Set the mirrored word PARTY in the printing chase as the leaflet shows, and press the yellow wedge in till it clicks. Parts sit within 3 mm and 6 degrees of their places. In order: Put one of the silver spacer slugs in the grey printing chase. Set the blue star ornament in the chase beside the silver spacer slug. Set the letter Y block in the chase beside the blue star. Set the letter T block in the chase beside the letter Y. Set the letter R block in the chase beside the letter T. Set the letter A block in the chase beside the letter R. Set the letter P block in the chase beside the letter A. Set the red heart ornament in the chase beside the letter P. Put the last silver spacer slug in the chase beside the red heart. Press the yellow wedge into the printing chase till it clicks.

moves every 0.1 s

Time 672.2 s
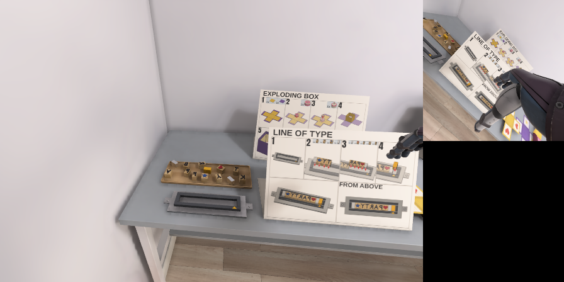C532 R591556320500600500498500600080t513490603i518589604m503590605r489590602l476588586e605518231 E499532

R499500500
R499498500
R499495500e500496500
R499490500e500491500
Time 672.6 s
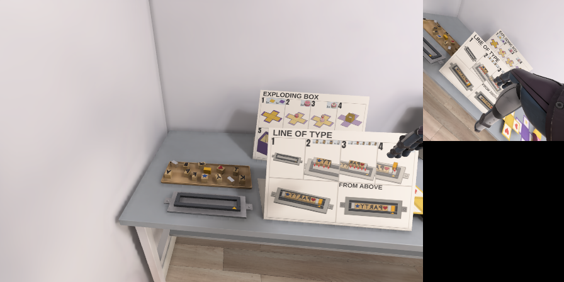C532 R591556320500600500498500600080t513490603i518589604m503590605r489590602l476588586e605518231 E499532

R499486500e501486500
R498482500e501482500
R498477500e501479500
R499473500e500478500
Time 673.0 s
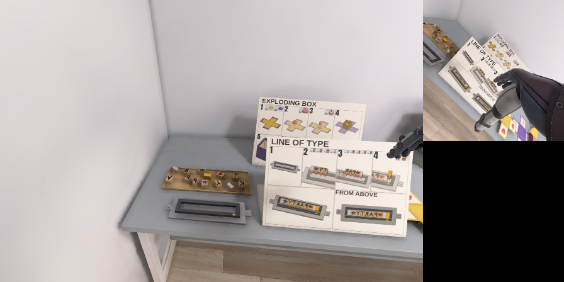C532 R591556320500600500498500600080t513490603i518589604m503590605r489590602l476588586e605519231 E499532

R499473501e500478500
R499475501e500478501
R499478500e500479500
R499480500e501481500
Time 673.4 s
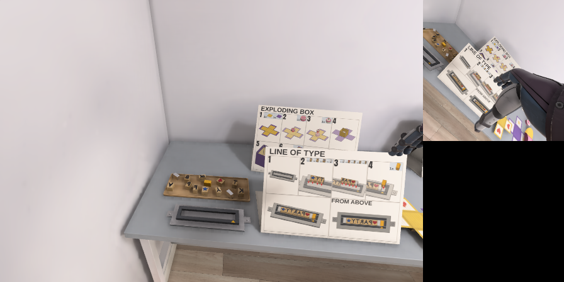C532 R591555320500600500498500600080t513490603i518589604m503590605r489590602l476588586e605518231 E499532

R499480500e501481500
R498479500e501480500
R498477500e500479500
R498478500e500480500
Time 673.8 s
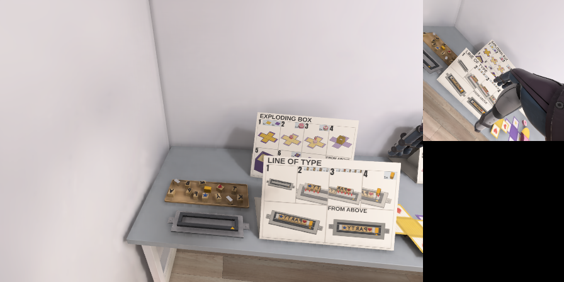C532 R591554320500600500498500600080t513490603i518589604m503590605r489590602l476588586e605518231 E499532

R499480500e501481500
R499479500e501480500
R499479500e501479500
R499478500e501479500
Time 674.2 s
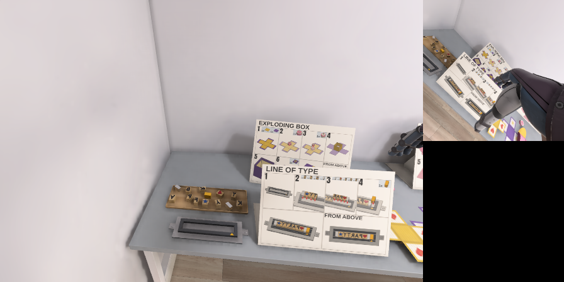C532 R591555320500600500498500600080t513490603i518589604m503590605r489590602l476588586e605518231 E499532

R499478501e501479500
R499478501e500479500
R498479500e500480500
R498479500e501480500
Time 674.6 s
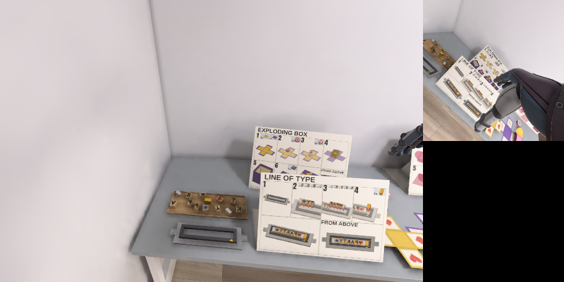C532 R591555320500600500498500600080t513490603i518589604m503590605r489590602l476588586e605518231 E499532

R499477500e501479500
R499477500e501478500
R498477500e501478500
R498477500e501478500
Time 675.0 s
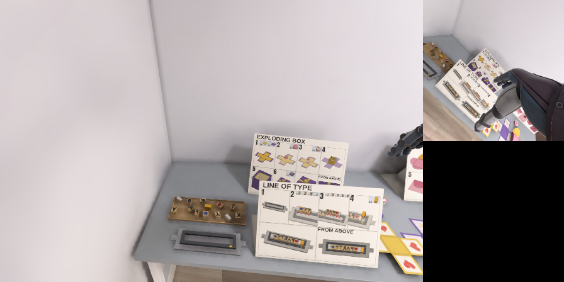C532 R591555320500600500498500600080t513490603i518589604m503590605r489590602l476588586e605518231 E499532

R499479500e501479500
R499483500e501480500
R499487501e501485500
R499492501e501492500
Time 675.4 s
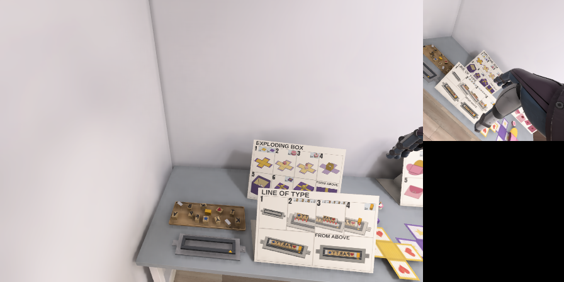C532 R591557320500600500498500600080t513490603i518589604m503590605r489590602l476588586e605518232 E499532

hold
hold
R498499500
B501499503
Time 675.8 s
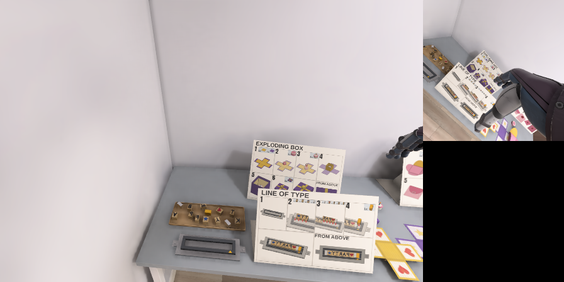C532 R591556320500600500498500600080t513490603i518589604m503590605r489590602l476588586e605518231 E499532

B502495509
B505490519
B508485529
B511480539
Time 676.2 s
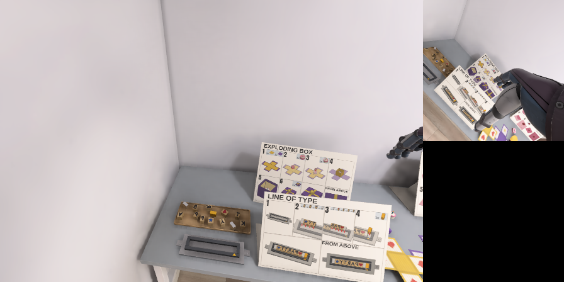C532 R591556320500600500498500600080t513490603i518589604m503590605r489590602l476588586e605518230 E499532

B513476547
B516472555
B518469562
B519466568
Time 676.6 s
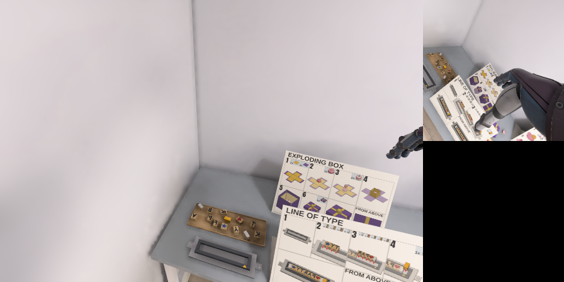C532 R591556320500600500498500600080t513490603i518589604m503590605r489590602l476588586e604518228 E499532

B521463573
B523461577
B523460580
B524459582
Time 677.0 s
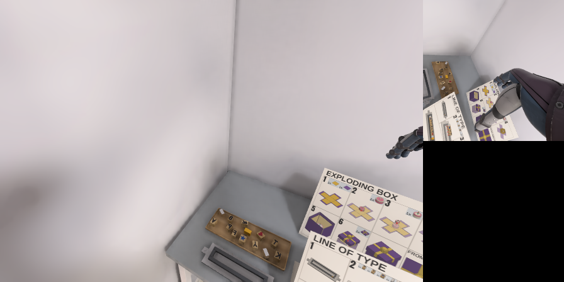C532 R591556320500600500498500600080t513490603i518589604m503590605r489590602l476588586e603517227 E499532

B524458583
B524459581
B523460580
B523462577
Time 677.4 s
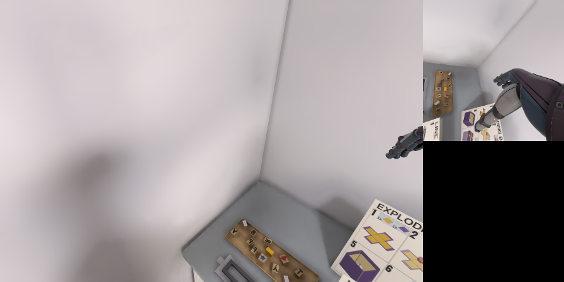C532 R590556320500600500498500600080t513490603i518589604m503590605r489590602l476588586e603517227 E499532

B521464573
B519466567
B518468562
B515473553
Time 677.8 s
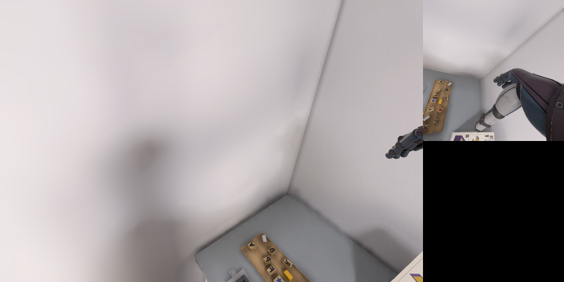C532 R590556320500600500498500600080t513490603i518589604m503590605r489590602l476588586e603517228 E499532

B513477546
B510482537
B508486528
B505490518
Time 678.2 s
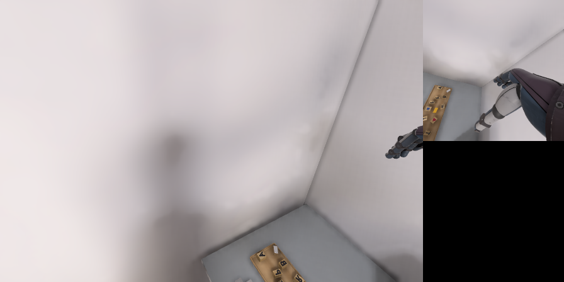C532 R590556320500600500498500600080t513490603i518589604m503590605r489590602l476588586e604517230 E499532

B502495509
hold
hold
hold
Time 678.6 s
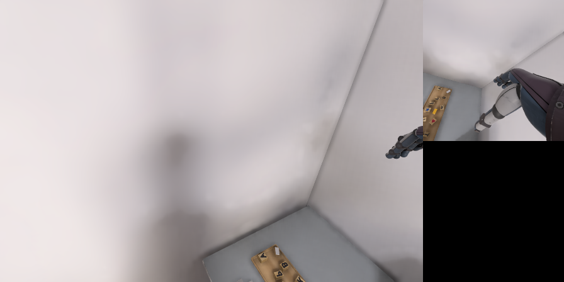C532 R590556320500600500498500600080t513490603i518589604m503590605r489590602l476588586e605517232 E499532

hold
hold
E494504
E473522
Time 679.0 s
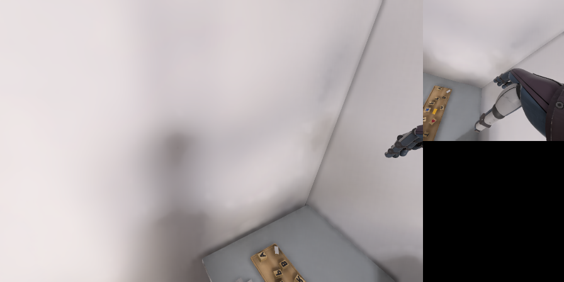C532 R590556321500600500497500600080t513490603i518589604m503590605r489590602l476588586e605517233 E498533

E442547
E411572
E394586
E398583
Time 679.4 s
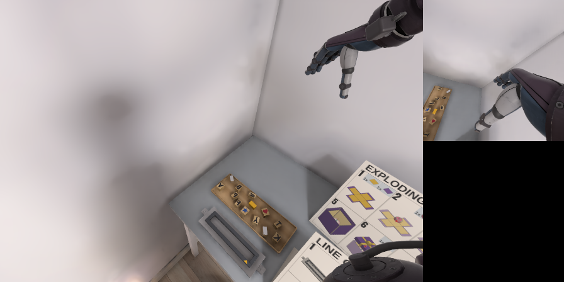C549 R552551350500600500462500592080t513490603i518589604m503590605r489590602l476588586e598512273 E478549

E422564
hold
hold
hold
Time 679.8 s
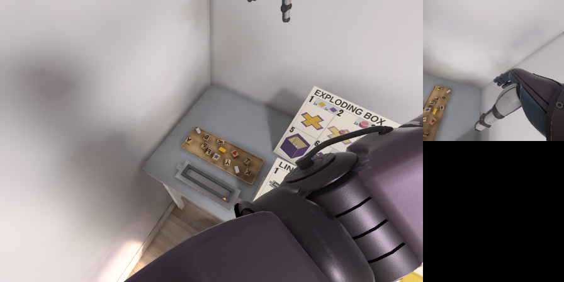C559 R527548361500600500444500583080t513490603i518589604m503590605r489590602l476588586e587510295 E466559

hold
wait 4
Ri499500500m500490501r500495501l500499500
Ri497500500m500463490r500472498l501485506
Ri496500500m501450470r501448478l504459500
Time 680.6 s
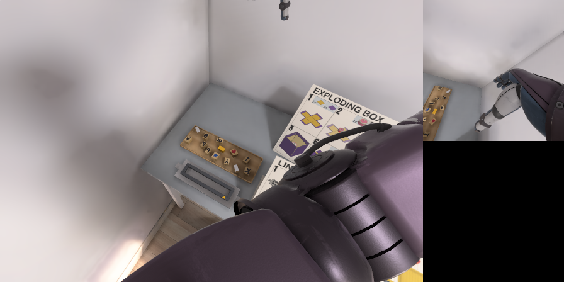C559 R526548361500600500443500582080t513490603i517589604m503576605r489581603l477584587e587509295 E466559

Ri496500500m502462462r502453460l506447479
Rm502483470r501474458l504462462
Rr501493477l501485465
Rm500498494r501499490l500500483
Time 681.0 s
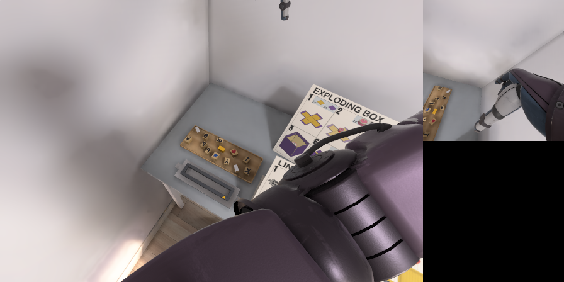C559 R526548361500600500443500582060t513489603i513588604m505537567r491534560l482532557e587509295 E466559

Rm500499496r500500496l501501494
R499500500m500500497
R502504503500501500500
R507511508499504501500r500500499l500500499e505512505
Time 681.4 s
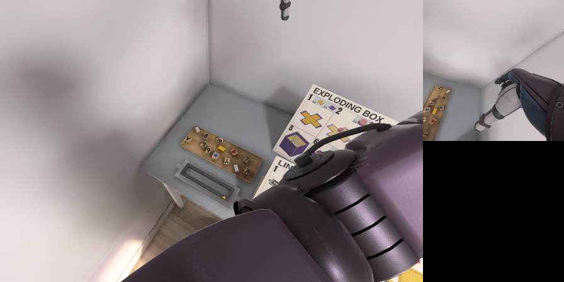C559 R527549362500600500444500583060t513489603i513588604m505537563r491534556l482533551e587510296 E466559

R512519515499507502500e508521509
R517530521498509502500e509529513
R520542525497510502500e509536516
R520553527497512501500e508545519
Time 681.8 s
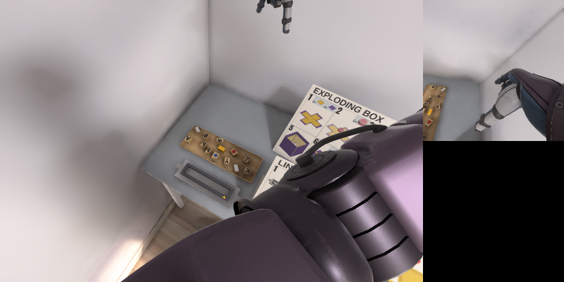C559 R534561370496600497454501589060t513489603i513588604m505537562r492534556l482533550e591521301 E466559

R516564527496513500500e504552522
R509576525495512499500e498555524
R500585520495511497500e492558525
R489592515496509495500e485564525
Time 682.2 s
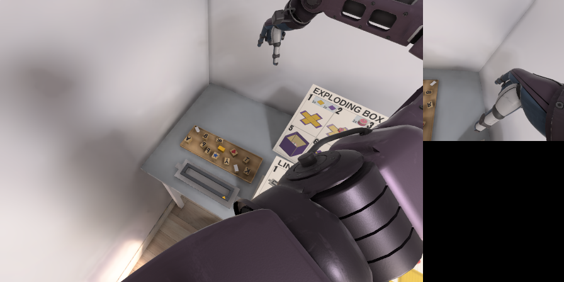C559 R538593380496599490470508595060t513489603i513588604m505537562r492534555l482533550e590545311 E466559

R477591509497506493500e476564524
R465588503498503492500e468559523
R454581497500500492500e462555520
R446572493503497492500e457550517
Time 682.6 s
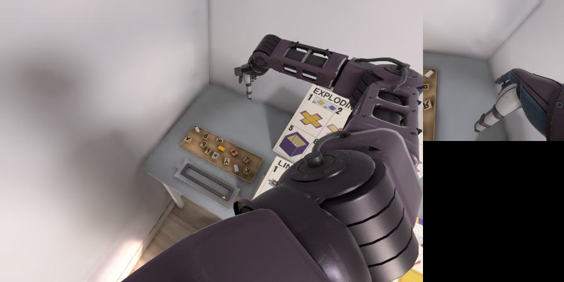C559 R526630382505599486476515596060t513489603i513588604m505537562r492534555l482533550e577570320 E466559

R441561489506495492500e454544514
R438549487507493493500e454537510
R439539485508492494500e455531507
R444528485509492496500e460523505
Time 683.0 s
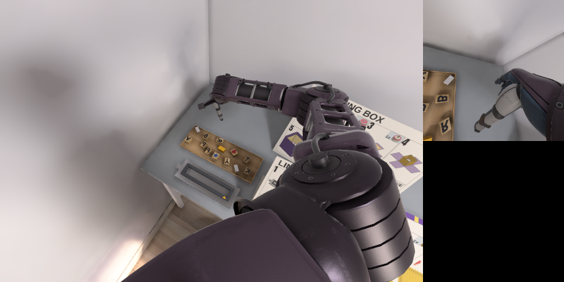C559 R501652378516599495469510595060t513489603i513588604m505537562r492534555l482533550e558587325 E466559

R452518487509492498500e466517503
R461512489507493499500e473512501
R472507491505495499500e480508500
R484503494503497499500
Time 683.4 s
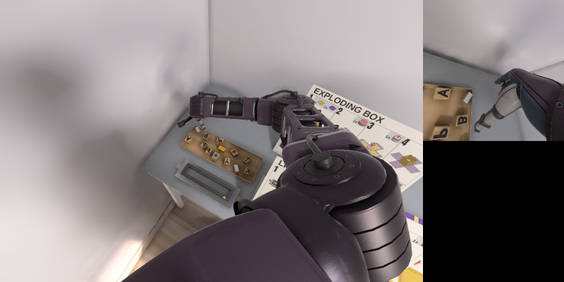C559 R485658374519598507460501592060t513489603i513588604m505537562r492534555l482533550e546592326 E466559

R494500497502499500500
hold
hold
hold
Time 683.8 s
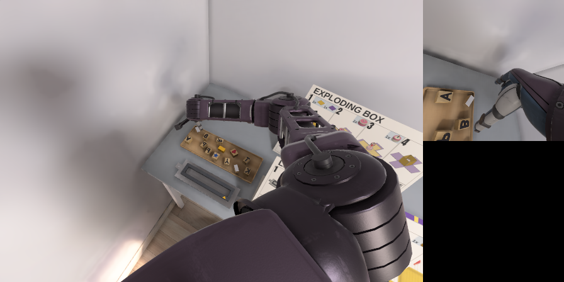C559 R483659373519598509459500591060t513489603i513588604m505537562r492534555l482533550e545593325 E466559

R499500499
Rt500501500i500499500
Rt500512501i500488501
R500501499500500499500t500512501i500488501
R499504499501499498500t500514501i500490500
R499507499502499497500t500512500i500491499
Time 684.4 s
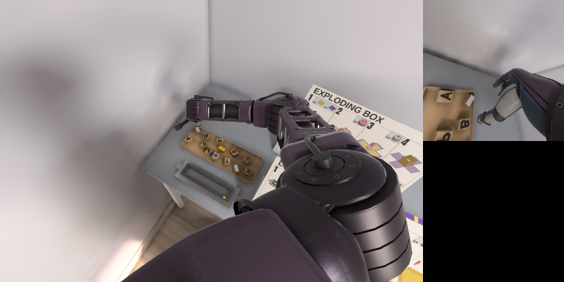C559 R483660374520598509459500591041t513502604i513575606m505537562r492534555l482533550e544593325 E466559

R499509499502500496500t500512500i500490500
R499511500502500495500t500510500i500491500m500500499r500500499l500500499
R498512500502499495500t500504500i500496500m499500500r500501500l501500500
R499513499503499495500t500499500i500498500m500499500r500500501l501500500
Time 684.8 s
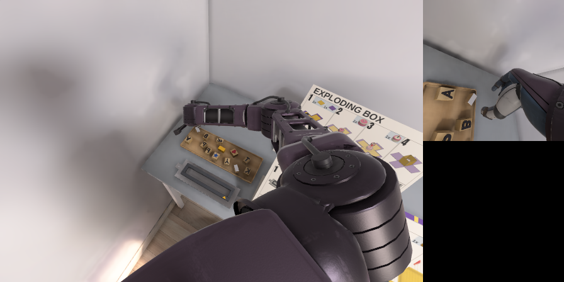C559 R483664374526596512458500591024t513514605i513565606m505537562r492534555l482533550e540596324 E466559

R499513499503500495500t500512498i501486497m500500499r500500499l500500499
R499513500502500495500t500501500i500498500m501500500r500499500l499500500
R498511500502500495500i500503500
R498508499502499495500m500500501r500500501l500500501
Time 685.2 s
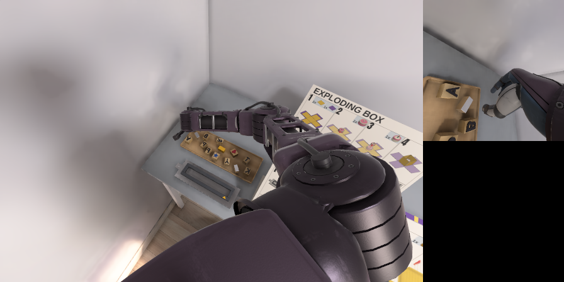C559 R483670374533593515458500591019t513517604i513561605m506536562r492533555l482533550e535599323 E466559

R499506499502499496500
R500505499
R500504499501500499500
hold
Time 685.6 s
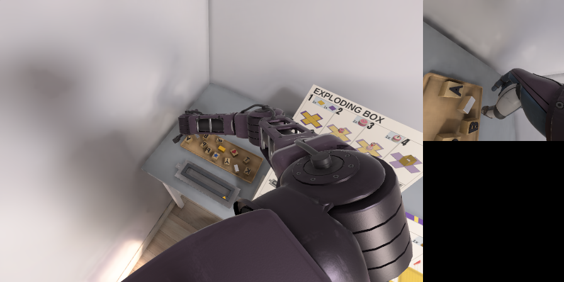C559 R483672374537591517457500590023t513514605i513565605m505536562r492534556l482533550e532600322 E466559

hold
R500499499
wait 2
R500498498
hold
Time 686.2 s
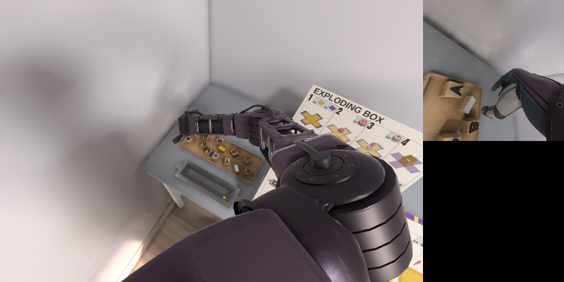C559 R483672374537591517457500590023t513514605i513565605m505536562r492534556l482533550e532600322 E466559

hold
hold
R499496496
R499494492500499500500
R499496486500498500500
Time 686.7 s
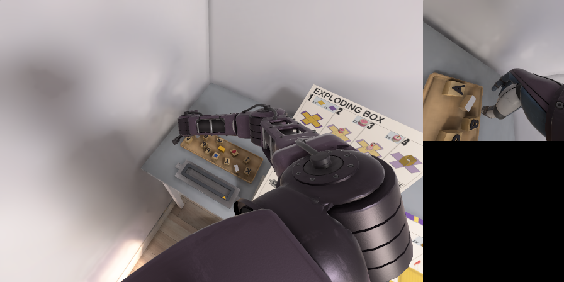C559 R483671372537591518456500590023t513514605i513565605m505536562r492534556l482533550e534600322 E466559

R499499483500498500500
R499503485500498500500
R499505489
R499503494500499500500
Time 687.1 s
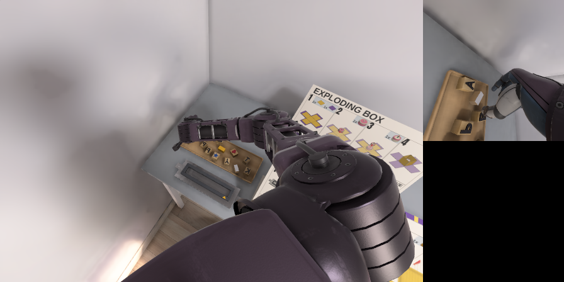C559 R482672367536591518454500589023t513514605i513565605m505536562r492534556l482533550e536601321 E466559

hold
hold
R500504499
R499508499e496501500
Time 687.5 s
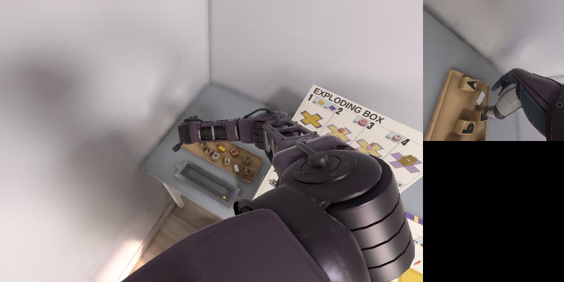C559 R482673367536591518454500589023t513514605i513565605m505536562r492534556l482533550e536601320 E466559

R499510499
R499510499
R500510499
R500509499t500506500i500496500
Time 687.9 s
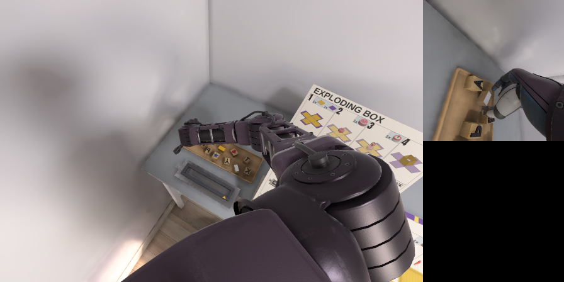C559 R482678367536591519453500589023t513515605i513564605m505536562r492534556l482533550e534602320 E466559

R499507499
R499505499t500506500i500496500
Rt500505500i500496500
Ri500496500
Rt500500499i500496500
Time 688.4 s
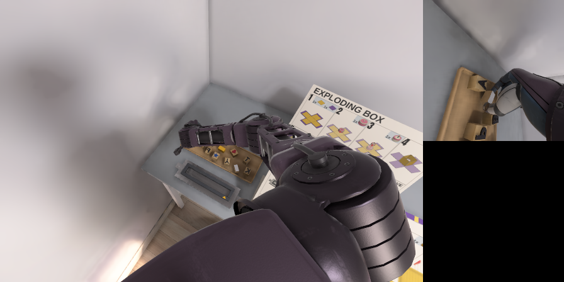C559 R482679367536591519453500589014t513521605i513560605m505536562r492534556l482533550e532603319 E466559

Rt500504499r500500499
Rt501509498i501492498m500500498r500500498l501500498
Rt501515497i501488497m500500497r500500497
hold
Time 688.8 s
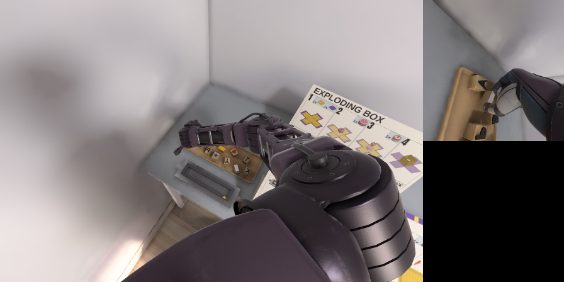C559 R482679367536591519453500589012t513522604i513558605m505537561r492534554l482533549e532603319 E466559

Rt501514496i502487496m500500497r500500498l501500498
Rm500500497r500500498
Rr500500498l500500498e498495505
Ri501487497m500500497r500500498l500500498e496490509
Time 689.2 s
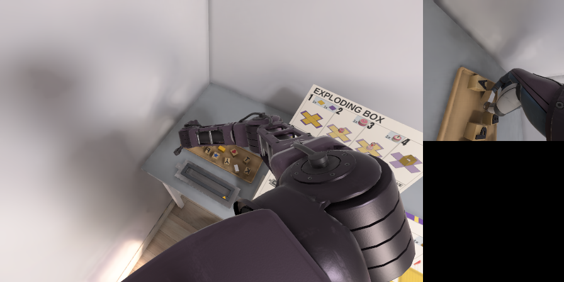C559 R482680367536591519453500589012t513523604i513558605m505537557r492533552l483533547e532603320 E466559

Re495488511
Rm500500498r500500498l500500498e495488511
R500497499m500500498r500500498
R500495499e500493505
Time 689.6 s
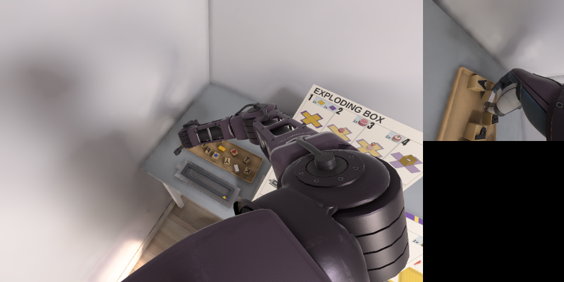C559 R482679367536591519453500589012t513523604i513559605m505537555r492533549l482533545e531598323 E466559

R499490498e502493505
R499485499m500501499r500501499l500501499e506492506
R499481496500502500500e507492506
R499479491500506499500e504491507
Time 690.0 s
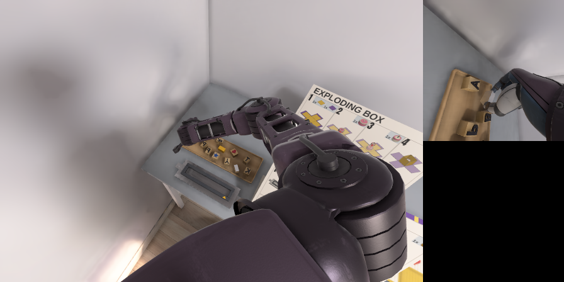C559 R482674366536591518454500589012t513523604i513559605m505537553r492534548l482534544e533595326 E466559

R497480484499511499500e498493505
R495485477498516499500r499501499l500501499e490495504
R492489471497519500500e472479513
R493494470497520499500e457463519
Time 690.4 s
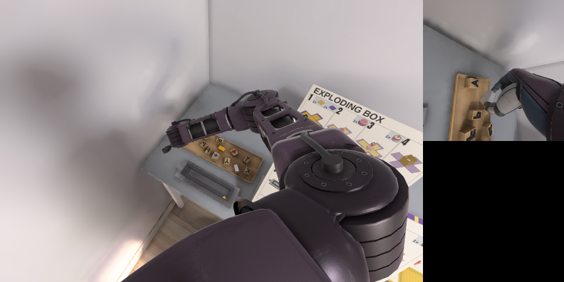C559 R480667357539592508474503596012t513523604i513559605m505538553r491535547l482535543e527590329 E466559

R497496475497520498500e453462515
R498497476497520498500i502486496r500501500e458471506
R496497469497525499500e458478499
R495499460497530500500e458483494
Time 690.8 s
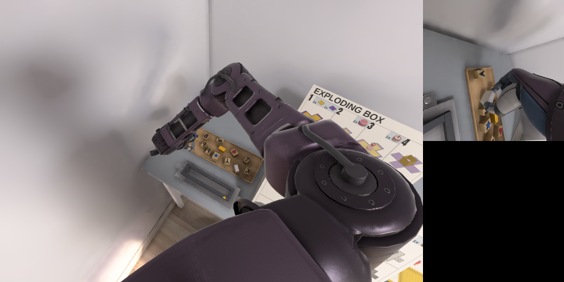C559 R479667345540591492504507600012t513523604i513558605m505538553r491535547l482535543e510577332 E466559

R495501458496531500500e466490492
R495502463496527501500e476497492
R496503472497521501500e487501494
R497504481498514500500e492504495
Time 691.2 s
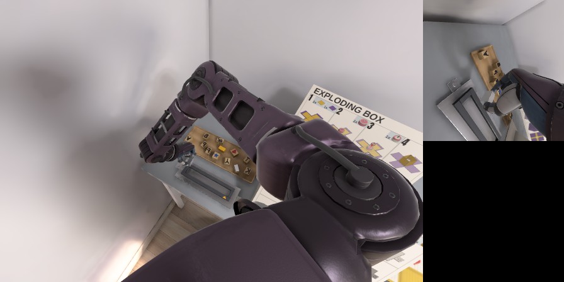C559 R478667330532591474541511590012t513523604i513558605m505538553r491536547l482535543e500575330 E466559

R498503488499508500500e496502497
hold
hold
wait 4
R499500498
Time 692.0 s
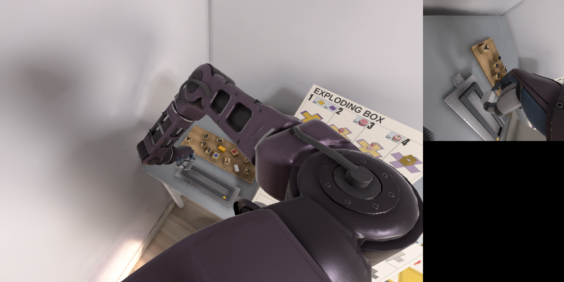C559 R477668327530591471547512587012t513523604i513558605m505538553r491536547l482535543e498576329 E466559

Rt500513497
hold
hold
R499505498
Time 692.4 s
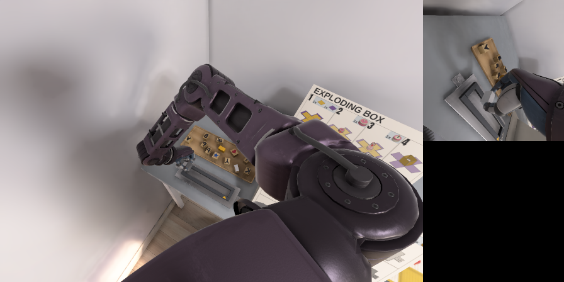C559 R477668327530591471547512587012t512523605i513558605m505538553r491536547l482535543e498576329 E466559

R499510496500501500500
R499512496
R499512498
R499508499
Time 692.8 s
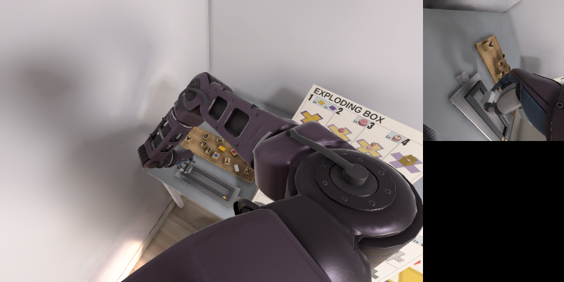C559 R477673326530591470548512587012t512522605i513558605m505538553r491536547l482535543e497580326 E466559

hold
hold
hold
R499501500501500500500
R498504500502500500500
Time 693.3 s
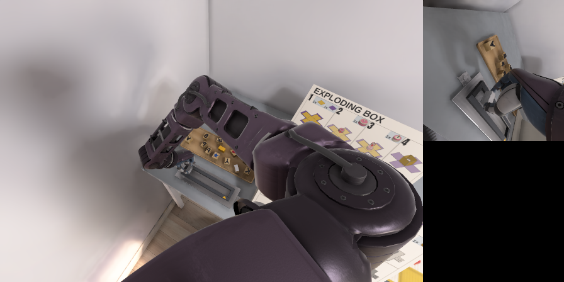C559 R476674326530591471548512587012t512522605i513558605m505538553r491536547l482535543e497581326 E466559

R498504500
R498504500
R499503501
R500502501
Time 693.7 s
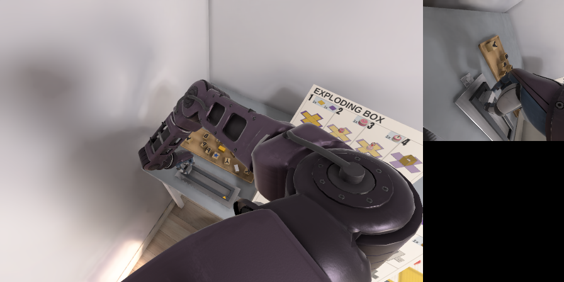C559 R476676327530591472548511587012t512522605i513558605m505538553r491536547l482535543e496583325 E466559

R500502501502501499500
R499502499503501498500
R497502497506500497500
R497503497508499496500t502514496i502488497e484504488
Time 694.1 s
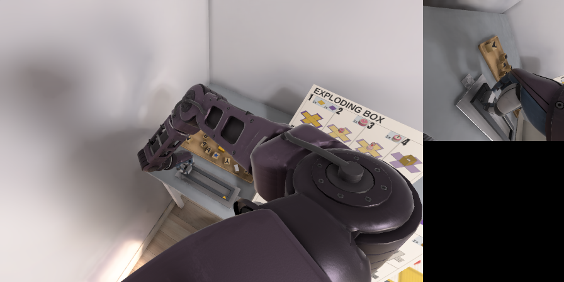C559 R475677327532592476549506587013t512522605i513558605m505538553r491536547l482535543e494584323 E466559

R497503497506500496500
R497502498504500498500
R498501499
hold
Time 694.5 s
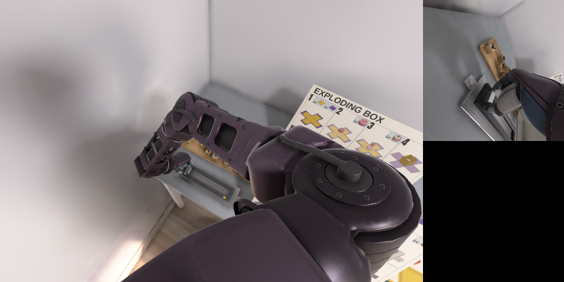C559 R475678327535592482549499587012t512523604i513558605m505538553r491536547l482535543e490586319 E466559

hold
R499501499t502510498i501490498
Rt500503499i500496499
Rt500499500i500501500
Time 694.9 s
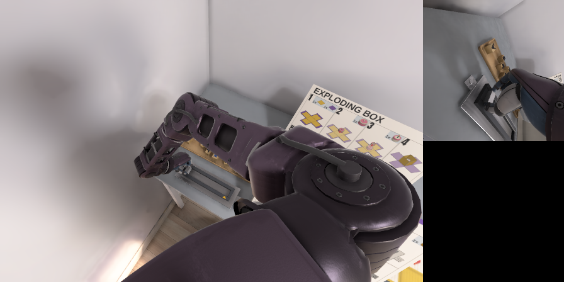C559 R475678327535592482549499587012t511523604i513559605m505538553r491536547l482535543e490586319 E466559

Rt500496500i500503500
R500500499t501495500i501505500
R500497499i500502500m500499502r500500501l500500501e497496501
R500492500t501495500i500503500e497490504
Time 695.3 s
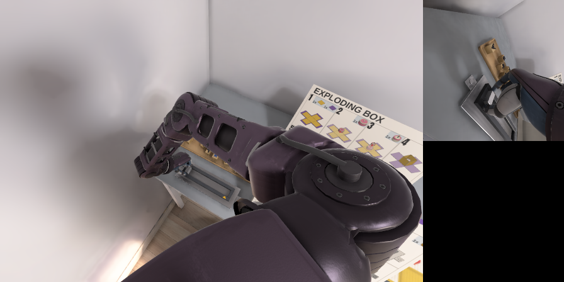C559 R475678327535592482549499587019t512519604i513563605m505537553r491536547l482535543e490585319 E466559

R500488500i500499500m500499504r500499504e497487506
R505485502m500500505l501498503e502484510
R512484504501500501500t501500500i500499500m500500505l501497504
R522485510502499503500m500500505r500500502l501499504
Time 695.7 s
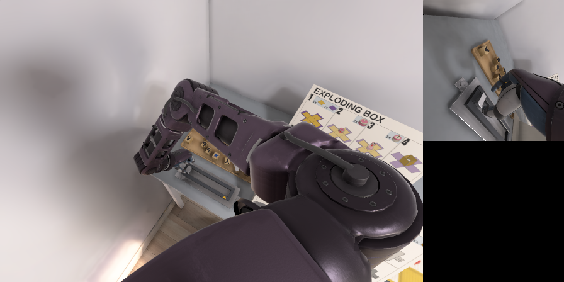C559 R477672328534592483548499587021t512516604i513562605m505536559r491535551l482533546e491578324 E466559

R530489515502498505500l500500503
R538494519503498507500r500500502l500500502
R544497520503498508500
R541501518503498507500r500500502l500500501
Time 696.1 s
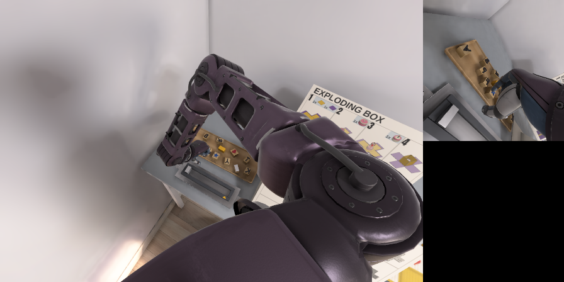C559 R492669336525596487546500589020t513516604i513562605m505536562r492535553l482533549e505571333 E466559

R534503515503498506500l500500501e543501511
R524504510502498504500e539508506
R517504507501499502500r500499501e530509502
R508503503501500501500
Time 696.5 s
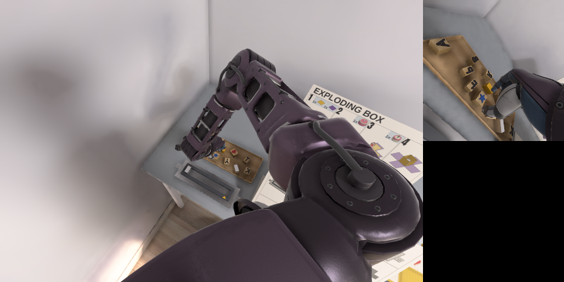C559 R503671342519598490544500590020t513516604i513562605m505536562r492534555l482533550e520573336 E466559

hold
hold
hold
R499504499500494500500t500503500i500497500e505505499
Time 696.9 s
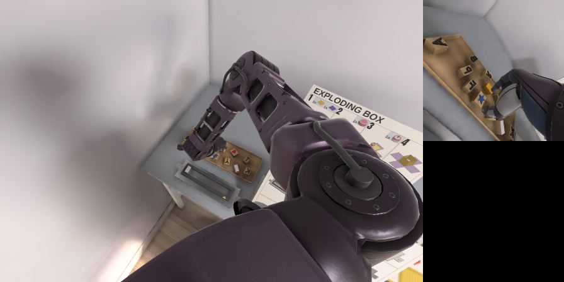C559 R504672342519598491544500590020t513516604i513562605m505536562r492534555l482533550e521574336 E466559

R498508499500488500500t500508499i500492499m500500498r500500498l501500499e509509498
R498510499500491500500t500503500i500497500m500501500r500501500l501500500
R499510499t500498500i500502500m500500501r500500501
R498510499l500500501
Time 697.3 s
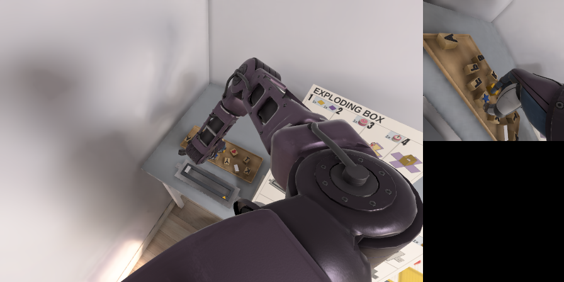C559 R503676342520598493534500594015t513520604i513559605m505537562r492534555l482533550e523577335 E466559

R499510499t500503500i500497500e502510496
R500507499t500504500r500500499e504510496
R501504500i500497500r500500499e502505498
Ri500498500
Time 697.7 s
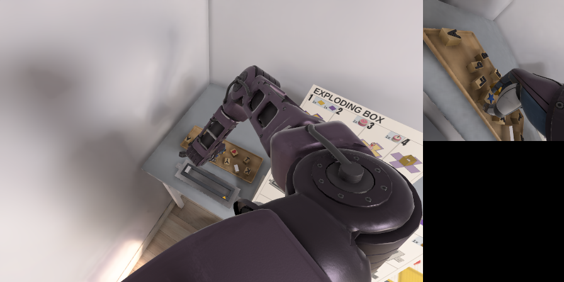C559 R503679342520598493534500594014t513520604i513558605m505536563r492534555l482533550e523581334 E466559

Rt501507498i501493498m500500498r500500499l500500498
Rt501512497i502488497m500500497r500500497l501500498
R499500499t501512497
Rt501513497i501488497m500500497l501500498
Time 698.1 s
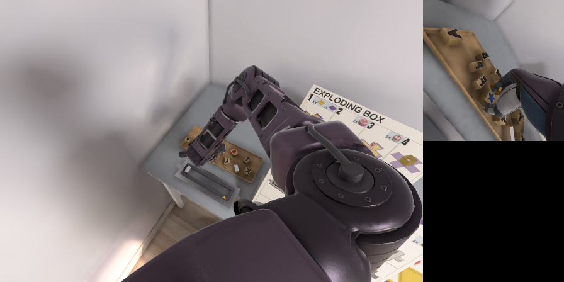C559 R503679342520598493534500594013t513521604i514557605m506536560r492534553l483533548e523581334 E466559

Rm500500497r500500498
Rr500500498l500500498
Rm500500497r500500498l500500498
R500499499
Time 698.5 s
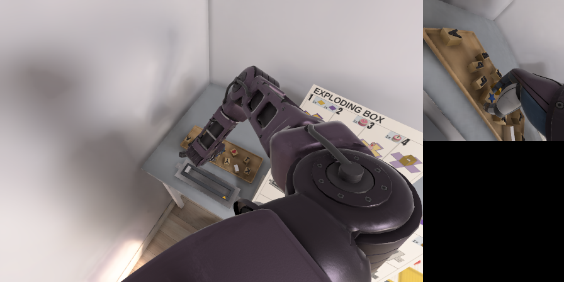C559 R503679342520598493534500594012t513522604i513557605m506536557r492533551l482533546e523581334 E466559

R500496499m500500497r500500498l500501498
R500493499
R499488499
R499483499t501512497m500501499r500501499l500501499
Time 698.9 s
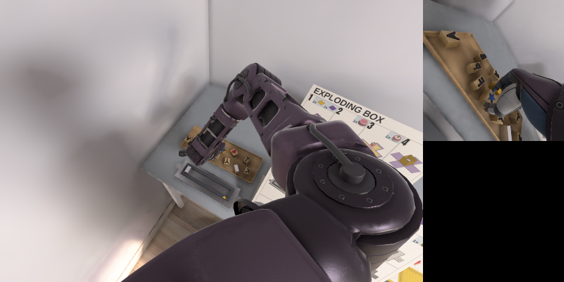C559 R503676342520598493534500594012t513522604i513557605m506536554r492533549l482534544e524579334 E466559

R496480496
R491480492499501501500
R485483486498502501500e493490503
R478487481497503501500m500501499r500501499l500501499e486494501
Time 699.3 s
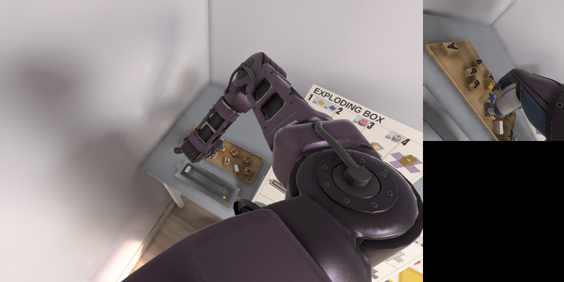C559 R499669339518598491535502594013t513522604i513557605m506537553r492534548l482534544e524574336 E466559

R471492475496504501500e478499498
R468498473495505502500e473503495
R469504474495504502500e472505493
R475509478496503502500e472504492
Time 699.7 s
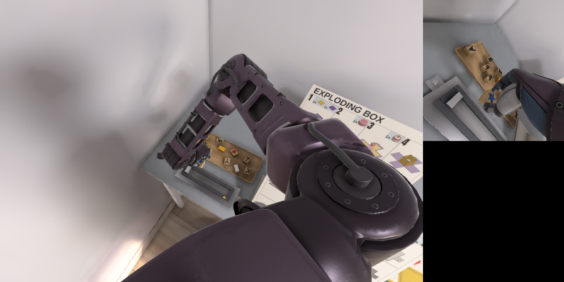C559 R487668329515597484540509591013t513522604i513557605m506538552r492535547l482535543e514575334 E466559

R482510484497503502500e479504493
R488510489
R494511494
R498510497
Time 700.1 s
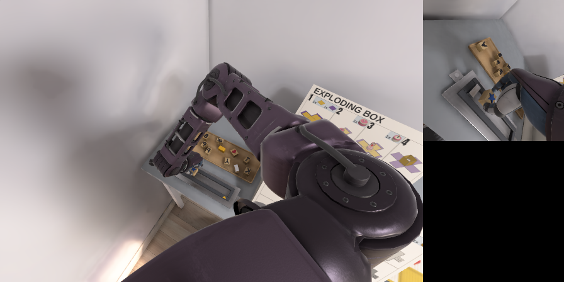C559 R482672324513597481543512590013t513522604i513557605m506538552r492535547l482535543e507578331 E466559

R500506499
hold
hold
hold
R498502499
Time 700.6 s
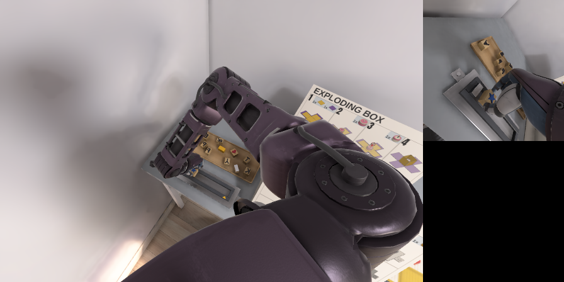C559 R481674324513597481543512590013t513522604i513557605m506538552r492535547l482535543e507579331 E466559

R497504500500501499500
R497504500
R498503500
R499503501
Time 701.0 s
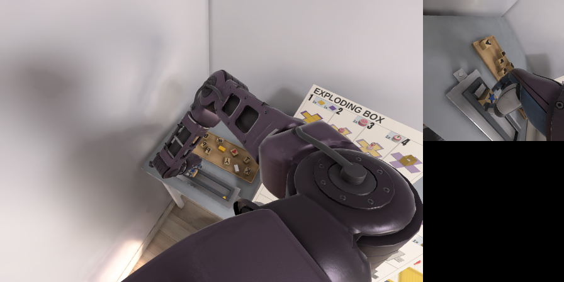C559 R481676324514597480543512589013t513522604i513557605m506538552r492535547l482535543e506581330 E466559

R500502502
R500502501501499499500
R499502499503500498500
R497503498506500497500
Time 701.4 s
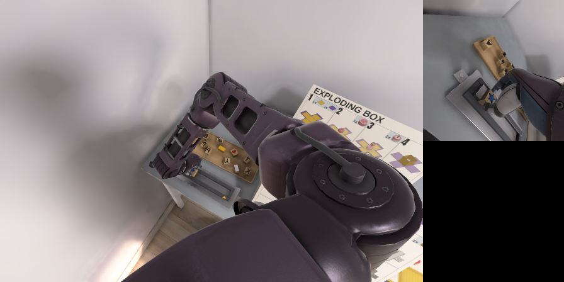C559 R480677325515597482543510590013t513521604i513557605m506538552r492535547l482535543e505582329 E466559

R497503497508500496500
R497502497506500496500e485506491
R497502498504500498500
R498501499502500499500
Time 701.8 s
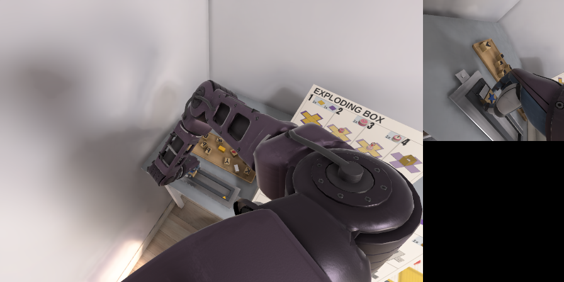C559 R480678325520598490543500590013t513521604i513557605m506538552r492535547l482535543e500584326 E466559

R499501500
hold
R499500499
hold
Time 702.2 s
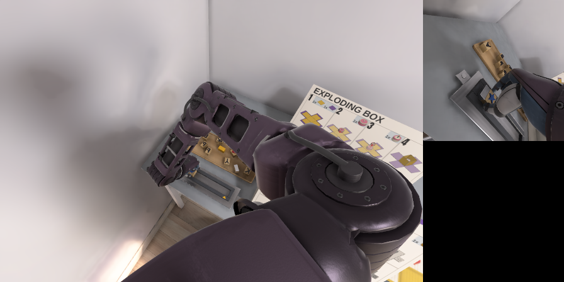C559 R479678325520598491544499590013t513521604i512557605m506538552r492535547l482535543e500584325 E466559

hold
Rt500506499i501494499
R499501499t501500500i500499500
Rt500498500i500502500
Rt500496500i500504500
R500499499t500496500i500504500
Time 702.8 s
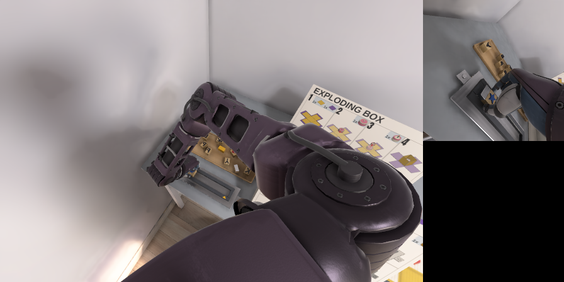C559 R479678325520598491544500590017t512519604i512560605m506538552r492535547l482535543e499585325 E466559

R500497499t500499500i501500500
R500492499t500496500i500503500m500499504r500499503l500498502e496491503
R500487499m500499505l500499502e495486505
R504485501500499500500i500503500m500500505r500498504l500498505e500484508
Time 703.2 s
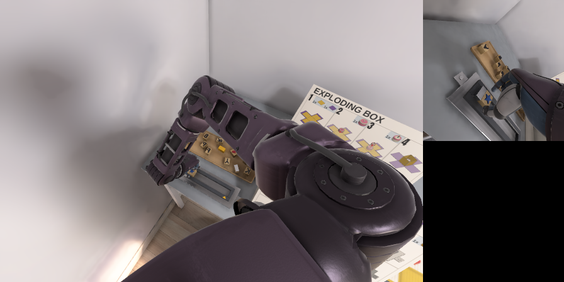C559 R480675325520598491543500590022t512515604i512563605m506537556r492534550l481534545e499581327 E466559

R511485502500498500500m500500505r500499505l500499503e506484510
R519487505500496500500m500500504l501498503
R526490507500495500500m500499504r500501503l501500503
R535493510500494500500
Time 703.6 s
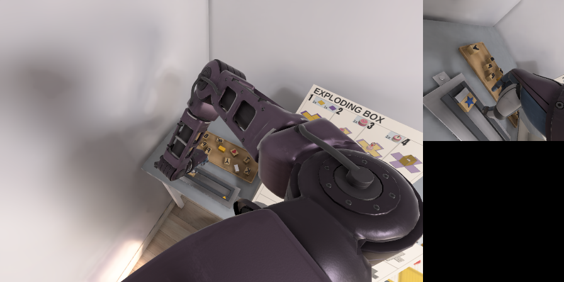C559 R489670328520598492538500593023t512515604i513564605m506537561r492534554l482532549e504575332 E466559

R540496511500492500500r500500501l500500501e529489513
R542499512500491500500l500500501
R542501511500492500500e540496509
R537502510500493500500e543500506
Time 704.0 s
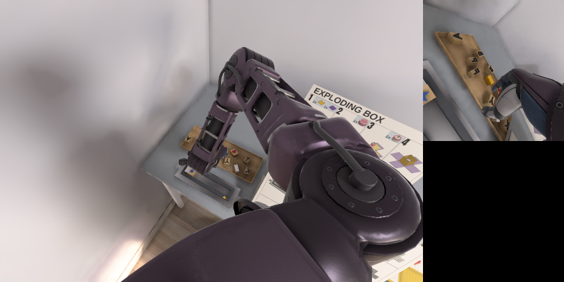C559 R506670333520598494526500596023t512515604i513564605m506537562r492533555l482533550e518572336 E466559

R531504508500494500500e538503502
R522505505500496500500e527504500
R514505503501497500500e518504499
R506503502
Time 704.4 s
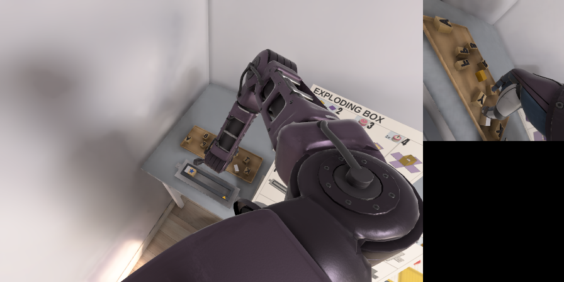C559 R515672336520598496520500598023t512515604i513564605m506537562r492533555l482533550e530573337 E466559

hold
R500500499
hold
hold
R499503499
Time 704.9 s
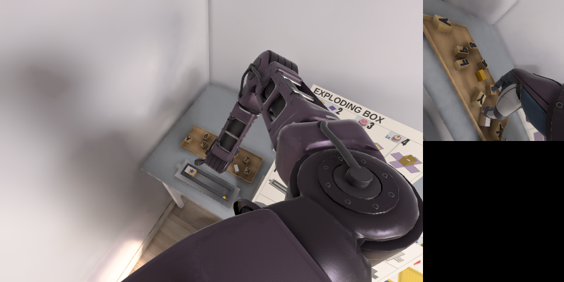C559 R515672336520598496520500598023t512515604i513564605m506537562r492533555l482533550e531573337 E466559

R498507500e503507498
R497510500e505509497
R498510500e505511496
R499510499e504512495
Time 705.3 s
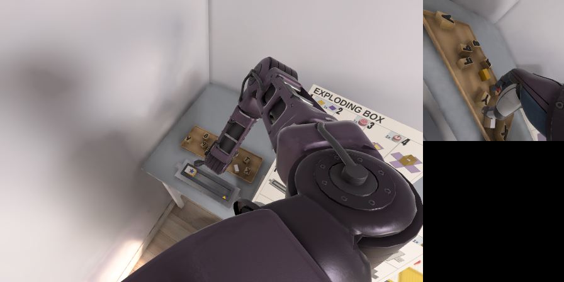C559 R514676336521598496520500598023t512515604i513564605m506537562r492533555l482533550e532577335 E466559

R500510499t501505500i500495500e504510496
R500508499e505508496
R499504499i500495500e505505497
Rt500503500i500495500e504502499
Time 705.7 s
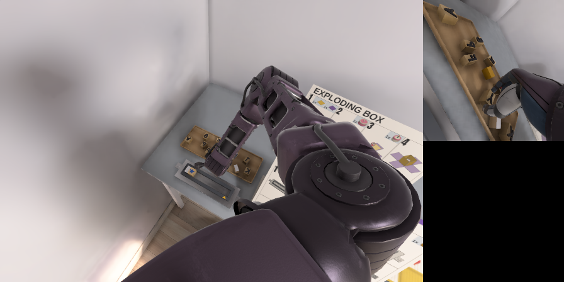C559 R514679336521598496520500598016t513519604i513560605m506537562r492533555l482533550e533581334 E466559

Rt500503500
hold
R500500499t500502500i500497499
Rt500507499i501492498m500500499r499501499l500500498
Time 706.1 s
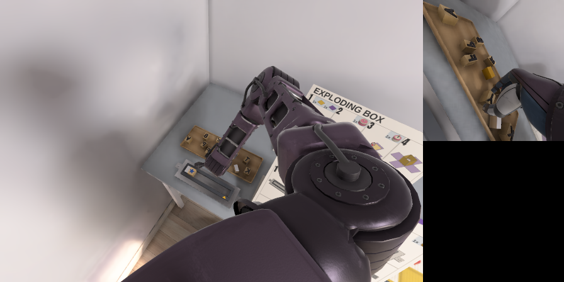C559 R514679336520598496520500598015t513520604i513557605m506537562r492533555l482533550e534581334 E466559

Rt501512497i502487496m500500497r500500497
Rt501513497l501500498
Rt501513497i502487497m500500497r500500498l501501498
R499499499m500500497r500500498
R499497499r500500498l500500498
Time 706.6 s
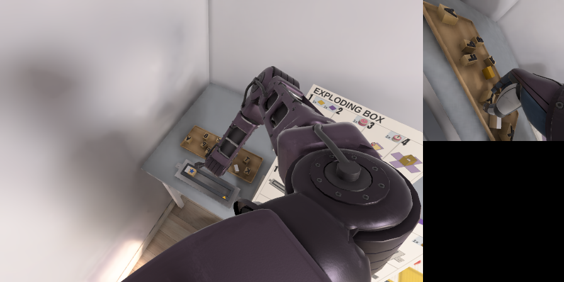C559 R514679336520598496520500598013t513520604i513556605m506537558r492534552l483533547e534581334 E466559

R499493499m500500497r500500498l500500498e508498500
R500488499e514496500
R500483499500499500500m500500498r500500498l500500498
R498480499500495500500m500500498r500500498
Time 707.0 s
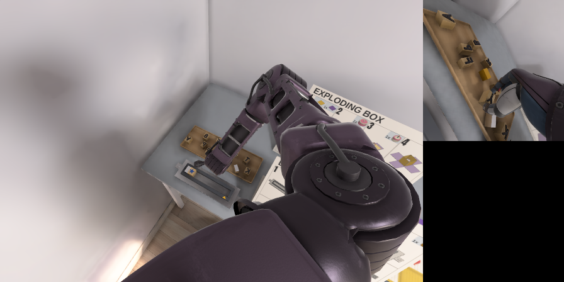C559 R514675336520598496520500598013t513520604i513556605m506537555r492534550l482533545e538579334 E466559

R496479498500491500500
R494483496501485500500
R492487494501479500500m500501499r499501499l500501499
R490492492501472500500e516500497
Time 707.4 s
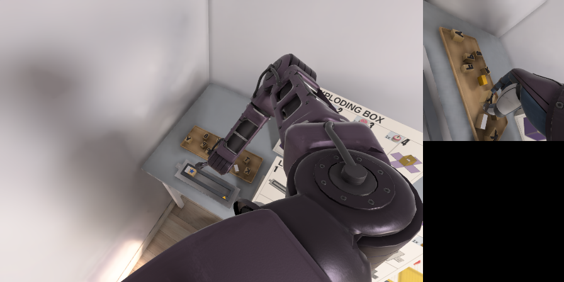C559 R512667335521598501499499600013t513520604i513556605m506537553r492534548l482533544e541574336 E466559

R488495491501468500500e526505493
R489498491502466501500e529506491
R489500491502464501500r500501499l500501499e529504490
R488500491501464501500e530502489
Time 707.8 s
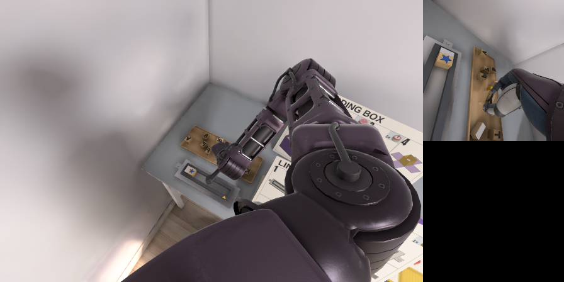C559 R507666332517598513451497587014t513520604i513556605m506538553r491535548l482534543e551576332 E466559

R488500492501465501500e529500489
R488500492501465502500e528500488
R489500492501465502500e526499488
R489500493500465502500e519496492
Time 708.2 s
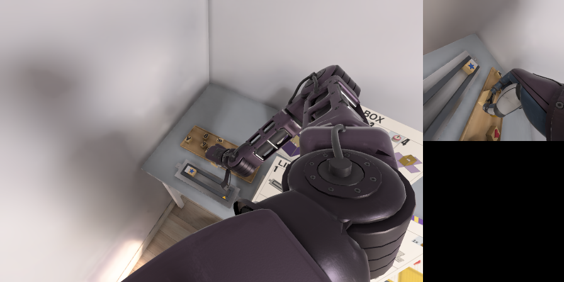C559 R502666329507598521415495552014t513520604i513556605m506538553r491535547l482535543e562576328 E466559

R489500493500465502500t502514496r500501500e511493497
R488500493500464502500e504492501
R489500493500464502500e499493503
R488500494500465502500
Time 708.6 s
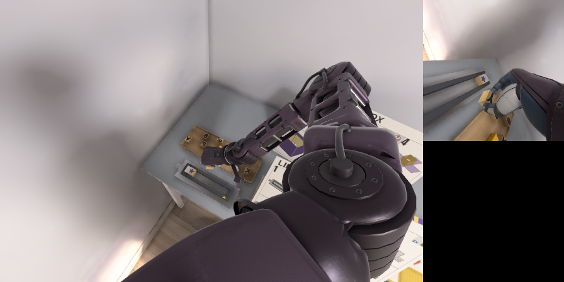C559 R497666326493597521400492503013t513521604i513556605m506538553r492536547l482535542e564573328 E466559

R488500494499465502500
R488500494499465501500
R489500494499465501500
R489501494499465501500
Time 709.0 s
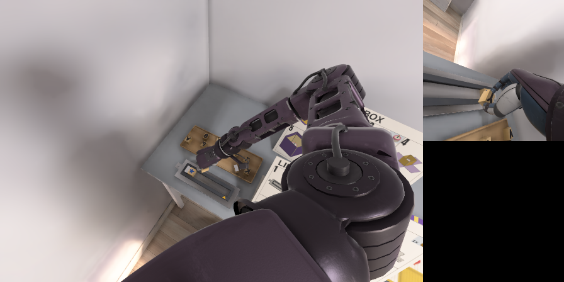C559 R492666324482597514412490453013t514521604i513556606m506538553r492536547l482535542e563576328 E466559

R489502494499466501500
R489505494499470501500
R490508495498475500500
R493510496499482500500
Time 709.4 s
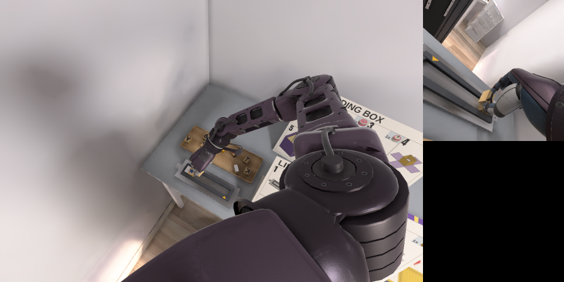C559 R487669321476597503441488420013t514521604i513556606m506538553r492536547l482535542e555582328 E466559

R495511497499488500500
R498511498500494500500
R499510499
R500506499
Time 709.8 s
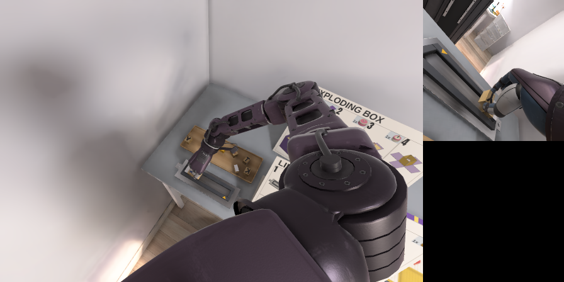C559 R486673321476597500451488414013t514521604i513556606m506538553r492536547l482535542e550586328 E466559

hold
hold
R499502500501501501500
R498504501501502503500
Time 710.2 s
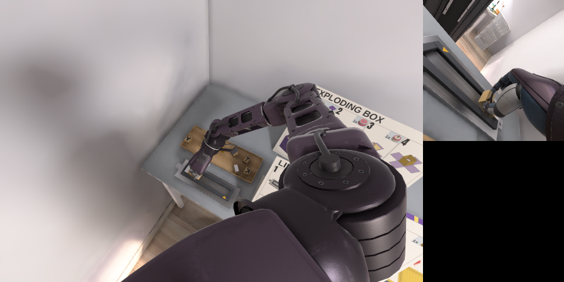C559 R486674321475597501450488414013t514521604i513556606m506538553r492536547l482535542e550587328 E466559

R498505501
R498504500
R498503500
R499502502t501512497
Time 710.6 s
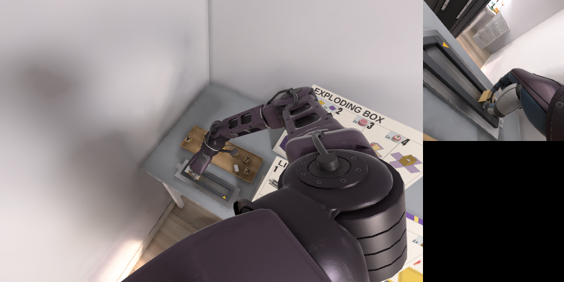C559 R486676322473596501449487415013t514521604i513556606m506538553r492536547l482535542e549589327 E466559

R500502501502500500500
R499502499503500499500
R498502498506500497500
R497502498508500495500
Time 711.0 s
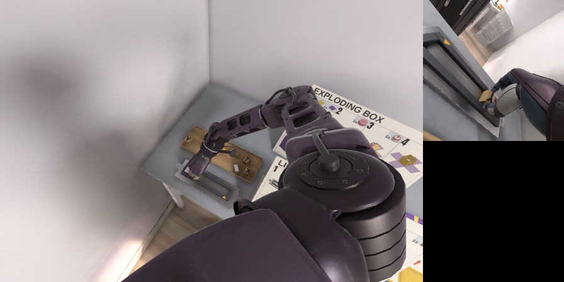C559 R485677322476597507449494414013t514521604i513557606m506538553r492536547l482535542e549588327 E466559

R497502498506500496500
R497502499503500498500
R498502499
R498501500
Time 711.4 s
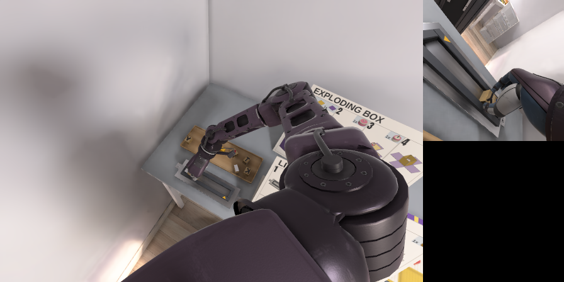C559 R484678322479597511449499414013t514521604i513556606m506538553r492536547l482535542e547587329 E466559

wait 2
R499501499t500509498i501490497
Rt500503499i500497499
Rt500499500i500501500
Rt500497500i500503500
R499499499t500495500i500505500
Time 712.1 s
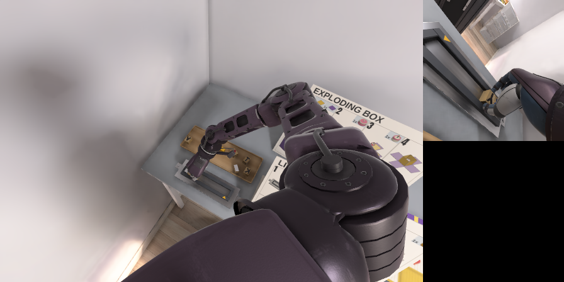C559 R484678322479597511449499414016t513519604i513558605m506538553r492536547l482535542e547587329 E466559

R499497499t500497500i500503500m500499502r500500501l500500501
R499492500t500496500i500505500m500499504r500499504l500499503
R501488500m500499506r500499503l500499502
R505485501500501498500m500500505r500498505l500499503
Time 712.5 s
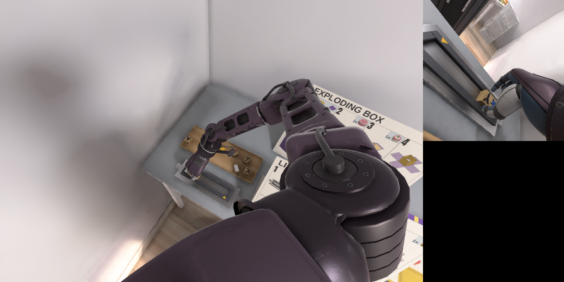C559 R484675322479597511449499414022t513515604i513563605m506536557r492535550l481534545e548585329 E466559

R511484503499501497500m500500505r500500503
R518487507497502495500r500501503l501498503
R527491511495503493500t499500501r500500502l501499503
R534494515494504492500r500500502
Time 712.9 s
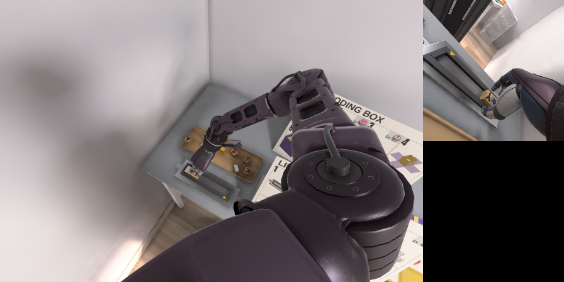C559 R492670325486599508446499416024t513514604i513564605m506536562r492535553l482533548e553579331 E466559

R540496517494505490500
R543498518493506489500r500499501l500500501
R544499519493506489500m500500501l500500501
R544500519493505490500
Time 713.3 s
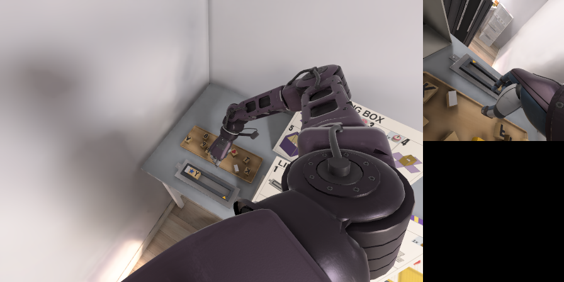C559 R511669333500600499439499420023t512514605i513564605m506536562r492534555l482533549e559576330 E466559

R542502518493505490500
R537503516493504491500
R531504514494504492500
R522505510496503494500
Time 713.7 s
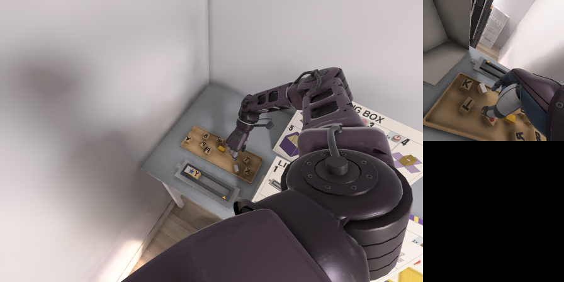C559 R527670340512599488434499425023t512514605i513564605m506536563r492534555l482533550e559578329 E466559

R514505505498501496500
R506503502
R502501500500500499500
hold
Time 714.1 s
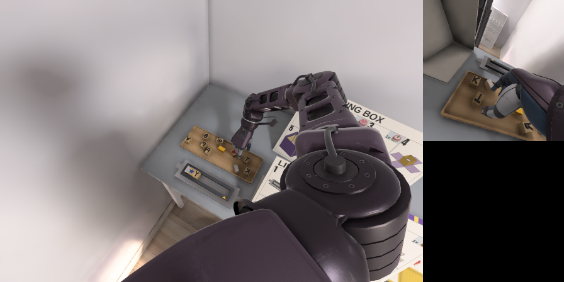C559 R531672341516598486433500425023t512514605i513564605m506536563r492534555l482533550e557580329 E466559

hold
R503503495500503500500
R507507492500506500500
R508510491
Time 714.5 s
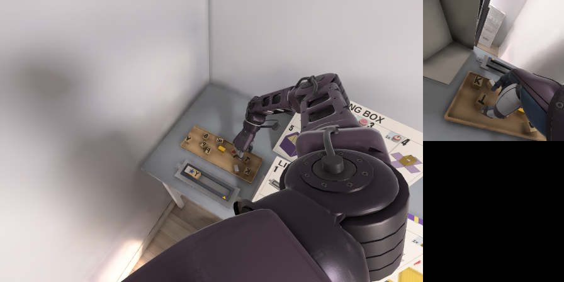C559 R533674339515598485430500429023t512514605i513564605m506536563r492534555l482533550e559580328 E466559

R506511493
R503511495
R500510497t500506500i499495500
R499507499
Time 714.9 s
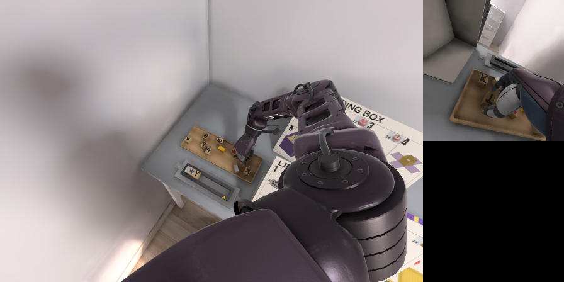C559 R534679338515598485430500429020t512517605i512562605m506536563r492534555l482533550e558584326 E466559

R499504500t500506500i500495500
Rt500505500i500495500
Rt501506499i501495499m500500499
Rt501510497i501490498m500500498r500500498l500500498
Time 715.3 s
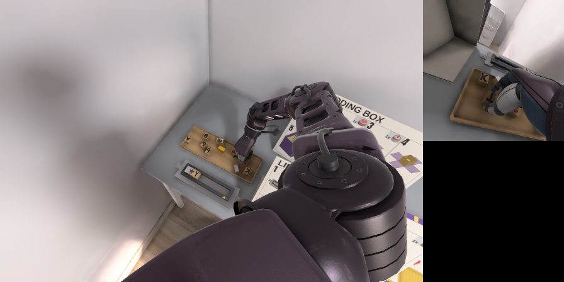C559 R534679338515598485430500429013t513521605i513558605m506536562r492534555l482533550e557585326 E466559

Rt501514495i502486496m500500497l501500498
Rr500500497
Rt501513496i502486496m500500497l501501498
Rt501513497r500500498
Rm500500497r500500498l500500498
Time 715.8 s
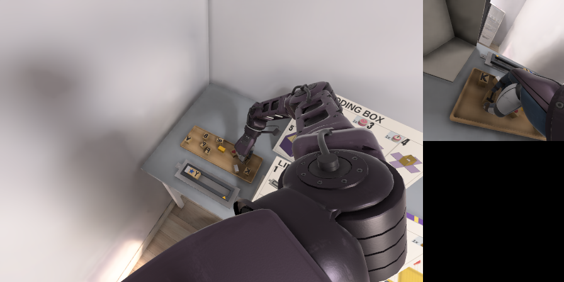C559 R534679338515598485430500429012t513522604i513558605m506537558r492534552l483534547e557585326 E466559

hold
R500497499m500500497r500500498l500500498
R500493499
R499487499m500500498r500500498l500501498
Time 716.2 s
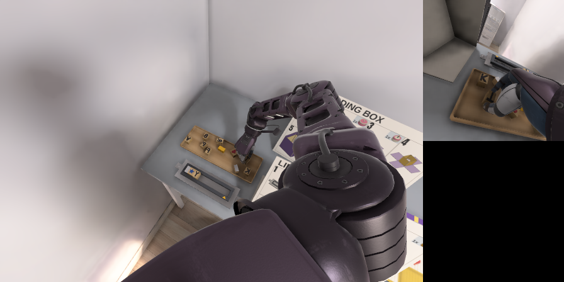C559 R534678338515598485430500429012t513522604i513558605m506537555r492534550l482533545e558584326 E466559

R499483498
R495480496m500501498r500501498
R489479494501498500500
R480482491501497499500
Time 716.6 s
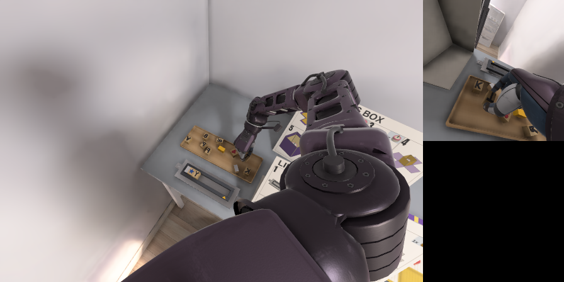C559 R532670337515598486430501428013t513522604i513558605m506537553r492534548l482534543e562577327 E466559

R473486488501496498500
R465491484502494498500
R459495482502494498500r499501499l500501499e481496510
R456498481502494498500
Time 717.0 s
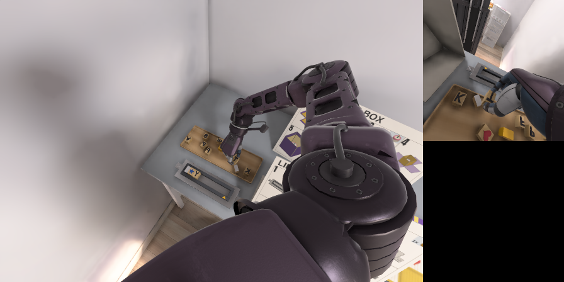C559 R519666331519598490436505423013t513522604i513558605m506538553r492535547l482534543e559574330 E466559

R456499480502493498500
R457501480502493498500
R457502481503493499500
R463505483503494499500
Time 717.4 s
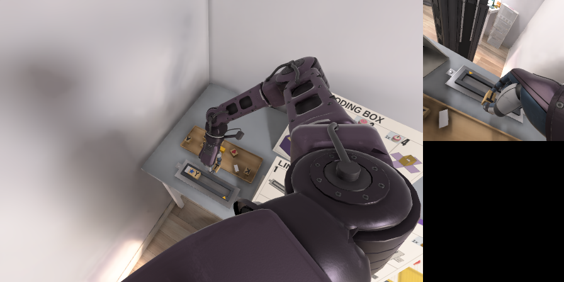C559 R501667323522597496444509418013t513522604i513558605m506538553r491535547l482535542e546576334 E466559

R469508485502495499500
R478510489501497499500
R485511492501498500500
R493511496501499500500
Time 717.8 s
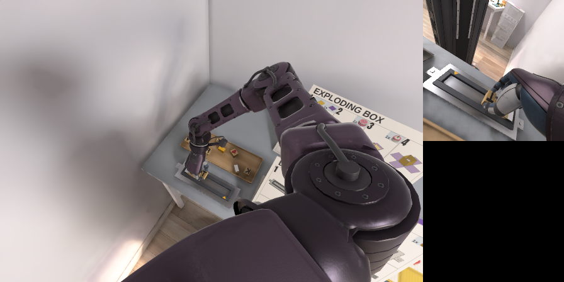C559 R491671319524597499449512415013t513522604i513558605m506538553r491535547l482535542e536579334 E466559

R497510498
R499506499
hold
hold
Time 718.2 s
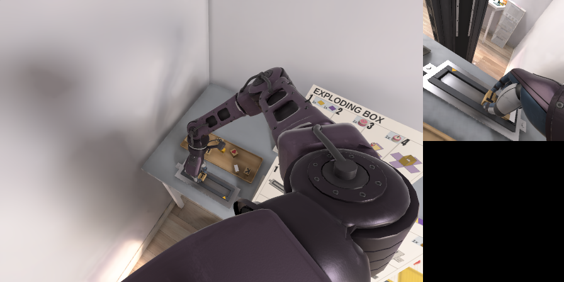C559 R490674319524597499449512415013t513522604i513558605m506538553r491535547l482535542e534582333 E466559

hold
R499502499501500502500
R499504499502500503500
R499504499
R498503499
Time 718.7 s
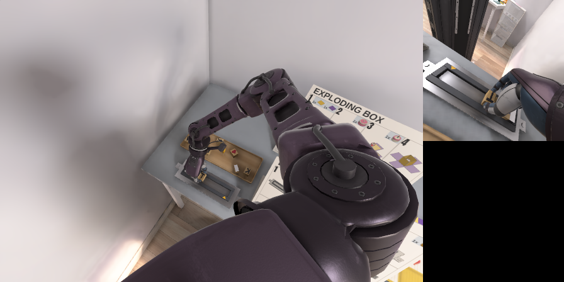C559 R490675319521598501449512415013t513522604i513558605m506538553r491535547l482535542e534582333 E466559

R497503498500499501500
R497503498
R498502498499500501500
R499502500497501501500
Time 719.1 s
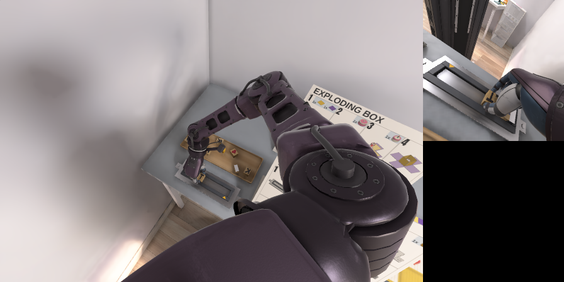C559 R489677318520598500449511414013t513522604i513557605m506538553r491535547l482535542e534584332 E466559

R500503501495500503500
R500503502493500505500
R500503502494500504500
R500502501496500502500
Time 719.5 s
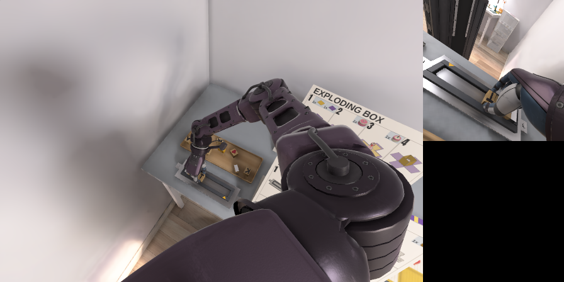C559 R489678319515598492449501414013t513522604i513557605m506538553r491535547l482535542e534587331 E466559

R499501500
R498501500
hold
hold
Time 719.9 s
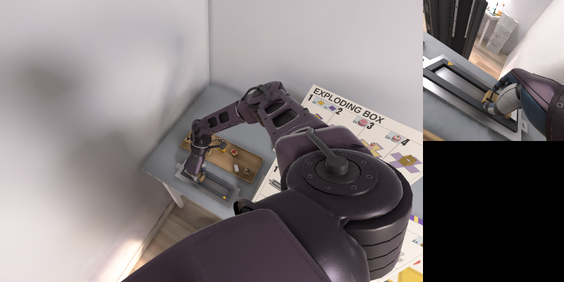C559 R488679320515598490449499414013t513522604i513557605m506538553r491535547l482535542e533588330 E466559

hold
Rt500507499i501493499
R500501499t500499500i500499500
Rt500498500i500502500
Rt500495500i500504500
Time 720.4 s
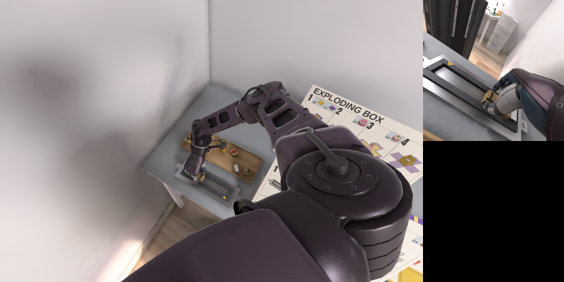C559 R488679320515598490449499414015t513521604i513559605m506538553r491535547l482535542e534588330 E466559

R500499500t500495500i500504500
R500497500t500499500i500499500
R500492499t500495500i500502500m500499504r500500501l500499503
R500488499i500502500m500499506r500499505
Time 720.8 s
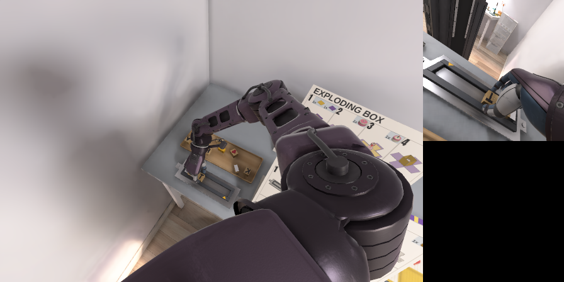C559 R489677320515598490449499414019t513518604i513561605m506537553r491535547l482535543e534587331 E466559

R501485504500504500500i500504500m499499507r500499504l501498505
R504484510500509500500i500502500m499500505l500500503
R509486519500516499500m500500504r500499504l500500502
R513490527500522499500l500500501
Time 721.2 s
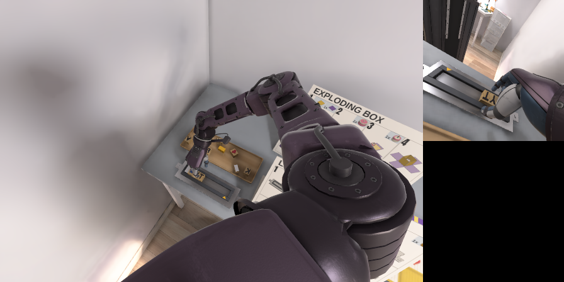C559 R491671324514598489438500422024t513514604i513564605m505536561r491534552l481534547e540582332 E466559

R516494534500528499500r500500504l500500501
R518497539499534500500r500500502l501500501
R520498542499536500500
R521500543500536499500
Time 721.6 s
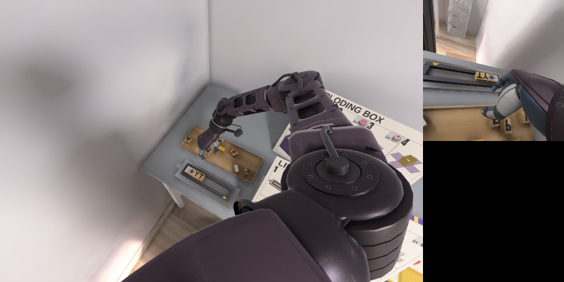C559 R498669341508598482409499458024t513514604i513564605m506536562r491533555l482534549e551581331 E466559

R520501542500535499500l500500501
R519501541500534500500
R518502536500531500500
R515504530500526500500l500499501
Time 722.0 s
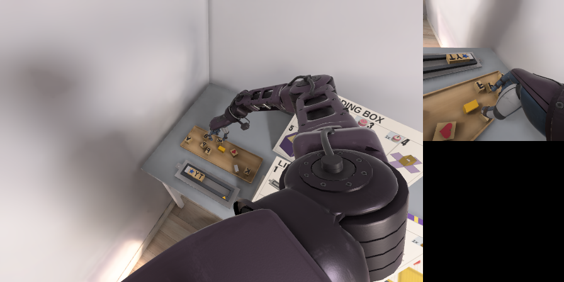C559 R506670358499598479400500506024t513514604i513564605m506536562r491533555l482534549e556582328 E466559

R510505522500519500500
R506505514500513500500
R502503506l501500500
R500501500501502500500
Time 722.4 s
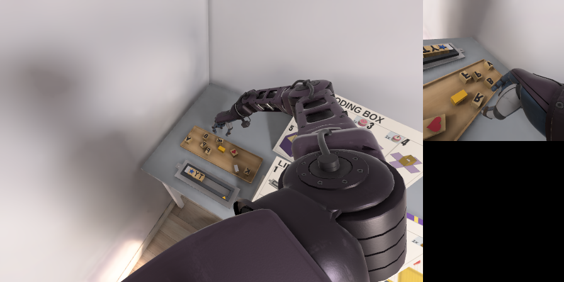C559 R509672365494598480404500527024t513514604i513564605m506536562r491533555l482533550e555584327 E466559

hold
hold
R498503494
R496508490
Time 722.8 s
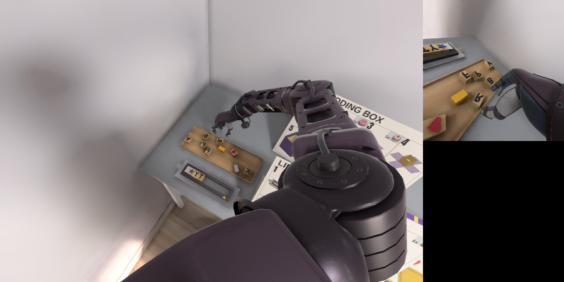C559 R509673364494598480404500527024t513514604i513564605m506536562r491533555l482533550e556584327 E466559

R496510489
R497510490
R498510494
R499510497500501500500t500505500i500495500
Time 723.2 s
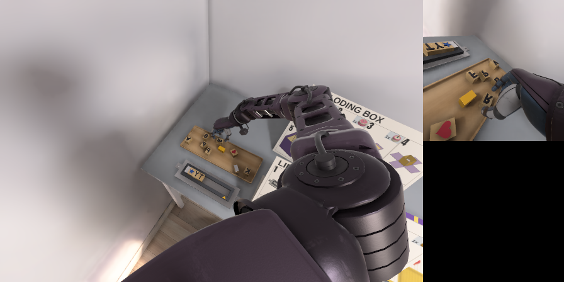C559 R508677361494598480404500527024t513514604i513564605m506536562r491533555l482533550e555587326 E466559

R500508499
R500504499i500495500
Rt500504500i500495500
R499500499t500504500
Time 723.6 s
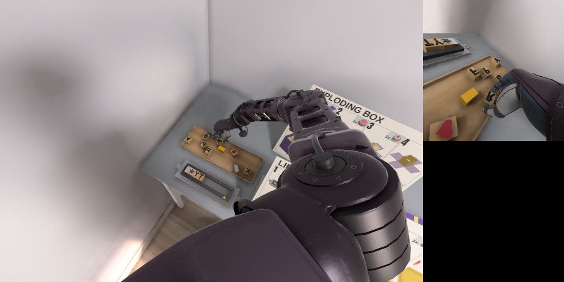C559 R508679361494598480404500528016t513519604i513559605m506536562r491533555l482533550e554589325 E466559

Ri500497500
Rt500502499i501497499
Rt500507499i501491498m500500499r500501499l500500499
Rt501512497i502487496m500500497r500500497l500500498
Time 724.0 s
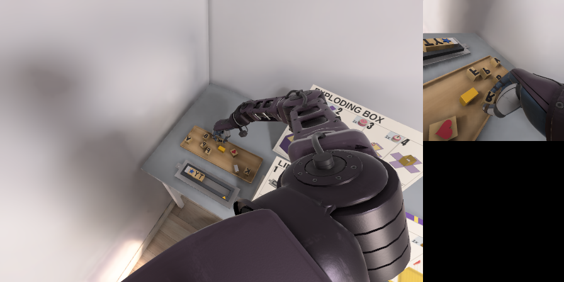C559 R508680361494598480404500528014t513520604i513556605m506536562r491534555l482533550e553589325 E466559

Rt501513497i502487496
Rt501514496i502487496m500500497l501500498
Rt501514497m500500497r500500498l501500498
R500496499r500500498
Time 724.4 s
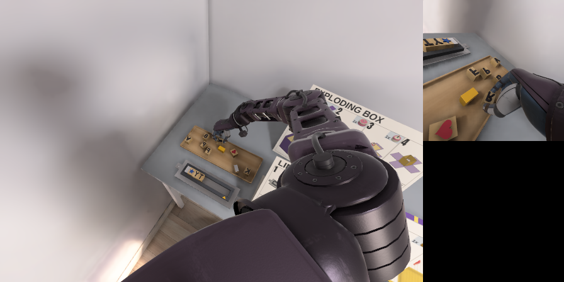C559 R508680361494598480404500528013t513520604i514556605m506536558r492533552l482533547e553589325 E466559

R500493499m500500497r500500498l500500498
R500487499
R499482498500499500500m500500497r500500498l500500498
R498479495500496499500
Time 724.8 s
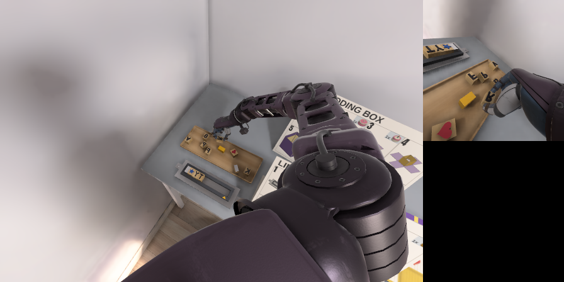C559 R507674361494598481404500527013t513520604i514556605m506536555r492533550l482533545e557585326 E466559

R496479491499492499500
R494483484499487499500m500501499r500501498l500501499
R492486477500481498500
R489491470500476498500
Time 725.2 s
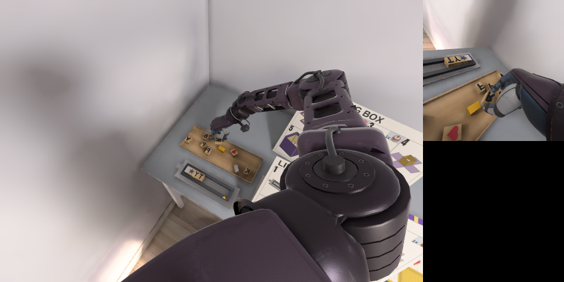C559 R505667353501598480400502505013t513520604i514556605m506537553r492534548l482534544e559578328 E466559

R488495465500472497500
R487498464500470497500r500501499l500501499
R487499463500469497500
R488499463500470497500
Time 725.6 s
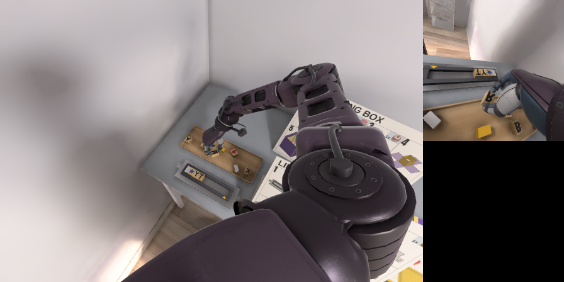C559 R501667338514598484408506462013t513520604i514556605m506537553r492535547l482535543e555576331 E466559

R487499462501470498500e480496509
R487501462501470498500t502514497i501488497r500501500
R488502462501470498500
R490505467501474498500
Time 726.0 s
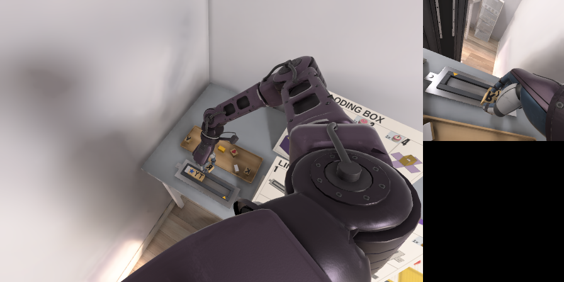C559 R496667323522597493433510427013t514521605i513557605m506537553r492535547l482535543e546575334 E466559

R491508473502479498500
R494511480501484499500
R496511486501490499500t501511497
R498511492500495499500i501488497
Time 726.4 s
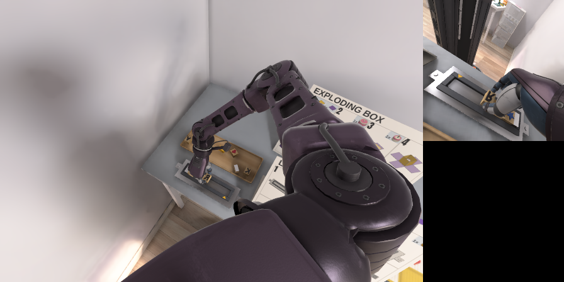C559 R494672316524597500450512414013t514521605i513557605m506537553r492536547l482535543e538578335 E466559

R499510497t501510497
R499506499
hold
Rt500513497i502488497
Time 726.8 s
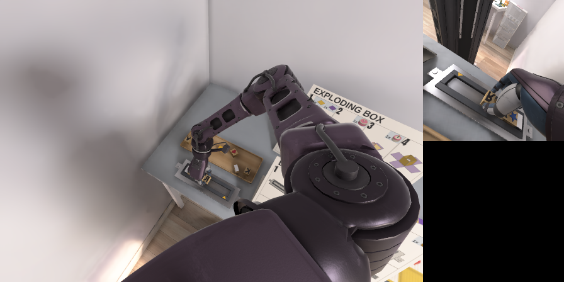C559 R494674316524597499450512414013t514520604i512556605m506537553r492536547l482535543e536580334 E466559

R500500499i502487497
R500500499501500501500i502487496
R499502500501499502500
R498503500500498502500t501512497
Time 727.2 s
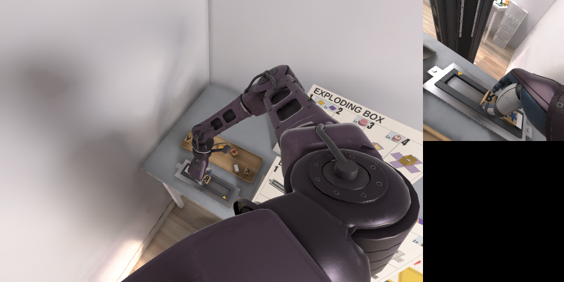C559 R494675316522597500451512414013t514520604i512556605m506537553r492536547l482535543e536580334 E466559

R498504499500498501500i502488497
R498504499
R498503499t500513497
R497502498
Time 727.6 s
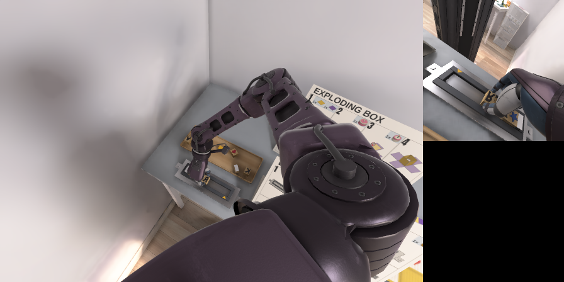C559 R493676316522598501452511413013t514521604i513556605m506537553r492536547l482535543e536582333 E466559

R498502499499500501500
R499502500497500502500
R500502501495500503500t500512497i502489497
R500503502493500504500t500511497
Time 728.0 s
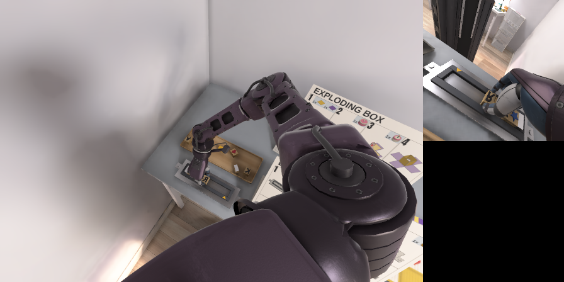C559 R493677316519598495452505413014t513520604i513556605m506537553r492536547l482535543e536584332 E466559

R499503502494500504500i501490497
R499503501496500503500
Rt500512497i501489497
R499500500t501513497i502487496
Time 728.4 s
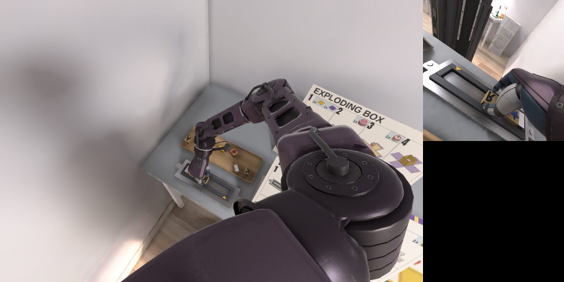C559 R492678317515598490452499413014t513520604i512556605m506537553r492536547l482535543e536587331 E466559

R499500500
hold
R499500499t500513497
hold
Rt500510498i502490498
Rt500503499i501497499
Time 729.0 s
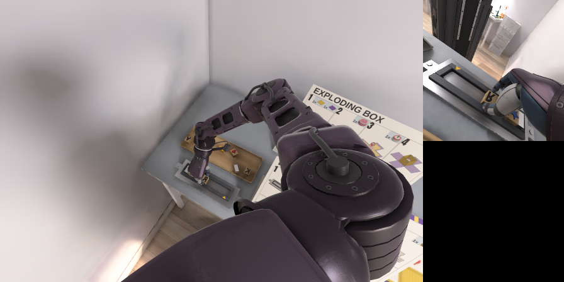C559 R492678317515598490451499413014t514520604i513556605m506537553r492536547l482535543e536587331 E466559

R499501499t500499500i500501500
Rt500497500i500503500
Rt500495500i500505500
R500499500t499494500i500507500m500499504r500500503l501498502
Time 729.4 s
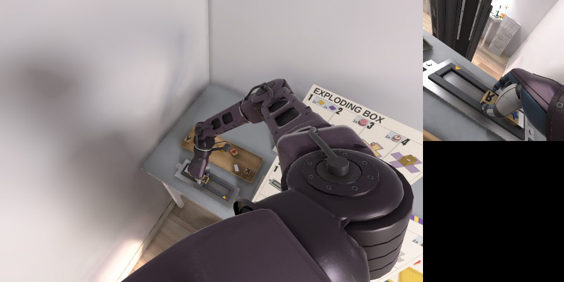C559 R492678317515598490451499413019t514517604i513560605m506537553r492536547l482535543e536587331 E466559

R500497500t499493500m500499506r500499503l501498503
R500492499t499496500m500499506r500499506l500499504
R500488499t499500500m500500505l500499503
R499485500500504500500
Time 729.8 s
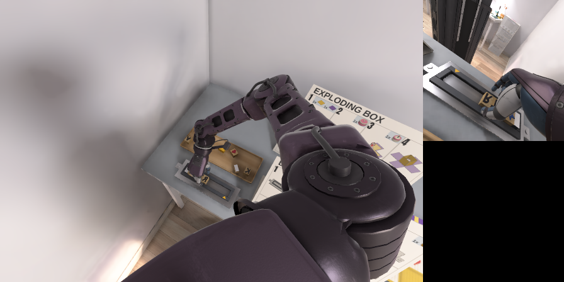C559 R492675317515598490451499413025t513513604i513564605m506536560r492534553l482533547e537585332 E466559

R499484503500508500500m499500502r500500502l500500501
R497487507501514500500l500500501
R497490509501521501500m500500501l500500501
R496493512501527501500r500499501l500500501
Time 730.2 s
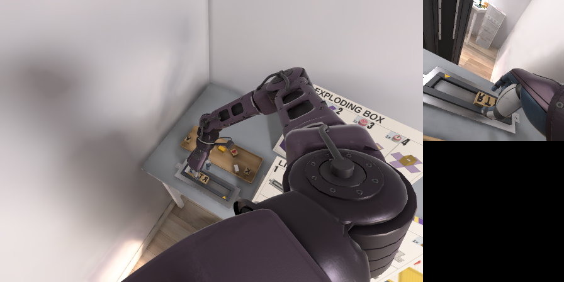C559 R491670320512599488431499427024t513514604i513565605m505536562r492534554l482533548e543581333 E466559

R495496514501531501500l500500502
R494498515502533501500
R494500515502534501500
R494500515502534501500
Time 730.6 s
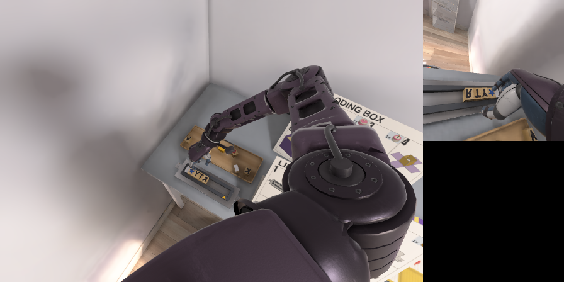C559 R488669327505599486405500468024t513514604i513565605m506536562r492533555l482533550e551579332 E466559

R495500515502533501500
R494499515502533501500
R493499514502534500500
R492499514502534500500e472477515
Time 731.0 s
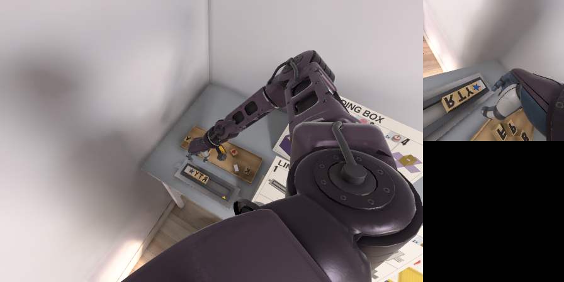C559 R485669334497599488401499517024t513514604i513565605m506536562r492533555l482533550e548572335 E466559

R493499516503533500500e477487509
R495500516503534499500e487497503
R495499516503534498500e494504500
R495500515502533498500e498512497
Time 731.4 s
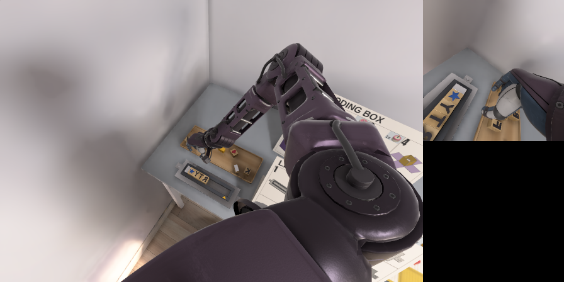C559 R483669341494600494421499562024t513514604i513565605m506536562r492533555l482533550e542570337 E466559

R494500514502533498500e500516495
R493500514502533498500e500518494
R493500514501533498500e495519494
R493499515501533498500e487515496
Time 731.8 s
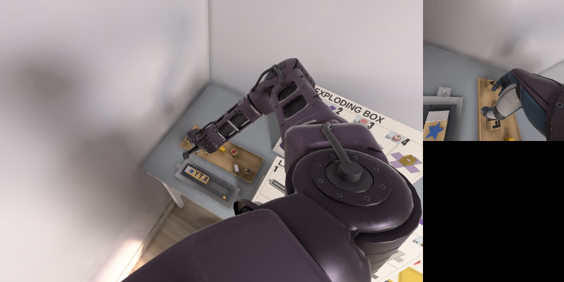C559 R481669348495600497459500591024t513514604i513565605m506536562r492533555l482533550e541577335 E466559

R493499515501534498500e479512498
R492500515501534498500e475511498
R492500515501534498500e472511497
R492500515501533498500e469507497
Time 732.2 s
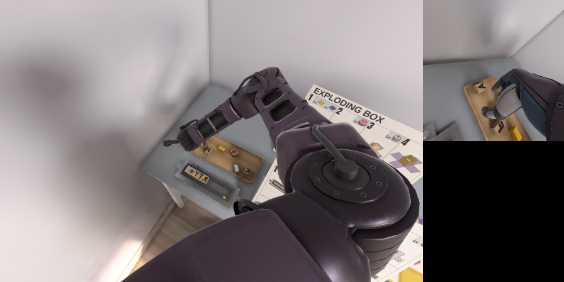C559 R478669354497600500508500600024t513514604i513565605m506536562r492533555l482533550e531582334 E466559

R492500515500532498500e469507496
R493501514500529498500e472508494
R495504510500524499500e476509493
R496505507500517499500e480507494
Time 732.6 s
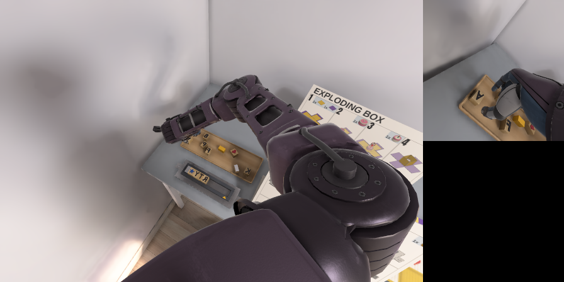C559 R476671360499600500546500589024t513514604i513565605m506536562r492533555l482533550e519585331 E466559

R497504505500511499500e485504495
R498502502500506500500e491501497
hold
hold
hold
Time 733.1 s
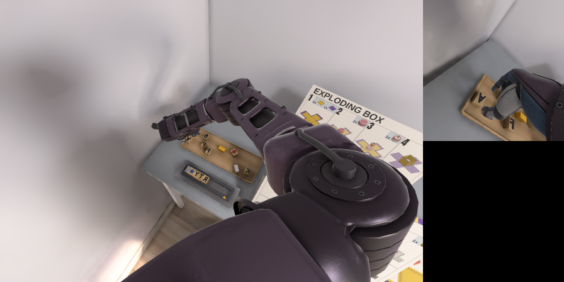C559 R475672361500600500553501585024t513514604i513565605m506536562r492533555l482533550e515586330 E466559

R498503501
R496507502
R495509501
R496510500
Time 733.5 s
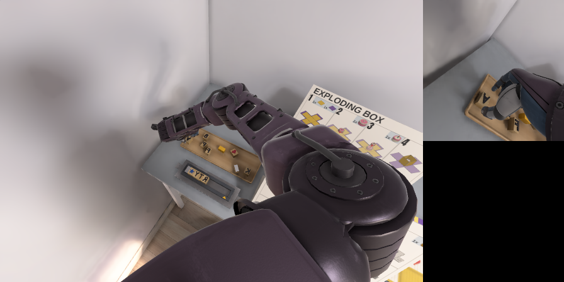C559 R474675362500600500553501585024t513514604i513565605m506536562r492533555l482533550e513588328 E466559

R497510500
R499509499501500500500t500505500i500495500
R500507499
R500505499i500495500
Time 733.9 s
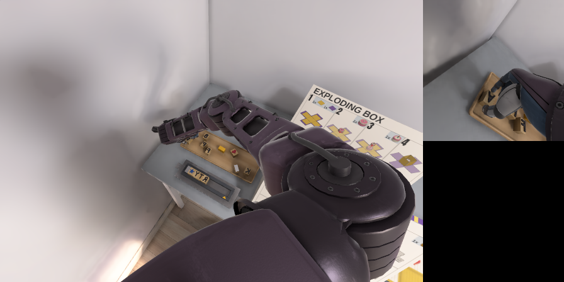C559 R474679362500600500553500585018t513518604i513561605m506536562r492533555l482533550e510591326 E466559

Rt500503500i500495500
Rt500503500
Rt500503500i500497500
Rt500499500
Rt500505499i501493498m500500499l501500499
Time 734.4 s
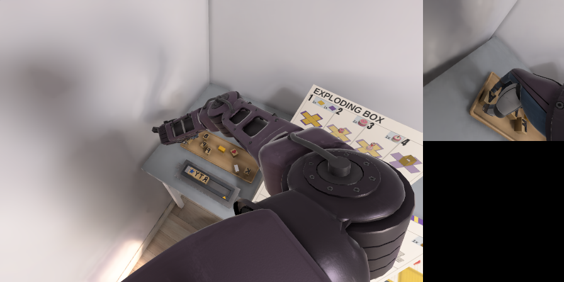C559 R474679362500600500553500585015t513519604i513557606m506536562r492533555l482533550e510591325 E466559

Rt501510498i502488497m500500497r500500498l501500498
Rt501514497i502487496
Rm500500497r500500497l501500498
R499499499t501514497m500500497l501500498
R499496499i501488497r500500498
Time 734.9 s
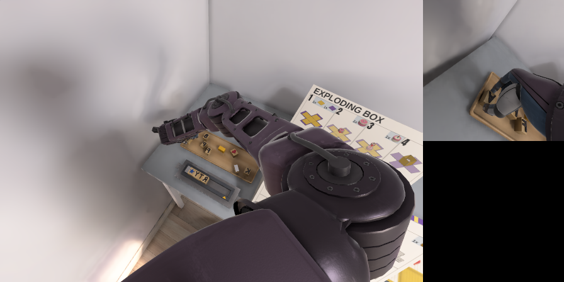C559 R474679362500600500553500585013t513520604i513555605m506536558r492533552l483533547e510591325 E466559

R500493499m500500497r500500498l500500498
R500488499
R500483499500499500500m500500497r500500498l500500498
R501479497500496499500
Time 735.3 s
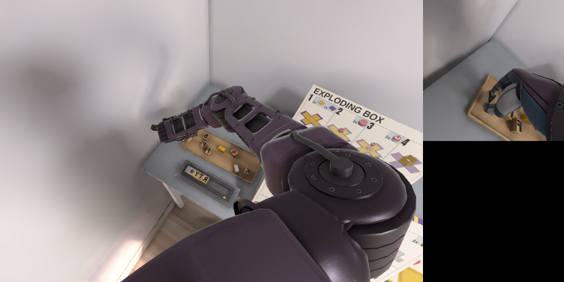C559 R474675362500600500553500585013t513520604i513556605m506536555r492533550l483533545e513589328 E466559

R502479494500492499500i502487496m500501498r500501498l500501498
R504482491501486500500e518483513
R505486488501480500500
R507491484501473499500m500501499r499501499l500501499
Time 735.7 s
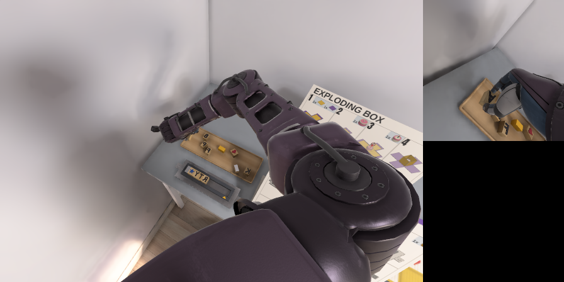C559 R475667359500600502535498594014t513520604i513556605m506537553r492534549l482534544e520582333 E466559

R509496482501469499500
R509498481501467500500e527489506
R509499480501466500500e525488505
R509500480500467500500r500501499l500501500e530494501
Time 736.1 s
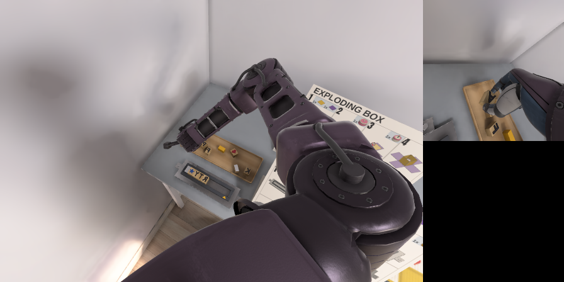C559 R479666352500600504487496599014t513520604i513556605m506538552r491535548l482535543e531577335 E466559

R510500481500467500500e534498498
R510500481501467501500e535499496
R509500482501467501500e533498495
R509500481501467501500
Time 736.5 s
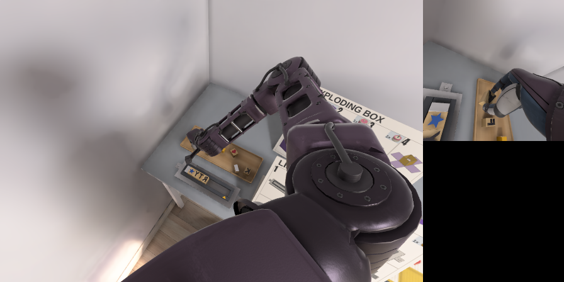C559 R483666344498600504442495582014t513520604i513556605m506538552r492536547l482535543e545576334 E466559

R509500481501467501500e528497493
R509500482501467501500
R510500482500467501500
R509500483500467501500
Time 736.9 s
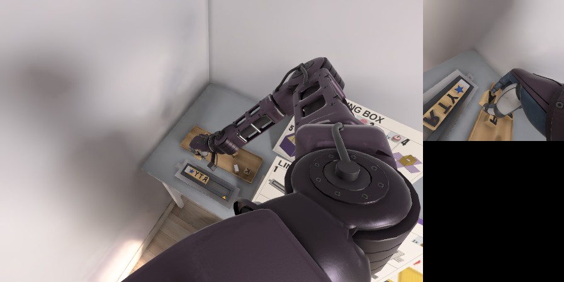C559 R487666336495600504411494545014t513520604i513556605m506538552r492536547l482535543e554574332 E466559

R509500483500467501500
R509500483500467501500
R509500483499467501500
R509500483499467501500
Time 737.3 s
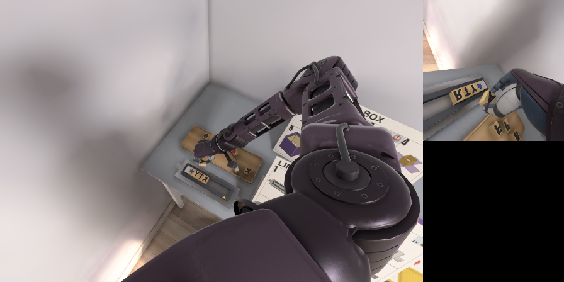C559 R491666329492600500400492497014t513520604i513556605m506538552r492536547l482535543e559573331 E466559

R509500482499467501500e506506495
R508500482499467501500e502507497
R508500483499467501500
R507500482499467501500
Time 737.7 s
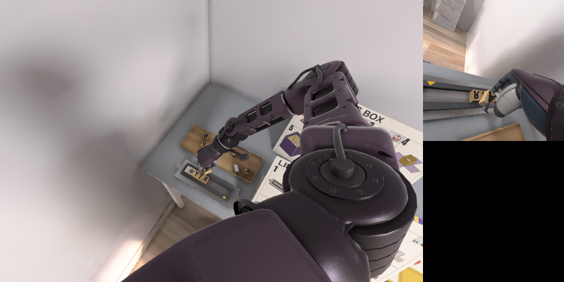C559 R495666322491600495414490451014t513520604i513556605m506538552r492536547l482535543e559575330 E466559

R508502482499468501500
R507506485499472500500
R505509487499476500500
R504510490499482500500
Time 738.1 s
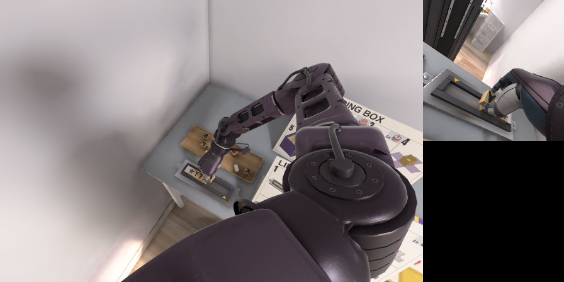C559 R498668315493599491441489420014t513520604i513556605m506538552r492536547l482535543e554577331 E466559

R503510493499488500500
R501511496
R499510498
R499506499
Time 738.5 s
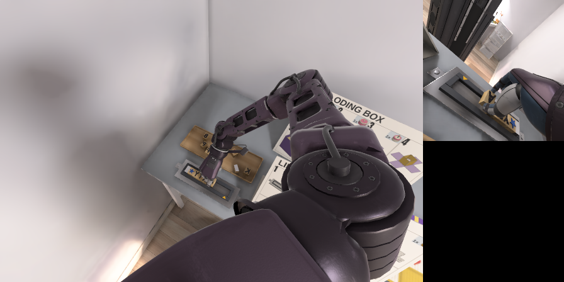C559 R499673313494599489450487414014t513520604i513556605m506538552r492536547l482535543e551581331 E466559

hold
R499500499
hold
Rt502513497i501488497r500501500
R499502499501501501500
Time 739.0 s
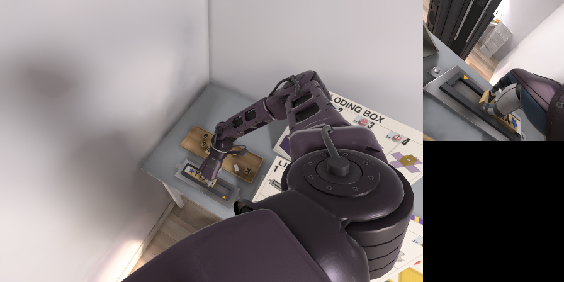C559 R499674313494599489450488414014t513520604i513556605m506538552r492536547l482535543e550581330 E466559

R498504500502502501500
R498504500501501501500
R498503500
R499503501t501511497i502489497
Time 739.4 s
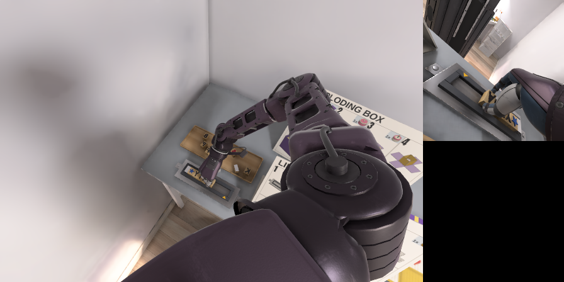C559 R498675314492599491449488415014t514520604i512556605m506538552r492536547l482536543e550583330 E466559

R500503502i502490497
R499502500502500499500t501510497
R498502499503501498500
R498502498506500497500t500512497i501487496
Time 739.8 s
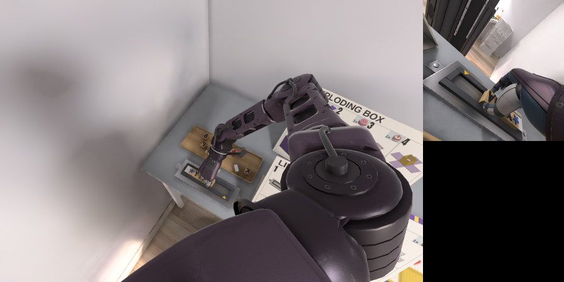C559 R498677314493600493449490415014t514521604i513556605m506538552r492536547l482536543e549583330 E466559

R497502497508500496500
R497503498506500497500i502487496
R497503499503500498500
hold
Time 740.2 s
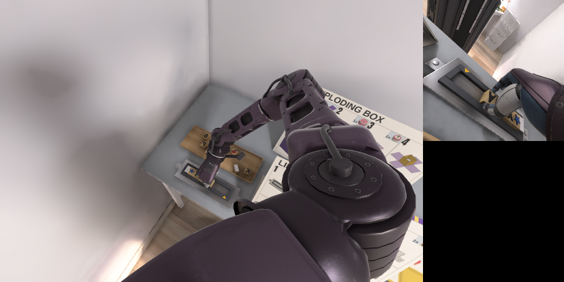C559 R497678314498600501449499414014t513520604i513556605m506538552r492536547l482536543e547581332 E466559

R498500500501500499500
hold
hold
hold
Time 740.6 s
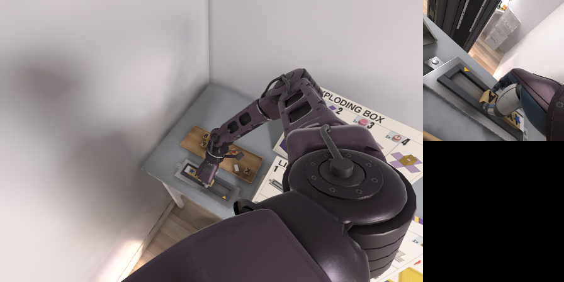C559 R497678314498600501449501414014t513520604i513556605m506538552r492536547l482536543e546581332 E466559

R500500499t501507499i501494499
R500501499t500501500i500499500
Rt500498500i500502500
Rt500496500i500504500
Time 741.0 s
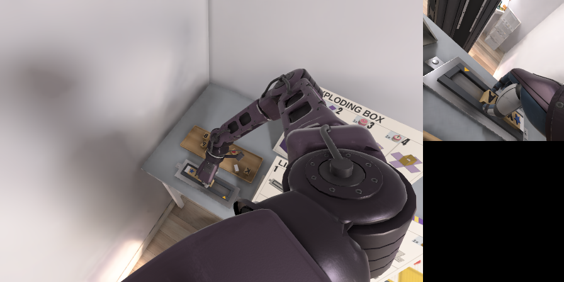C559 R497678314498600501449500414016t513518604i513557605m506538552r492536547l482536543e546581332 E466559

R499499499t500496500i500504500
R499497499t500501500i500501500
R500492499t500498500i500505500m500499503r500500501l500499501
R500487500m500498506r500498505l500498504
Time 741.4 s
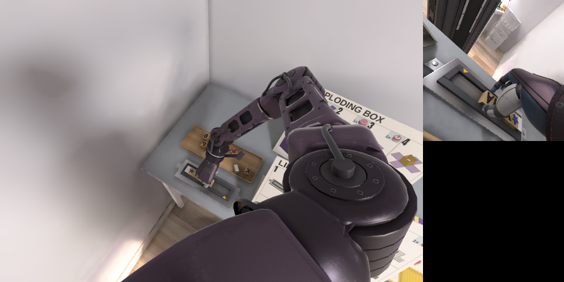C559 R497676314498600502449501414020t513516604i513561605m506537554r492536548l482535543e547580332 E466559

R499485505500501501500m500499507r500499503l500499503
R497485511501502502500m500499506r500498505l501499504
R496487521502503502500t500499500m500500504r500499504l501499503
R494490530502504503500r500499504l500499503
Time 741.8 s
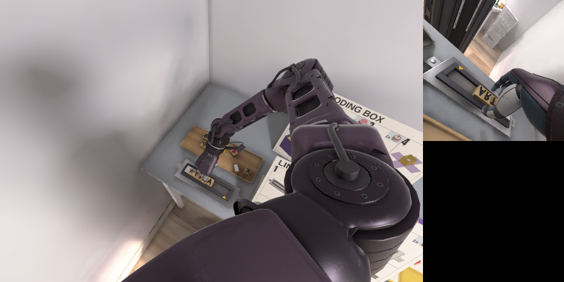C559 R496670321496600503446501416023t513515604i513564605m506536561r492534554l482533548e549576333 E466559

R493494540503505504500r500500502l500499502
R493497546504506505500m500500501r500500501
R492499549504507505500
R492501548504507505500
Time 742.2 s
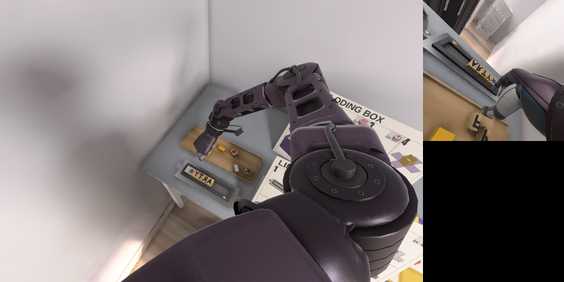C559 R493669341489599508438500421023t513514604i513564605m506536562r492534555l482532550e548578333 E466559

R493503542504506505500
R494504535504505504500
R495505525503504502500
R497504516502503501500
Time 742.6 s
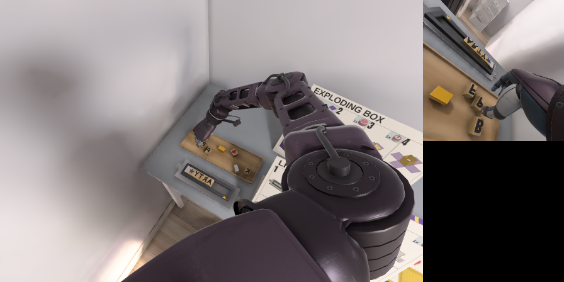C559 R490671355485598513433500426023t513514604i513564605m506536562r492534555l482532550e543583332 E466559

R499503507
hold
R499499499501500500500
hold
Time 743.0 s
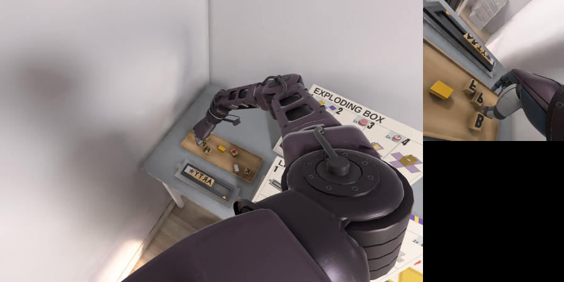C559 R490672356485598514433500426023t513514604i513564605m506536562r492534555l482532550e541584331 E466559

R500500499
R501503498
R501507497500499500500
R501510497
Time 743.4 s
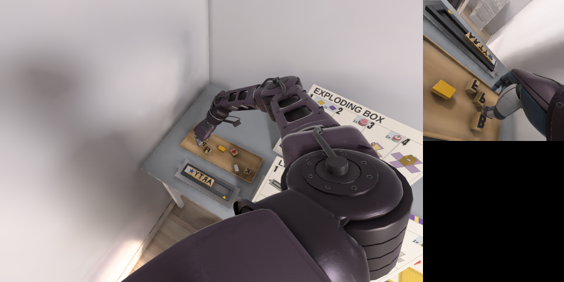C559 R490674356485598514433500426023t513514604i513564605m506536562r492534555l482532550e541585331 E466559

R501511497
R501510497
R501510498t500505500i500496500
R500507499
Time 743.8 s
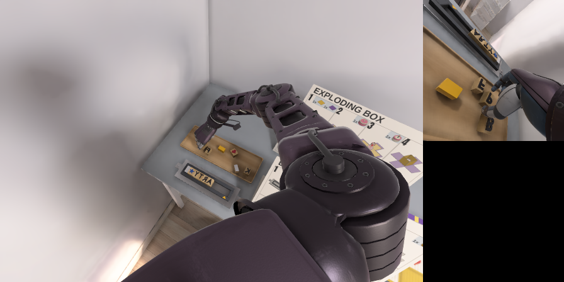C559 R491678355485598514433500425020t513516604i513562605m506536562r492534555l482532550e538589329 E466559

R499504500i500496500
Rt500504500i500496500
Ri500496500
Rt500503500i500496500
hold
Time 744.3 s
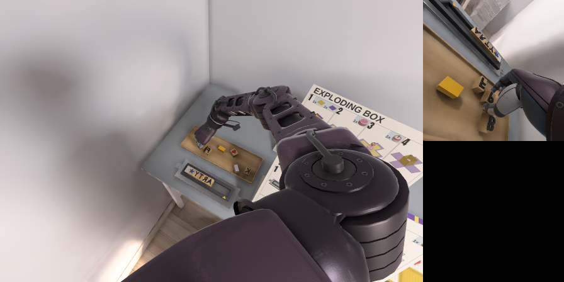C559 R491679355485598514433500425014t513520604i513558606m506536562r492534555l482532550e537590329 E466559

Rt501507498i501493498m500500498r500500499l500501499
Rt501512497i502488497m500500497r500500497l501500498
Rt501512497
Rt501513497i501487497m500500497l501500498
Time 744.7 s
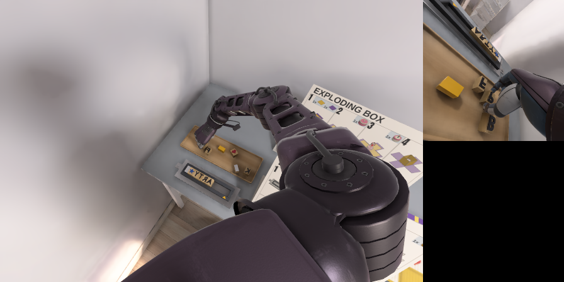C559 R491679355485598514433500426013t513521604i514557605m506536559r492534553l483533548e537590329 E466559

R500499498m500500497r500500498l501500498
R500497498r500500498
R500493499m500500497r500500498l500500498
R499487499
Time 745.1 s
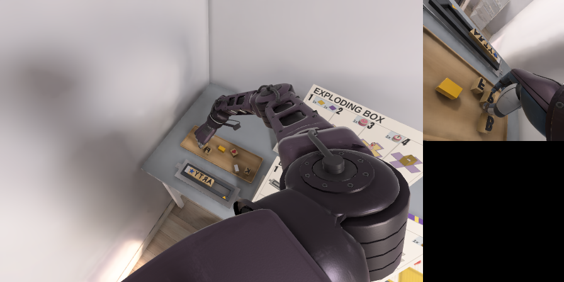C559 R491677355485598514433500426013t513521604i513557605m506536556r492534551l483533546e538589329 E466559

R500482498m500500497r500500498l500500498
R502480493501499500500
R504479486501498500500
R506482475501497499500m500501499r500501499l500501499
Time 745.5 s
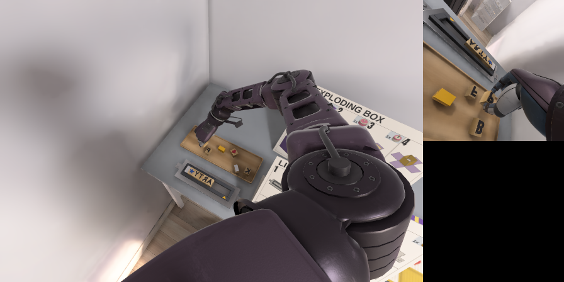C559 R492669351485598515435502424013t513521604i513557605m506536554r492533549l483533544e546581332 E466559

R508486465502495498500e523477503
R511492455502493498500
R513496448502492498500r499501499l500501499
R514499444503492497500
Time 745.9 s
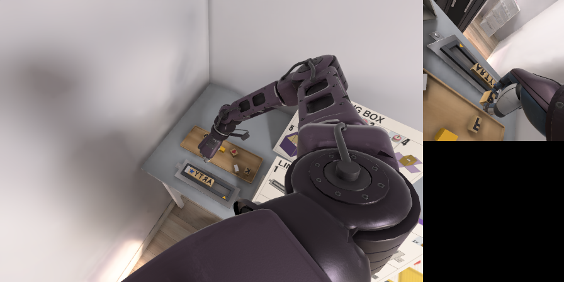C559 R497666332486597518443507418013t513521604i513557605m506537553r492535548l482534543e555573332 E466559

R514501446503492497500
R512505452502493498500e503496500
R510509459502494498500t500513497r500501499l500501500e502504498
R507510470502496499500e503509496
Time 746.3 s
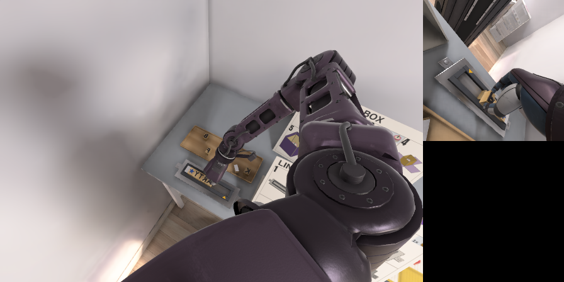C559 R503669314488597521451512414013t513521604i513557605m506537553r491535547l482535543e557571332 E466559

R504510480501497499500e502510496
R502511490e501511496
R500511496e500511496
hold
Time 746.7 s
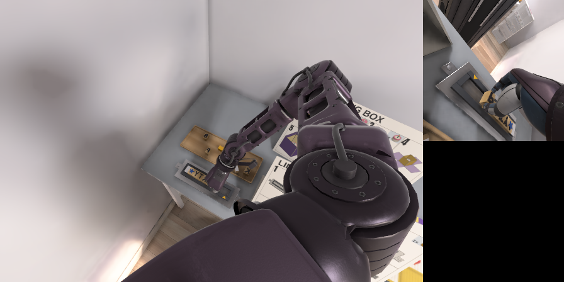C559 R503674310488597521452513413013t512521604i513557605m506537553r491536547l482535543e557575331 E466559

R499502499t501512497i502488496
hold
Ri502489497
Rt501513497i501488497
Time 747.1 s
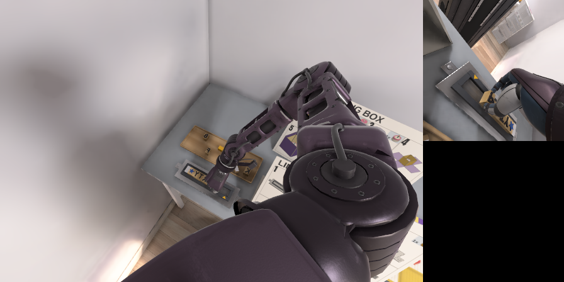C559 R503674310488597521452513413013t512521604i513557605m506537553r491536547l482535543e557576331 E466559

R499501500499501500500
R498503500498502499500
R498504500499502499500i502487496
R498503499
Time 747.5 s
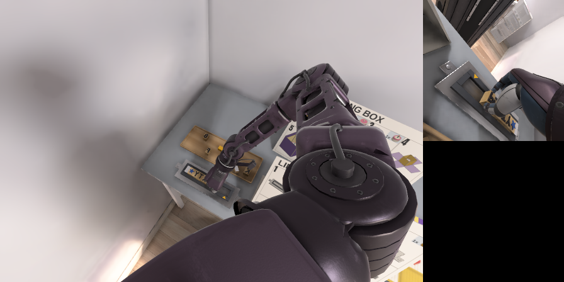C559 R503675311489597519451512414013t512521604i512557605m506537553r491536547l482535543e556577330 E466559

R498503498
R497503498
R498502499499500501500
R499502500497500502500
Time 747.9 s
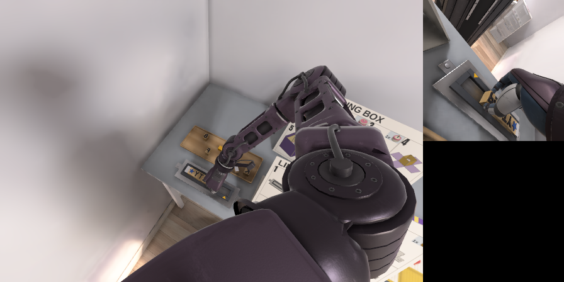C559 R502677310488598518450510414013t512521604i512556605m506537553r491536547l482535543e556578330 E466559

R500503501494500503500
R500503502493500504500
R499502502494500504500
R499502502496500503500
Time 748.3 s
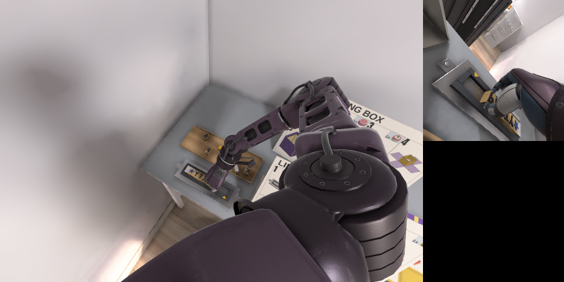C559 R502678311483598510450500413013t512521604i512556605m506537553r491536547l482535543e559582327 E466559

R498501501
hold
hold
hold
R499501499t501507499i501494499
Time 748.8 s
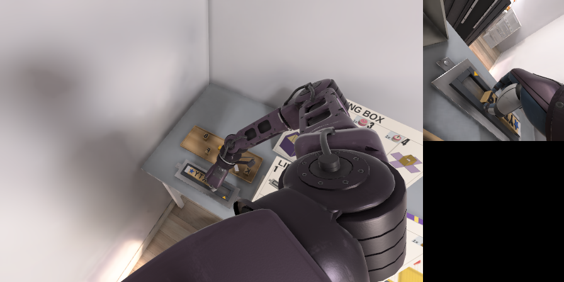C559 R502678312483598509450499413013t512521604i512556605m506537553r491536547l482535543e559583326 E466559

Rt500501500i500499500
Rt500498500i500502500
Rt500496500i500504500
R499499500t500494500i500505500m500500502r500500501l500500501
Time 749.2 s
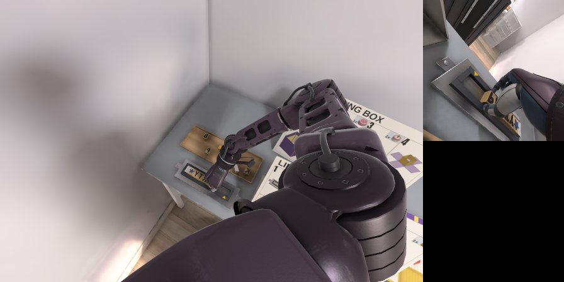C559 R502678312483598509450499413017t512518604i512560605m506537553r491536547l482535543e559583326 E466559

R499497500t500498500i500502500m500499504r500498502l500500502
R500492499t500496500i500504500m500499506r500498505l500498504
R500487499m500500505r500499503l500499503
R501485503500497498500m499500505r500500502l501498504
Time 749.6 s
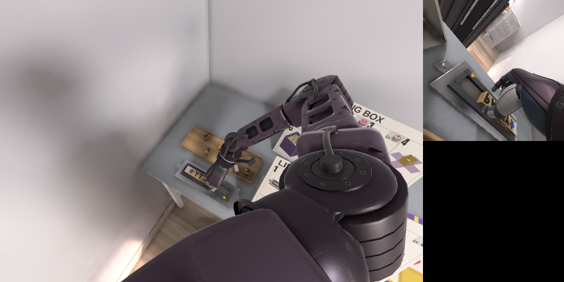C559 R502674312483598509451499413023t512514605i512564605m506536559r492534551l481534546e560581327 E466559

R503485507499493497500t501499500r500500502l501499503
R506487514498487495500t501500500
R509490520497482493500m500500501
R510494526497477491500r500500502l500500501
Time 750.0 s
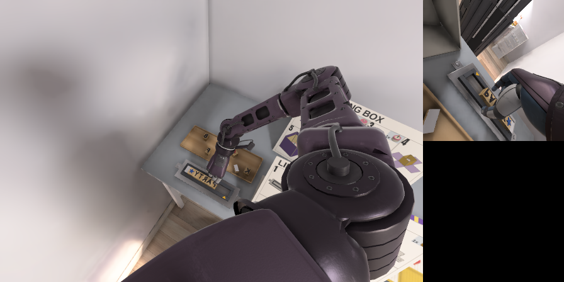C559 R505670319489599503470500405024t513514604i512565605m505536562r492534553l482533549e558577330 E466559

R512496529498473490500l500500501
R513498530499471489500r500500502
R514499531500471488500
R514501530501471488500
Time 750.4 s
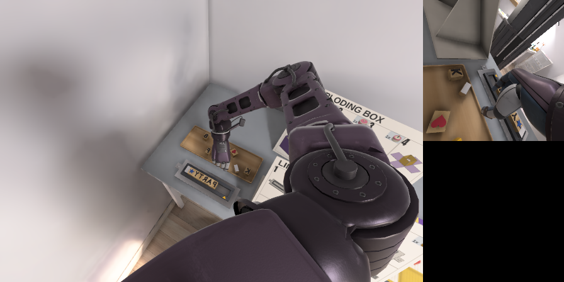C559 R512669331504600500511500401024t513514604i512565605m505536562r492534555l482533550e546578333 E466559

R513501530503471488500
R512503525504475489500e468500504
R510504521504479491500e471498503
R507505515503484494500e477500502
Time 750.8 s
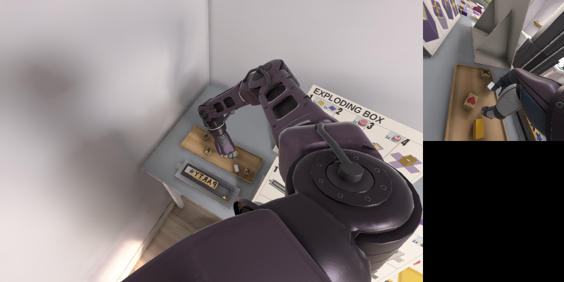C559 R517671342516598508544500410024t513514604i512565605m505536562r492534555l482533550e533578335 E466559

R504505509502489496500e488503499
R502503504e494503499
hold
hold
R499499499
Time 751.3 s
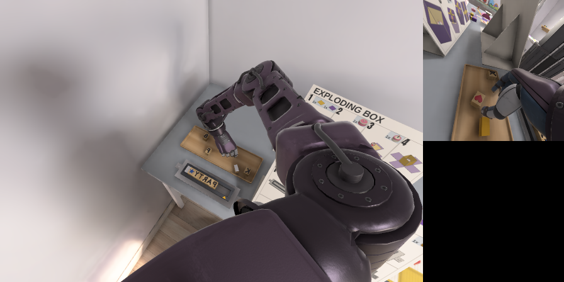C559 R518672344518598510550500413024t513514604i512565605m505536562r492534555l482533550e529579335 E466559

R500500500
R505503501500499500500
R509507503
R509510504
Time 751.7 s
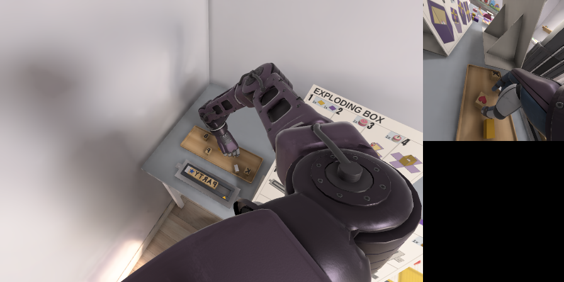C559 R521674345518598510550500414024t513514604i512565605m505536562r492534555l482533550e530580334 E466559

R507511503
R504510501
R501509499t500505500i500495500
R500507499
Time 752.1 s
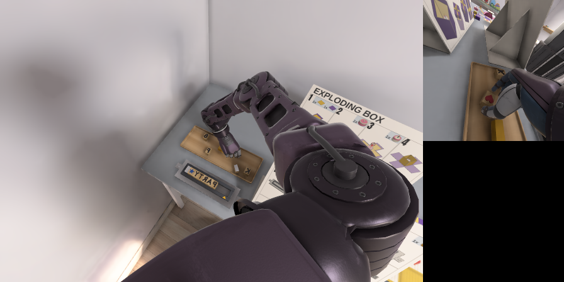C559 R522678346518598510550500414021t513516605i512563605m505536562r492534555l482533550e528584332 E466559

R500505499t500505500i500495500
Rt500504500i500495500
Rt500504500i500495500
Rt499500500i500499500
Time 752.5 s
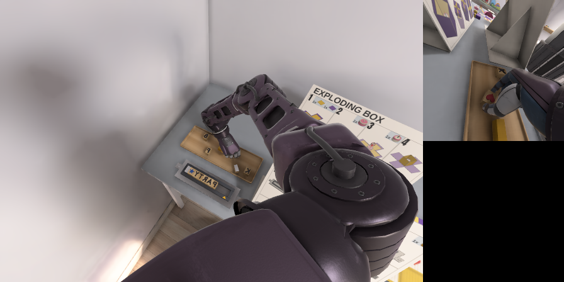C559 R522679346518598510550500414015t513520605i512558605m505536562r492534555l482533550e528585332 E466559

Rt500505499i501495499
Rt501510497i502490497m500500498r500500498l500500498
Rt502513497i502487497m500500497l501500498
Rt501512497r500500497
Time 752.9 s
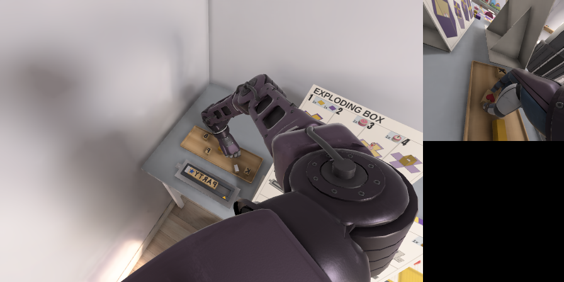C559 R522679346518598510550500414013t513521604i513557605m505536560r492534553l482533548e528585332 E466559

Rt501513497i501487497m500500497l501501498
R499499499r500500498
R499496499m500500497r500500498l500500498
R499493499r500500498l500500498
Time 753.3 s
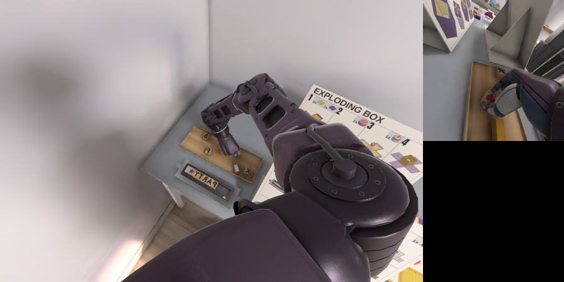C559 R522678346518598510550500414013t513521604i513557605m505536557r492534551l482533546e528585332 E466559

R500488499
R500483498m500500498r500500498l500500498
R498479494501503500500
R496479489501507500500
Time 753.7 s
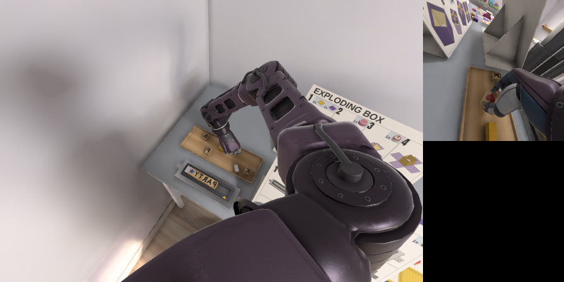C559 R522671345518598511548501412013t513521604i513557605m505536554r492534549l482533544e532579335 E466559

R494482483501513501500m500501498r500501499l500501499
R491487477501518501500
R488491470502524501500
R486495465503527501500
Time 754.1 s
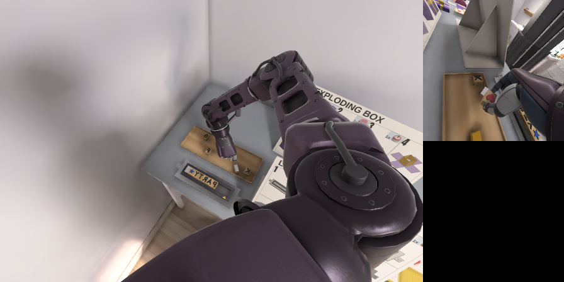C559 R518666335520598509521504402013t513521604i513557605m505537553r492535548l482534543e539573336 E466559

R485498463503529501500r500501499l500501499
R486500462503529500500
R486501462503530500500
R486503464503529500500e511499498
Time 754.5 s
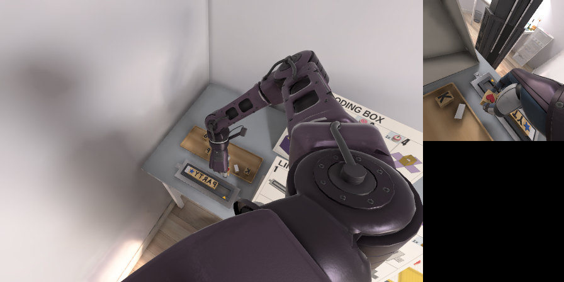C559 R512666319522597505479510403013t513521604i513557605m505537553r492535547l482535543e546573335 E466559

R487506468502525500500e507501498
R489508473502521500500
R492510480501515500500
R495511486501510500500
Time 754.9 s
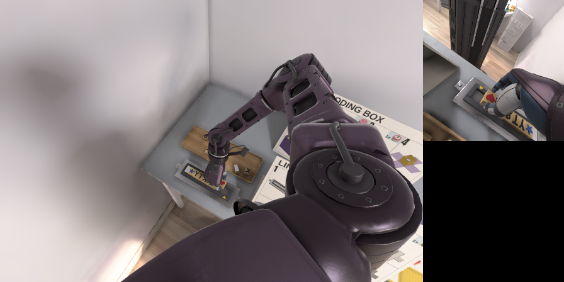C559 R508670309524597501453512412013t513521604i513557605m505537553r492535547l482535543e547574334 E466559

R497512493501505500500
R499511497500502500500
hold
R500502499
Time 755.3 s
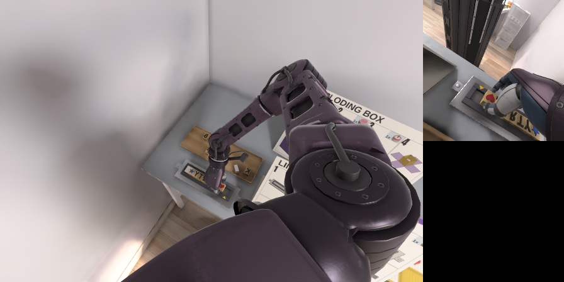C559 R508674308524597500451512414013t513521604i513557605m505537553r492535547l482535543e546577333 E466559

hold
hold
R499501499501500502500
R498503500501500504500
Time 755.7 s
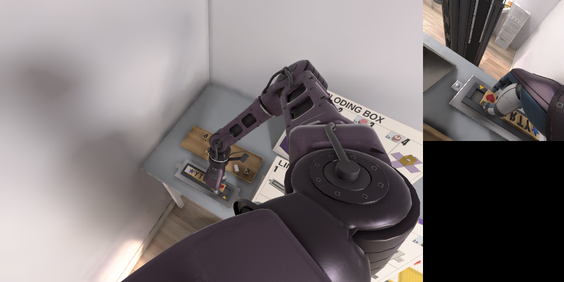C559 R507674308522598501450512414013t513521604i513557605m505537553r492535547l482535543e547577333 E466559

R498504500
R498504500
R497503498
R497503497
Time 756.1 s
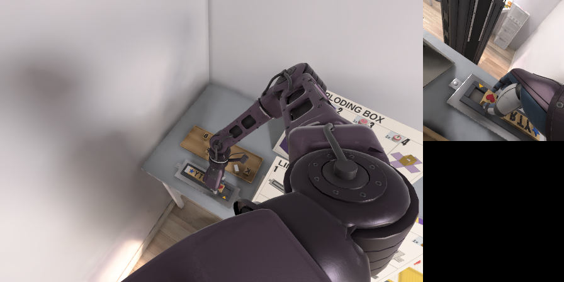C559 R506676308520598501450511414013t513521604i513557605m505537553r492535547l482535543e547578333 E466559

R498502498499500501500
R499502500497500502500
R500503502494500503500
R500503503493500504500
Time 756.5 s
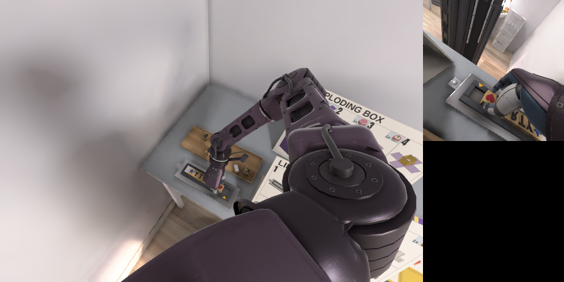C559 R506677309517598495450504414013t513521604i513556605m505537553r492535547l482535543e547581332 E466559

R499502502494500504500
R499502501497500503500
R499502500499500501500
R499501500
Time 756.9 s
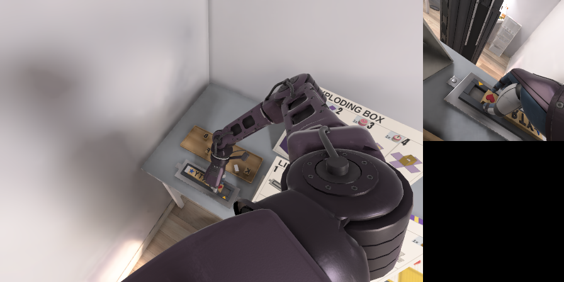C559 R506678309514599491450499413013t513521604i513556605m505537553r492535547l482535543e548583330 E466559

R498500500
hold
hold
hold
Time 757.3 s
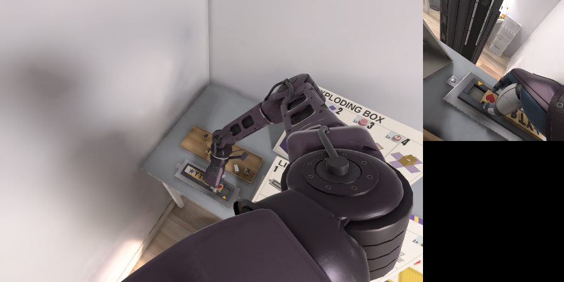C559 R506678309514599491450499413013t513521604i513556605m505537553r492535547l482535543e548583330 E466559

R500500499t501507499i501494499
Rt501500500i500499500
Rt500498500i500502500
Rt500496500i500504500
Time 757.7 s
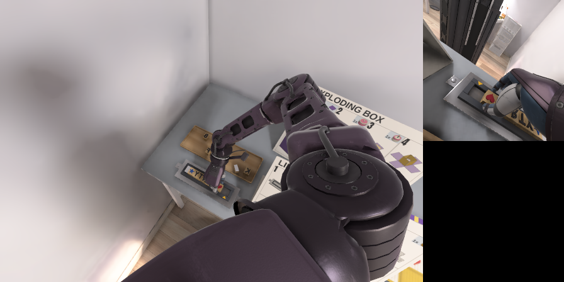C559 R506678309514599491450499413016t513519605i513558606m505537553r492535547l482535543e548583330 E466559

R500499499t499494500i500506500m500499502r500500501l500500501
R499497499t499498500i500502500m500499504r500498502
R499492499t500496500i500504500m500500505r500499505l501498504
R500487500t500498500m500500505r500499504l501497504
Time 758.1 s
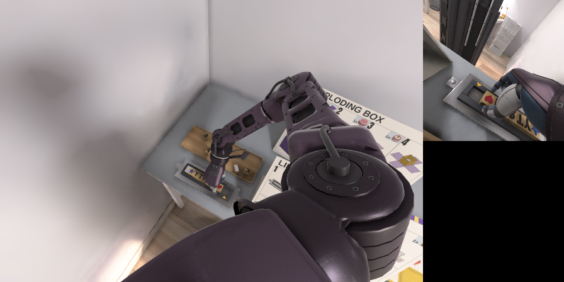C559 R506676309514599491450499413022t513515605i513563606m505537557r492534550l482534545e549582331 E466559

R502485503500496500500m500500505l500498504
R505485506500491499500m500500504r500500502l500500503
R508487512500486499500
R512490518500480499500r500500502
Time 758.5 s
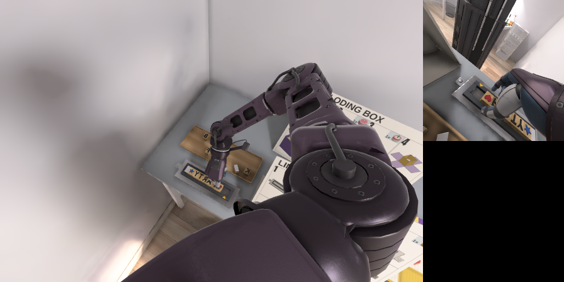C559 R509670313516599493464499407024t513514605i513565606m505537562r492534553l482533549e549578332 E466559

R516495523500473498500m500500501l500500501
R518498526500470497500r500500502
R517502525500471498500
R514504520501476498500
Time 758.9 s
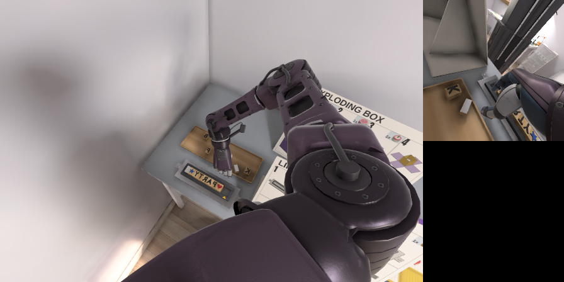C559 R516670324519598500504499400024t513514605i513565606m505536562r492534555l482533549e544577334 E466559

R511506514501482498500
R507505509501488499500
R503503504500494499500
hold
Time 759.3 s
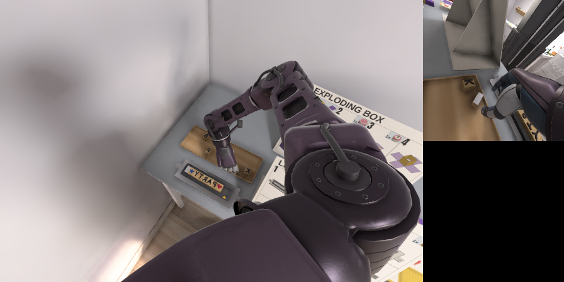C559 R519672328520598503519500402024t513514605i513565606m505536562r492534555l482533549e540578334 E466559

hold
hold
R505504500
R510508501501501500500
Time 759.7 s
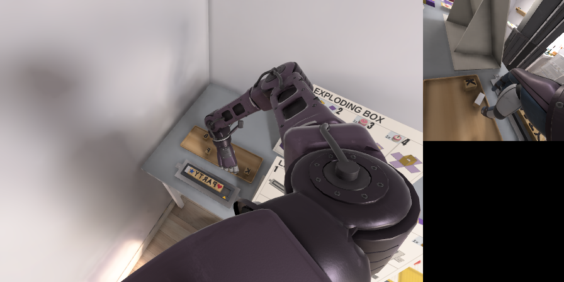C559 R520673328521598504519500402024t513514605i513565606m505536562r492534555l482533549e540579334 E466559

R511510501
R509510500
R505511499
R500510499t500505500i500494500
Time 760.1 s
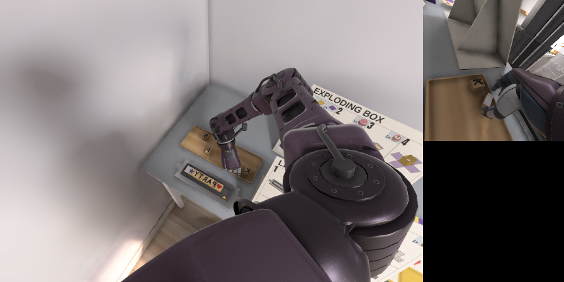C559 R523678329521598504518500402024t513514605i513565606m505536562r492534555l482533549e541581333 E466559

R499507499
R499504500t500505500i500494500
Rt500505500i500495500
Rt500504500
Rt500500499
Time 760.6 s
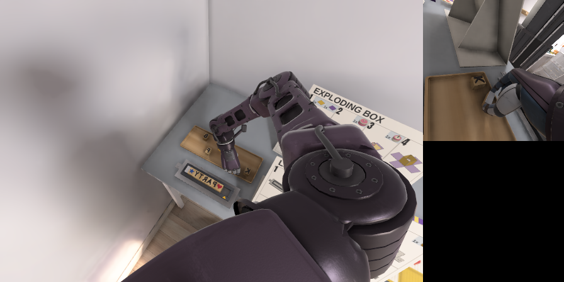C559 R523679329521598504518500402015t513519605i513558606m505536562r492534555l482533549e540583332 E466559

Rt500505499i501493498m500500499
R500500499t501510498i502488497m500500497r500500498l501500498
Rt501514497i502486496
Rm500500497r500500497
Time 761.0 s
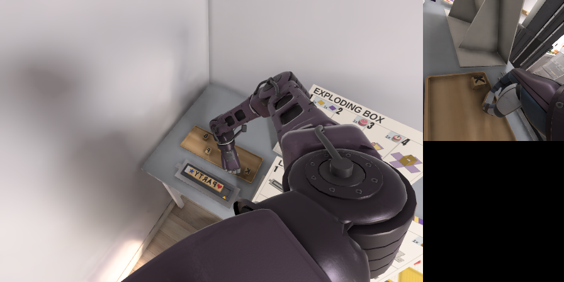C559 R523680329521598504518500402013t513520604i513556605m505537560r492534554l482533548e540583332 E466559

Rt501515496i501487496m500500497l500500498
R499499499r500500498
R499496499m500500497r500500498l500500498
R499493499
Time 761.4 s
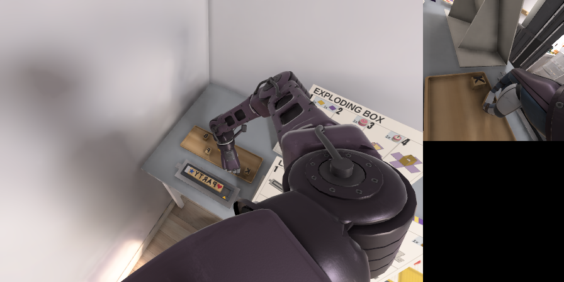C559 R523679329521598504518500402013t513520604i512556605m505537557r492534551l482533546e540583332 E466559

R500488499t501513497m500500497r500500498l500501498
R500483498
R498479494500504500500t501514497r499500498l500501498
R495478490501508500500m500501499e513482504
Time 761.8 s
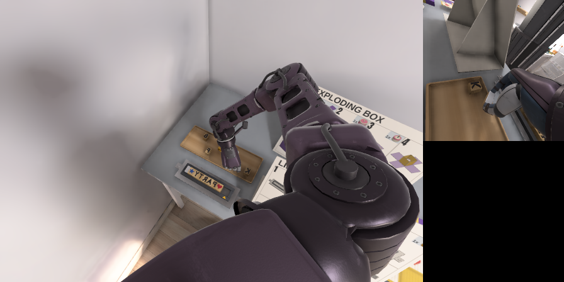C559 R523672328520598504516501401013t513520604i512556605m505537554r492534549l482534544e544578334 E466559

R491482483503514500500e513484503
R487487476504520500500t501513497m500501499r500501499l500501499
R484493469504526500500
R482498465505530500500t501512497i502489497
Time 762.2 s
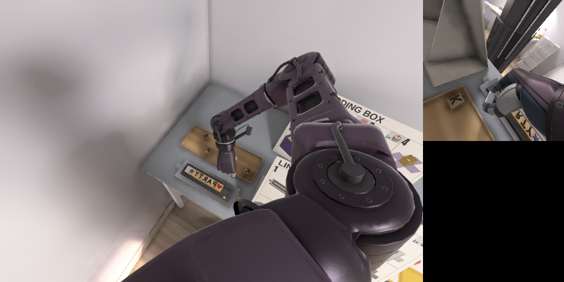C559 R518667319522598504488506401014t513520604i512556605m505538553r492534548l482535543e550573334 E466559

R483504467504529499500t501511497r500501499
R485509472503525499500
R489512480502518499500r500501499
R492512486502511500500t501513497i502487497
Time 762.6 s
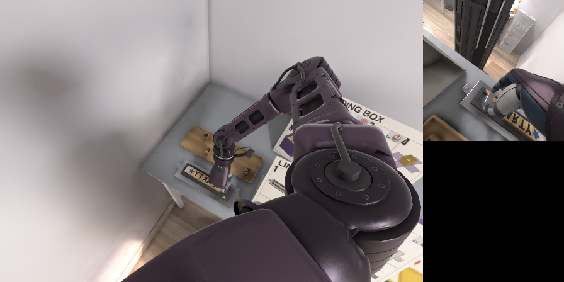C559 R512670307524597501455512412014t513520604i513556605m505538553r492535547l482535543e552575333 E466559

R496511492501506500500t501514497i502487496r500501500
R498510497
R499507499t501513497
hold
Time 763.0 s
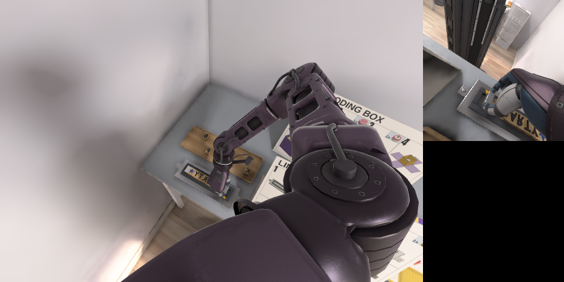C559 R511674305524597500450513414014t513520604i513556605m505538553r492536547l482535543e550578332 E466559

hold
hold
R499501501
R498503501
R497504501t501514496
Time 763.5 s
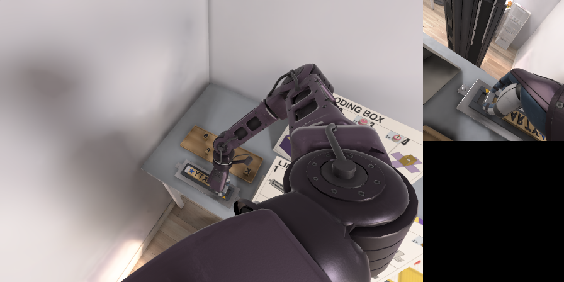C559 R511675306524597500450513414014t513520604i513556605m505538553r492536547l482535543e550578332 E466559

R497504500
R498503498
R498502497
R498502498498500500500
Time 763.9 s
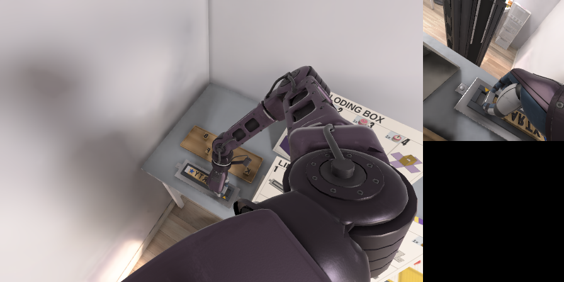C559 R510676306524597500450513414014t513520604i513556605m505538553r492536547l482535543e549580332 E466559

R499502500497500501500
R499502502495500503500
R500503502493500505500
R500503502494500504500
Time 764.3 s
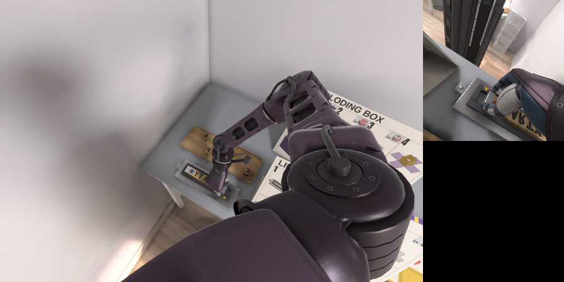C559 R510678306520598493450504414014t513520604i513555605m505538553r492536547l482535543e550582330 E466559

R499502501496500502500
R498501500
hold
R499500500
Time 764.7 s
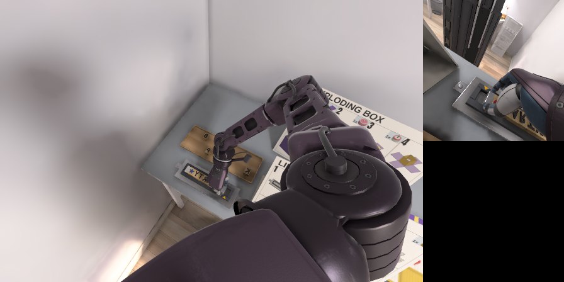C559 R509678307519598489450500414014t513520604i513555605m505538553r492536547l482535543e550584330 E466559

hold
hold
Rt501510498i501490498
R499501500t500504499i500497499
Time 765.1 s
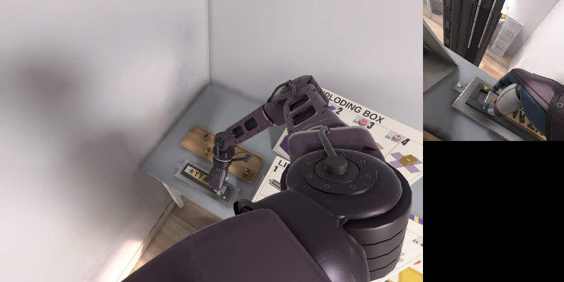C559 R509678307519598489450500414014t513520604i513556605m505538553r492536547l482535543e550584330 E466559

Rt500499500i500501500
Rt500497500i500503500
R500500499t500495500i500505500
R500497499t500499500i500501500
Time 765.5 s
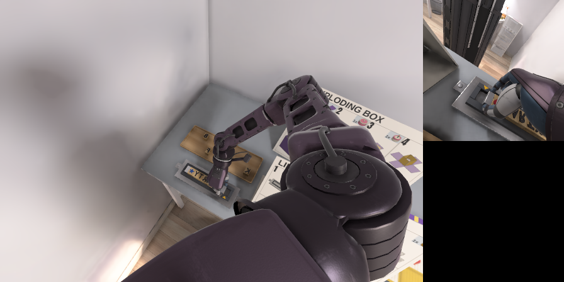C559 R509678307519598489450500414019t513517604i513559605m505538553r492536547l482535543e550584330 E466559

R500492499t500496500i500506500m500500501r500499501l500499501
R499488500t500498500m500499505r500500503
R499485503500503499500m500498506r500499503l500498504
R500484508499508499500m500499506r500497504l500499503
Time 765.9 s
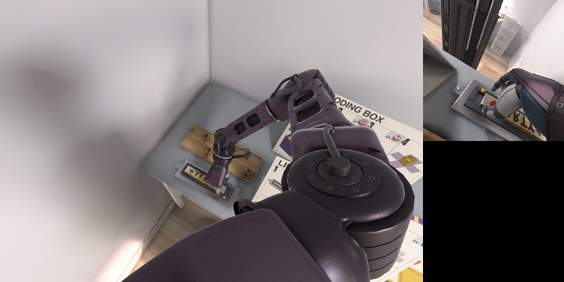C559 R509673308519598489447501415023t513515604i513564605m505536558r492535550l482534545e552580331 E466559

R501486514499514499500m500500505r500498505l501499505
R501490520498520498500
R502494526498526498500r500501503l501499503
R502496531497530498500
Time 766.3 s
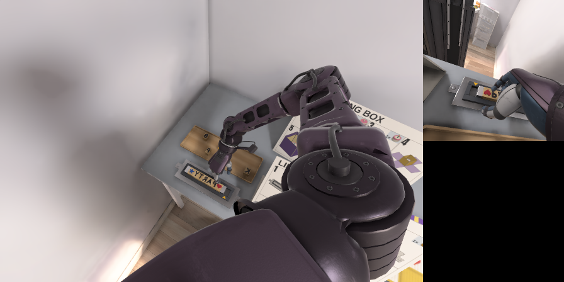C559 R510669317516597480423500436023t513514604i513564605m505537562r492534555l482533549e558577330 E466559

R503498534497532498500r500500501l500500501
R503500534497532498500
R503500533497532499500
R503500533497532499500
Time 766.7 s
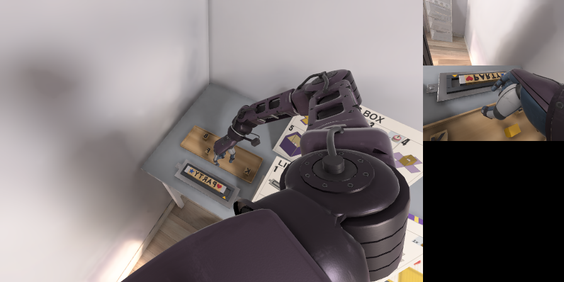C559 R511669332506595469402500479023t513514604i513564605m505537562r492534555l482533550e563577327 E466559

R503500533496532500500
R503500532496532500500
R504500532497532500500
R504501531497532501500
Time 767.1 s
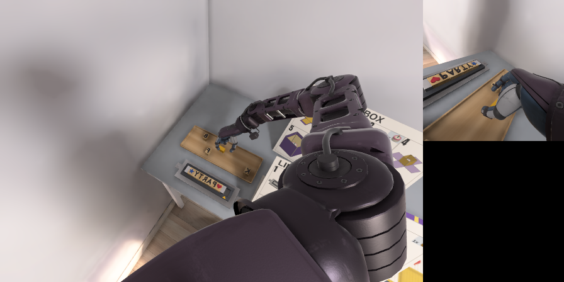C559 R512669346491593464403500525023t513514604i513564605m505537562r492534555l482533550e566579325 E466559

R503503527497528501500
R502504522498523501500
R501504516499517501500
R501504510500511501500
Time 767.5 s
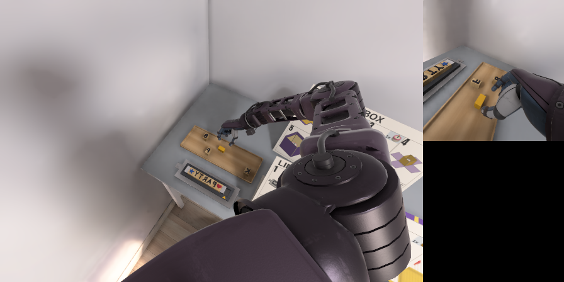C559 R513671355478591466416500554023t513514604i513564605m505537562r492534555l482533550e566581323 E466559

R501503504500506500500
hold
hold
R499499499
R498500498
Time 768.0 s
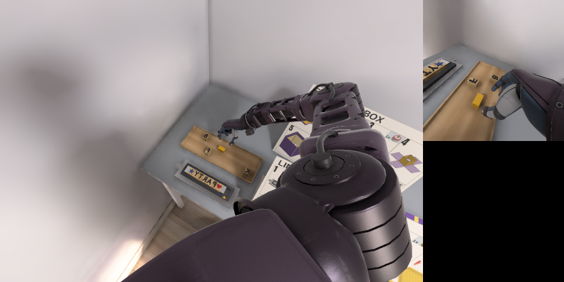C559 R513671356477591467418500557023t513514604i513564605m505537562r492534555l482533550e566582323 E466559

R495503494500499500500
R492507489500498500500
R491510487
R492511489
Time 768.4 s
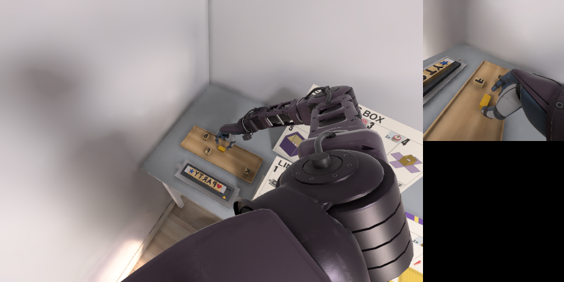C559 R510675352478591466417500555023t513514604i513564605m505537562r492534555l482533550e565584322 E466559

R496510494
R499510497t500504500i500496500
R499507499
R499504500t500504500i500496500
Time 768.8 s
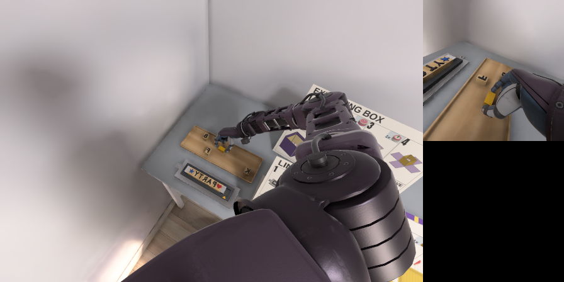C559 R509678351478591466417500555019t513517604i513561605m505537562r492534555l482533550e563587322 E466559

Rt500503500i500496500
R499500499t500503500i500496500
Rt500503500i500496500
Rt500503500
Ri500496499
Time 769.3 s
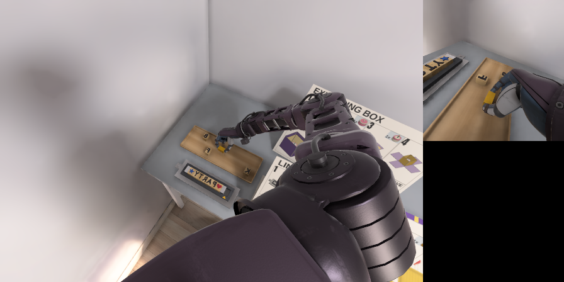C559 R509679351478591466417500555015t513520604i513558606m505537562r492534555l482533550e563587322 E466559

Rt500508499i501491498m500500498r500500498l500500498
Rt501512497i502487496m500500497
Rr500500497l501500498
Rt501514496i502487496m500500497l501500498
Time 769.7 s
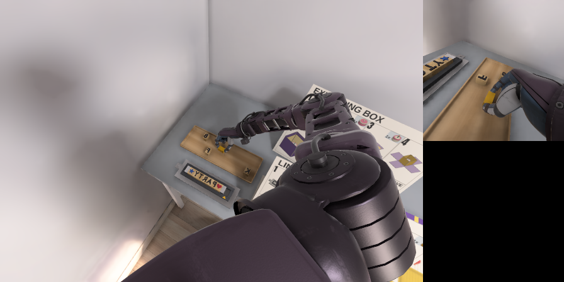C559 R509679351478591466417500555013t513520604i514556605m506537559r492534553l482533548e563587322 E466559

R500497499i501487497r500500498
R500493499m500500497r500500498l500500498
R500488499r500500498l500500498
R499483499
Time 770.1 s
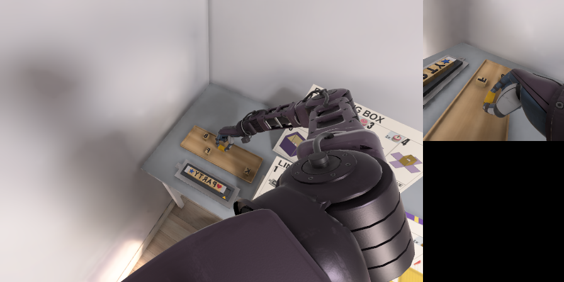C559 R510675351478591466417500555013t513521604i513557606m506537556r492533551l482533546e565585322 E466559

R499480496500496500500t501513497i502486496m500500498r500500498l500500498
R500480492500492500500
R500483486499486499500
R499487480499480498500m500501498r500501499l500501499
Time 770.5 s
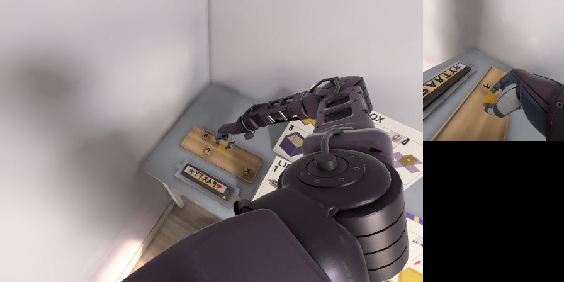C559 R510668347484592463409501542013t513521604i513556605m506537554r492533549l482533544e568578324 E466559

R499491475499473498500
R499495471499469498500
R499498469499468498500
R499499468499467497500r499501499l500501499
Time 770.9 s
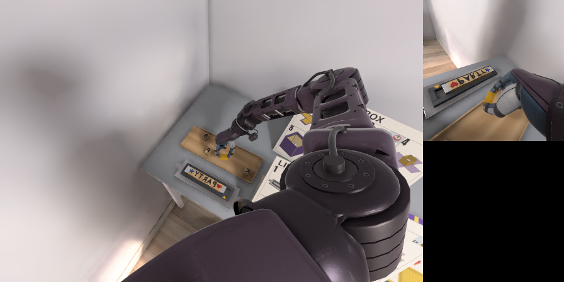C559 R511666334504591460400504499013t513521604i513556605m506538553r492534548l482534543e565576327 E466559

R499500467500467497500
R499500467500467497500e482496510
R499500466500466498500
R499499467501467498500
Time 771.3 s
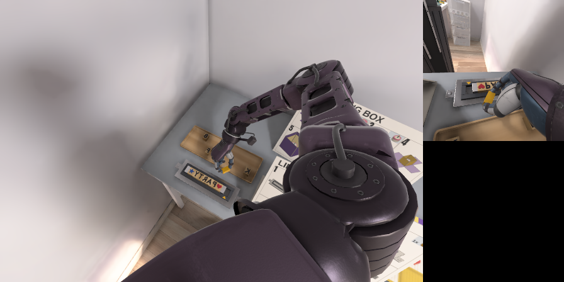C559 R511666321525591468412507452013t513521604i513556605m506538553r491535547l482535543e558575330 E466559

R500500467501467498500
R500502467502468497500
R500505470502471498500
R500508475501476499500
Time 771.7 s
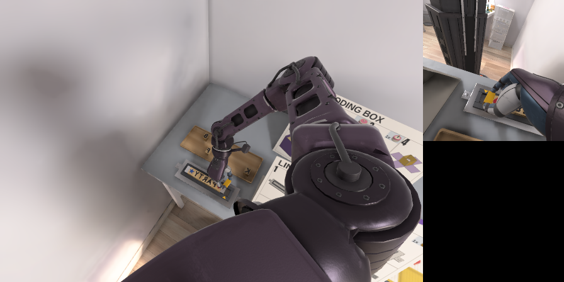C559 R512668309539591485442511420013t513521604i513556605m506538553r491535547l482535543e549575334 E466559

R500509482500483499500
R499508488501489499500
R500505493
R499502497500499500500
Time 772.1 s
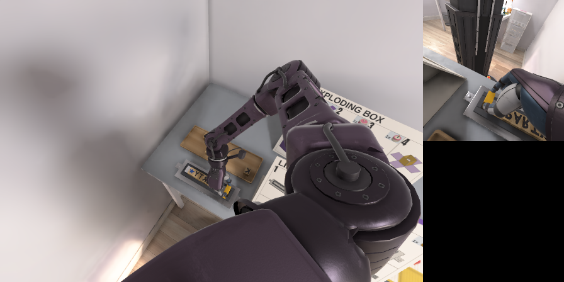C559 R513671305541591491453512412013t513521604i513556605m506538553r491535547l482535543e543577334 E466559

hold
hold
R500501499500501500500
R500503499500502500500
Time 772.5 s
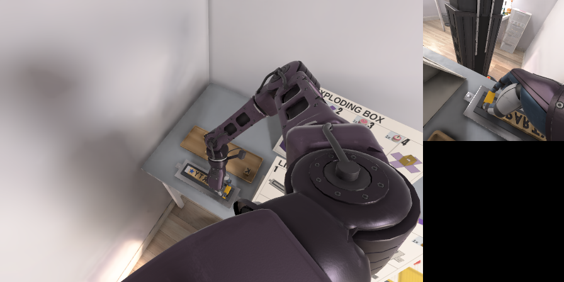C559 R513671305541591490453512413013t513521604i513556605m506538553r491535547l482535543e543578334 E466559

R499505500500502500500
R499506500
R499506499
R500505499
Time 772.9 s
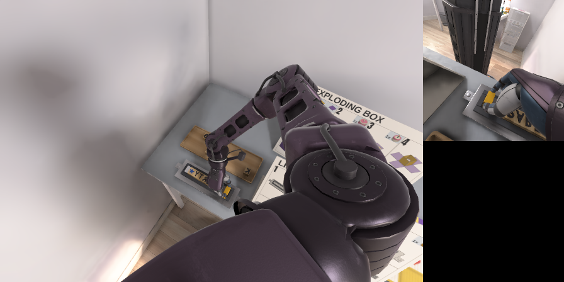C559 R512674305541591490451512413013t513521604i513556605m506538553r491535547l482535543e543580333 E466559

R500504499
R500504499
R499503498
R498502497
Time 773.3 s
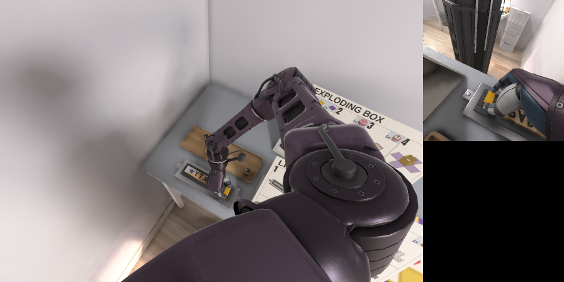C559 R512676305541591490451512413013t513521604i513556605m506538553r491535547l482535543e542581333 E466559

R498502498499500501500
R500502500497500502500
R501502501494500503500
R501503502493500504500
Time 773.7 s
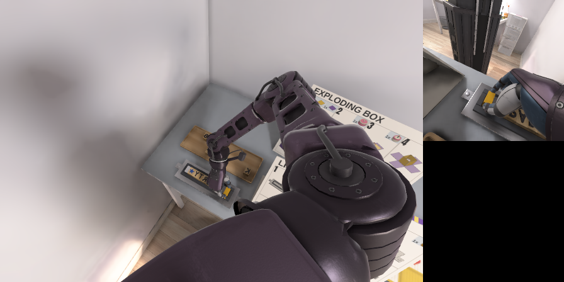C559 R512677305538591484451505413013t513521604i513556605m506538553r491535547l482535543e543583332 E466559

R501503501494500504500
R501503500
R500503500
R499503500500500500500
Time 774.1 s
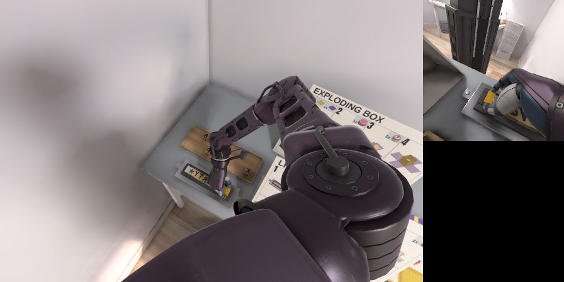C559 R513678305535591480451500413013t514521604i513556605m506538553r491535547l482535543e543585331 E466559

R499504499
R500504499
R500503500
Rt499513497r500501499
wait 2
R500501500
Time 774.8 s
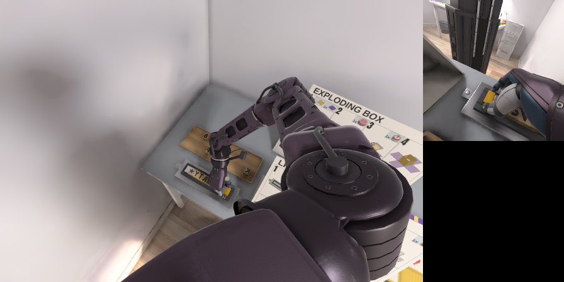C559 R513678305535591480451500413013t514520604i513556605m506538553r491536547l482535542e543586331 E466559

R500499500
R500499500
R499498500
hold
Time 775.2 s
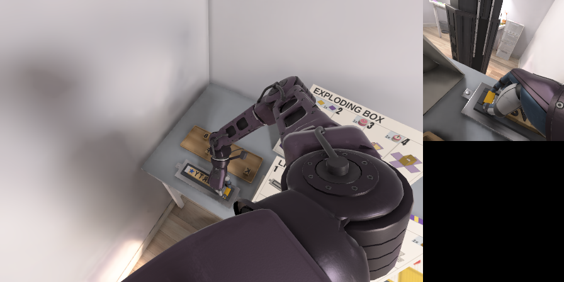C559 R513678305535591480451500413013t513521604i513556605m506538553r491536547l482535542e544585331 E466559

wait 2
Rt500507499i501493499
Rt500501500i500499500
R499500500t500498500i500502500
R499500499t500496500i500504500
R499498499t500494500i500506500m500499502r500500501l500500501
R500496499t500499500i500502500m500499504
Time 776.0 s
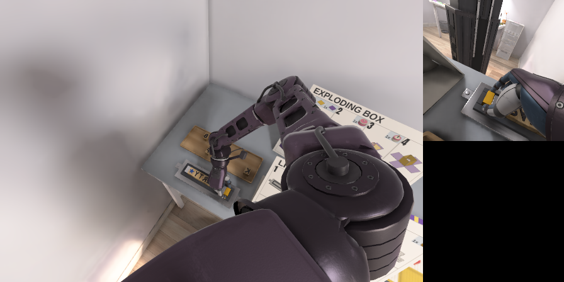C559 R512677305535592480451500413019t513517605i513561606m506537553r491536547l482535543e544585331 E466559

R500492499t500494500i500507500m500500505r500498505l500498504
R500487499m500500505r500499503l500499503
R500482497m500500505r500498504l501499505
R499479496m500500504r500499504
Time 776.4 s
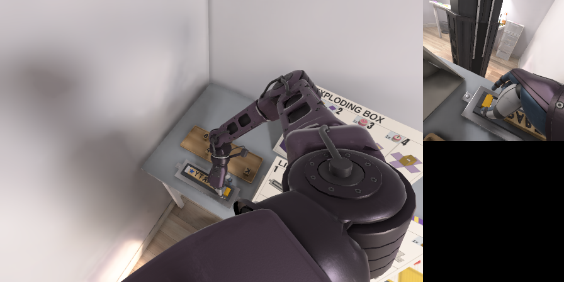C559 R513672305535592480451500413027t513512605i513567606m506537559r492534551l482534546e546581332 E466559

R498475494l501499503
R497471493r500501503
R497468492m500500501r500500501l500500501
R497467491r500500501
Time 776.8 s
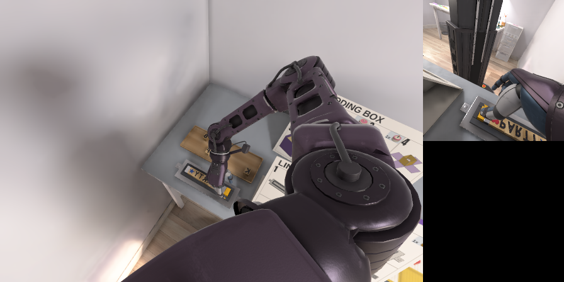C559 R512661302535592481451500413029t513511605i513568606m506537562r492534555l482533549e550574334 E466559

R497476493
R498488495
hold
hold
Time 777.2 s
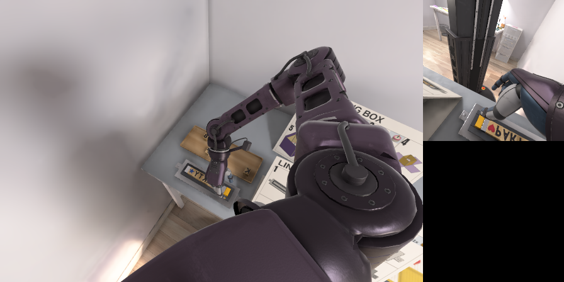C559 R511654301535592480451500413029t513511605i513568606m506537562r492533555l482533550e552570334 E466559

hold
hold
hold
hold
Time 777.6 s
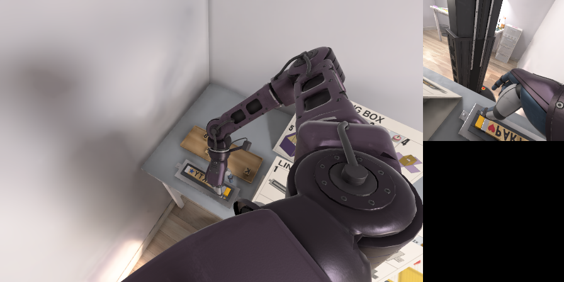C559 R511654301535592480451500413029t513511605i513568606m506537562r492533555l482533550e552570334 E466559

hold
hold
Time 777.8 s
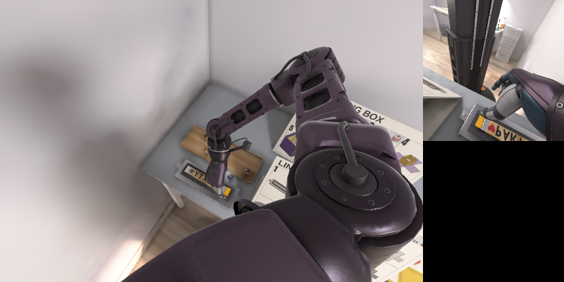C559 R511654301535591480451500413029t513511605i513568606m506537562r492533555l482533550e552570334 E466559

hold
hold
hold
hold
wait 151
done
